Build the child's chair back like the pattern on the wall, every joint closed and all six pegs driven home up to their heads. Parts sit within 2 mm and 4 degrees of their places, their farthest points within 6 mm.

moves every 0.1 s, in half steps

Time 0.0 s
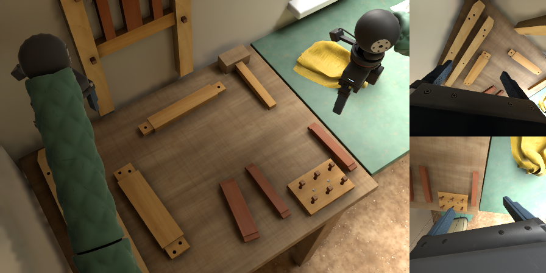C559 R587724419500600500559500580110e713678408 L430706385500600500559500580110e474697275

R500496497 L501496496
R501492499 L500492497
R503480497e492488503 L500480497e500476511
R503464497e492470503 L500462497e501460510
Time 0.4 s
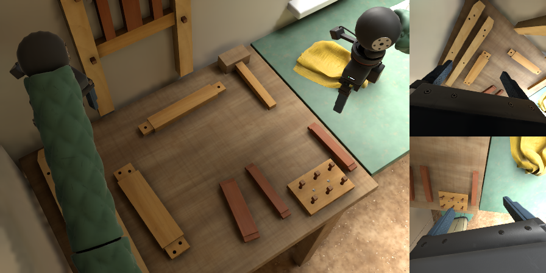C559 R588722419500600500559500580110e713676408 L429703385500600500559500580110e474696275

R500448497e492458506 L501446496e499448510
R501446496e492462506 L501448496e497450511
R501450496e492464506 L501450496e499452513
R500456497e492466503 L501458499e500452511
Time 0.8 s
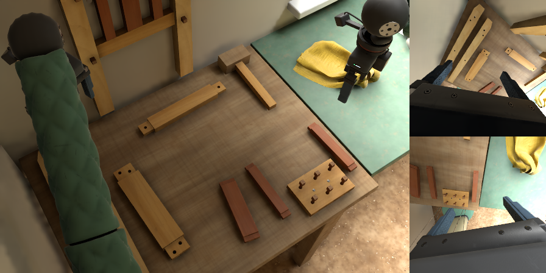C559 R588711419500600500559500580110e713667409 L430693384500600500559500580110e473686275

R501458499e492466503 L501460499e501452510
R501458499e492464503 L500458497e500452508
R500462497e492464503 L501460496e500454508
R500474497e492474500 L501474496e501462507
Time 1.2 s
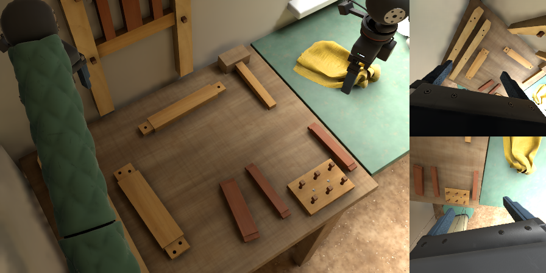C559 R587704419500600500559500580110e713658409 L430686385500600500559500580110e473678275

hold
hold
hold
hold
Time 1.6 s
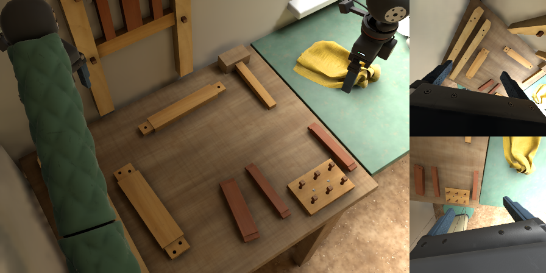C559 R587703419500600500559500580110e713657408 L430685385500600500559500580110e474676275

L500494497
B501498501
B502492503
B505483507
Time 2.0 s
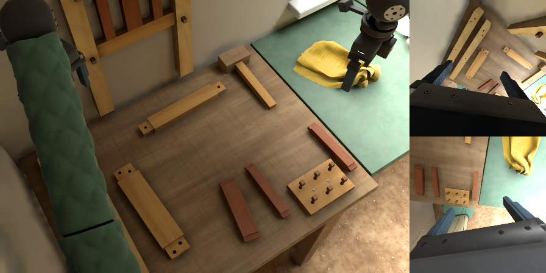C559 R587703420500600500559500581110e713656410 L429685385500600500559500581110e474676276

R503498500 B508473511
B511466513
B512461515
B513458517
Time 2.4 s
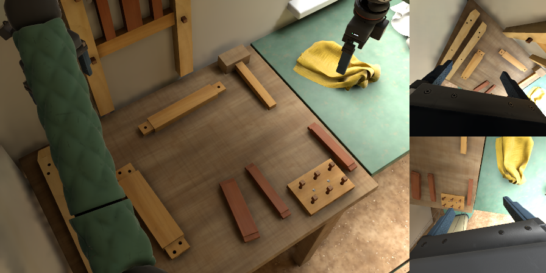C559 R586703433500600500556500583110e712656427 L430685392500600500556500583110e478676285

B513457517
B513459516
B511464514
B509469512
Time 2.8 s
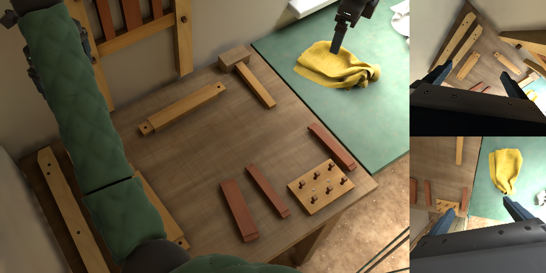C559 R583703449500600500552500586110e710656449 L429685401500600500552500586110e483676294

B506479508
B504489504
hold
hold
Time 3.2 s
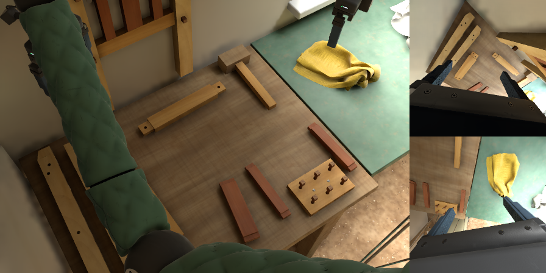C559 R583703453500600499551500586110e709657456 L429685403500600500551500586110e484676297

hold
hold
hold
R498504494500494500460 L503498500
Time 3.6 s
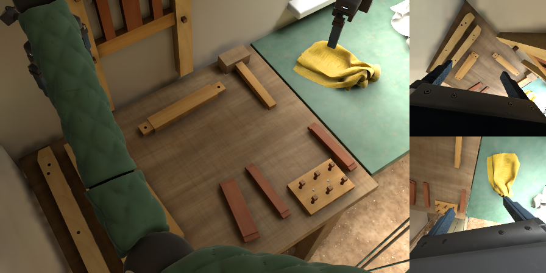C559 R583703453500600500551500586110e709656455 L429685403500600500551500586110e484676298

R490506482500488500460
R479514465500476500460
R469522453500464500463
R458534436500452500500
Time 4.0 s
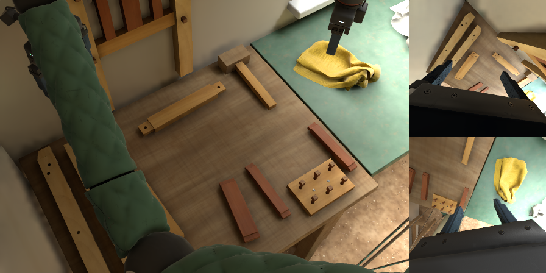C559 R578708445500600500532500595070e704659457 L429685402500600500551500586110e484676298

R452542426500442500500
R446548418500434500500
R443550415500432500500 L502496499
R443550415498434501500e420566485
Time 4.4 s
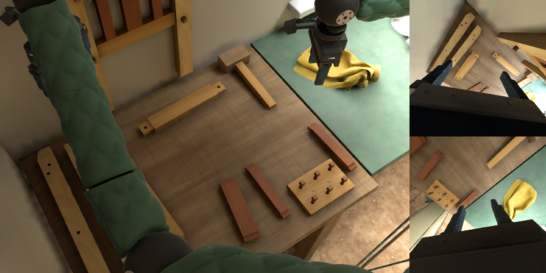C559 R566718429501600500485500599058e690669457 L429685402500600500551500586110e484676298

R443550412498432501500e419564481
R443550412498432501500
R442550413501432502500
R443550415501432502500
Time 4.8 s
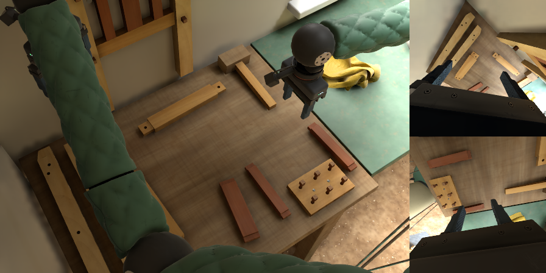C559 R554730411500600500439500580058e674680454 L429685402500600500551500586110e484676298

R442550413500430500500
R443548415498432501500
R442550413498432501500
R443552415500432500500
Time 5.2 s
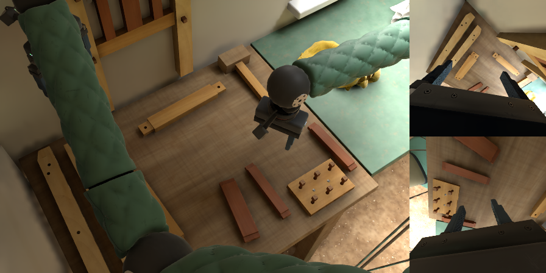C559 R541741393500600500409500541058e656689450 L429685402500600500551500586110e484676298

R444548416500434500500
R443550412498432501500
R442550413498432501500
R445550421500436500500
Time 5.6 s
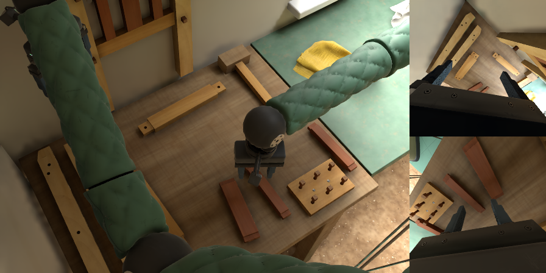C559 R529752376500600500400500492058e637694445 L429685402500600500551500586110e484676298

R452552428500442500500
R466556445500458500500
R478558464498472501500e464516472
R492548484498486501500
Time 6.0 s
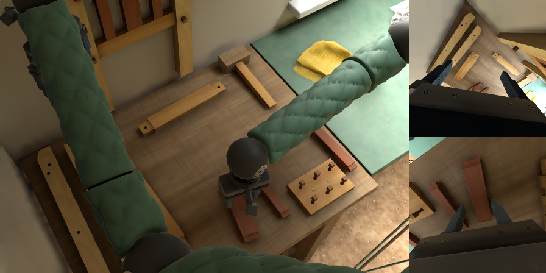C559 R522765366501600500406501465058e624697440 L429685402500600500551500586110e484676298

R499534493
R502516499
R502504499
hold
hold
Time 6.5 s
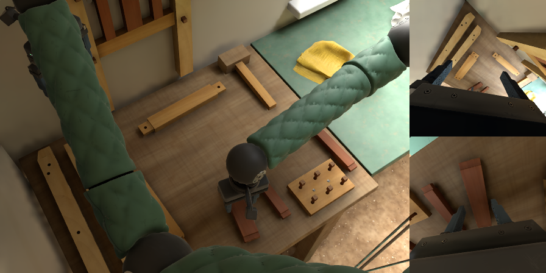C559 R522768366500600500407500464058e624698438 L429685402500600500551500586110e484676298

hold
hold
R503496497
R503494497
hold
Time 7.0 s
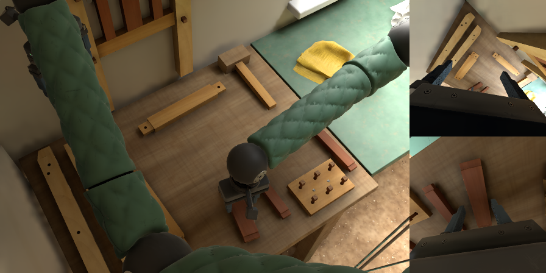C559 R522768366500600500407500464058e624698438 L429685402500600500551500586110e484676298

hold
R500498497
hold
R500506497
R500522497
R499532496
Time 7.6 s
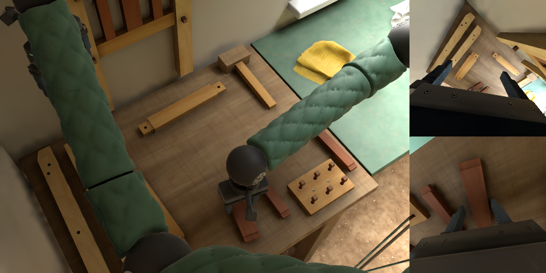C559 R522770366500600500407500464058e624698438 L429685402500600500551500586110e484676298

R498534494
R499528496500500500460
R500512497501500502460
R500500497501500502460
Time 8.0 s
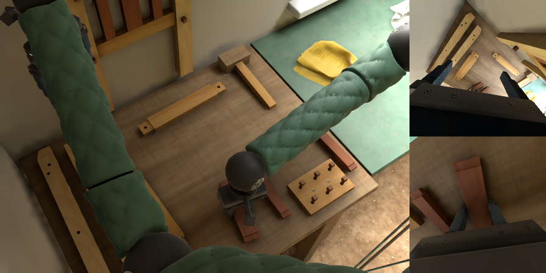C559 R522776365500600500407500464041e624700436 L429685402500600500551500586110e484676298

R500496497500500500460
R500498497500500500490
R502498499500500500490
R502490499500500500490
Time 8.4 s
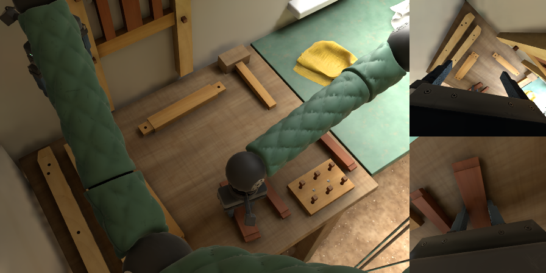C559 R522776365500600500407500464041e624700436 L429685402500600500551500586110e484676298

R500476497
R500458500500502500500
R499440506500506500500
R496438524502516499500
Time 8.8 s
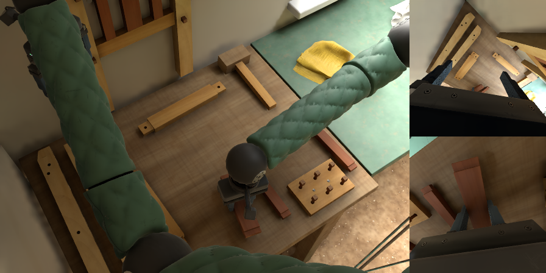C559 R522768366500600500406500466041e624698438 L429685402500600500551500586110e484676298

R491452549502532499500
R488474574500548500500
R484486594500562500500
R483494605500566500500
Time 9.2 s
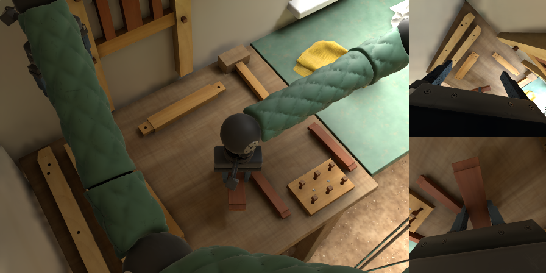C559 R518762383500600499400500504041e629696441 L429685402500600500551500586110e484676298

R481498606501568502500
R483498605503568500500
R481496606503570500500
R483504599500564500500
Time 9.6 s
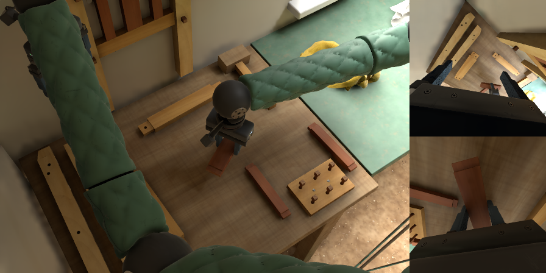C559 R514762406500600500415500552041e635696442 L429685402500600500551500586110e484676298

R486516584500554500500
R489532559503538500500
R494550531503522500500e490518475
R499556511501510502500
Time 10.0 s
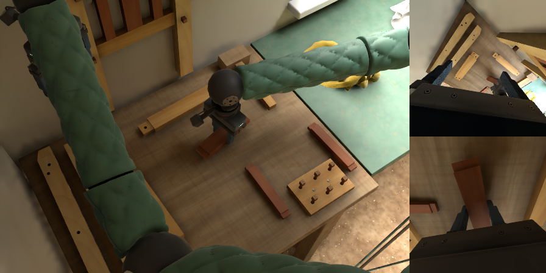C559 R512771417501600499430501571041e636698440 L429685402500600500551500586110e484676298

R500544500
R500524497500500500513
hold
hold
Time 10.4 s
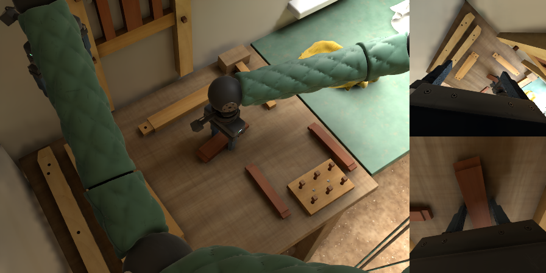C559 R512776417500600499430501572054e636700437 L429685402500600500551500586110e484676298

R502496499
hold
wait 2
R500486497
R500472497
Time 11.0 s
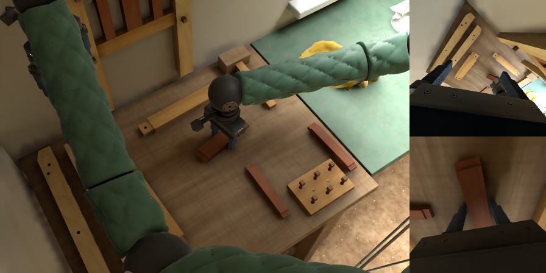C559 R512774417500600499430501572054e636700438 L429685402500600500551500586110e484676298

R498452501
R494442505498500504506
R475446520490504510500
R457462536484508518500
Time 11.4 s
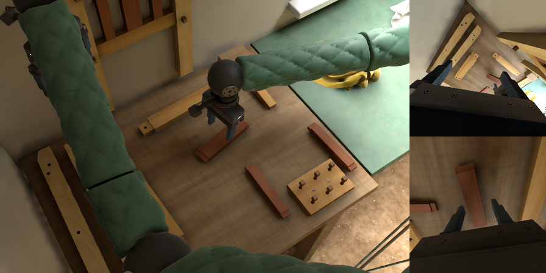C559 R509764421495600495432500573060e637698441 L429685402500600500551500586110e484676298

R436478555479510525500
R424488565473512530500
R419492572471514534500
R420496573472514536500
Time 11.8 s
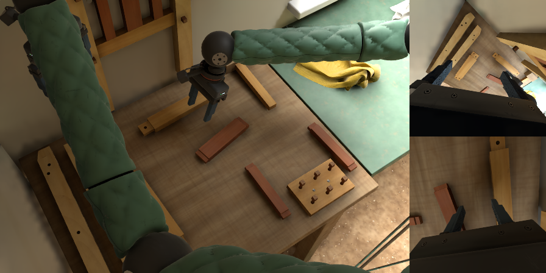C559 R493762435472593478438501579060e635697441 L429685402500600500551500586110e484676298

R431502561477512532500
R447510546485510525500
R468518527490506516500
R483520511496504508500
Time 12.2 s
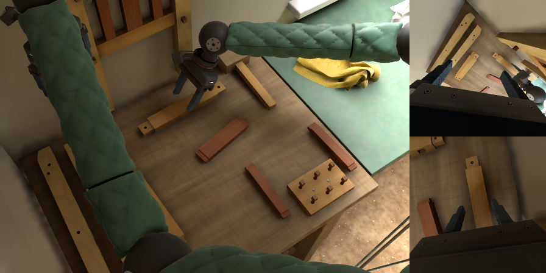C559 R483765444458586470443501582060e630699438 L429685402500600500551500586110e484676298

R497512503
R502502499501500502500
hold
hold
R500498497
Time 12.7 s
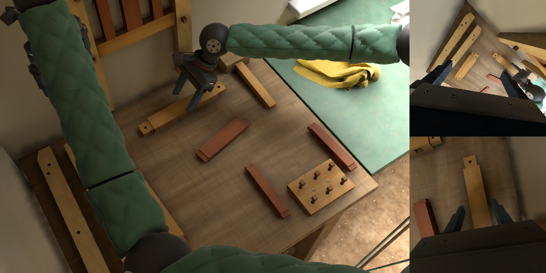C559 R483767444457585470443500582060e630699438 L429685402500600500551500586110e484676298

hold
hold
hold
R502512499
R502526499
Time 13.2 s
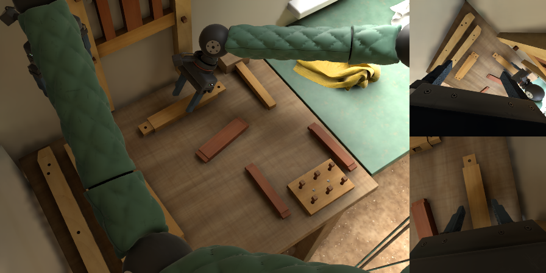C559 R483769444457585470443500582060e630699437 L429685402500600500551500586110e484676298

R500536497
R499530498500502500460
R500518497500502500460
R500504497500500500460
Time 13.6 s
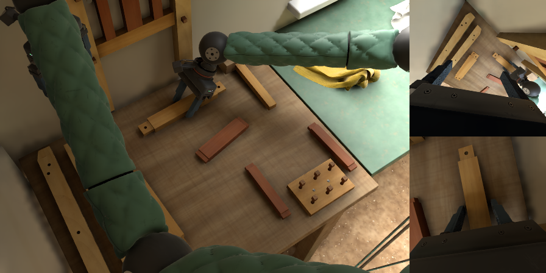C559 R482775444456585470444500583048e628701435 L429685402500600500551500586110e484676298

R502498499500500500460
R502496499500500500490
R502496499500500500490
R502494499500500500490
R502484499
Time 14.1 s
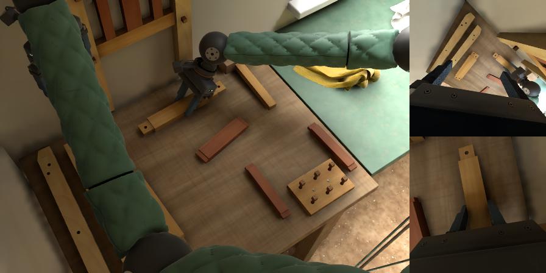C559 R482774444457585470444501583044e628701435 L429685402500600500551500586110e484676298

R500468497
R500442497
R501424494500502500500
R500428482501512502500
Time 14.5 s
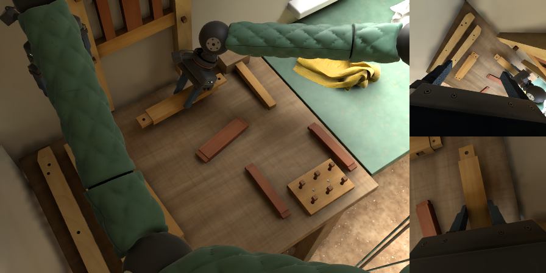C559 R482763444456585471445500584044e631699438 L429685402500600500551500586110e484676298

R502444465500524500500
R503466443500542500500e516534453
R501480429500554500500e516550425
R504494414500562500500e513560399
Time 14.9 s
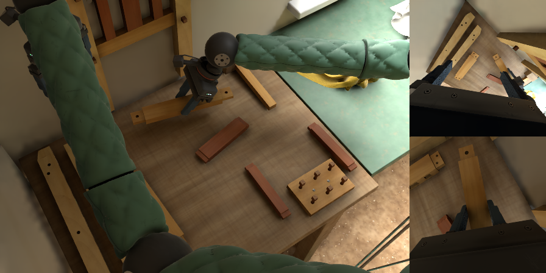C559 R483757432449585486474500597044e637705430 L429685402500600500551500586110e484676298

R503496412501566502500e504562382
R506498410501568502500e496564363
R507498414500568500500
R509498413500566500500
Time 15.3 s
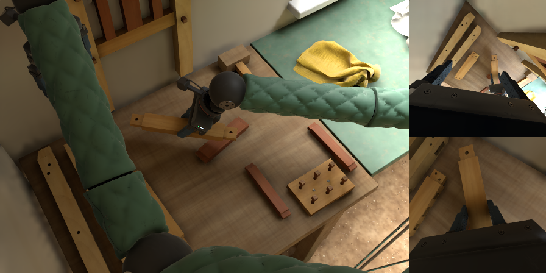C559 R484757417448585508517501599044e639718403 L429685402500600500551500586110e484676298

R509498413502566499500
R510502414502564499500
R511508419500560500500
R509524436501548502500
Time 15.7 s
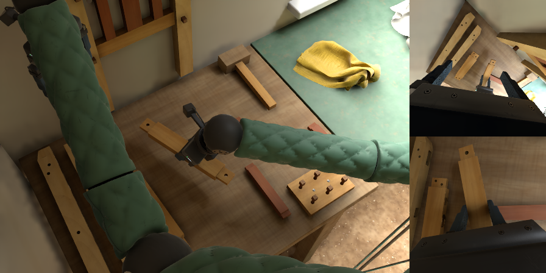C559 R486758398458585533563501578044e635724370 L429685402500600500551500586110e484676298

R507540455502532499500
R505560475502516499500
R502570493500506500500
R503558500
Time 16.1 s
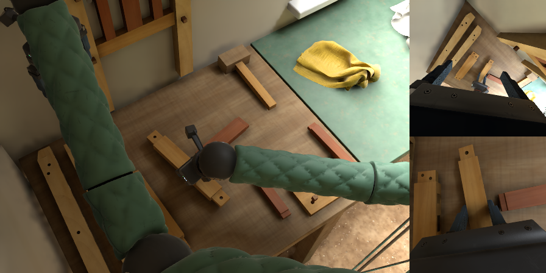C559 R487771394463585538571500570044e633725358 L429685402500600500551500586110e484676298

R503536500500500500512
R503514497
hold
hold
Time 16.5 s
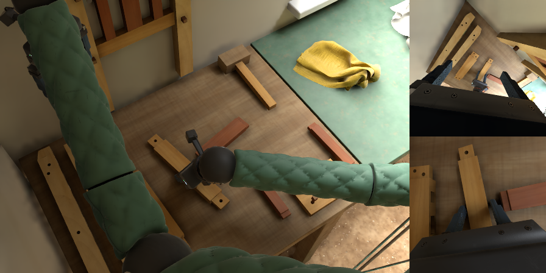C559 R487774394463585538571500570056e633725358 L429685402500600500551500586110e484676298

hold
hold
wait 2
R501498502
R503496503
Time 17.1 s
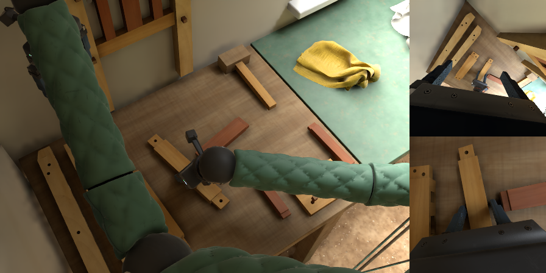C559 R487775394463585538571500570056e633725358 L429685402500600500551500586110e484676298

hold
hold
hold
R502484499 L509506498499496498460
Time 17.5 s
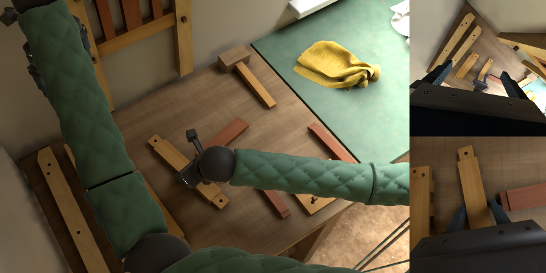C559 R487774394463585538571500570056e633725358 L429685402500600500551500586110e484676298

R502466499500498500500 L519520495499488498500e503504497
R503448503498494501500e494500521 L532542489498478494500e511518488
R509440508499488498503e502500537 L546560483496470493500e524530485
R518450519499468498500 L562584480495460488500e536544481
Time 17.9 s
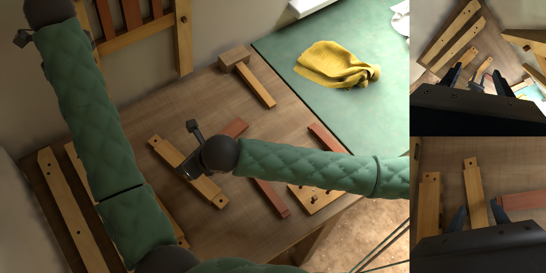C559 R488764395461585535566500575056e635725361 L436695399505600498535500594070e488681295

R527470527497450497500 L570594479497452487500e522538461
R536486538496436495500 L575604478497448484500e506528438
R539492541496428495500 L575606478497446484500e493516428
R540498539498426494500 L573604476500448484500e499518433
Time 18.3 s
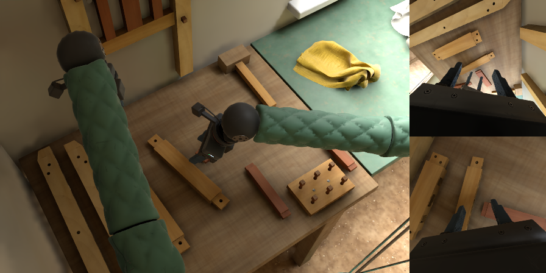C559 R495761403452587513526500597059e646722387 L451718395516599500498501600070e491688282

R542500538498428494500 L573602476503448485500e534540446
R543498540499426496500 L575604475504448483500e567562458
R545498538499426496500 L573604479506448485500e584568467
R546498540501428494500 L573602479507448486500
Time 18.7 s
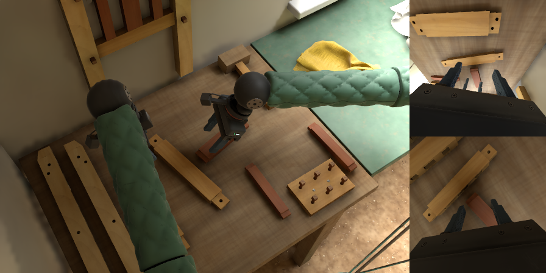C559 R502762409455589491479499598059e654711418 L465737391524597509465500594070e503700271

R546500540501430494500 L570602479507450486500
R543508537501434494500 L564604481508452488500
R537514532502444496500e486458565 L556604483508458491500
R524520519500462497500 L538598487505470493500
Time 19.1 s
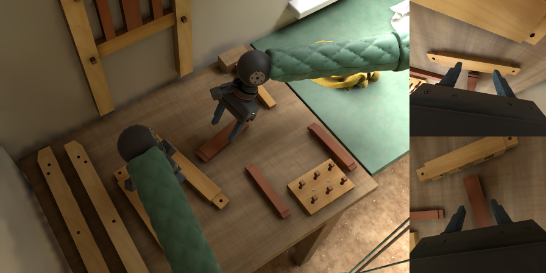C559 R511764418466590473437500578059e655698438 L479760387527593523435500576070e523712263

R511522507500482497500 L519582492503486497500
R505516503502492499500 L513560500502494499500
L509530505
R502498499500500500500 L507510505
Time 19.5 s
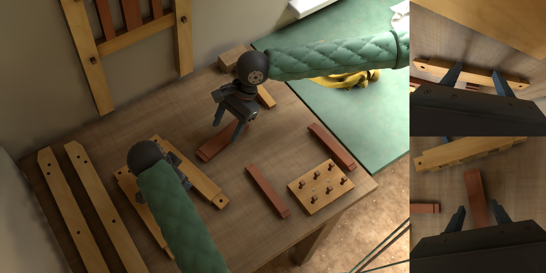C559 R513767419470591471430500572059e654697440 L482773388527593526430501571070e529715263

hold
hold
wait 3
L500496497
R501496494 L500494497
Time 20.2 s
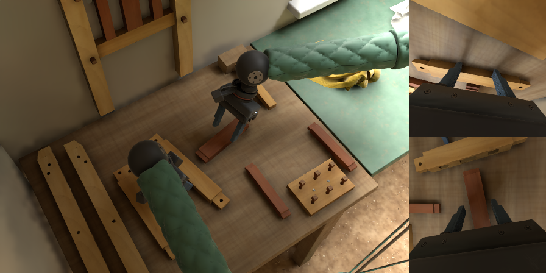C559 R513767419470591471431500572059e654697440 L482774388527593526430500571070e530715263

hold
hold
hold
R502512499
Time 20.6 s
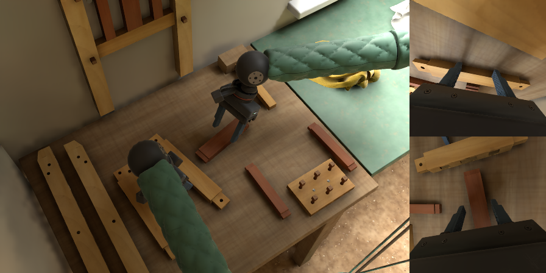C559 R513767418470591471431500572059e654697440 L482773388527593526430500571070e530715263

R502528499
R502536499
R502530499
R502518499
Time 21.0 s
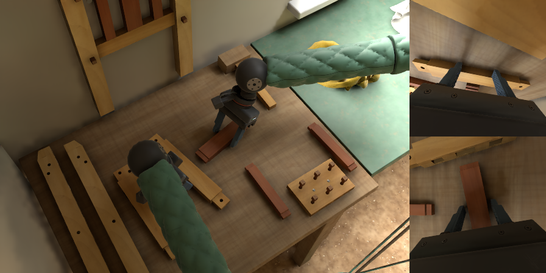C559 R513775419470591470431500572059e654699438 L482773388527593526430500571070e530715263

hold
hold
R502496499500500500460
R502498499500500500460
R500498497500500500460
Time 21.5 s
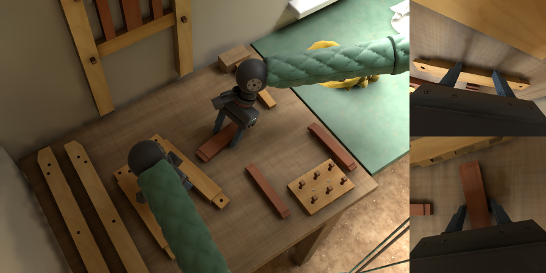C559 R513775419470591470431500572046e654699438 L482773388527593526430500571070e530715263

R500498497500500500460
R500496497500500500490
R502496499500500500490
R502494499500500500490
R500480497
R499462496
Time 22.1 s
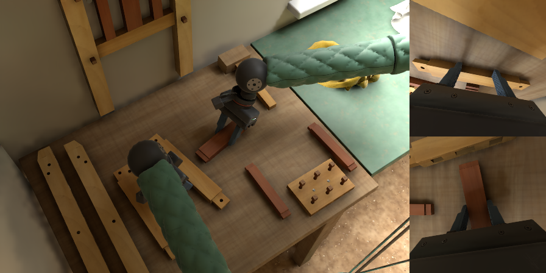C559 R513774419470591470431501572041e654699438 L482773388527593526430500571070e530715263

R498440494
R494430489
R485454481500498500500
R478496477
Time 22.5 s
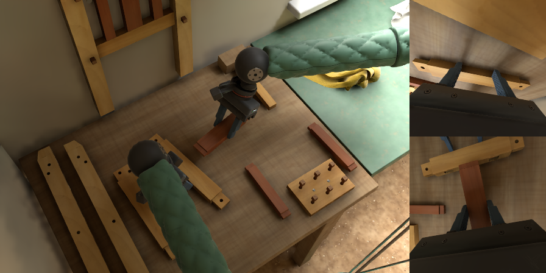C559 R511763417470591470430500572041e653697441 L482773388527593526430500571070e530715263

R482524481500498500500 L500498497
R492530491
R502520496501500502500
hold
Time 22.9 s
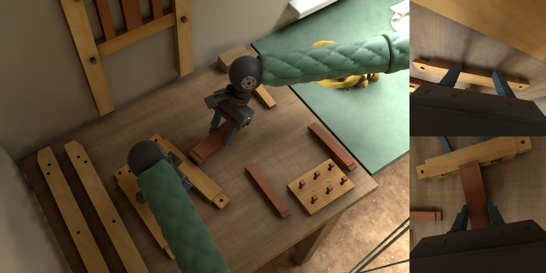C559 R509768414470591470430500571041e650699438 L482773388527593526430500571070e530715263

hold
hold
hold
hold
hold
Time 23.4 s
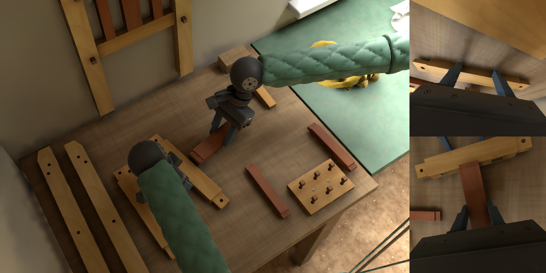C559 R509768414470591470430500571041e651699438 L482773388527593526430500571070e530715263

hold
R500510497
R499522498
R497530497
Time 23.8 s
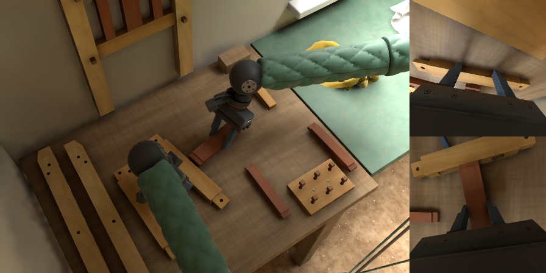C559 R509771414470591470430500571041e650699438 L482773388527593526430500571070e530715263

R497526497
R498516494
R498502494
R495498491
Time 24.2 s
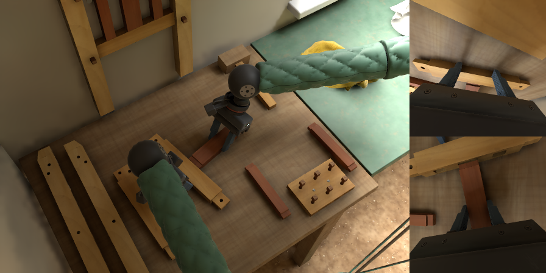C559 R508775414470591470430500571041e649700436 L482773388527593526430500571070e530715263

R490498488
R487498485 L503496500502500499500
R486498483498500501500 L505496503
R485496479497498503500 L511496507503500497500
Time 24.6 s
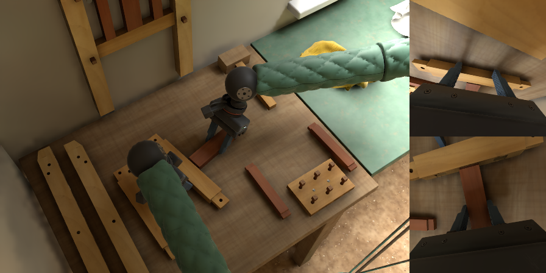C559 R506775412470591470430500571041e647701435 L482773388527593526429500571070e530715263

R484496477495498504500e482512484 L516498510505500496500
R486496480 L517498512
R489496480 L517498512505502496500
hold
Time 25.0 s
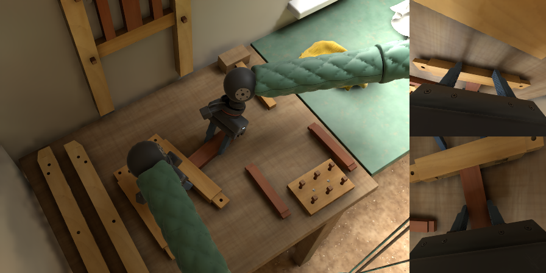C559 R505775411470590470429500571041e646702434 L482773388528592527429500571070e530715263

hold
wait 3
R494496489498500501500 L512500508503500497500
R499498496500500500500 L508500504502500499500e492496509
R500498497 L503500497500500500500
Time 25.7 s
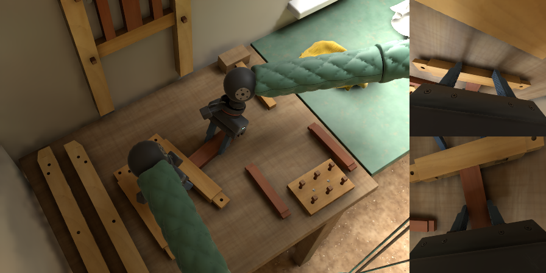C559 R506775412470591470429500571041e646702434 L482773388527593527429500571070e530715263

R499498496500500500513 L498498494498500501500
hold
L497498497
hold
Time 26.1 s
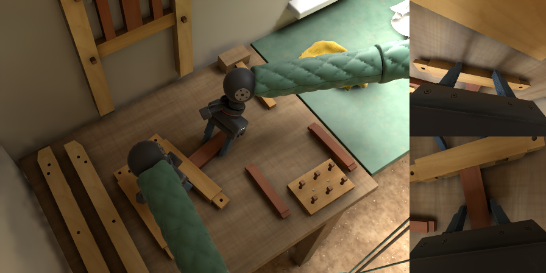C559 R505775411470591470429500571054e646702434 L482774387527593526429501571070e529715263

L502496496
R502484499 L508496488
R502468499 L517498476
R502450496500498500500 L532498461
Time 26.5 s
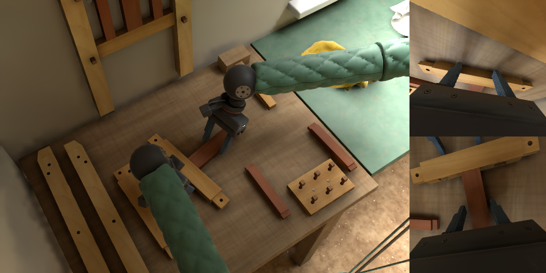C559 R505771411470591470429500571054e646701435 L484773384527593526429500571070e530715260

R506440492500494500488 L546498452
R519446479500478500500 L544500462
R535462464500462500500 L532500476
R547482451500448500500 L518498490
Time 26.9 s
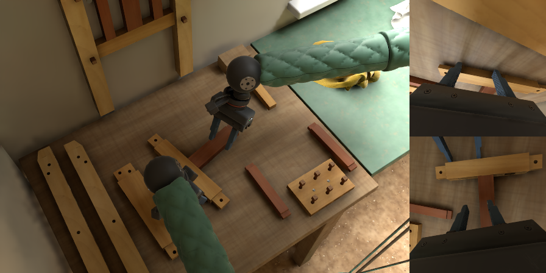C559 R509762407475591466420500560042e648698440 L492774378526593526429500571070e536718252

R556494446500438500500
R558496442500432500500
R561496442500432500500
R563496441499432498500
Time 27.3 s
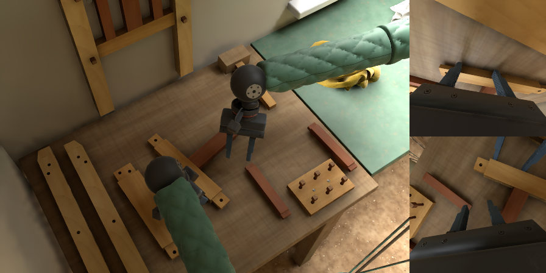C559 R523762395495591458401500511042e647693446 L492774378527593526429500571070e536718251

R561498442499434498500e479494509
R560498443500432500500
R559500446500434500500
R551506455500442500500
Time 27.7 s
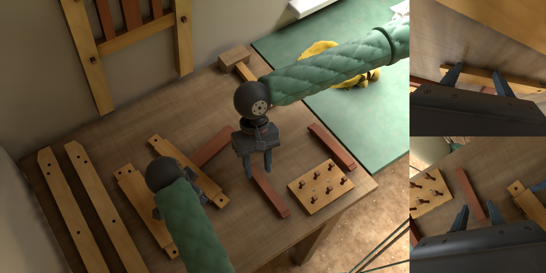C559 R535762383515591461407499464042e644691449 L492774378527593526429500571070e536718251

R542514463500454497500
R527520476500472497500
R513520487500486500500
hold
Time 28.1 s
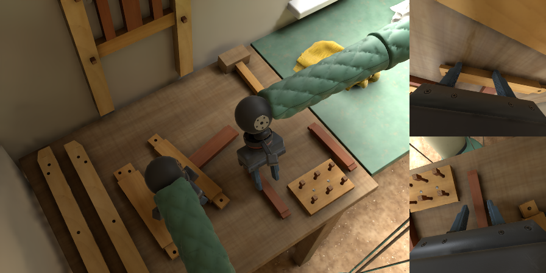C559 R540766380522591464415500447042e641691448 L492774378527593526429501571070e536718251

R502502496
hold
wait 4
R500514497
R499528498
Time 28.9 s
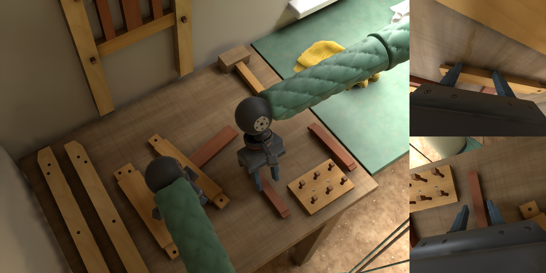C559 R540768379522591464415500447042e641692448 L492774378527593526429500571070e536718251

R499536498
R499532498500500500460
R500520497500500500460
R500506500500502500461
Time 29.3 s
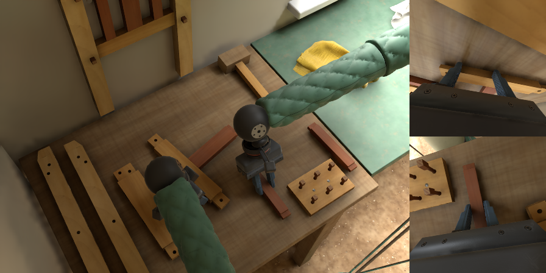C559 R540774379523590464415500447025e640694446 L492774378527593526429500571070e536718251

hold
R502498499
R502488499
R500472497
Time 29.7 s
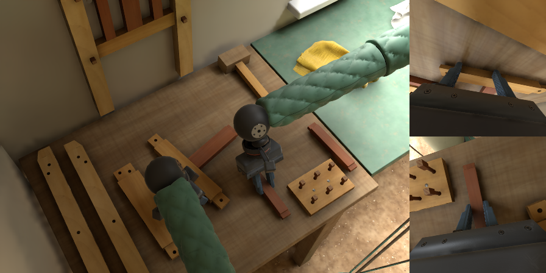C559 R540774379522590463415500448025e641693446 L492774378527593526429501571070e536718251

R499444498
R500426500
R495428504500512500500
R488442510500526500500
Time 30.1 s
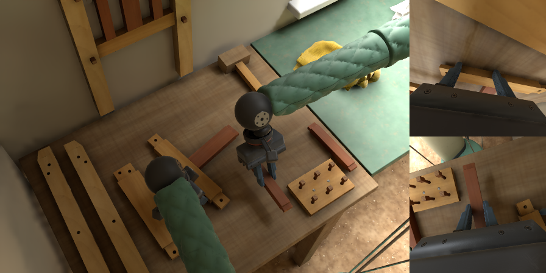C559 R539761380521591463413500451025e642690450 L492774378527593526429500571070e536718251

R479464522502544499500
R473480530500556500500e529506492
R468490534500562500500
R468496534500564500500
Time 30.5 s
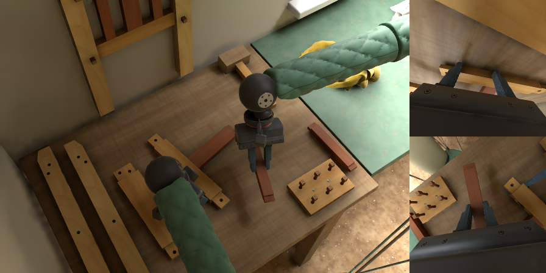C559 R533756386506590458401500486025e649690449 L492774378527593526429500571070e536718251

R468498537501564502500
R468498537501564502500
R468498539500566500500
R469500538500564500500
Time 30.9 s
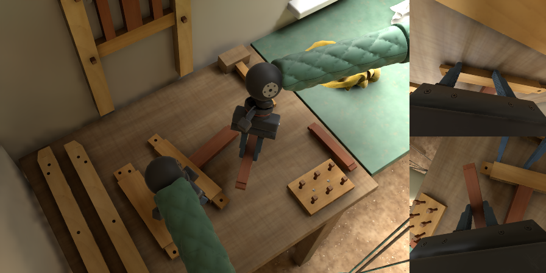C559 R526756394486590460406501533025e656692446 L492774378527593526429500571070e536718251

R469506538501564502500e521524465
R472516536501558502500e515530459
R482534522500540500500
R489548512502524499500
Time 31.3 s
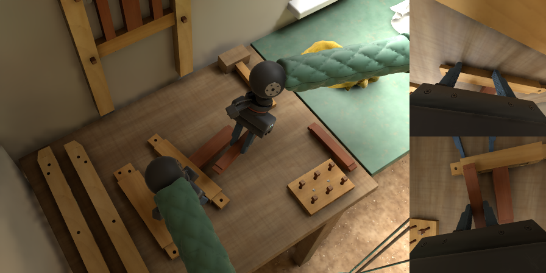C559 R521760402472590468426501567025e661697439 L492774378527593526429500571070e536718251

R495546504
R499532498501502502500
R502516499
hold
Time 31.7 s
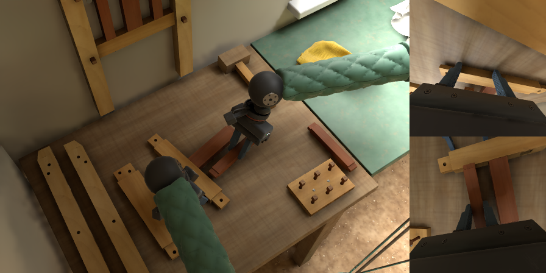C559 R520768403470590470429500571025e660699436 L492774378527593526429501571070e536718251

hold
hold
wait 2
R500510497
R500522497
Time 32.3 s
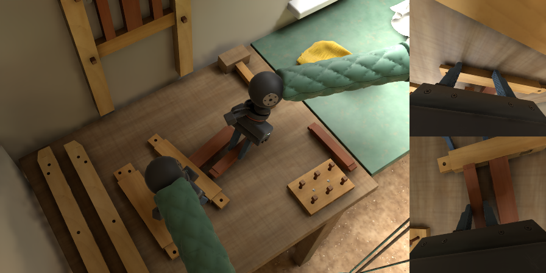C559 R520768403470591470429500571025e660700436 L492774378527593526429500571070e536718251

R500526497
R500524497
R499514496
R496504493
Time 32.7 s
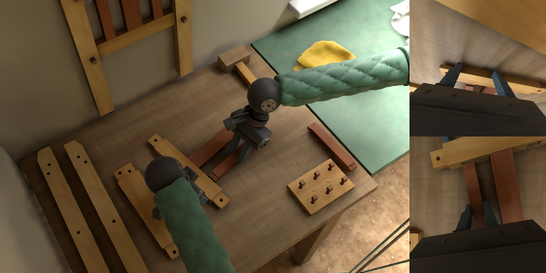C559 R520774403470590470429500571025e660701434 L492774378527593526429500571070e536718251

R494498489
R491498486 L502498499
R487498485 L503498500502500499500
R486496483498500501500 L505496503503500497500
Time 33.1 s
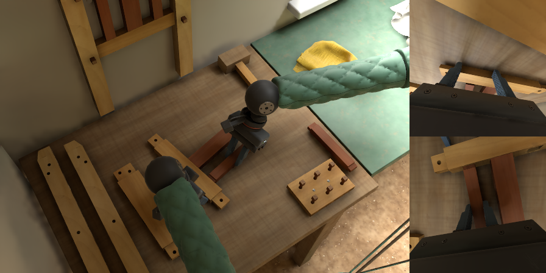C559 R518774401470591470429500571025e658702433 L492774378527593526429500571070e536718251

R484496480497500503500 L511496507
R485496479 L513496510505500496500
R488496482497500505500 L516498510
R489494483
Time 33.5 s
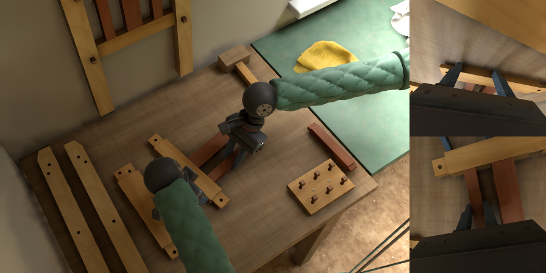C559 R517774400470591470429500571025e657702432 L492773378528592527429500571070e537718251

hold
hold
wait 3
R495496491498500501500 L511498507503498497500
R500498497500500500500 L505498503502500499500
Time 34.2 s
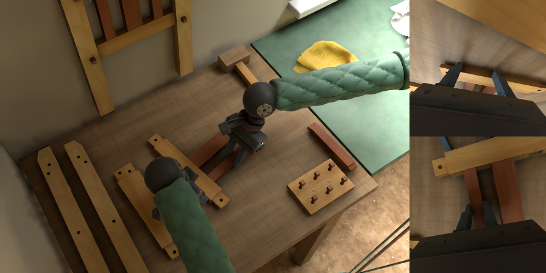C559 R517774400470591470429500571025e657702433 L492773378527592527429500571070e537718251

R500498497 L502498499500500500500
R500498497500500500513 L498498494
L496498493500500500500
hold
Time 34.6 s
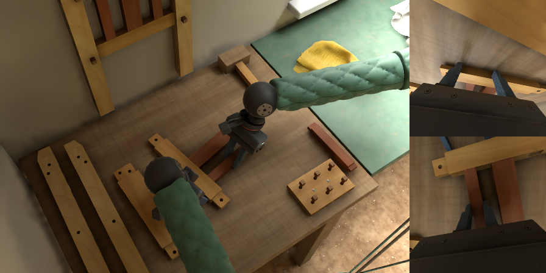C559 R517774400470590470430500571033e657702433 L492774377527593526429500571070e536718251

hold
R499494498 L499498498
R500484497 L491498505
R502468499 L481498515
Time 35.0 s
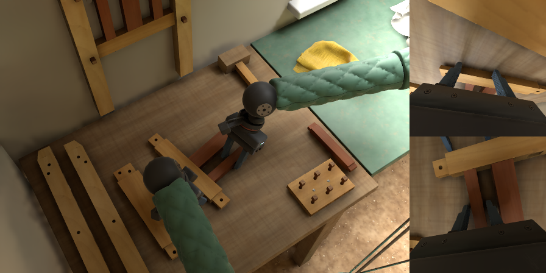C559 R517773400470591470429500571038e657702433 L491774378527593526430501571070e536718252

R507450499500496500500 L463496533e466486546
R517440502500490500504 L447496549e455480565
R543452506500476500500 L437498559e451476579
R572470508500460500500 L437498562
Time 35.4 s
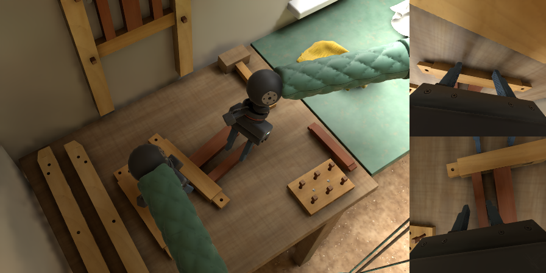C559 R519764400471590468426500567038e660697439 L483774386527593526430501571070e528714263

R600484514500444500500e541446559 L448496553
R616492516500434500500 L465494539
R625496517500430500500 L481496524
R626496518499430498500 L487494516
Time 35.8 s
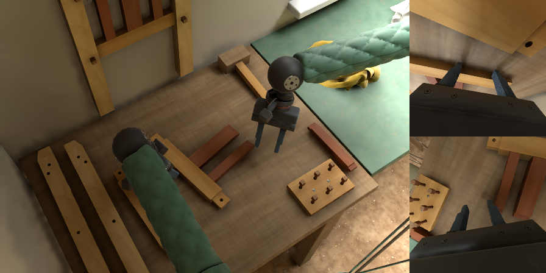C559 R544762404489591459403499525042e671684452 L472774397527593526430501571070e523711274

R623498518499430498500 L494498508
R623498521499428498500
R623500524500430500500
R619500522500432500500
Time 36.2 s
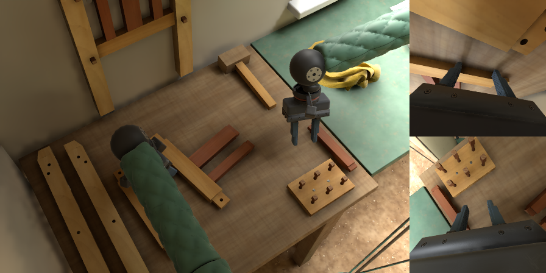C559 R569762409510591459403499476042e679670462 L472774398527593526430501571070e522710276

R603508519500442497500
R577514515500456497500
R549520509500472500500
R525520502500486500500
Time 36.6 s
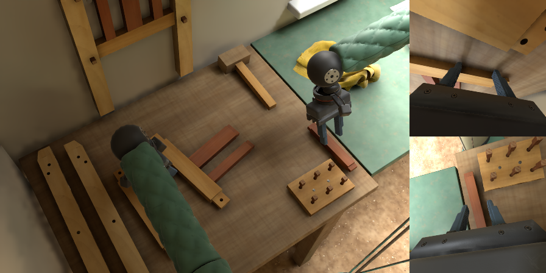C559 R586765412523591464417500445042e683662465 L472774398527593526430501571070e522710276

R510514500
L502496499
hold
hold
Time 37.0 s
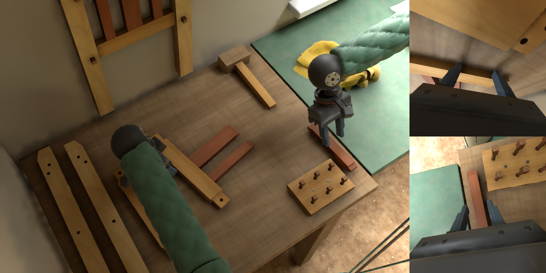C559 R587767413524590465418500443042e683663465 L472774399527593526430500571070e522710276

R500512497
R499528498
R499538498
R499534498500500500460
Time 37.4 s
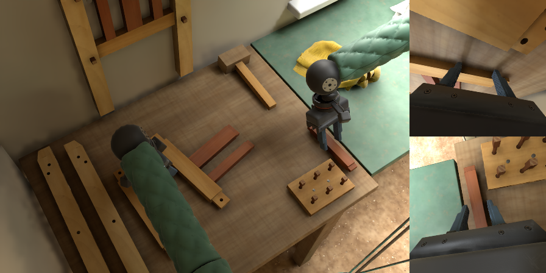C559 R587772413524590465418500443042e682666463 L472774398527593526430500571070e522710276

R500520497500500500460
R500504497501500502460
R502498499501500502461
hold
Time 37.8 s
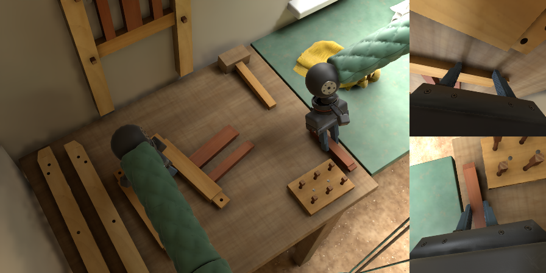C559 R587775413524590465418500443025e682667463 L472774398527593526430500571070e522710276

hold
R500496497
R499482498
R499466498
R499440498
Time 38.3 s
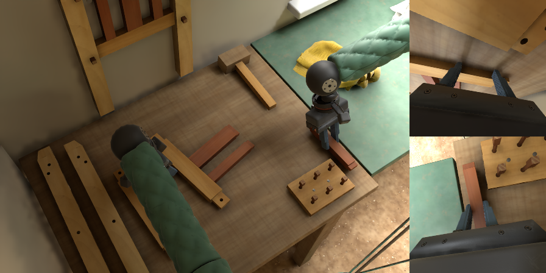C559 R587773413524591465418500443025e682666464 L472774398527593526430501571070e522710276

R497422497500502500500
R477424501500512497500
R449444503499524498500
R415466510500538500500
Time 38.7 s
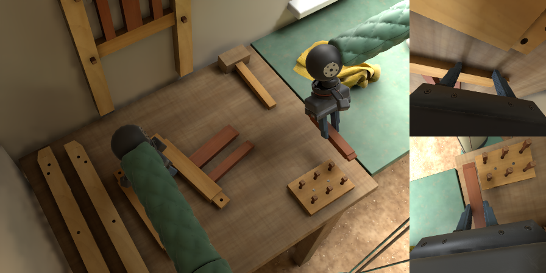C559 R584759413522591464415500448025e682661467 L472774398527593526430500571070e522710276

R389484513500548500500e458548480
R375492515500556500500
R371496516500558500500
R371496516501558502500
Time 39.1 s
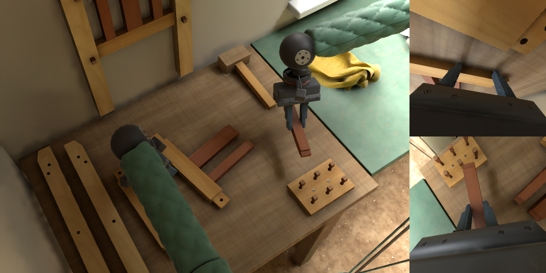C559 R560756416509590458402501481025e673671462 L472774399527593526430501571070e522710276

R368496515501560502500
R367496518501560502500
R369498520501558502500
R370498518503558500500
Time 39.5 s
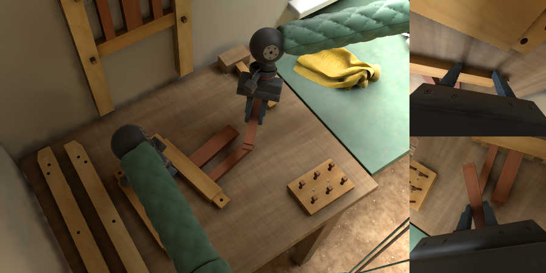C559 R529756421488590459404501529025e659682456 L472774398527593526430500571070e522710276

R372498520503558500500
R379504519501556502500
R396512518501548502500
R425532513503534500500
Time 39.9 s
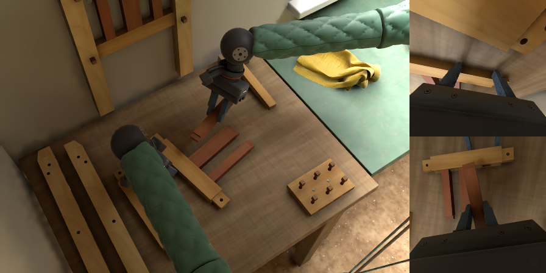C559 R503758425474590466423501564025e644691448 L472774399527593526430501571070e522710276

R454548507503522500500
R483548501
R499536498
R502518499
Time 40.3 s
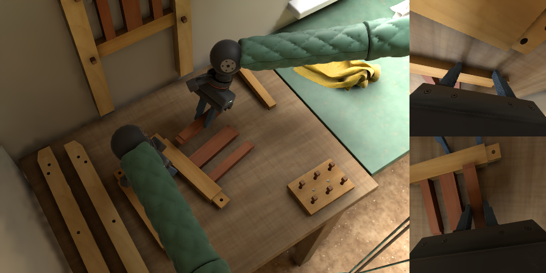C559 R497767427470591470429501571025e639695443 L472774398527593526430500571070e522710276

hold
R500498497
hold
hold
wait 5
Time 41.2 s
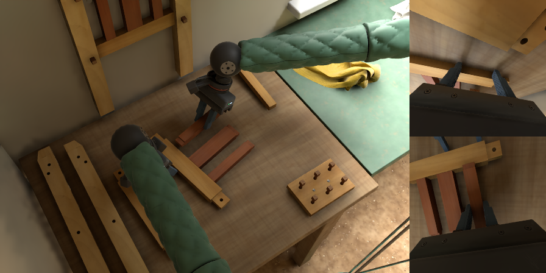C559 R497768427470591470429500571025e638696443 L472774398527593526430500571070e522710276

hold
R500510497500502500500
R500522497 L502498499
R502530496
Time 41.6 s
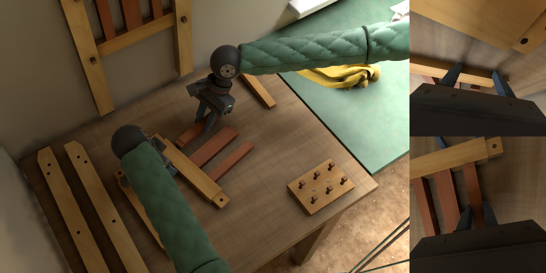C559 R497772426470591470430501571025e638696442 L472774399527593526430501571070e522710276

R500526497
R499514496
R496504495
R495498491
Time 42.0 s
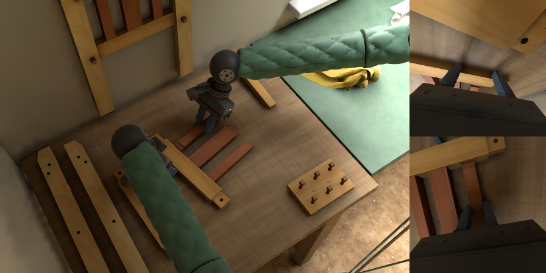C559 R497775426470591470430500571025e637697441 L472774399527593526430500571070e522710276

R491498486 L502496499
R486498483 L504496502
R485498481500500503500 L507496502502502499500
R484496480498500504500 L511496507503502497500
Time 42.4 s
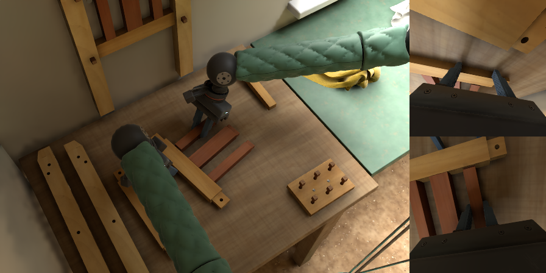C559 R495775424470591470430500571025e635698440 L472774399527593526430501571070e522710276

R485496479e480514482 L515496509505502496500
R488496482495500504500 L516496510505502496500
R488496482
hold
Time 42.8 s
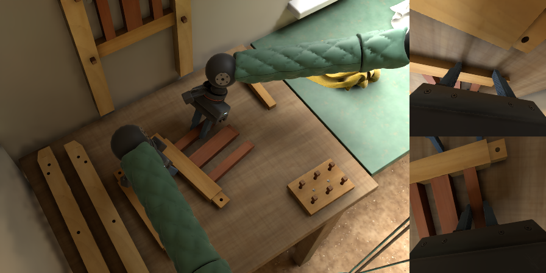C559 R494775423470590470430500571025e635699439 L472773399528592527430500571070e522711276

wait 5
R495496491498500501500 L511498507503502497500
R500498497500500500500 L507498502502502499500
R502498499 L502500499500500500500
R502498499500500500513 L498500494
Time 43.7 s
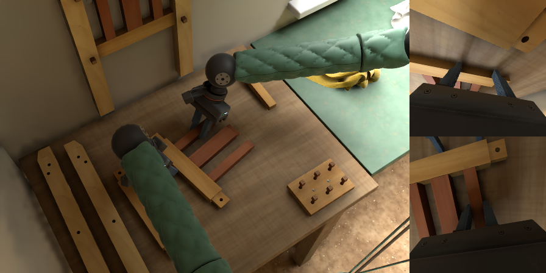C559 R494775423470590470430500571025e635699439 L472774399527593526430500571070e522711276

L498498494500500500500
hold
L500496497
R500494497 L500494497
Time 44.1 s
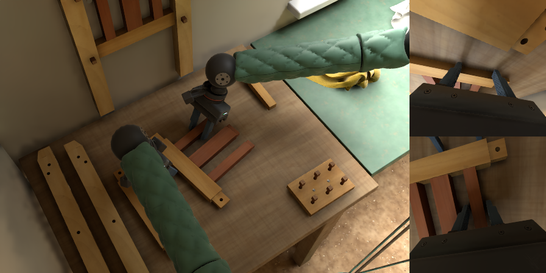C559 R494775423470590470430500571038e635699439 L472774398527593526430500571070e522711276

R500484497 L500482497
R500470497 L497466497
R502452496502498499500 L487448490
R500440490502494499540 L471440480
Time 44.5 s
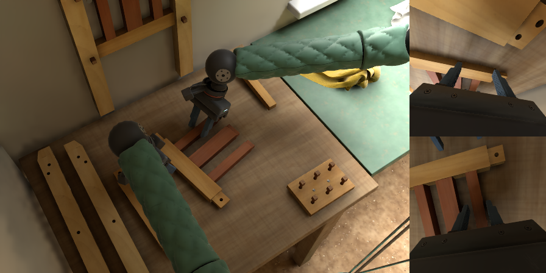C559 R494771423470591470430500571038e635698440 L471769398527593526430500571070e521710275

R490448469505484496540 L440450459e456480484
R484464446508470494540 L411466439e444472479
R475480422511456491523 L392480428500500500500e441470479
R469492409514446491500 L393486430e445470486
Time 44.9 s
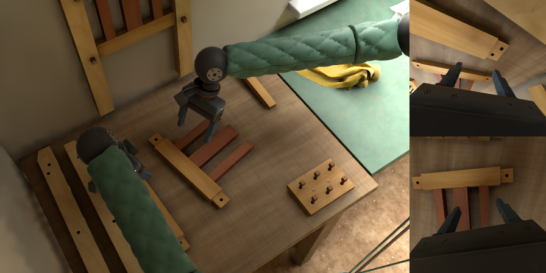C559 R492762416478593470420500559080e627696442 L457760389527593526430500571070e512706269

R467496400516440492500 L399488433e447468489
R466496399518438493500 L411488439
R466498399519438495500 L438488455
R465498397519436498500 L460492471
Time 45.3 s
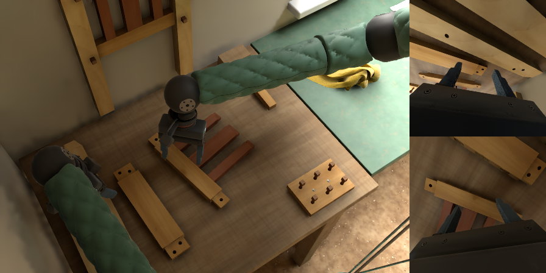C559 R483762392497597477401500514080e607694438 L435759375527593526430500571070e503701264

R463496398518436500500 L481494487
R463498401520438502500
R461500402519438505500
R465500410516444507500
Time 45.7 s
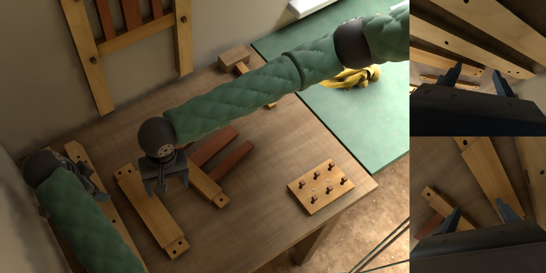C559 R476763374503599490404500473080e587691430 L432758373527593526430500571070e502700264

R470506426514454507500
R477514441509464505500
R485520463505476503500
R496520483503488503500
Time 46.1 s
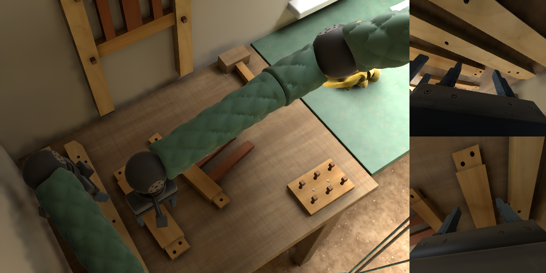C559 R469766358501600500418501443080e576690423 L432758373527593526430500571070e502700264

R500512497
hold
hold
hold
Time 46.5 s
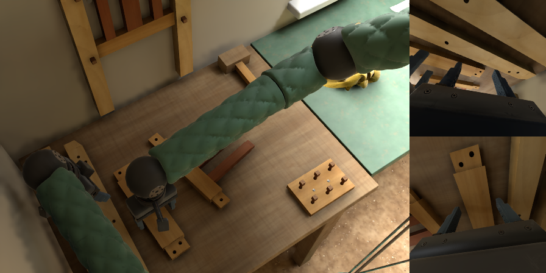C559 R469768358500600500419500442080e576690422 L432758373527593526430500571070e502700264

hold
hold
R504498502 L504496502
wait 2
R503496500
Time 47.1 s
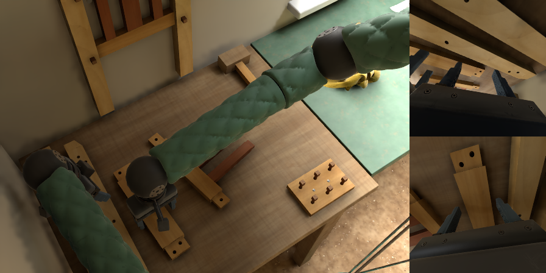C559 R469768358500600500419500442080e576690423 L432758373527593526430500571070e502700264

hold
R503498500
R503512500
R502526499
R502534499
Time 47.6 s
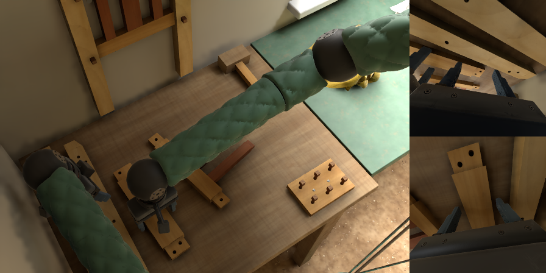C559 R469772358500600500419500442080e576691422 L432758373527593526430500571070e502700264

R500530500500500500460
R503518500500498500460
R501504502500498500460
R501498502500500500460
R501494502500500500490
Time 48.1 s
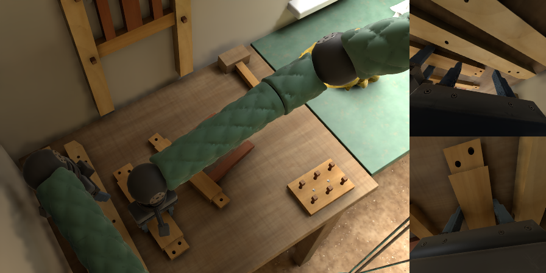C559 R469775358500600500419500441064e576691420 L432758373527593526430500571070e502700264

R503484500500500500490
R503466500500500500490
R501440502
R504422505501504502500
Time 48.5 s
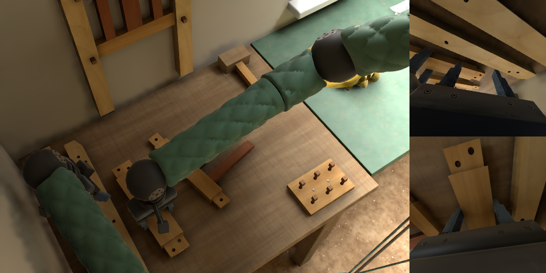C559 R469769358501600500419500441064e576690422 L432758373527593526430500571070e502700264

R513428515501518502500
R524446532500534500500
R533470550500550500500
R540486558500560500500
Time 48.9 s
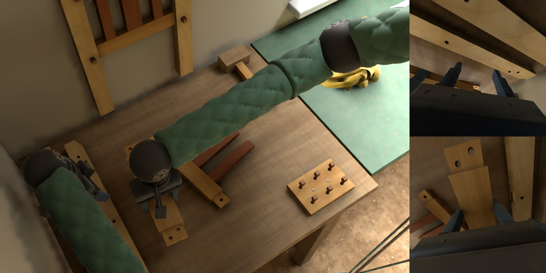C559 R473758364500600500408500461064e581690428 L432758373527593526430500571070e502700264

R545496567500568500500
R542496564500566500500
R542496564500566500500
R545498564503568500500
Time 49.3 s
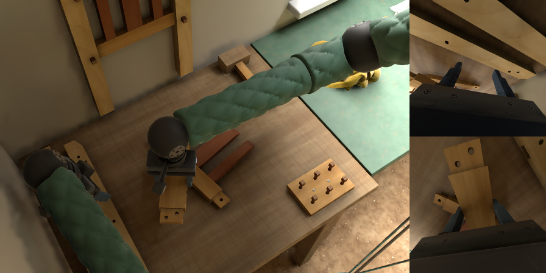C559 R482758377500600499400500510064e596695432 L432758373527593526430500571070e502700264

R546498566503570500500
R543498565500568500500 L504498499
R543496565500568500500 L514498504
R543496565500568500500 L529500510
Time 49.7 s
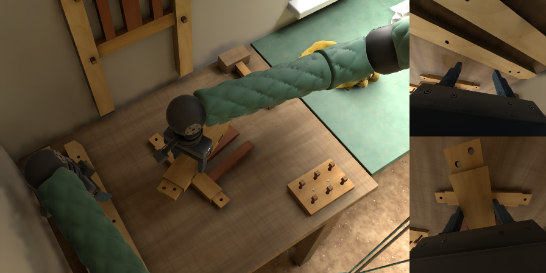C559 R489758390500600499415500552064e611699433 L433758373527593526430500571070e503701264

R543496565502568499500 L555500520
R542498564502568499500 L578502526
R544498563503568500500 L598504534
R545496564501568502500e549518483 L609506538
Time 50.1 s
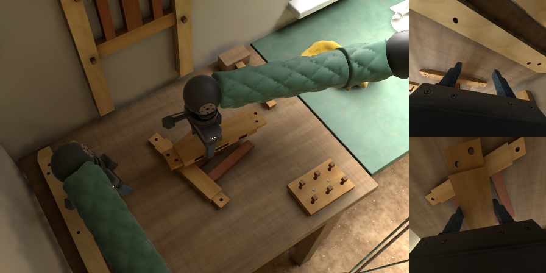C559 R498758404500600499451501587064e623702432 L445759378527593526430500571070e510706263

R543496565500568500500 L615508540
R541498562500566500500 L610510539e543522514
R542496564502568499500 L603520537
R542496564502570499500 L585532528
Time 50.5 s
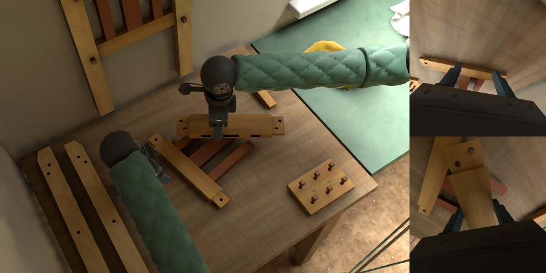C559 R509758420499600499505501600064e635706429 L471762387527593526430500571070e521711264

R541496562502568499500 L554544518
R539498561502566499500 L525552508
R539502561502566499500 L511542504
R537510555500560500500 L509524505
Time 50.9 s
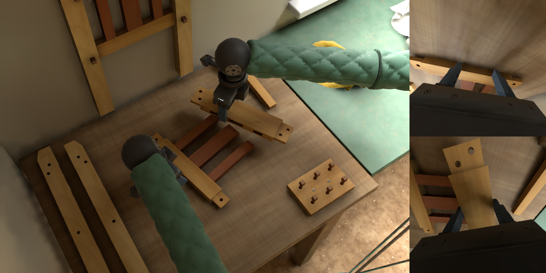C559 R517758433500600500553500585064e643709423 L479772391527593526430500571070e527714266

R530528540500544500500
R520542525502528499500 L503500500
R508542509502514499500
R503532503
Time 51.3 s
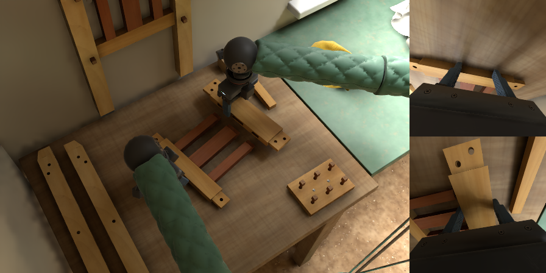C559 R521767440500600500572500570064e646711419 L480774391527593526430500571070e527714267

R500516497 L502496499
hold
hold
hold
hold
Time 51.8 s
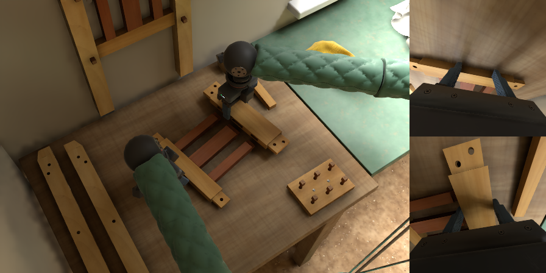C559 R521769440500600500572500570064e646711418 L480774391527593526430500571070e527714267

hold
R499494496 L500498497
hold
hold
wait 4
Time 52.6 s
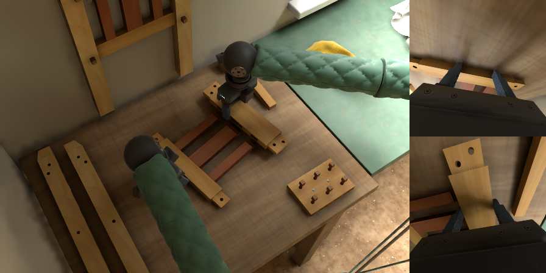C559 R521769439500600500572500570064e646711418 L480774391527593526430500571070e527714267

R499510498
R499522498
R499528498500498500500
R500526500
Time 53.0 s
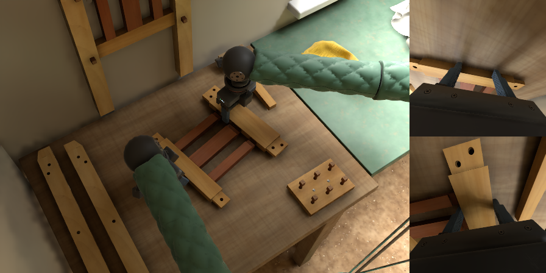C559 R521774440500600500571500570064e645712417 L480774391527593526430500571070e527714267

R499514496
R496502493
R494498489
R491498489
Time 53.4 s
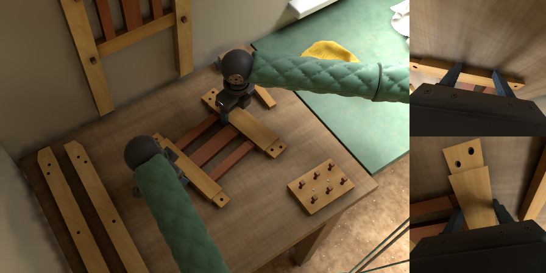C559 R520776439500600500571500570064e645712417 L480774391527593526430500571070e527714267

R487498485498502501500 L503498500502500499500
R485498481 L505496503
R484496480497504503500 L509496505503500497500
R482496478 L513496510505500496500
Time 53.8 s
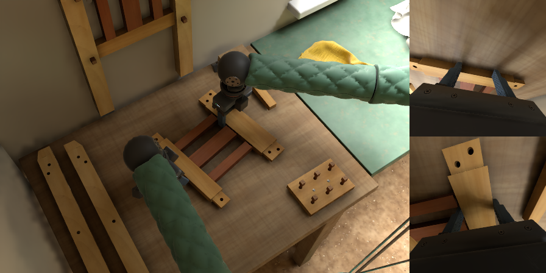C559 R518776437500600500572500570064e643712416 L480774391528592527430500571070e527714267

R486494480497506505500 L516498510
R490494485 L513496510503498497500
R490494485 L516496510
hold
hold
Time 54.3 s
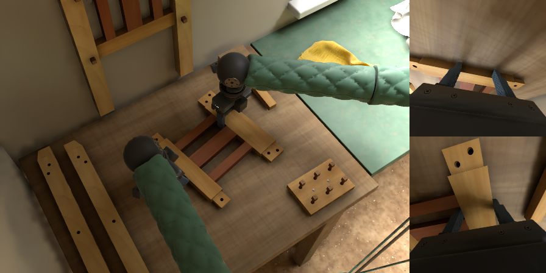C559 R518776436500600500572500570064e642713415 L480774391527592527430500571070e528714267

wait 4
R494496492498502501500 L511498507503500497500
R500496497500498500500 L505498503502500499500
L502500499500500500500
R500498497500498500512 L498500494
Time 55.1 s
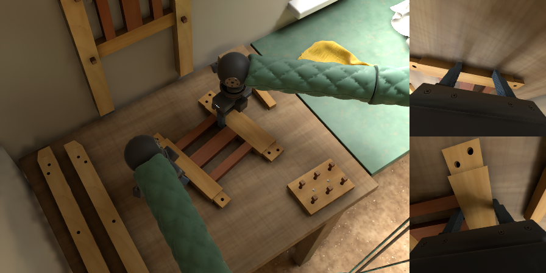C559 R518776436500600500571500570064e642713415 L480774392527593526430500571070e528714267

L496498493500502500500
hold
hold
hold
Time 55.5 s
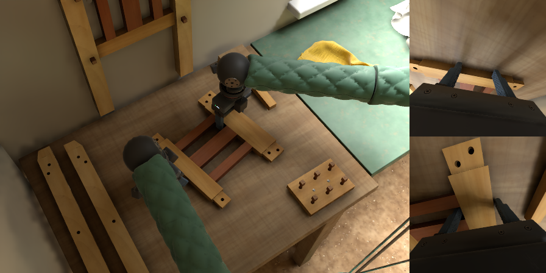C559 R518776436500600500571500570076e642713415 L479774391527593526430501572070e527714267

hold
R502482499 L502484499
R500468497 L502468496
R497450497500498500500 L503450487
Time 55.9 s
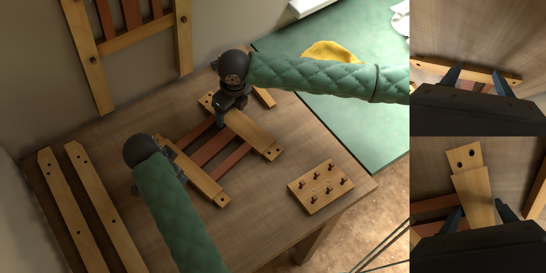C559 R518772436500600500571500571076e643712416 L479770391527593526430500572070e527714267

R492440491500492500484 L504442473
R478446477500476500500 L511448441e497502449
R463464461500460500500 L518462408e507506417
R448482449502446499500 L521476387e517506401
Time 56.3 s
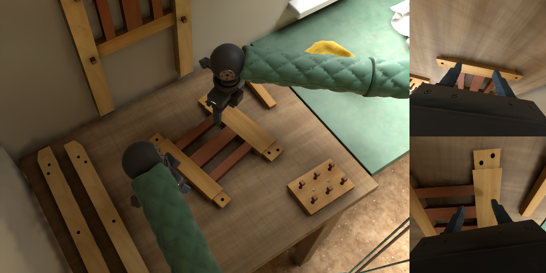C559 R512763431500600500554500584060e639711420 L482760377527593526430500572070e528715255

R439490441500436500500 L523484380e522502397
R435496440500434500500 L522490389e522498404
R435498440500434500500 L519490404e518496418
R435498440500432500500 L515492430
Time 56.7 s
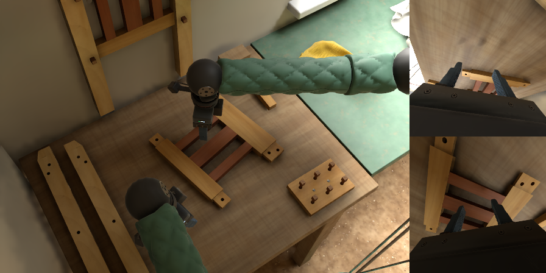C559 R498763418500600500509500600060e626707424 L486758355527593526430500572070e533715233

R436496438498432501500 L508496457
R435496440498432501500 L503496479
R437498443500434500500
R435496440500432500500
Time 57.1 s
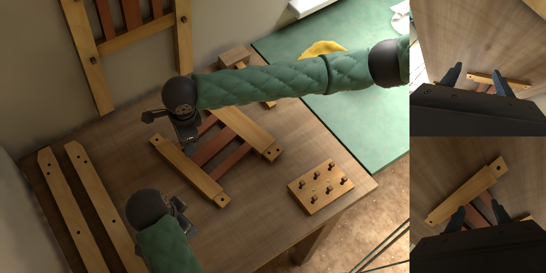C559 R484763406500600500460500591060e611703426 L487758351527593526430500572070e535714227

R435496437498432501500
R436496438498432501500
R435496437500430500500
R438496440500432500500
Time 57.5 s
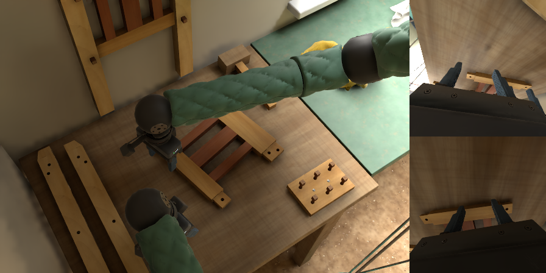C559 R470763392501600500420500560060e594698425 L487758351527593526430500572070e535714227

R436496438498432501500
R439496441498434501500
R436496441500432500500
R435496440500432500500
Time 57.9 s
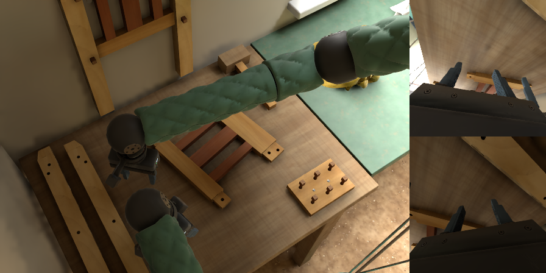C559 R456763380501600500401501515060e577692421 L487758351527593526430500572070e535714227

R436494441498432501500
R439494441498434501500
R440496443498436501500
R448500449500444500500
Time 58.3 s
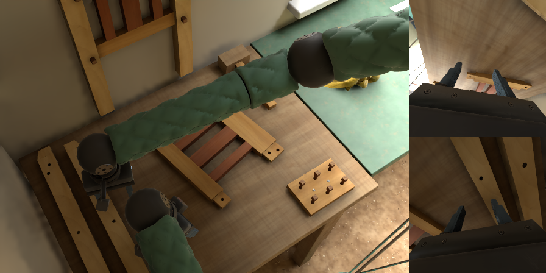C559 R442763367501600500405501468060e560684413 L487758351527593526430500572070e535714227

R460502461501454502500
R473504473500468503500
R486508486498482501500
R495504497500492500500
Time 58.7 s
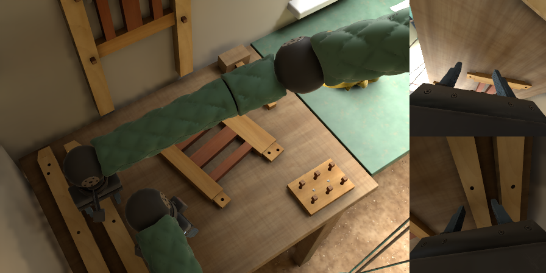C559 R437765362501600500414500449060e553681407 L487758351527593526430500572070e535714227

hold
hold
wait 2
R506496501 L503498500
L504498502
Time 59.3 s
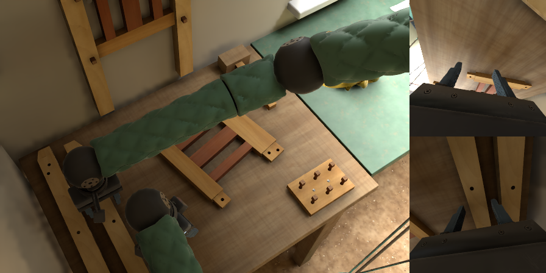C559 R437765362501600500414501448060e552681406 L487758351527593526430500572070e535714227

hold
hold
hold
R503506500
R501518502
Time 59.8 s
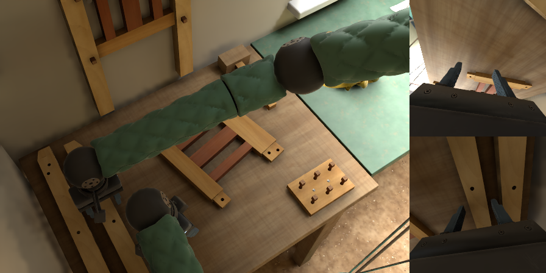C559 R437766362501600500414501449060e552681406 L487758351527593526430500572070e535714227

R501532502
R501540502
R501536502
R501524502498500501460
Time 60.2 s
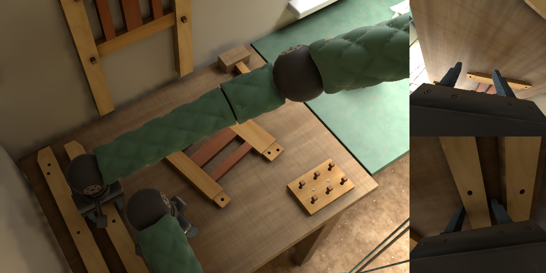C559 R437774362501600500414501449060e552682402 L487758351527593526430500572070e535714227

R503510500498500501460
R506500501501500502460
R503496500501500502460
R503496500500500500490
R503496500500500500490
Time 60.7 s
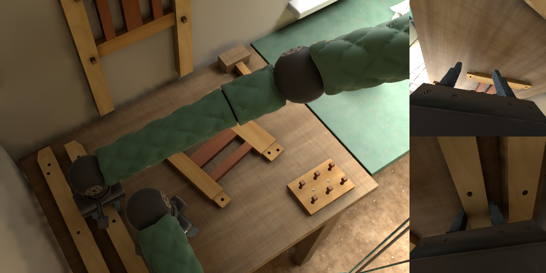C559 R437775363500600500414500449044e552682401 L487758351527593526430500572070e535714228

R503494500500500500490
R503482500
R503464500
R502434499
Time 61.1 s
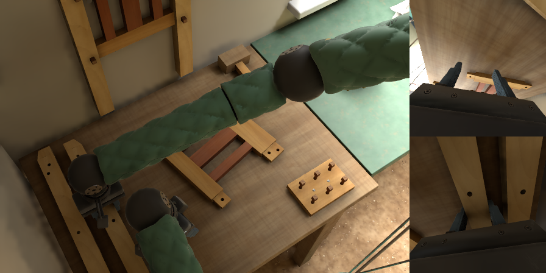C559 R437773362500600501414500449044e552682403 L487758351527593526430500572070e535714228

R503412500
R505412503499502498500
R509432505499506498500
R521460513500514500500
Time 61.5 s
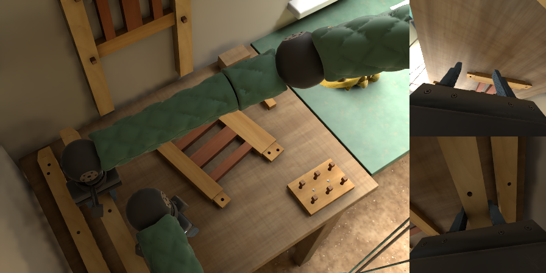C559 R437759363500600500414500450044e553680410 L487758351527593526430500572070e535714227

R536484519500524500500
R553494529498536501500e540518529
R561494540497544500500
R567494554499550498500
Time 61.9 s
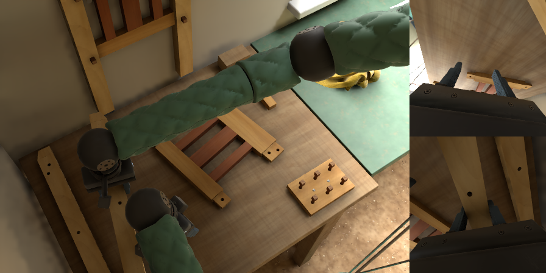C559 R447756369500600500403500474044e564684418 L487758351527593526430500572070e535714227

R562496560499550498500
R554496572500550500500
R546496584500550500500
R538496600500552500500
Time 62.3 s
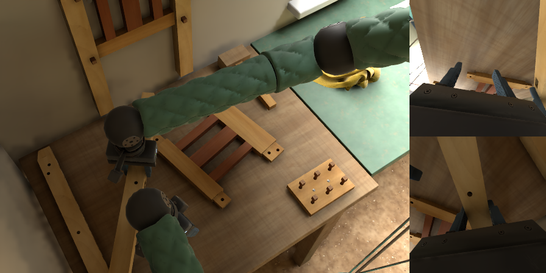C559 R458756384500600501401500513044e578689426 L487758351527593526430500572070e535714227

R529496608498550501500
R521494617498548501500
R515494619500546500500
R511494620500544500500
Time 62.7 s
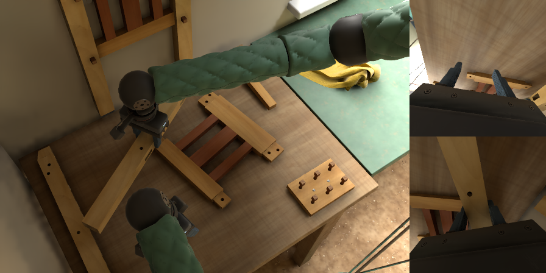C559 R463756408500600500412500548044e587689433 L487758351527593526430500572070e535714227

R507494616500542500500
R505494597498532501500
R502498571501524502500
R501518546501514502500
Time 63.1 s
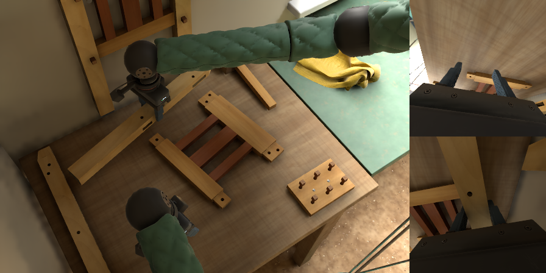C559 R464756429500600500427500569044e590688437 L487758351527593526430500572070e535714227

R502542524500508500500
R504568507
R501578502
R500562497
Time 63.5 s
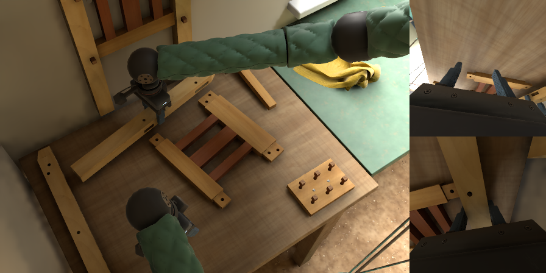C559 R464770433501600500430501571044e588690433 L487758351527593526430500572070e535714227

R500538497500500503512
R503514497
R503502497
hold
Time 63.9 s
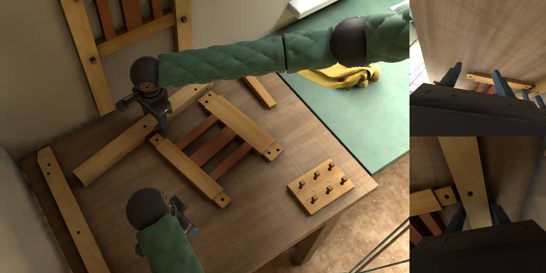C559 R464775433500600500430500571056e587691431 L487758351527593526430500572070e535714227

hold
hold
hold
hold
Le508508516
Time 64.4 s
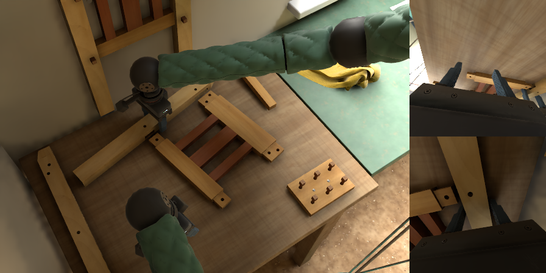C559 R463776432500600500430500571056e587691431 L487758351527593526430500572070e535714227

Le531518531
Le550524545
Le555524551
Le554522554
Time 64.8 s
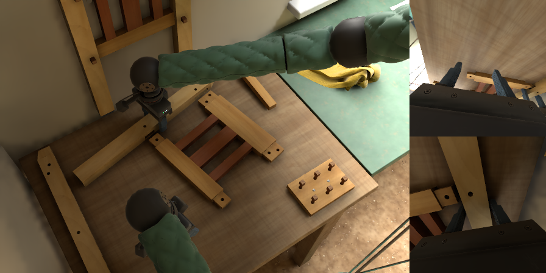C559 R463776432500600500430500571056e587691431 L487758351527593526430500572070e545718234

Le551520556
Le551518559
Le548516559
Le543512555
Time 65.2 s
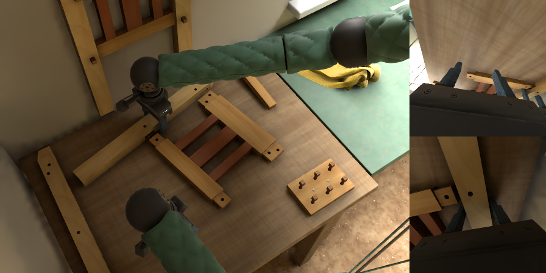C559 R464776432500600500430500571056e587691431 L487758351527593526430500572070e557723245

hold
hold
hold
L493498498500504500490
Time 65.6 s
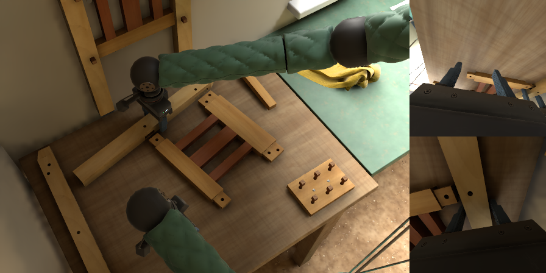C559 R464776433500600499430500571056e587691431 L487758351527593526430500572070e561723248

L484498500500512500500
R502496499 L469498500501524502500
L456500500500536500500
L439500501498548501500
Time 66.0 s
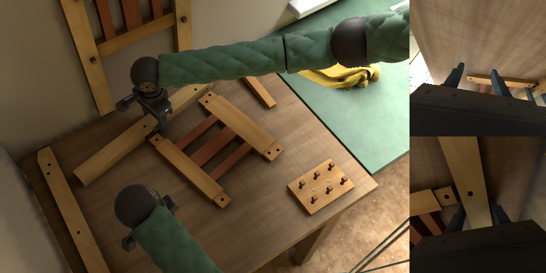C559 R464776433500600500430500571056e587691431 L481759352531593521443500582060e550721248

L424500503500560503500
L420502501501564502500
L418500500500564500500
L416500502500566500500
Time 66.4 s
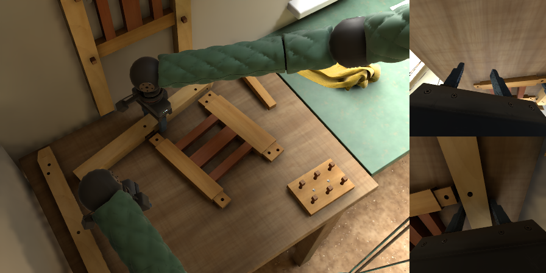C559 R463776433500600500430500571056e587691431 L464760352536593506484500599060e525713251

L416500502501566502500
L416500502500564503500
L416500502500564503500
L414500503501564502500
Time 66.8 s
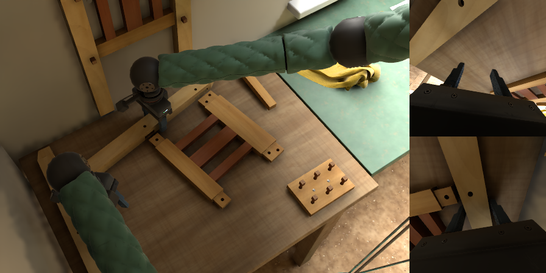C559 R463776432500600500430500571056e588691431 L448760353535593490526500597060e504702258

L412500503501566502500
L417500503501564502500
L417500503503562503500
L427502503503554503500
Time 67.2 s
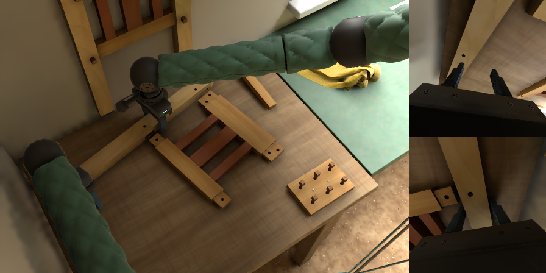C559 R463776432500600500430500571056e588691432 L427762354525594475572500570060e489690266

L444504504501542502500
L463508502501530502500
L480510501501516502500
L493506498500506500500
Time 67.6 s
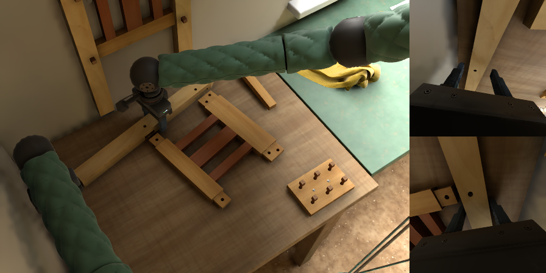C559 R463776432500600500430500571056e588691432 L418764354518594471586500552060e484685271

hold
hold
hold
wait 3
L505506503
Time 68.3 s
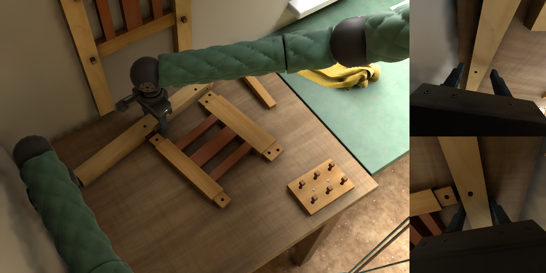C559 R464776432500600500430500571056e588691432 L418764354518594471586500551060e484684272

L505516506
L505532506
L503540503
L504536502
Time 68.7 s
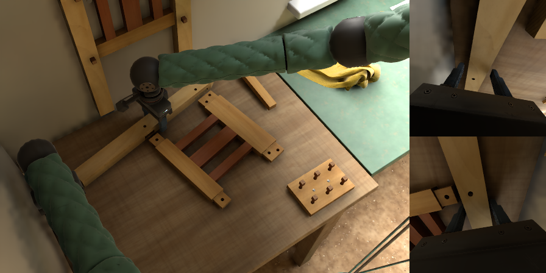C559 R464776432500600500430500571056e588691432 L418771356518594471586499551060e485685276

L502524499501500502460
L502510499501500502460
L503500497500500500460
L502496499500500500460
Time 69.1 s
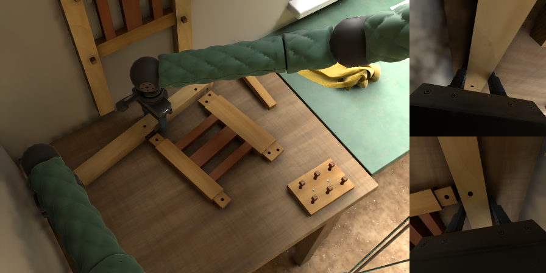C559 R464776432500600500430500571056e588691432 L418775356518594471586500551044e486685277

L502496499500500500490
L502496499500500500490
R502494499 L502494499500500500490
R502482499 L502482499
R502468499 L502464499
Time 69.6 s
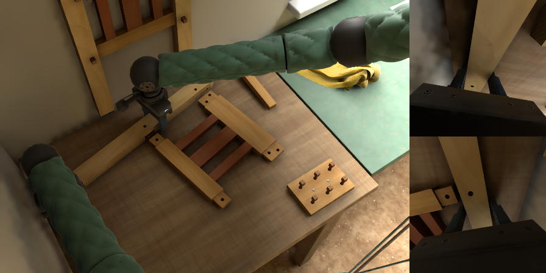C559 R463775432500600500430500571056e588691432 L418774356518594471586500551044e486685277

R503448500 L502436499
R504436499500500500503 L504416499
R509446498 L520416502500506500500
R516468494 L542432504500514500500
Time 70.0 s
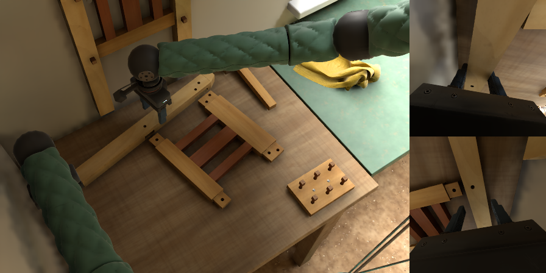C559 R464765432500600500430500571059e591689436 L419761356517594471586500551044e484685270

R535488495 L573460507499524498500e505508481
R551494499 L600476511499534498500e512514480
R550498523502500499500 L615488511499540498500
R536496550 L624492512499542498500
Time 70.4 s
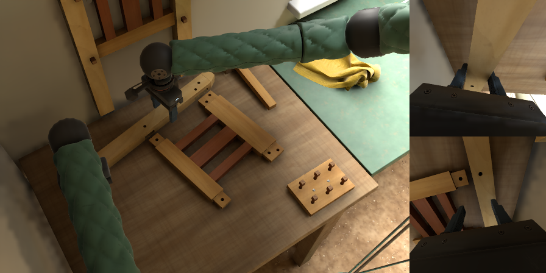C559 R472762434500600500430500571059e599690439 L438754358509594468596500528044e487689261

R519498557 L621496512499540498500
R508502551 L622498513499542498500
R500508528 L618498514499540498500
R500514510 L619498513499540498500
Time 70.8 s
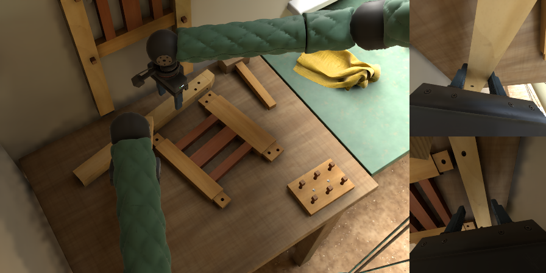C559 R475763443500600500430500571059e600688442 L460754360500594466600500501044e492693256

R500508500 L618496512499540498500
R500500497 L621494512499540498500
L622496513500542500500
L621496515500542500500
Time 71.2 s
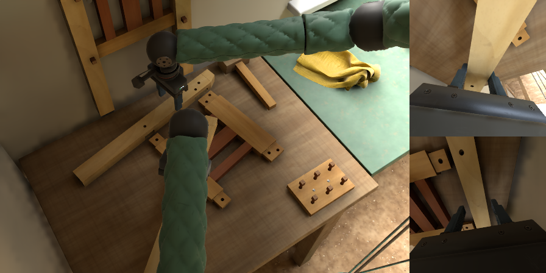C559 R474765444500600500430500571059e600689442 L489754364489594468594500467044e496696255

L618496514500540500500
L618496514499540498500
L617502513497540500500e511508532
L607510511498536501500e511508532
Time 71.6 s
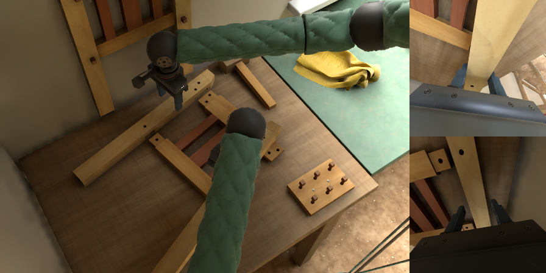C559 R475765444500600500430500571059e600689442 L514755367480594472580500440044e499699259

L579526508500526500500
L553546505500516500500
L521566501500506500500
L509574498500502500500
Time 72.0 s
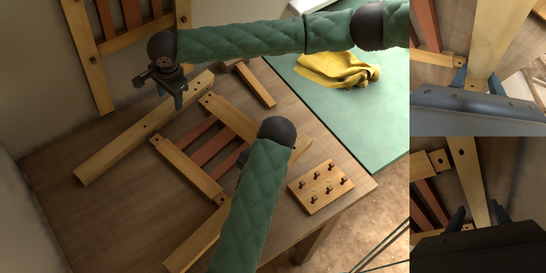C559 R475765444500600500430500571059e600689442 L526765369476594476571500430044e503701262

L502562496
L500538497498500501512
L499514498
hold
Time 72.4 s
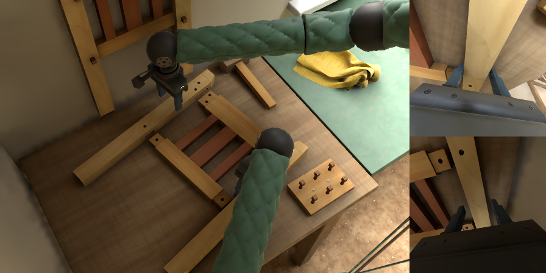C559 R474765444500600500430500571059e600689442 L526775369476594475571499429056e506703262

hold
hold
hold
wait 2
R500496497 L499498496
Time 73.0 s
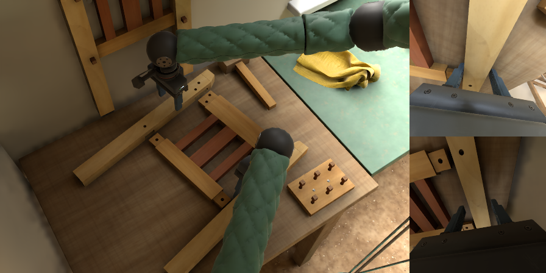C559 R474765444500600500430500571059e600689442 L526775369476594475571499429056e506703262

R499496496 L498498494
hold
hold
hold
R503496500 L502484499
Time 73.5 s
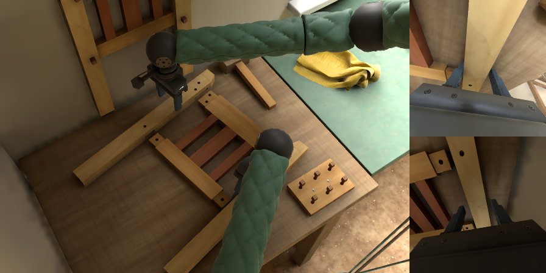C559 R474765444500600500430500571059e599689441 L526775368476594475571499429056e505703262

L502470499
L501450502503500497500
L508442506506500495503
L522452523514498486503
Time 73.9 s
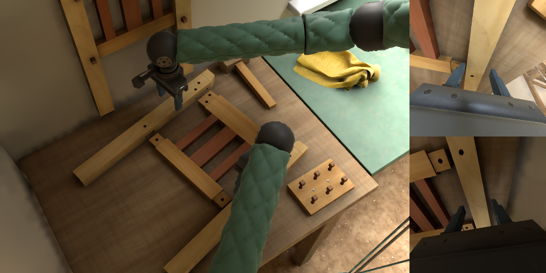C559 R474765444500600500430500571059e600689442 L526766369478595477571500429059e504702261

L539472541522498477500
L546488550527498473500
L544502547528498474500
L532510533520500481500
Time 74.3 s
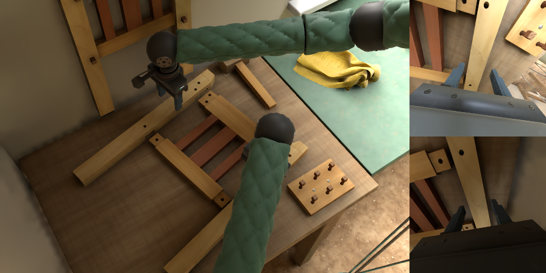C559 R474765444500600500430500571059e600689442 L535763379495600494572499430059e508705259

L517512517512500490500
L508508506506500495500
hold
hold
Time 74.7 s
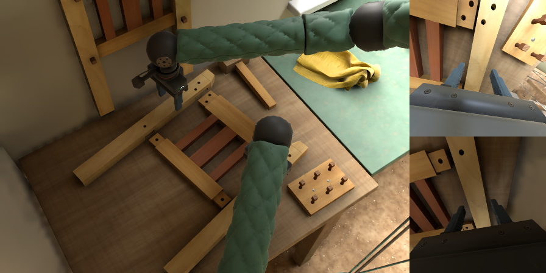C559 R474765444500600500430500571059e600689442 L537765381501600500572499430059e510706258

hold
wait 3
R502506499 L500508497
R500518497 L500518497
R502534496 L502532499
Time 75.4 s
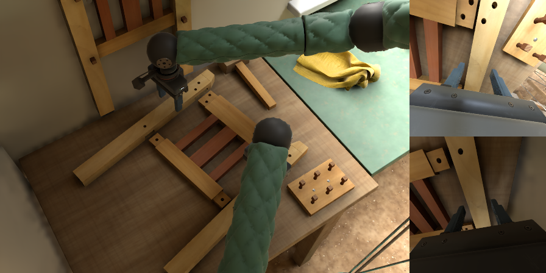C559 R474767444500600500430500571059e599689441 L537767381501600500572499430059e510706258

R502540496 L500540500
R502538499 L500540497
R500524497 L500526497
R500510497 L500512497
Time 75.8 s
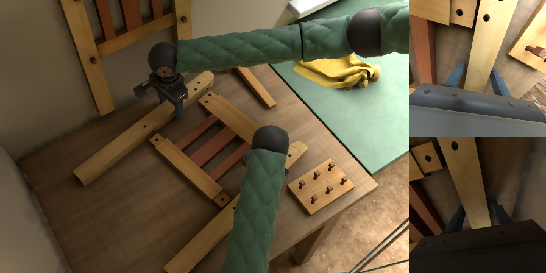C559 R474775444500600500430500571059e598691438 L537775382501600500572499430059e512707259

R502500496
hold
R500496497500498500460 L503498497500500500460
R500496497500498500460 L502498499500500500460
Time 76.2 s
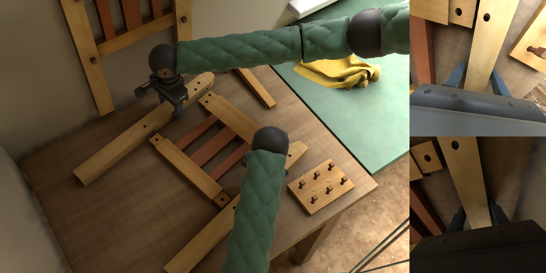C559 R474776444500600500429500571044e598691438 L537776382501600500572499430047e512707259

R500496497500500500460 L500496497500500500460
R502498499500500500490 L500496497500500500490
R502498499500500500490 L500496497500500500490
R502498499500500500490 L502496499500500500490
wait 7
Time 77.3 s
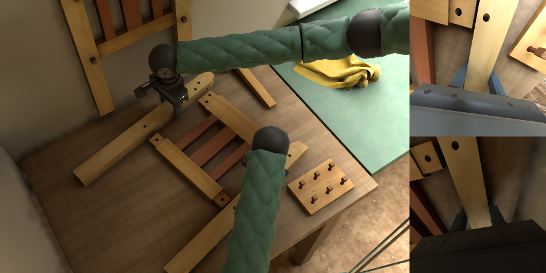C559 R474776444500600500430500571044e598691438 L537776382500600500572499430044e512707259

L502496499
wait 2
R506498492500498500500 L500496500
R511498485e496496501 L498496501500502500500
R511496485e496498501 L497496503
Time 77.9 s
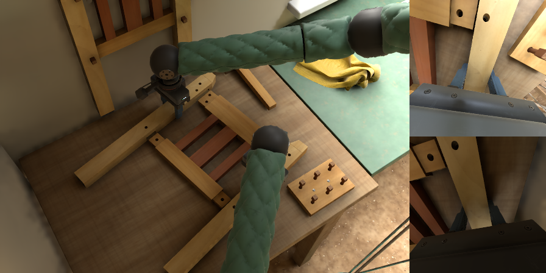C559 R476776443500600500430500571044e599691439 L537776382501600500572499430044e512707259

R508496488 L495496504
R508496488 L494496505
R510496487 L491496508
R513496484 L486496511
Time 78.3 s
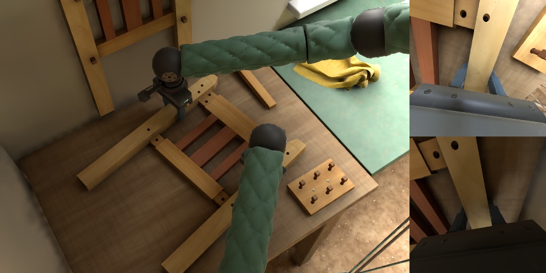C559 R477776441500600501429500571044e601691439 L536776383501600499571499430044e512707260

R516496479 L481494515501500502500
R522498474497500500500 L474494522
R526498471 L472494523
R525498474 L474494522503500503500
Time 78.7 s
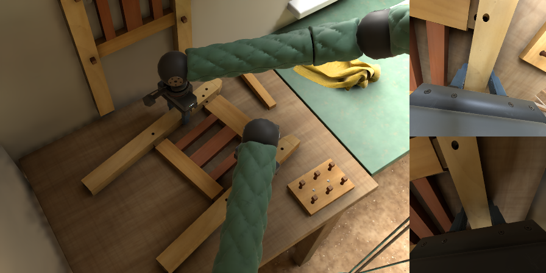C559 R481776437500600500429500571044e605693439 L531776387501600500572499430044e511706263

R521498475497498497500 L477494519
R517498476496498495500 L480492516504500505500
R515500477495498497500 L480492514504500507500
R517502476493496495500 L479490512
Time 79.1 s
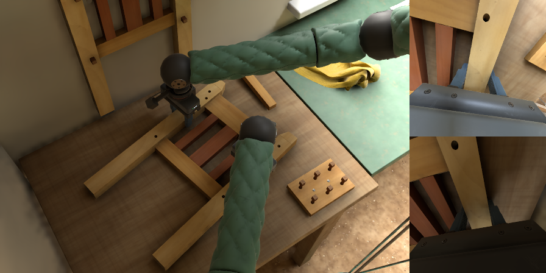C559 R483776436500600500430500571044e607693439 L530776389500600500571500430044e510706265

R517502476 L479490512505500506500
L477490513
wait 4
L479490512505498506500
hold
hold
R512500483 L485492510504498505500
R508498488497498497500 L489492506503498503500
R505498493499498498500 L497494503501498502500
R500496497500498500512 L502494499500498500512
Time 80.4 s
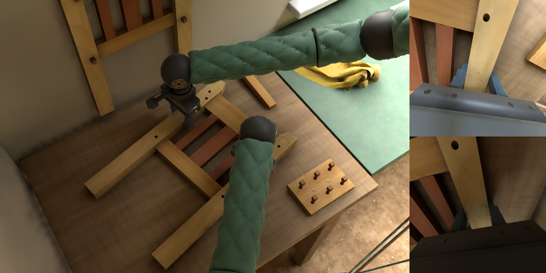C559 R483776435500600500429500571044e607693439 L530776389500600500571500430044e510706265

R502496499
hold
R500496497500500500500
R499494498 L500496497
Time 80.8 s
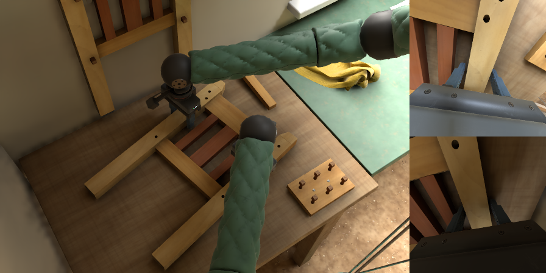C559 R483776435500600500429500570056e607693439 L530775389500600500571500430056e510706265

R499482498 L500484497499500498500
R500464497 L500468497
R500440497 L493448495500496500500
R506424495500500500470 L485438491501490502500
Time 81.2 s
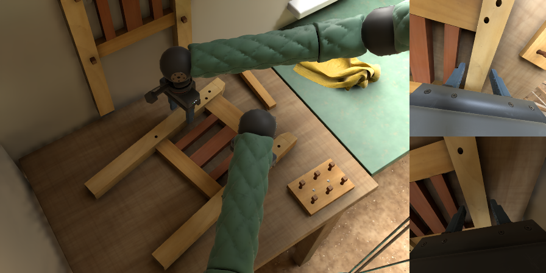C559 R483767435500600500429500570056e608692441 L529768389501600500573500431056e509705265

R529432482500502500500 L461450480502474499500
R555450460500504500500 L435466471505458496500
R581472441500506500500 L411482464507444496500e497498449
R598486430500508500500 L396490458507434496500e501500445
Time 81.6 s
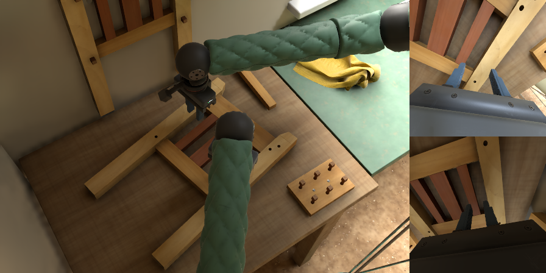C559 R496758426500600500431500573026e618692445 L514762383502600504591500459056e507704256

R605496427500508500500 L389492456509428495500e508502447
R604500425500508500500 L390492458509430498500
R604500425500508497500 L389494456508430501500
R605500427500508497500 L388494458510430502500
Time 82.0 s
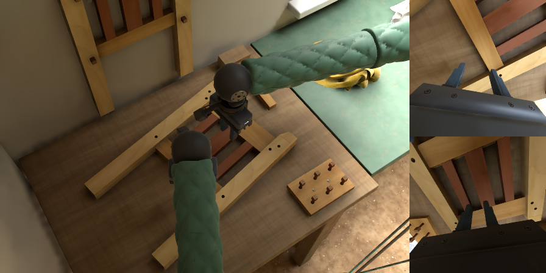C559 R518758411500600501436500577026e638695444 L490761374500599511599499510056e510705244

R604498428500508500500 L388494458510430502500
R607500425500508500500 L385494455509430505500
R604498425499508498500 L388494455508430506500
R606500424499508498500 L385492455508430506500
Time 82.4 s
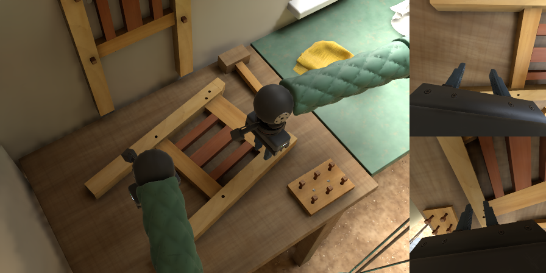C559 R540758396500600500441500580026e655696441 L466760365490598515581499558056e513706238

R606502424499508498500 L386492456508430506500
R604506428500508500500 L389492456506432508500
R585518440500508500500 L407494462504442507500
R567530453500506500500 L425494468504454507500
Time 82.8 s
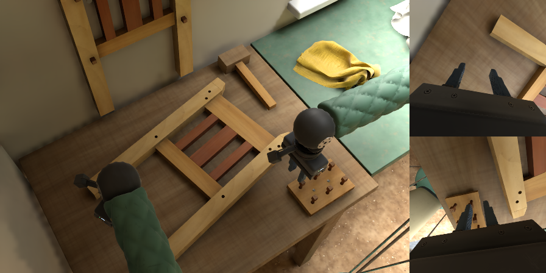C559 R558760383500600500445500583026e672696437 L446759357481597513551499586056e516708239

R535536474 L449496479502470506500
R512532490 L470496488500482503500
R503520497 L485496494500490503500
hold
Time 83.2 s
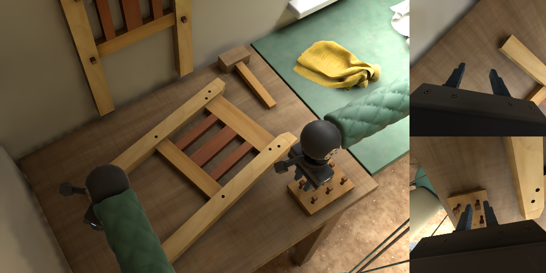C559 R563767380500600500446500584026e675696435 L438758354476597510536499593056e516708241

L503498497
hold
hold
hold
R499498498
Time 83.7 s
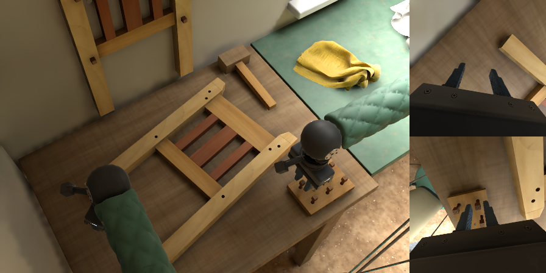C559 R563767380500600500446500584026e675696435 L438758354476597510536499593056e516708240

hold
hold
hold
hold
R499498498500500500474
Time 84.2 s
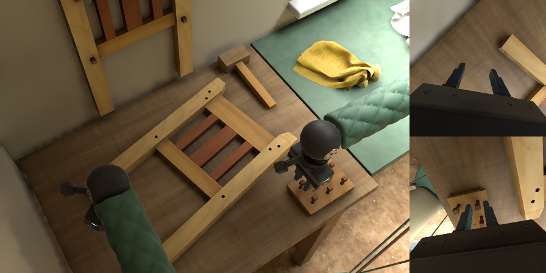C559 R563767380500600500446500584026e675696435 L438758354476597510536499593056e516708240

hold
R499498498
hold
R500496497
R500484497
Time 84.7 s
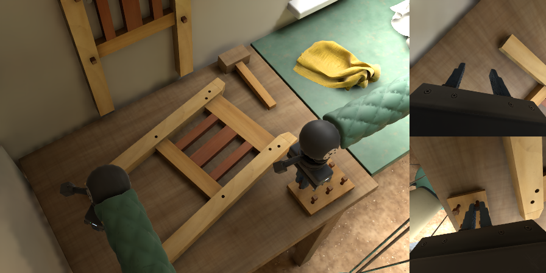C559 R562767380500600500446500584010e675697434 L438758354476597510536499593056e516708240

R502468499
R500446500
R495434507
R476442527500498500500
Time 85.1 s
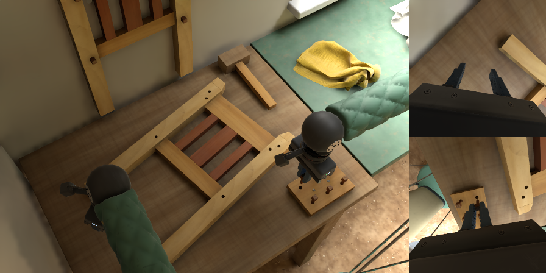C559 R562757381500600500446500584010e674695437 L438758354476597510536499593056e516708240

R456458554500496500500
R437474578500494500500
R430490588500492500500
R427496594500492500500
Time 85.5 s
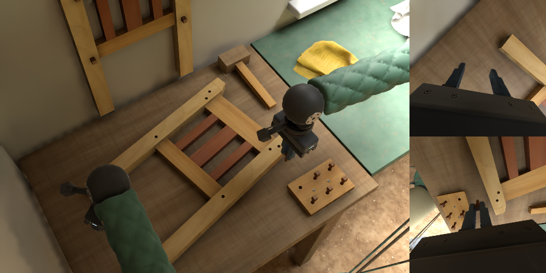C559 R550752395500600500442500582010e666692444 L438758354476597510536499593056e516708240

R425496598500492500500
R428496595502492499500
R427496594503492500500
R427496591501492502500
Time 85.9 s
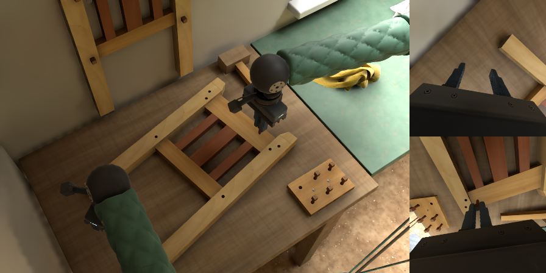C559 R534752416501600500438500578010e655688450 L438758354476597510536500593056e516708240

R425496595501492502500
R427496594500492500500
R425496595500492500500
R427498591501492502500
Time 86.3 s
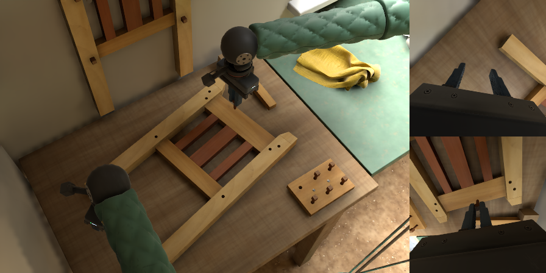C559 R518752437501600500433501574010e642685455 L438758354476597510536500593056e516708240

R428502592501492502500
R438512582501492502500
R450524565
R469530538
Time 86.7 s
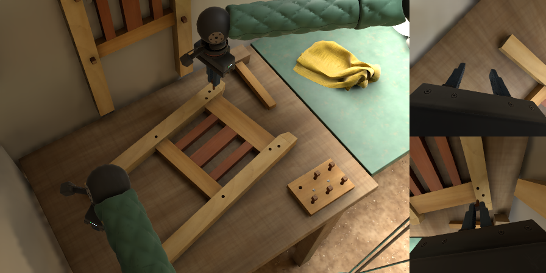C559 R504755454500600499429501571010e630683456 L438758354476597510536500593056e516708240

R489526512
R500516497501498502500
hold
hold
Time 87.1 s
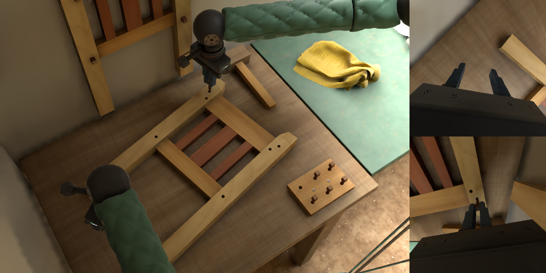C559 R503759456500600500429500570010e629684455 L438758354476597510536499593056e516708240

hold
hold
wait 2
R500498497
R499498496
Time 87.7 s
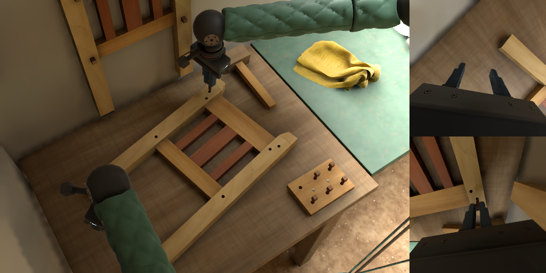C559 R503759456500600500429500570010e628684455 L438758354476597510536499593056e516708240

R499500496
R499502496
R500504497
R500508497
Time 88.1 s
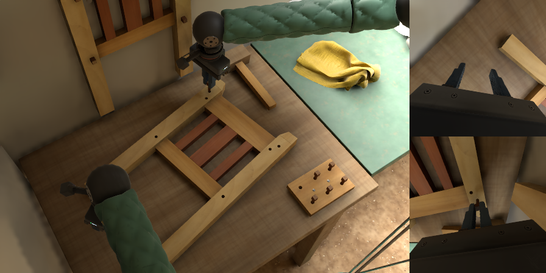C559 R502760456500600500429500570010e628684455 L438758354476597510536499593056e516708240

R502512499
R503516497
R502514499
R500510497
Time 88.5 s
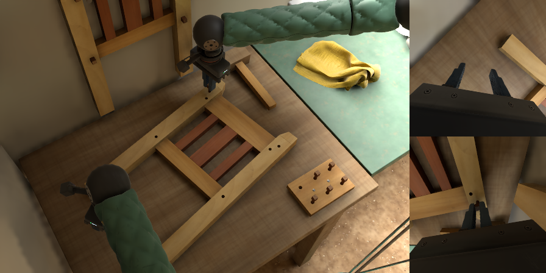C559 R503763456500600500429500570010e628685454 L438758354476597510536499593056e516708240

hold
hold
hold
hold
R502500499
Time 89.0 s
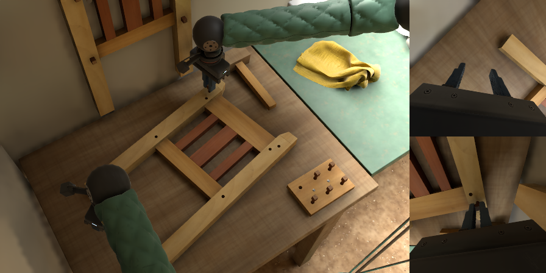C559 R503764456500600500429500570010e627685454 L438758354476597510536499593056e516708240

R502496499500500500516
hold
hold
hold
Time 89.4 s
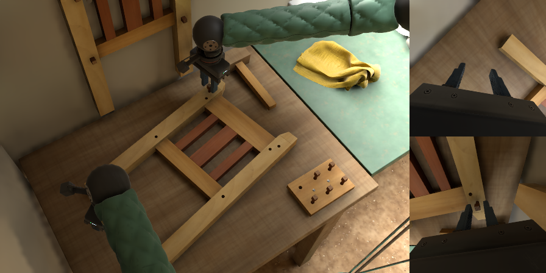C559 R503764456500600500429500570026e627685454 L438758354476597510536499593056e516708240

R500492497
R500482497
R502470493
R517462476502502499500
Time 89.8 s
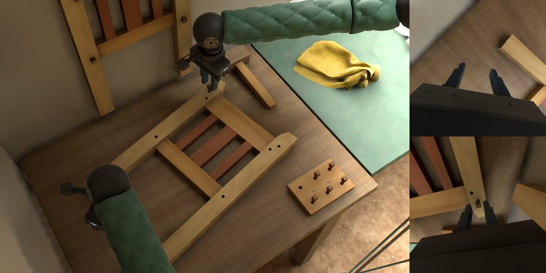C559 R503760455500600500429500570026e628685455 L438758354476597510536499593056e516708240

R534460456502504499500
R554470430500504500500
R565484413500506500500
R575494402500506500500
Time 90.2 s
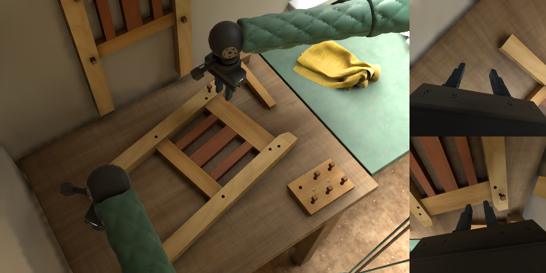C559 R515755440500600501432500573026e638685455 L438758354476597510536499593056e516708240

R575496399500508500500
R575498399499508498500e552524475
R575500402499508498500
R573500404500506500500
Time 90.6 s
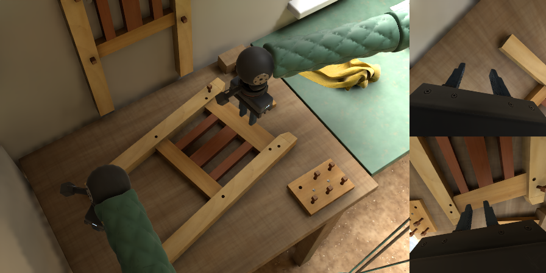C559 R528755422500600500435500576026e651689451 L438758354476597510536499593056e516708240

R575498402500506500500
R575498402500506500500
R575498399499508498500 L500498497
R573498404499508498500
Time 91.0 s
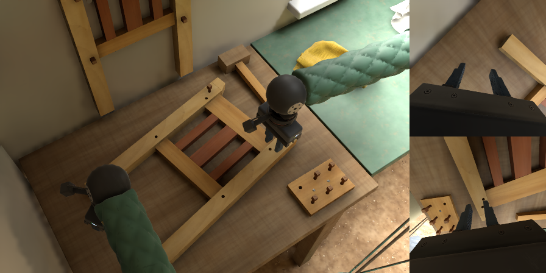C559 R546755399500600500440500580026e662692445 L438758354476597510536499593056e516708240

R573498404500506500500
R573500404500506500500
R573502403500506500500
R569508407500506500500
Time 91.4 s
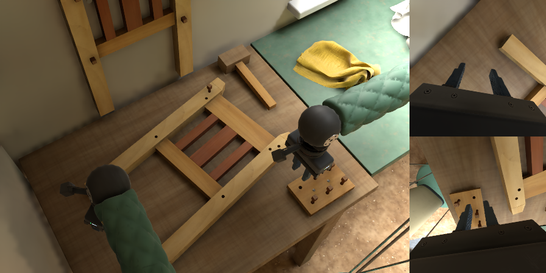C559 R560755382500600500443500582026e672695438 L438758354476597510536499593056e516708240

R561518419499506498500
R541536446
R521548469500502500500
R508544488
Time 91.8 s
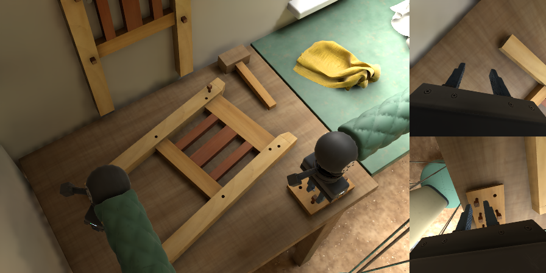C559 R569764369500600500446500584026e678698432 L438758354476597510536499593056e516708240

R503530497
R502514499
R500502497
hold
hold
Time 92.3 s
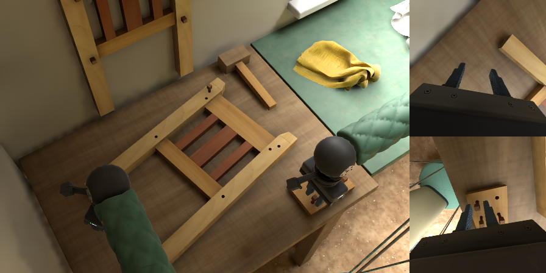C559 R569767369500600500446500584026e678698431 L438758354476597510536499593056e516708240

R502498499500500500474
hold
hold
hold
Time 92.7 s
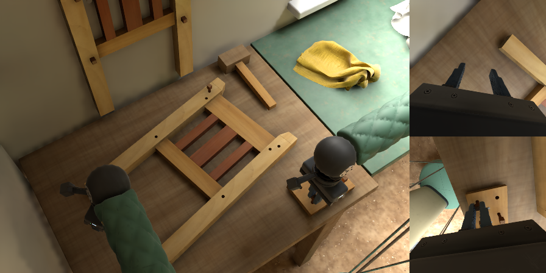C559 R569767370500600500446500584010e678698431 L438758354476597510536499593056e516708240

hold
hold
R502490499
R502476499
R499454498
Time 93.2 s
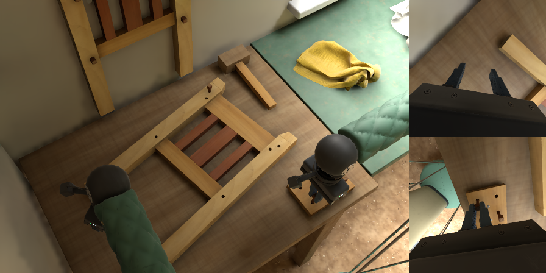C559 R569764369500600500446500584010e678698431 L438758354476597510536499593056e516708240

R499430498
R490426510
R474436532502498499500
R455458555502496499500
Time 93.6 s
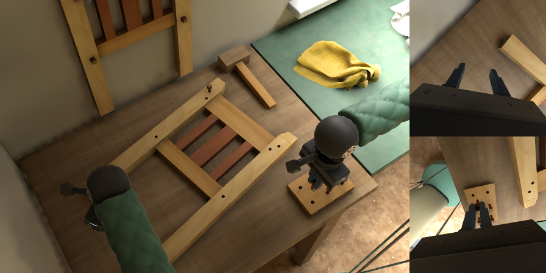C559 R565750374500600500445500583010e676696435 L438758354476597510536499593056e516708240

R434478577500494500500
R420490592500492500500
R418496593500492500500
R420496594500492500500
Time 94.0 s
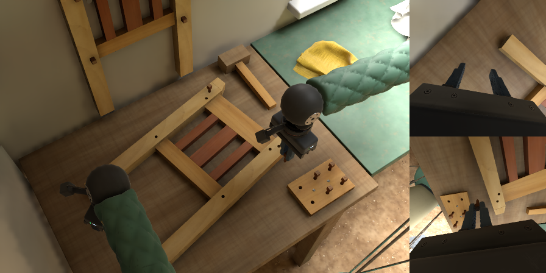C559 R549749393501600500440500580010e665693443 L438758354476597510536499593056e516708240

R420496594500492500500
R417496597501494502500
R418498593501494502500
R420496592501492502500e436492516
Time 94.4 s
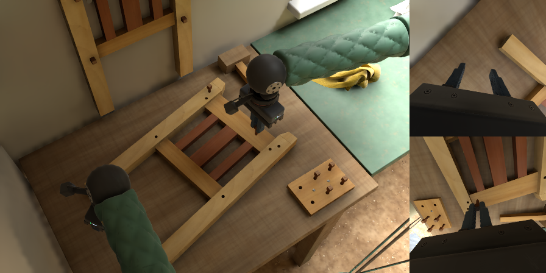C559 R531749413501600500436500577010e653690449 L438758354476597510536500593056e516708240

R418496593500492500500
R418496596500492500500
R420496594501492502500
R421498593501492502500
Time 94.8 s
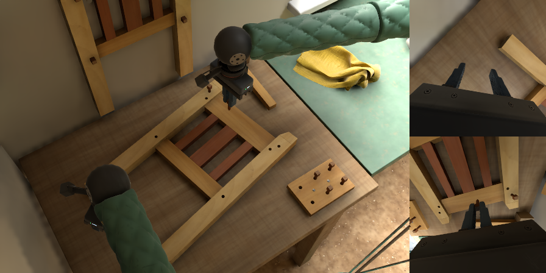C559 R514749434501600500432501573010e640687453 L438758354476597510536500593056e516708240

R420504592501494502500
R433516579501494502500
R452532555
R474540529
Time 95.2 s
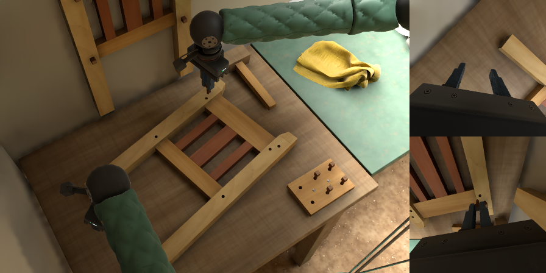C559 R501754449500600500429501571010e628685454 L438758354476597510536499593056e516708240

R492536509501498502500
R500528500
hold
R502500496
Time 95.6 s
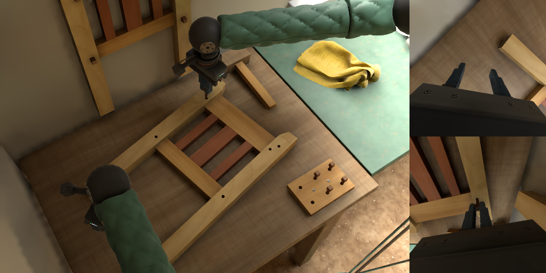C559 R500759450500600500429500570010e626686453 L438758354476597510536499593056e516708240

hold
hold
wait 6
R502500499
R502504499
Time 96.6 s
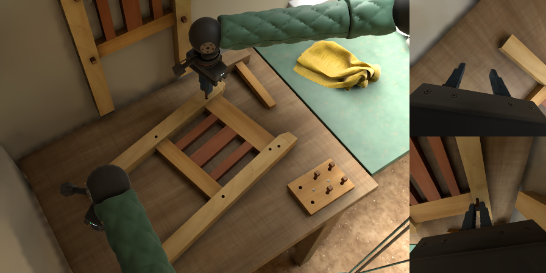C559 R500760450500600500429500570010e626686453 L438758354476597510536499593056e516708240

R500506497
R500508497
R502512499
R502516499
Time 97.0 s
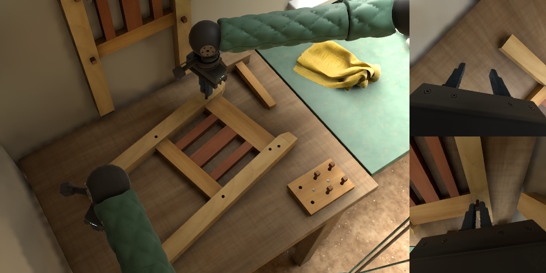C559 R500762450500600500429500570010e626687452 L438758354476597510536499593056e516708240

R500514497
R500510497
hold
hold
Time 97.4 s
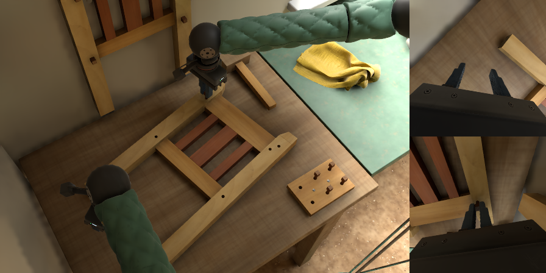C559 R500764450500600500429500570010e625688451 L438758354476597510536499593056e516708240

hold
hold
R502500499
R502496499500500500516
hold
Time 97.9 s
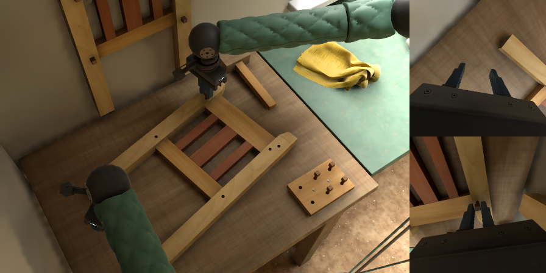C559 R500764450500600500428501570026e625688451 L438758354476597510536499593056e516708240

hold
hold
R502492496
R502482496
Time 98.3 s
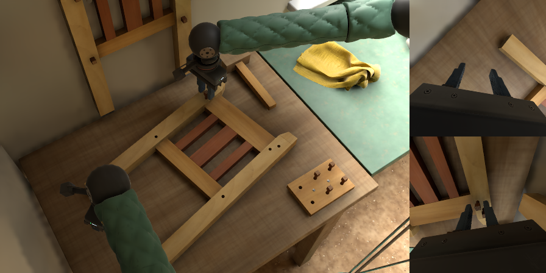C559 R500764450500600500428500570026e626688451 L438758354476597510536499593056e516708240

R505470496
R519462482501502502500
R539460465501504502500
R565470441500506500500
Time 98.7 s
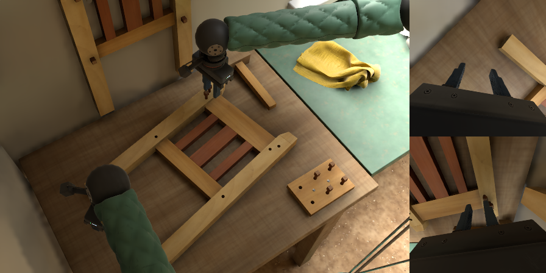C559 R506756445500600500430499571026e630687453 L438758354476597510536499593056e516708240

R584482426499508498500
R592492417500508500500
R590496421500508500500
R592500420499508498500
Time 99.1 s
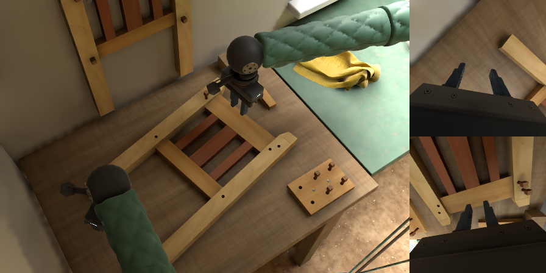C559 R525755428500600500434499575026e647688452 L438758354476597510536499593056e516708240

R590500421499508498500
R589498419500508500500
R592498417500508500500
R591498418499508498500
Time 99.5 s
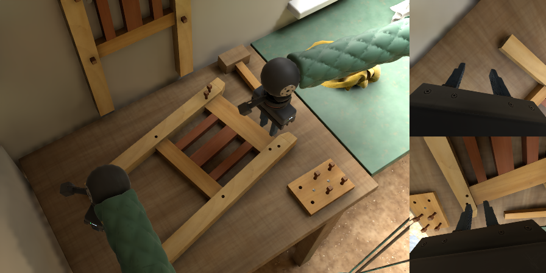C559 R544755412499600500439500579026e662688450 L438758354476597510536499593056e516708240

R595498417500508497500
R592498420502508499500
R591502418500508500500e562504472
R586510425500508500500
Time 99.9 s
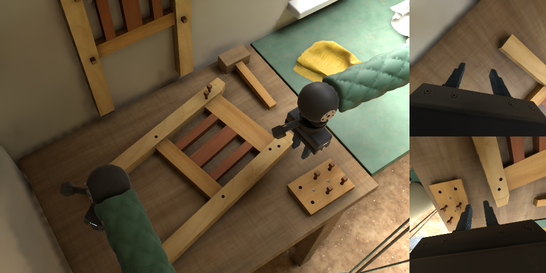C559 R563755395500600500444500583026e677688445 L438758354476597510536499593056e516708240

R578520431500506500500
R550536454
R527550476499502498500
R508544491
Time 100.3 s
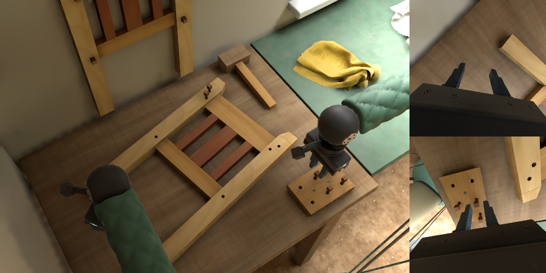C559 R573764387500600500446500584026e685689440 L438758354476597510536499593056e516708240

R502528496
R500514497
hold
hold
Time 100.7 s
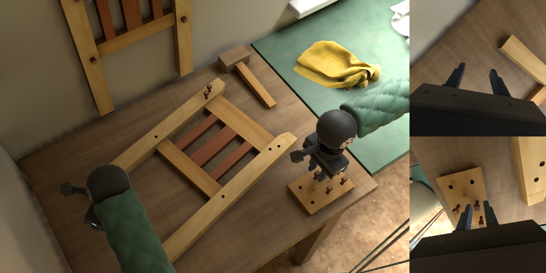C559 R573767387500600500446500584026e685690439 L438758354476597510536499593056e516708240

R502496499
R502498499500500500474
hold
hold
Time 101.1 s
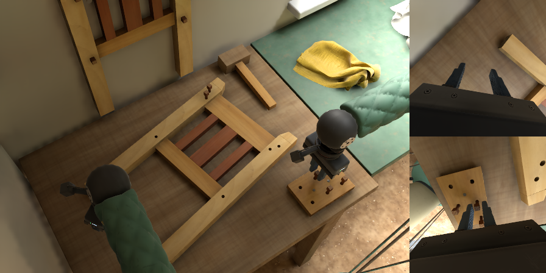C559 R573767387500600500446500584020e685690439 L438758354476597510536499593056e516708240

hold
hold
hold
R499494498
R499482498
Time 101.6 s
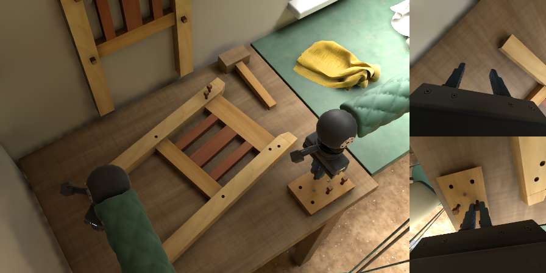C559 R573767387501600500446501584010e685690439 L438758354476597510536499593056e516708240

R499468498
R499446498
R493434501
R464440509500498500500
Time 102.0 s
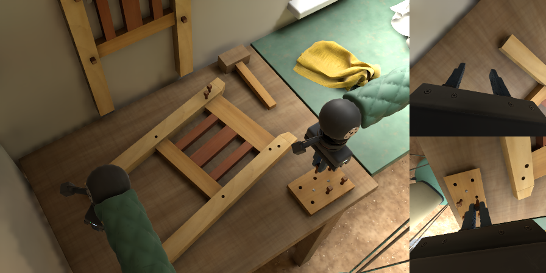C559 R571756387500600500446500584010e685688441 L438758354476597510536499593056e516708240

R429456517500496500500
R399476526502494499500
R386490529502492499500
R383496531501492502500
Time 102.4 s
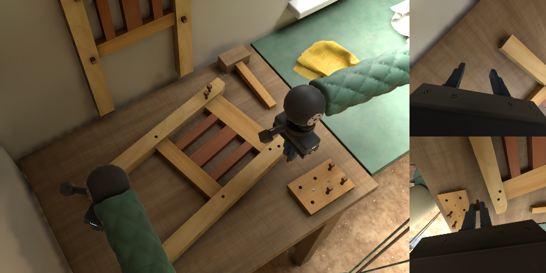C559 R550752393501600500442501581010e668693442 L438758354476597510536499593056e516708240

R382496532501494502500
R380496531501494502500
R382496530500492500500
R385496530498492501500
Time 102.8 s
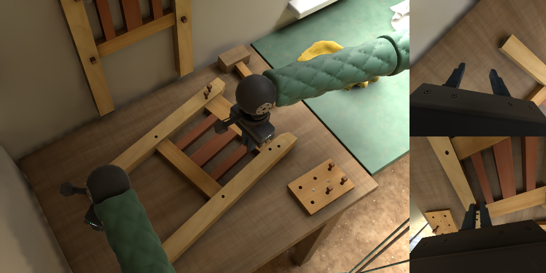C559 R525752400501600500438501578010e646697441 L438758354476597510536499593056e516708240

R383496531500494503500
R380496534501494502500
R379496532501492502500
R383496531501492502500
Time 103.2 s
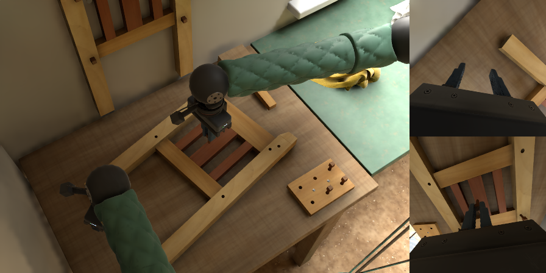C559 R499752407501600500433501575010e624697440 L438758354476597510536499593056e516708240

R383496531501494502500
R385498530501494502500
R385500530501494502500
R401512527501494502500
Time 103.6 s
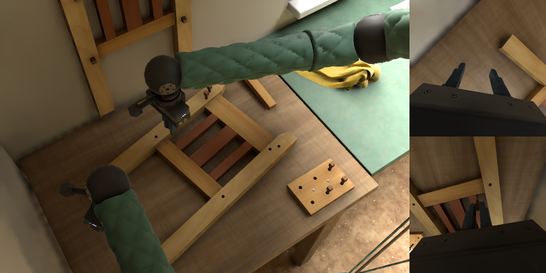C559 R477752413501600500431500572010e601693437 L438758354476597510536499593056e516708240

R418522523501494502500
R452530514
R482528507
R501518502
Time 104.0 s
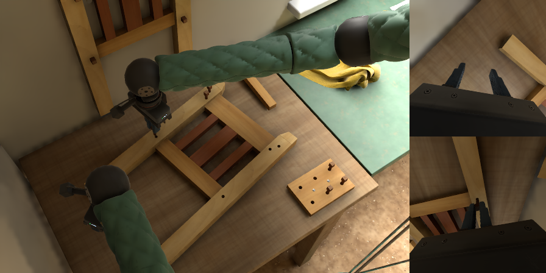C559 R465759417501600501429500570010e591691433 L438759354476597510536499593056e516708240

hold
hold
hold
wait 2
R503496500
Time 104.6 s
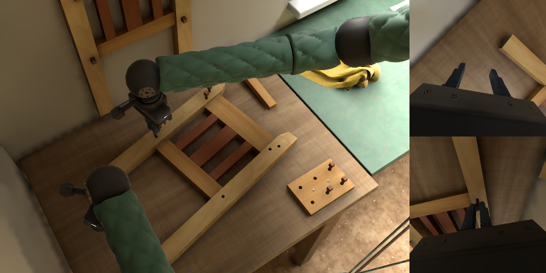C559 R465759416500600501429500570010e591692433 L438758354476597510536499593056e516708240

R504498502
R504498502
hold
hold
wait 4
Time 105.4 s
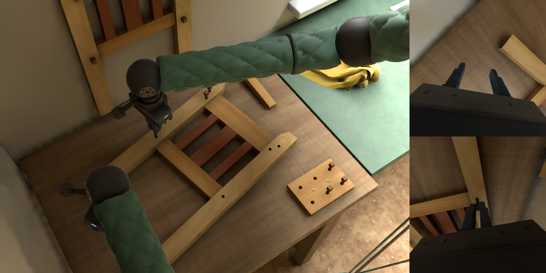C559 R465759417500600501429500570010e591692433 L438758354476597510536499593056e516708240

R503500497
R503504497
R503506497
R503508500
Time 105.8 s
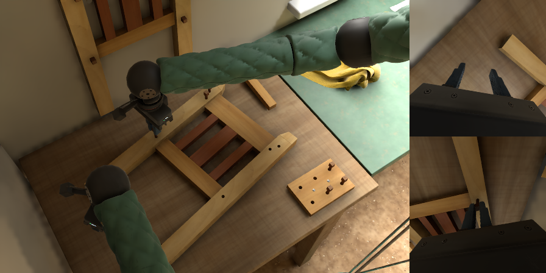C559 R465760416500600501429500570010e591692432 L438758354476597510536499593056e516708240

R503512500
R503516500
R503516500
R503512500
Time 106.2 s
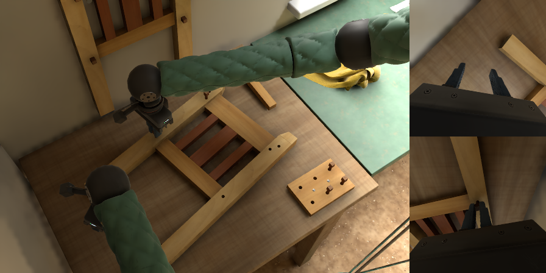C559 R466763417500600501429500570010e591693431 L438758354476597510536499593056e516708240

hold
hold
hold
R503502500
R503496500500500500516
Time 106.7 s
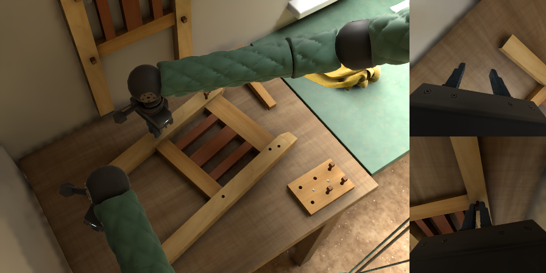C559 R465764417500600501429500570010e591693431 L438758354476597510536499593056e516708240

hold
hold
hold
R502494499
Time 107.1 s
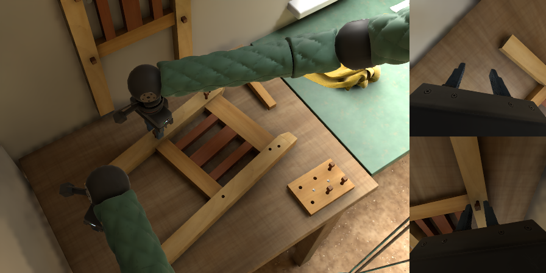C559 R466764417500600501429500570026e591693431 L438758354476597510536499593056e516708240

R502482499
R506470498
R525462493
R551460484500502500500
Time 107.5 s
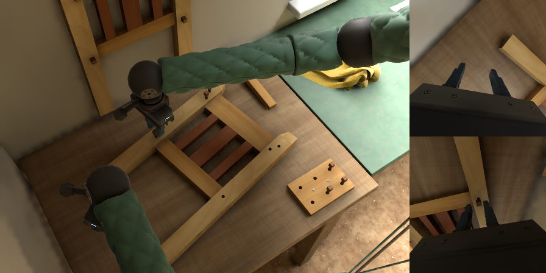C559 R467759416500600501429500570026e593692433 L438758354476597510536499593056e516708240

R581470472498504501500
R604484463499506498500
R613494459499506498500
R616496459500508500500
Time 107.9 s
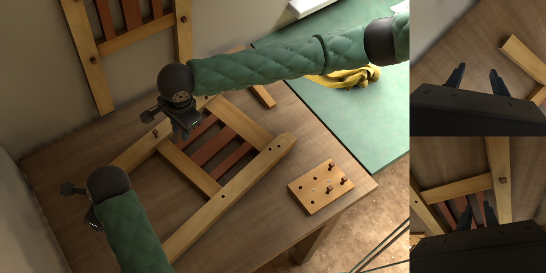C559 R487755409500600500431500573026e610696437 L438758354476597510536499593056e516708240

R618500460500508500500
R616500459499506498500
R614500459499506498500
R618500458499506498500
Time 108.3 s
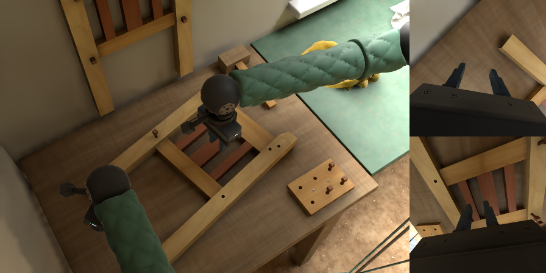C559 R511755401500600500435500576026e632699439 L438758354476597510536499593056e516708240

R616498459500506500500
R614498459500506500500
R615500457499506498500e589498495
R612500460499506498500
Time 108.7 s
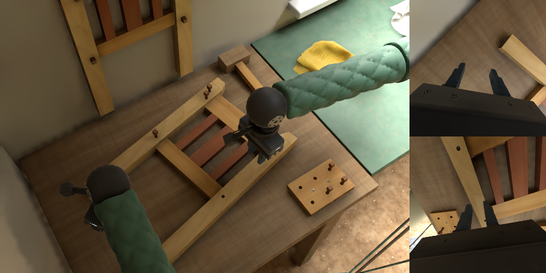C559 R535755392500600500439500579026e653698439 L438758354476597510536499593056e516708240

R614498459502508499500
R615498457502508499500
R614500459500506500500
R612502460499506498500
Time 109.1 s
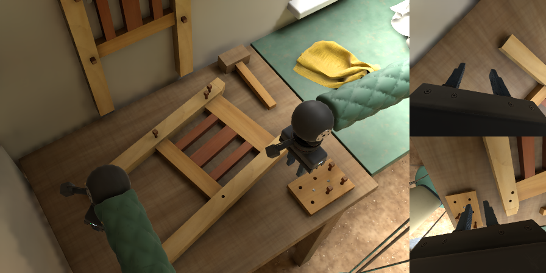C559 R559755384500600500443499582026e673694439 L438758354476597510536499593056e516708240

R608510461499506498500
R594520467500504500500
R561538476500502500500
R531550485
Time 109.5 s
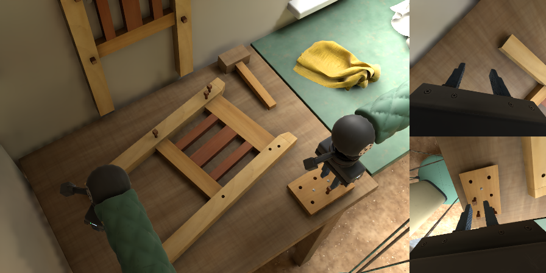C559 R578760377500600500445500584026e688690437 L438758354476597510536499593056e516708240

R509544495
R502528499
R499514498
hold
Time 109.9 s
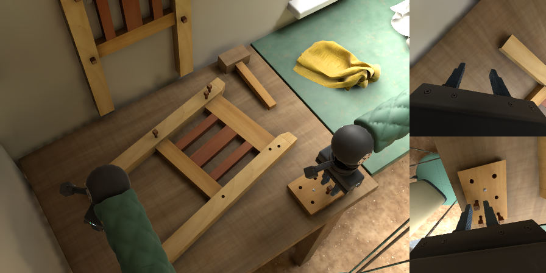C559 R579767377500600500446500584026e688690436 L438758354476597510536499593056e516708240

hold
hold
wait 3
R499498496
hold
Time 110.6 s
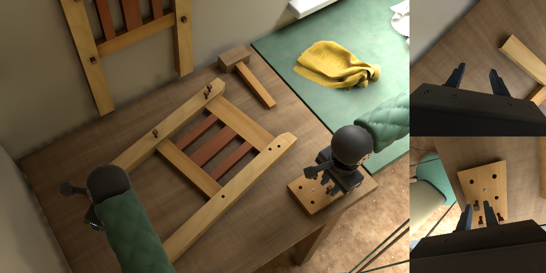C559 R579767377500600500446500584026e688691436 L438758354476597510536499593056e516708240

hold
hold
R500496497500502500474
hold
hold
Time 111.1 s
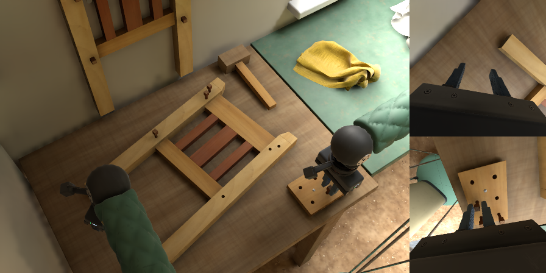C559 R579767376500600500446500584011e688691435 L438758354476597510536499593056e516708240

R500498500
hold
hold
R500492500
R500478500
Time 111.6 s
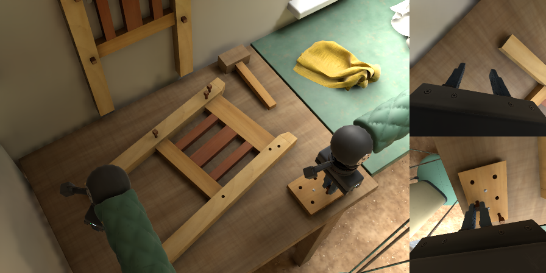C559 R579767376501600499446501584010e688691436 L438758354476597510536499593056e516708240

R500458500
R499438498
R481436495502496499500
R451448494502494499500
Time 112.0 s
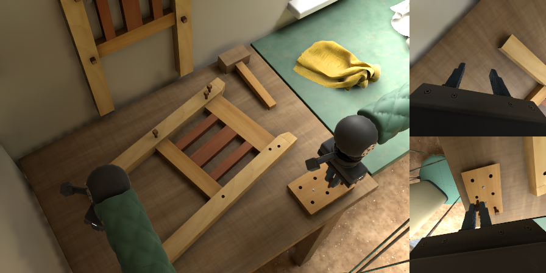C559 R578756376500600500445500584010e687690438 L438758354476597510536499593056e516708240

R418468492500492500500
R393482489500490500500
R383492490500490500500
R379496488500490500500
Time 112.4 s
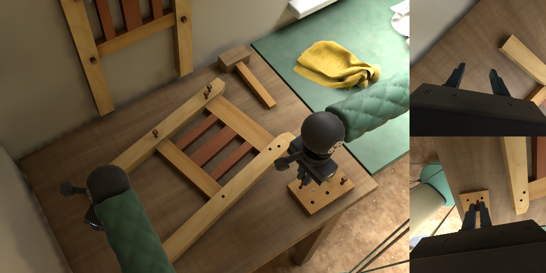C559 R560752375500600500441500580010e667699435 L438758354476597510536499593056e516708240

R382498488501488502500
R382496488501488502500
R383498490500488500500
R379500491500488500500
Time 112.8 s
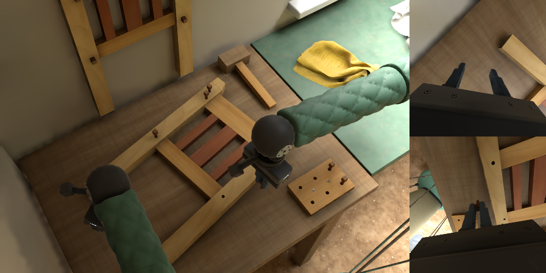C559 R531752373501600500433500575010e643705430 L438758354476597510536499593056e516708240

R390508492500490503500
R408518492500492503500
R438528494
R473530499500498500500
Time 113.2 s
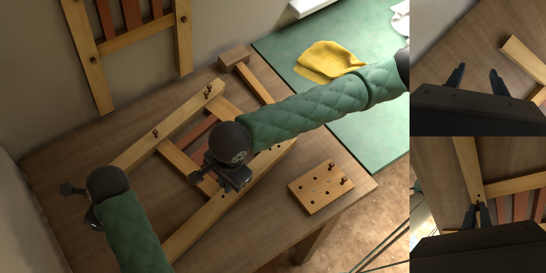C559 R511756371501600500429500570010e625707425 L438759354476597510536499593056e516708240

R496522501
hold
hold
hold
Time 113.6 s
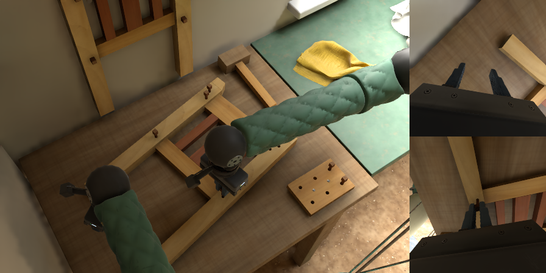C559 R511759371501600500429500570010e625707425 L438758354476597510536499593056e516708240

hold
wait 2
R504498502
hold
hold
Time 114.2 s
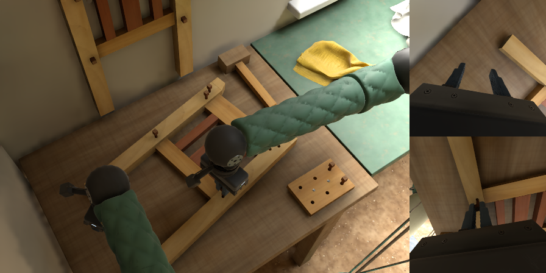C559 R511759372501600500429500570010e625707425 L438758354476597510536499593056e516708240

hold
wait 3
R503500497
R503504497
R503508497
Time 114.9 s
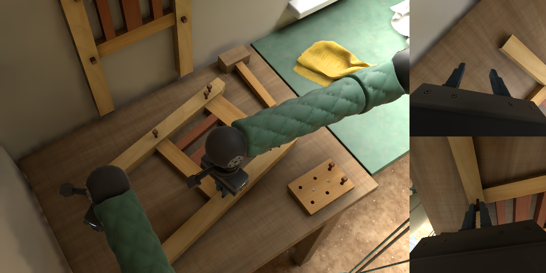C559 R511760371501600500429500570010e625707425 L438758354476597510536499593056e516708240

R502508499
R503512500
R503516500
R503516500
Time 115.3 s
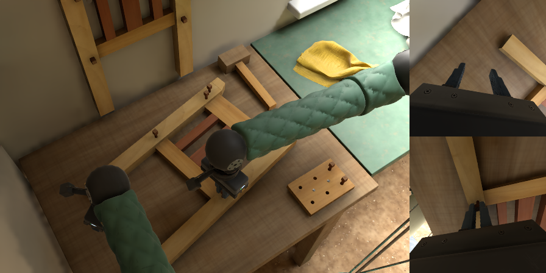C559 R511763371501600500429500570010e625707424 L438758354476597510536499593056e516708240

R502510499
R502508499
hold
hold
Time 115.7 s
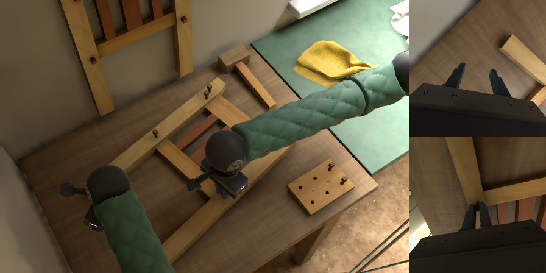C559 R511764371501600500429500570010e625707424 L438758354476597510536499593056e516708240

hold
R503502500
R503498500500500500516
R502496499
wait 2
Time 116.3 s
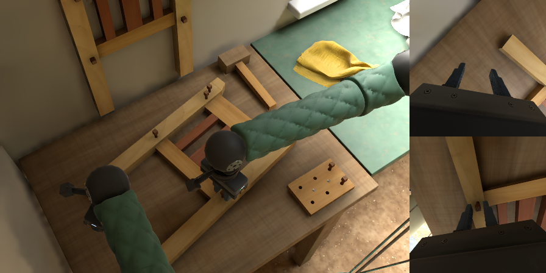C559 R511764371501600500429500570026e625707424 L438758354476597510536499593056e516708240

R503494500
R503482500
R507470502
R530462509500502503500
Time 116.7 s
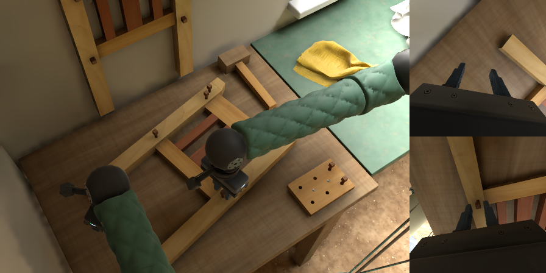C559 R511762371501600500429500570026e625707425 L438758354476597510536499593056e516708240

R559460519501506502500
R593470528500508500500
R612486532499510498500
R624496538500510500500
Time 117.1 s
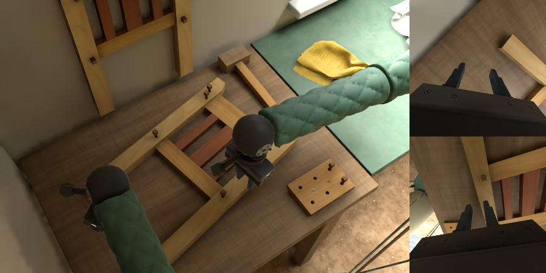C559 R528755377500600500433500574026e642704431 L438758354476597510536499593056e516708240

R624498538500510500500
R623498536500510500500
R621500538500512500500e615456530
R624500538500512500500
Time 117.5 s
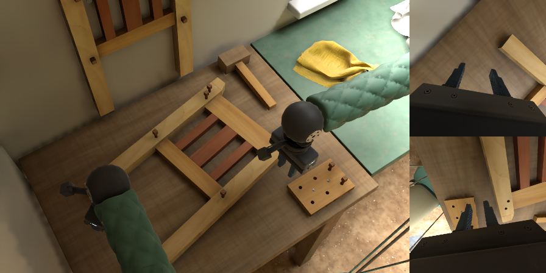C559 R554755385500600500439500579026e668695439 L438758354476597510536499593056e516708240

R622500535499510498500
R618506533502510499500
R605518530502510499500
R573536520
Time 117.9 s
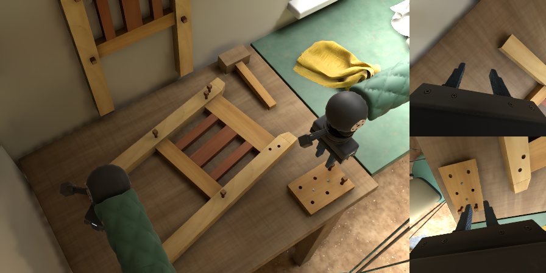C559 R576756391500600500444500583026e690681446 L438758354476597510536499593056e516708240

R536550509500502500500
R514546501
R504532499
R502516499
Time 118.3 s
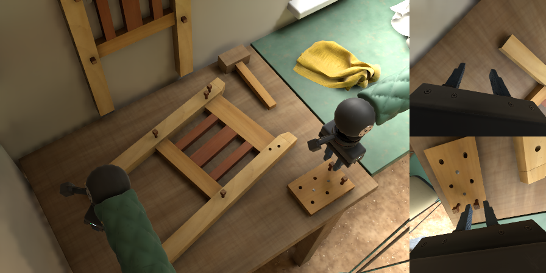C559 R583766394500600500446500584026e694680445 L438758354476597510536499593056e516708240

hold
hold
hold
hold
hold
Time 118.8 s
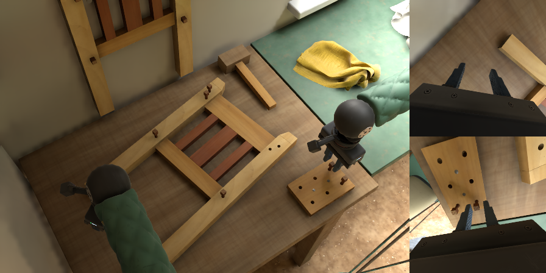C559 R583767394500600500446500584026e694680445 L438758354476597510536499593056e516708240

R499498496
R498498494
hold
hold
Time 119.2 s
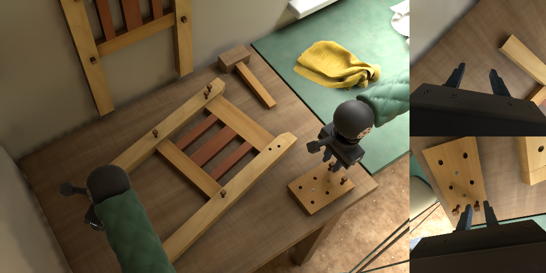C559 R583767394500600500446500584026e694681444 L438758354476597510536499593056e516708240

hold
R502498499500500500474
hold
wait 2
R499496498
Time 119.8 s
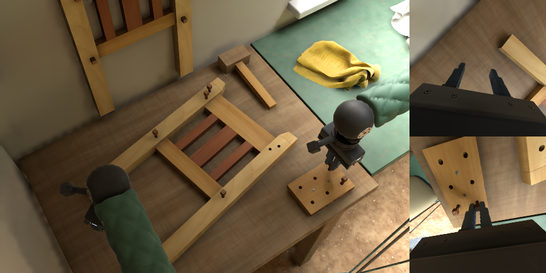C559 R583767393500600500446500584010e694681444 L438758354476597510536499593056e516708240

hold
R499490498
R499478498
R500458500
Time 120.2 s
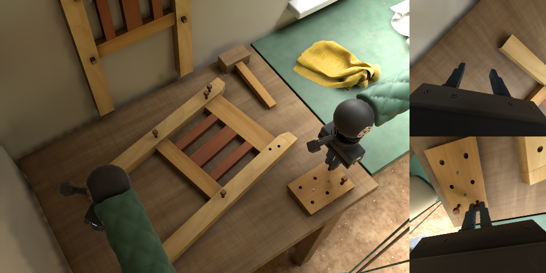C559 R583765393500600500446500584010e694680445 L438758354476597510536499593056e516708240

R500438500
R483436504500498500500
R456448513500494500500
R425466522500488500500
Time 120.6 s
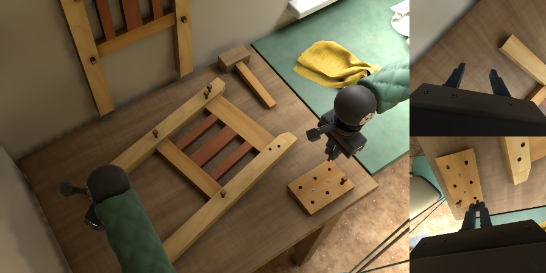C559 R579754395500600500444500583010e691679448 L438758354476597510536499593056e516708240

R403482530500484500500
R390492533502482499500
R389498534500482500500
R397508533500484500500
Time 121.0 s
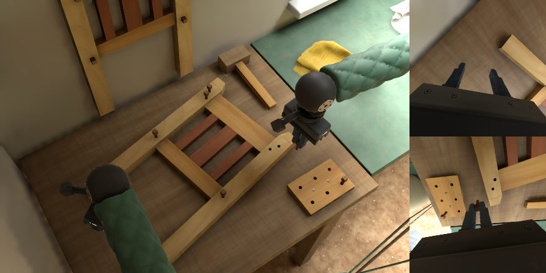C559 R557752402501600500434500575010e673685450 L438759354476597510536500593056e516708240

R414520527500486500500
R443528516501490502500
R474528506
R493520501
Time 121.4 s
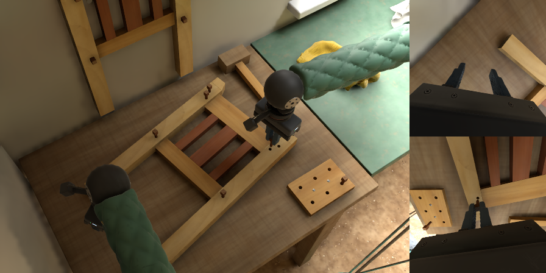C559 R543758407500600500429500570010e662689449 L438758354476597510536499593056e516708240

R502508499
hold
hold
hold
hold
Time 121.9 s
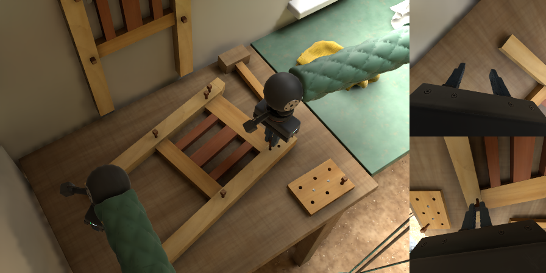C559 R543759407500600500429500570010e662689448 L438758354476597510536499593056e516708240

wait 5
R502498496
hold
hold
R502496499
hold
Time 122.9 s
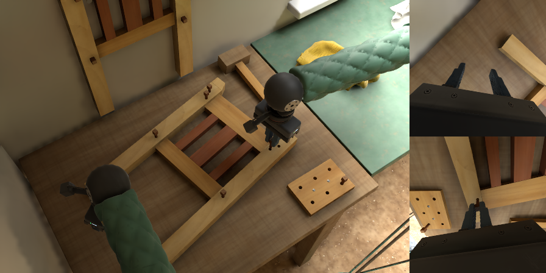C559 R544759407500600500429500570010e662689448 L438758354476597510536499593056e516708240

hold
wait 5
R500502497
R500506497
R502508499
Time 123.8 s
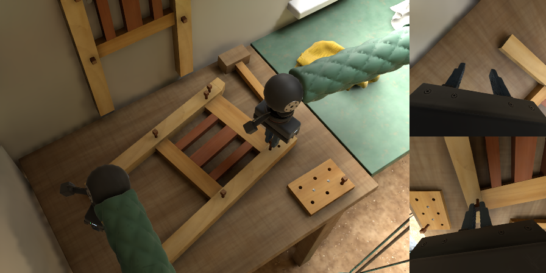C559 R544760407500600500429500570010e662690448 L438758354476597510536499593056e516708240

R502508499
R500512497
R500516497
R500514497
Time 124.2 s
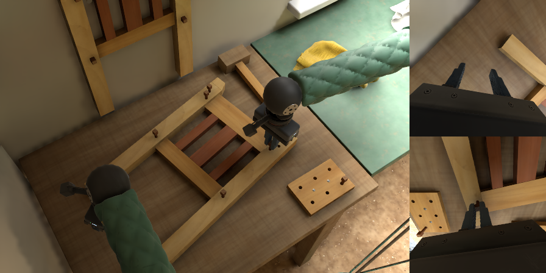C559 R544763407500600500429500570010e662690447 L438758354476597510536499593056e516708240

R502510499
R502508499
hold
hold
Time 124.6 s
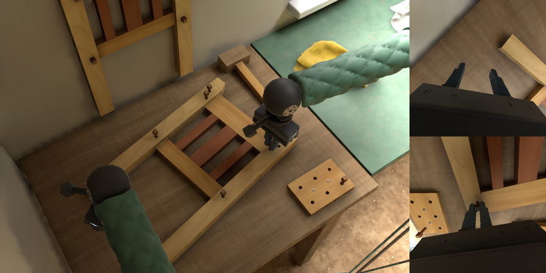C559 R544764407500600500429500570010e662690447 L438758354476597510536499593056e516708240

hold
R502500499
R502496499500500500516
hold
hold
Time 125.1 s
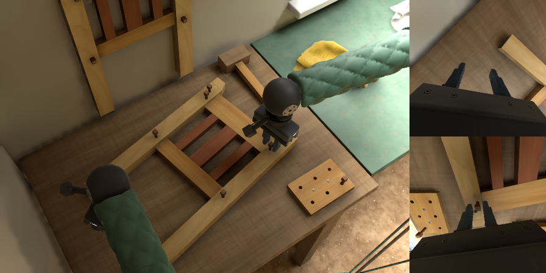C559 R544764407500600500429500570026e662690447 L438758354476597510536499593056e516708240

hold
R500494497
R500482497
R506468495
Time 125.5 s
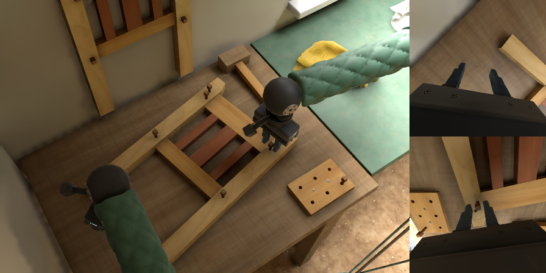C559 R544763407500600500429500570026e662690447 L438758354476597510536499593056e516708240

R530460483500504500500
R559460467500508500500
R590472452500512500500
R606486444500514500500e579486486
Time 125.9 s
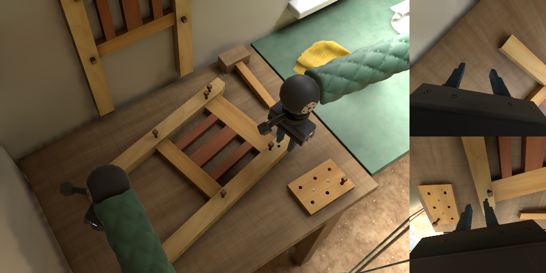C559 R554755401500600500433500574026e671687449 L438758354476597510536499593056e516708240

R620494438500516500500
R617498438500516500500
R614506440502516499500
R604516443502514499500
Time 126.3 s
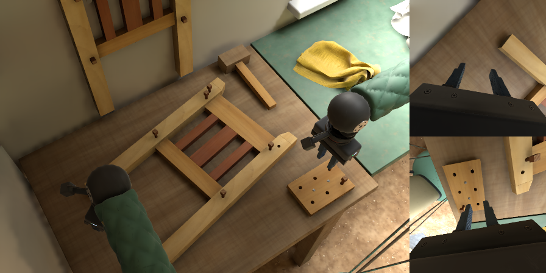C559 R576755390500600500440500580026e690682445 L438758354476597510536499593056e516708240

R572534462500510500500
R539548475
R517546489500502500500
R505536496
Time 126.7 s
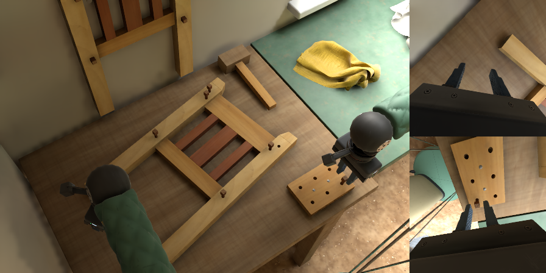C559 R590763383500600500445500584026e698681441 L438758354476597510536499593056e516708240

R500516497
R502504499
hold
hold
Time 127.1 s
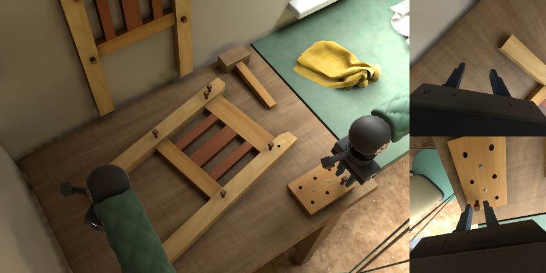C559 R590767383500600500446500584026e698682441 L438758354476597510536499593056e516708240

R500498497500500500474
hold
hold
hold
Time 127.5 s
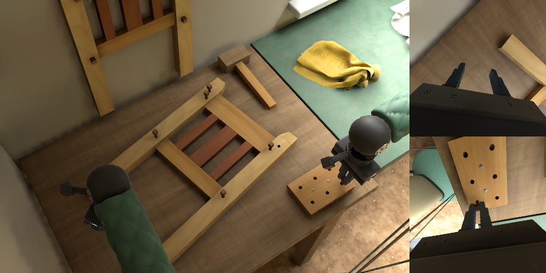C559 R590767383500600500446500584010e698682440 L438758354476597510536499593056e516708240

R500494500
R500484500
R499468498
R499444498
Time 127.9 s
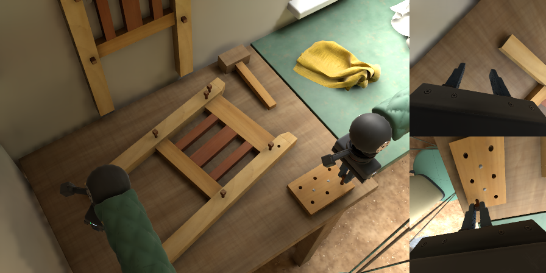C559 R590764383500600500446500584010e698681441 L438758354476597510536499593056e516708240

R497426500
R482428510500498500500
R462446523502494499500
R435466540500488497500
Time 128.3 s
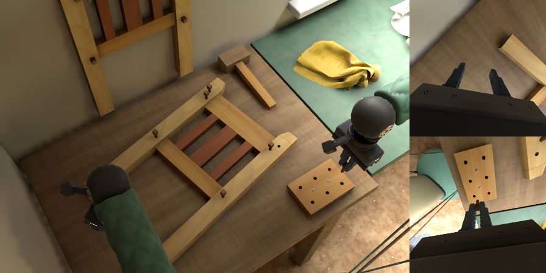C559 R586751386500600500444500583010e695679446 L438758354476597510536499593056e516708240

R411482555500486500500
R398492565500484500500
R400496564500484500500
R399502562500484500500
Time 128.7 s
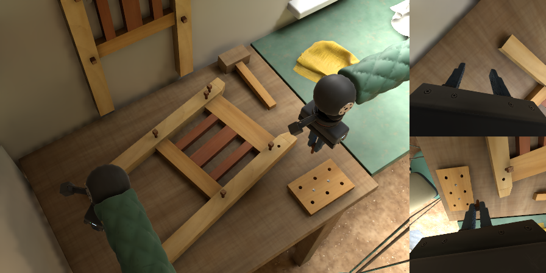C559 R566749399501600500435500576010e680682450 L438758355476597510536500593056e516708240

R406510559501484502500
R432526543501488502500
R459538526
R480540511500498500500
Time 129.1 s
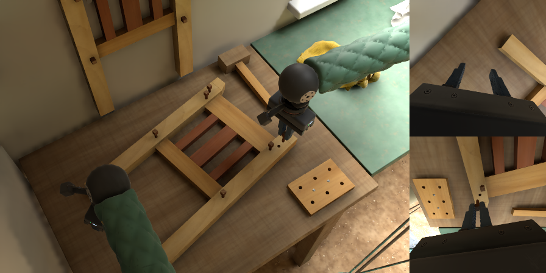C559 R551754409501600500429500571010e668685451 L438758354476597510536499593056e516708240

R494532502
R502518499
R502504499501500502500
hold
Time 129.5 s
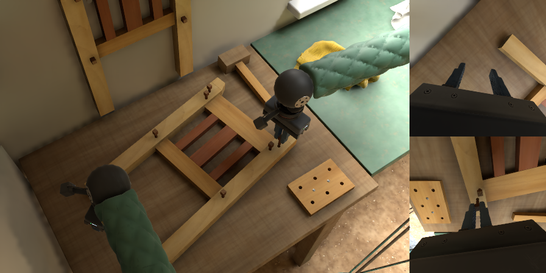C559 R550759409501600500429500570010e667686450 L438758354476597510536499593056e516708240

hold
hold
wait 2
R502502496
R502506496
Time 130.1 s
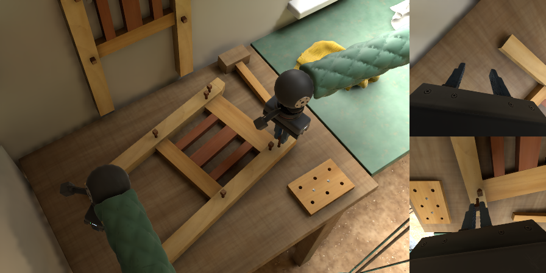C559 R550759409500600500429500570010e668686450 L438758354476597510536499593056e516708240

R502508496
R502508499
R502512499
R500516497
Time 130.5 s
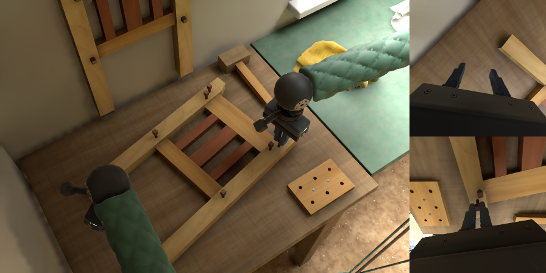C559 R550762409500600500429500570010e668687450 L438758354476597510536499593056e516708240

R500514497
R500510497
R500508497
hold
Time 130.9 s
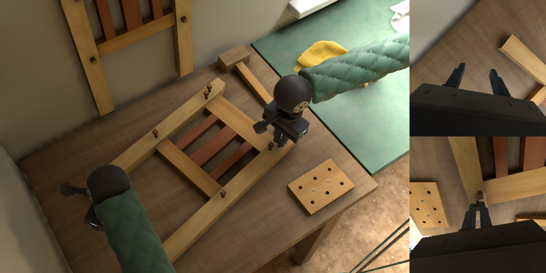C559 R550764409500600501429500570010e667687449 L438758354476597510536499593056e516708240

hold
hold
R500500497
R500498497500500500516
R500496497
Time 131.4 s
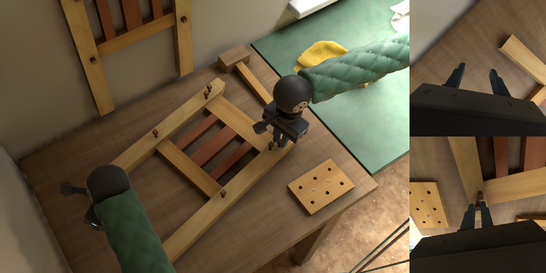C559 R550764409501600500429500570024e667687449 L438758354476597510536499593056e516708240

hold
hold
R503496497
R502490499
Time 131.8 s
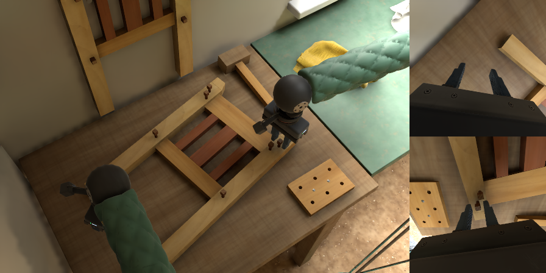C559 R550764409501600500429500570026e667687449 L438758354476597510536499593056e516708240

R500484497
R499480498
R500480497
hold
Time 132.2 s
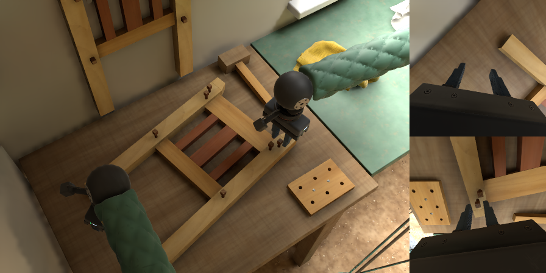C559 R550760409501600500429500570026e667686450 L438758354476597510536499593056e516708240

R502494499
hold
R502496499500500500474
hold
R500498497
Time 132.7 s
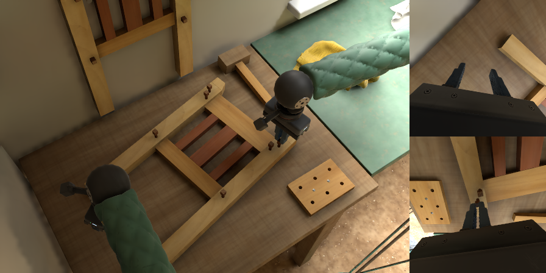C559 R550760409501600500429500570000e668686450 L438758354476597510536499593056e516708240

hold
R500502497
R502510499
R502518499
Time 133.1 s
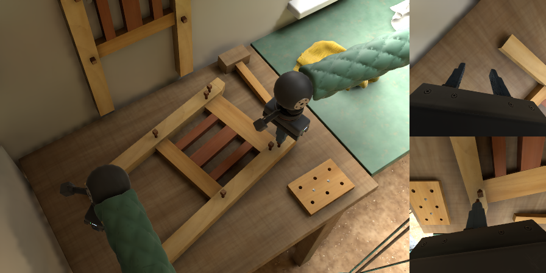C559 R550761409501600500429500570000e667686450 L438758354476597510536499593056e516708240

R503524497
R504532499
R507536499
R507542499500500497500
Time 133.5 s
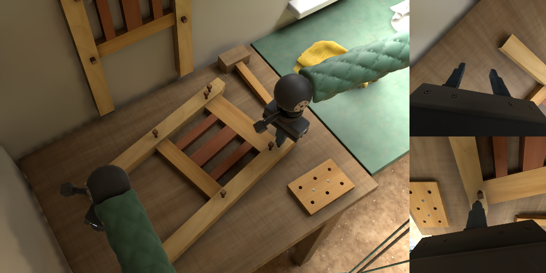C559 R550764409500600500429500570000e668687449 L438758354476597510536499593056e516708240

R507540499
R507530499
R507528499
hold
hold
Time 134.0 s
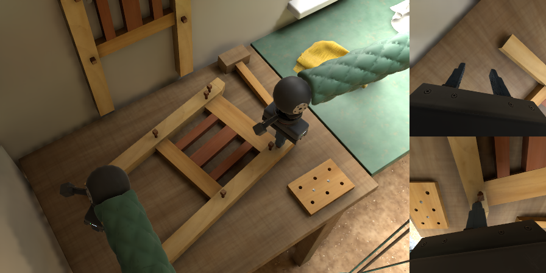C559 R550765409501600500429501570000e667687449 L438758354476597510536499593056e516708241

R503510500
R500492500501500502500
R499476498
R499464496
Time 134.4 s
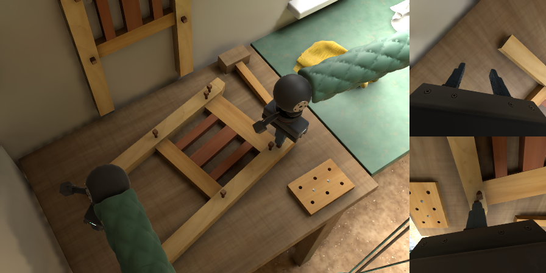C559 R550763409500600500429500570000e667687449 L438759355476597510536500593056e516708240

R490466490
R475476485e470516489
R469490484
R474506488
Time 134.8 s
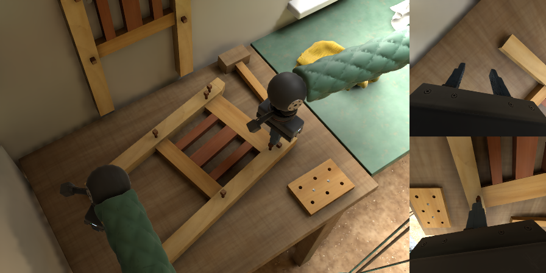C559 R546759407500600500429500570000e664689448 L438758354476597510536499593056e516708240

R488514495
R497518497
R504522499
R506530498499500498500
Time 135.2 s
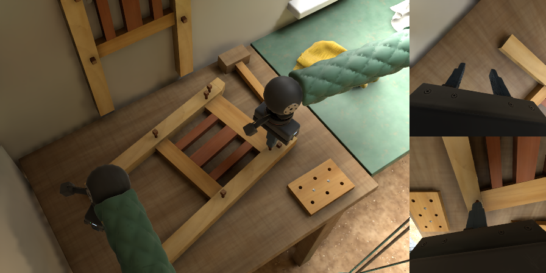C559 R544762407500600500429500570000e662690447 L438758354476597510536499593056e516708240

R506534498500500497500
R507540499
R508542501
R508536501
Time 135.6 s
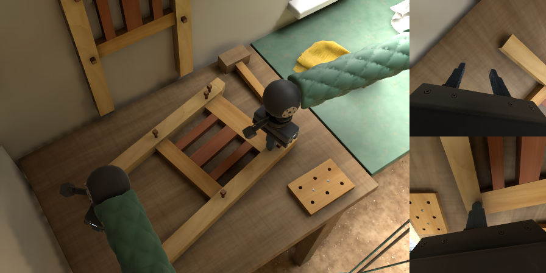C559 R544765407500600500429500570000e662691446 L438758354476597510536499593056e516708240

hold
hold
R504510499
R502492499500500500500
R499478496
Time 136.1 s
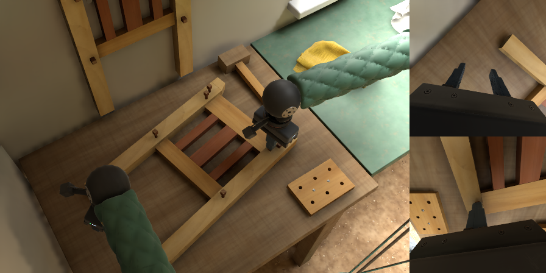C559 R544765407501600500429500570000e662691446 L438759354476597510536499593056e516708240

R495466491
R477462469
R454464444
R432476424
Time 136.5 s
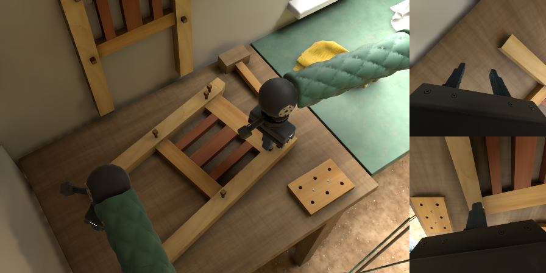C559 R540759403500600500429500570000e656693445 L438758354476597510536500593056e516708240

R421490413
R415496409
R421498410
R427500418
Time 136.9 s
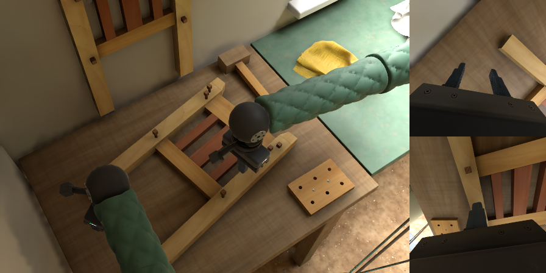C559 R521757383501600500429500570000e637703433 L438758354476597510536499593056e516708240

R438506427
R458510452
R477512472
R491514489
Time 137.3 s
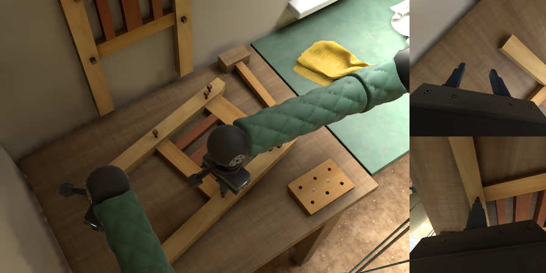C559 R511760372501600500429500570000e626707425 L438758354476597510536499593056e516708240

R500518497
R504524502
R507530502
R507536502
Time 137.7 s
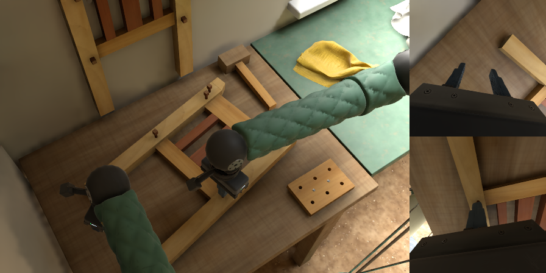C559 R511763371500600500429500570000e626707424 L438758354476597510536499593056e516708240

R508542504500500497500
R508542504
R508536504
R510530502
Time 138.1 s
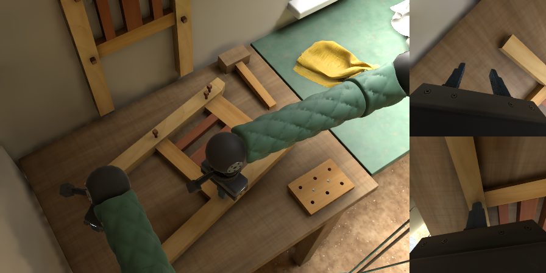C559 R511765371501600500429500570000e625707423 L438758354476597510536499593056e516708240

hold
hold
R505510503
R501492502500500500500
R500478503
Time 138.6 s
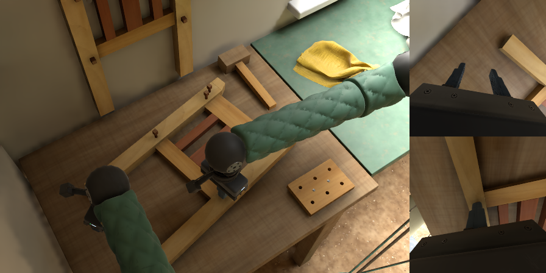C559 R511765371501600500429501570000e625708424 L438759354476597510536499593056e516708240

R495464507
R478460526
R453464549
R429476574
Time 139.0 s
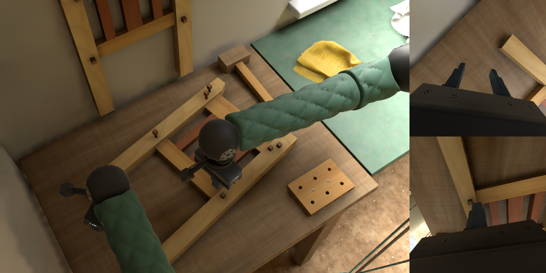C559 R507759375500600500429500570000e621705426 L438758354476597510536499593056e516708240

R415488585
R409494590
R410496589
R413498589
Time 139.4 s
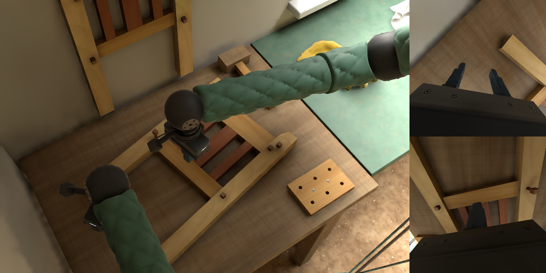C559 R486757395501600500429501570000e608700430 L438758354476597510536499593056e516708240

R416496587
R421498580
R429502571
R453510549
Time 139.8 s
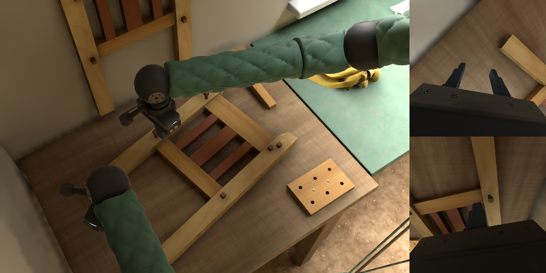C559 R470758412501600500429501570000e594694432 L438758354476597510536499593056e516708240

R470512530
R492516512
R501516504
R506524501
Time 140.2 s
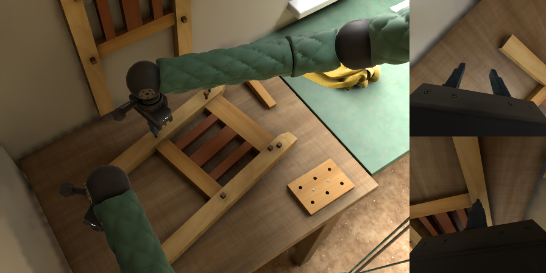C559 R465761416501600500429501570000e591693431 L438758354476597510536499593056e516708240

R507532499
R510540500
R510542500500500497500
R510548500
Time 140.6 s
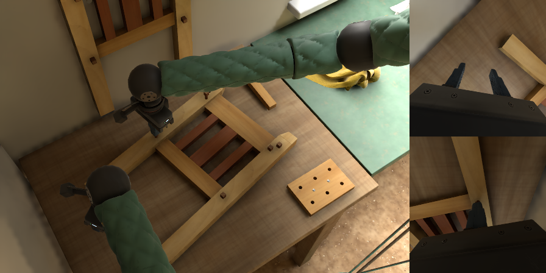C559 R466763416500600500429500570000e590693430 L438758354476596510536499593056e516708240

R508544501
hold
hold
R506510501
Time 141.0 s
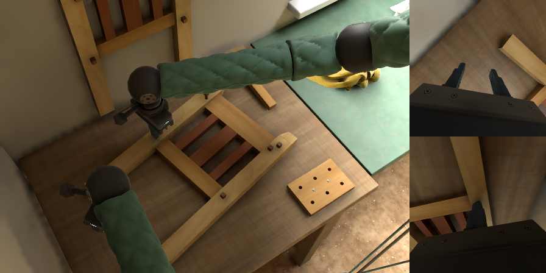C559 R466765416501600500429501570000e590693430 L438758354476597510536499593056e516708240

R502490499500500500500
R503476500501500502500
R509464505
R533460525
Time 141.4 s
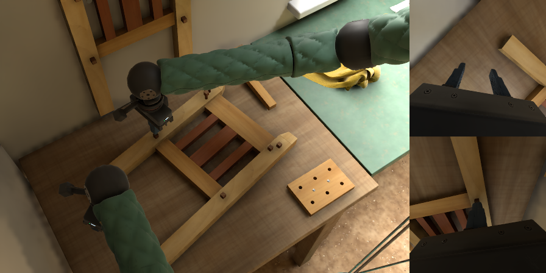C559 R466761418500600500429500570000e591693431 L438759354476597510536499593056e516708240

R558464548
R576476567
R585490578
R587498584
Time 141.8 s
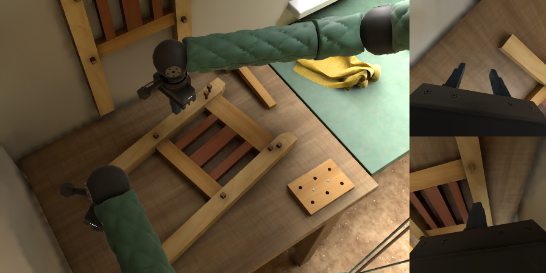C559 R482757432500600501429500570000e606691441 L438758354476597510536499593056e516708240

R587500584
R578502573
R569506562
R550508542
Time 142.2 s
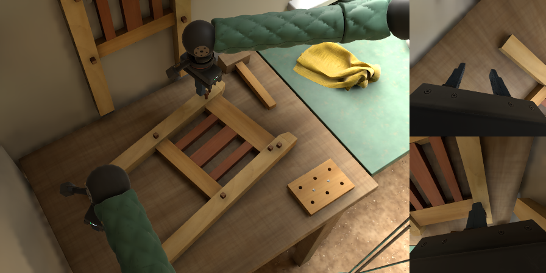C559 R498758447500600500428500570000e623688450 L438758354476597510536499593056e516708240

R529512523
R512514508
R504518502
R503524497
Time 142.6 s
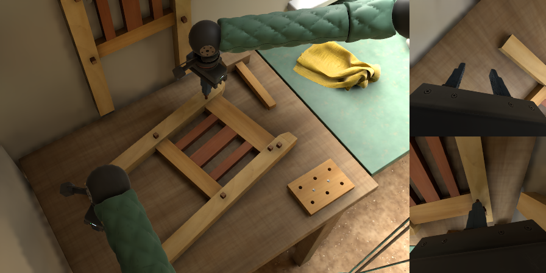C559 R500762450500600500429500570000e626688451 L438758354476597510536499593056e516708240

R505528496
R507536496499500498500
R509542498
R509546498
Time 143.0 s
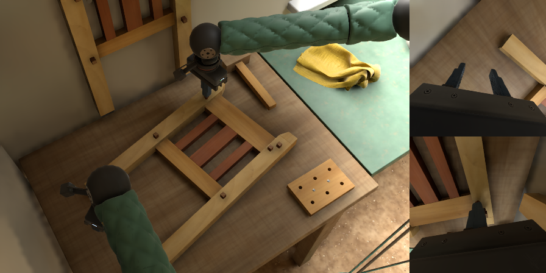C559 R501765450500600500429500570000e625688450 L438758354476596510536499593056e516708240

R509542498
R509532498500500497500
hold
R509530498
hold
R509526498
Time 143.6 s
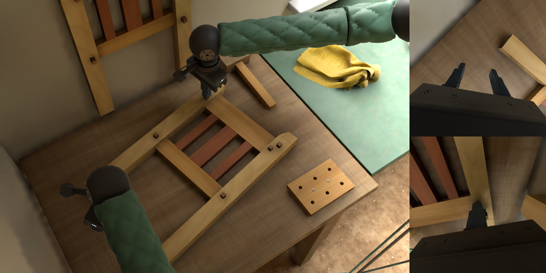C559 R500765449500600500429500570000e625689450 L438758354476597510536499593056e516708240

R504510499
R500490500500500500500
R499472498501500502500
R502460499
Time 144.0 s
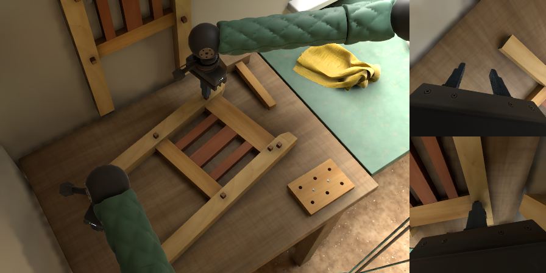C559 R500764450500600500429500570000e626689450 L438759355476597510536499593056e516708240

R508464509
R512474524
R513490528
R511506522
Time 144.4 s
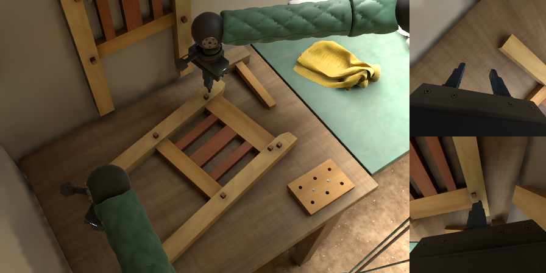C559 R502759454500600500429500570000e628686453 L438758354476597510536499593056e516708240

R505514512
R503518503
R503522497
R506528495500500497500
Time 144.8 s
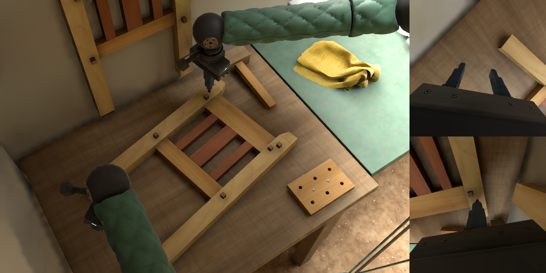C559 R503762456500600500429500570000e628686453 L438758354476597510536499593056e516708240

R507536496
R509542495
R510546497
R509542498
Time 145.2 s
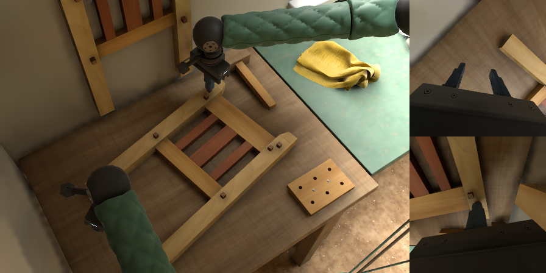C559 R503765456500600500429500570000e627687452 L438758354476597510536499593056e516708240

hold
R510530497
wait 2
R505510496
R500490497500500500500
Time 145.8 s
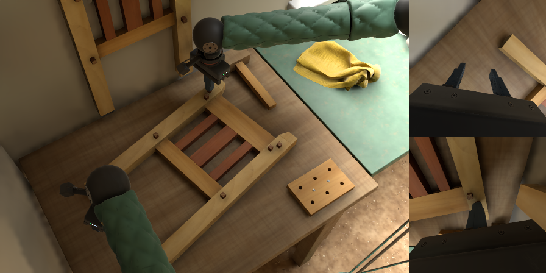C559 R503765456500600500429500570000e627687452 L438758354476597510536499593056e516708240

R500474497
R503460500501500502540
R514444504500500500540
R527434511500500500540
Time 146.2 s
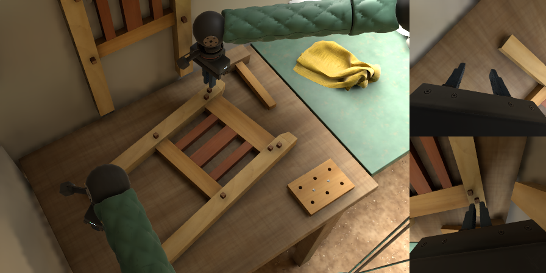C559 R503759457500600500429500570021e629685454 L438758354476597510536500593056e516708240

R555444530500500500539
R582464549
R599482564
R600492562
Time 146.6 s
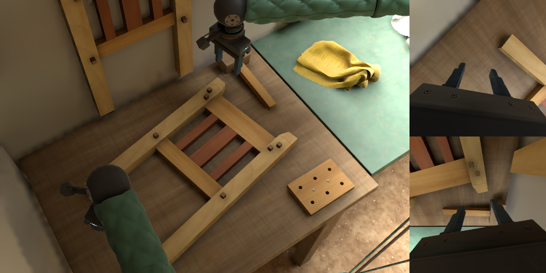C559 R518750466500600500429500570060e644679461 L438758354476597510536499593056e516708240

R603498563
R602498561
R591496554
R579496546
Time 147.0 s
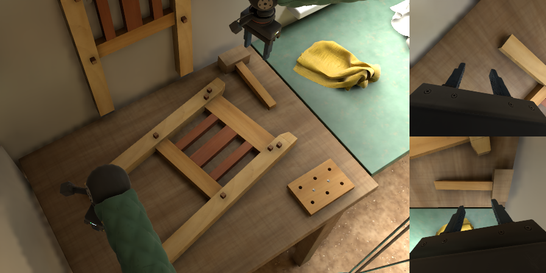C559 R537750478500600500429500570060e663669466 L438758354476597510536499593056e516708240

R558498536
R536498522
R516498507
R506496501
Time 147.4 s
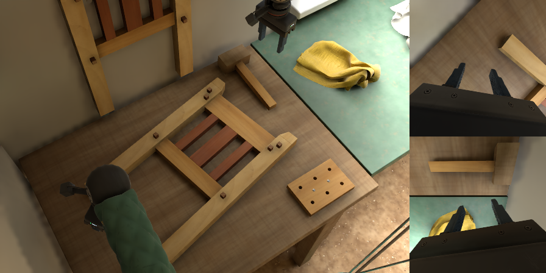C559 R548750485500600500429500570060e670664468 L438758354476597510536499593056e516708240

hold
hold
hold
hold
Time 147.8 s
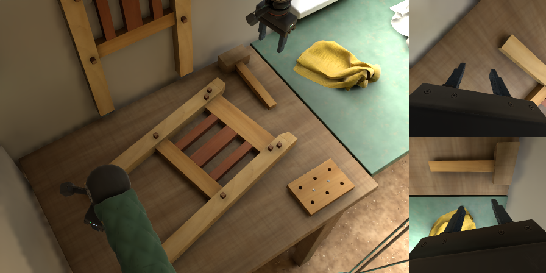C559 R548750485500600500429500570060e670664468 L438758354476597510536499593056e516708240

hold
hold
hold
hold
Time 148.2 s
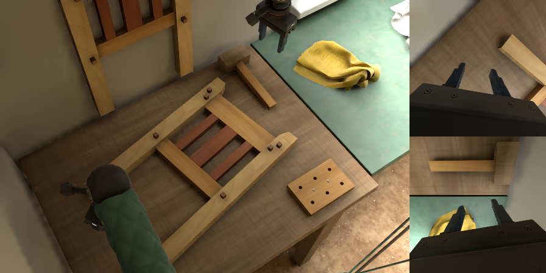C559 R548750485500600500429500570060e670664468 L438758354476597510536499593056e516708240

done
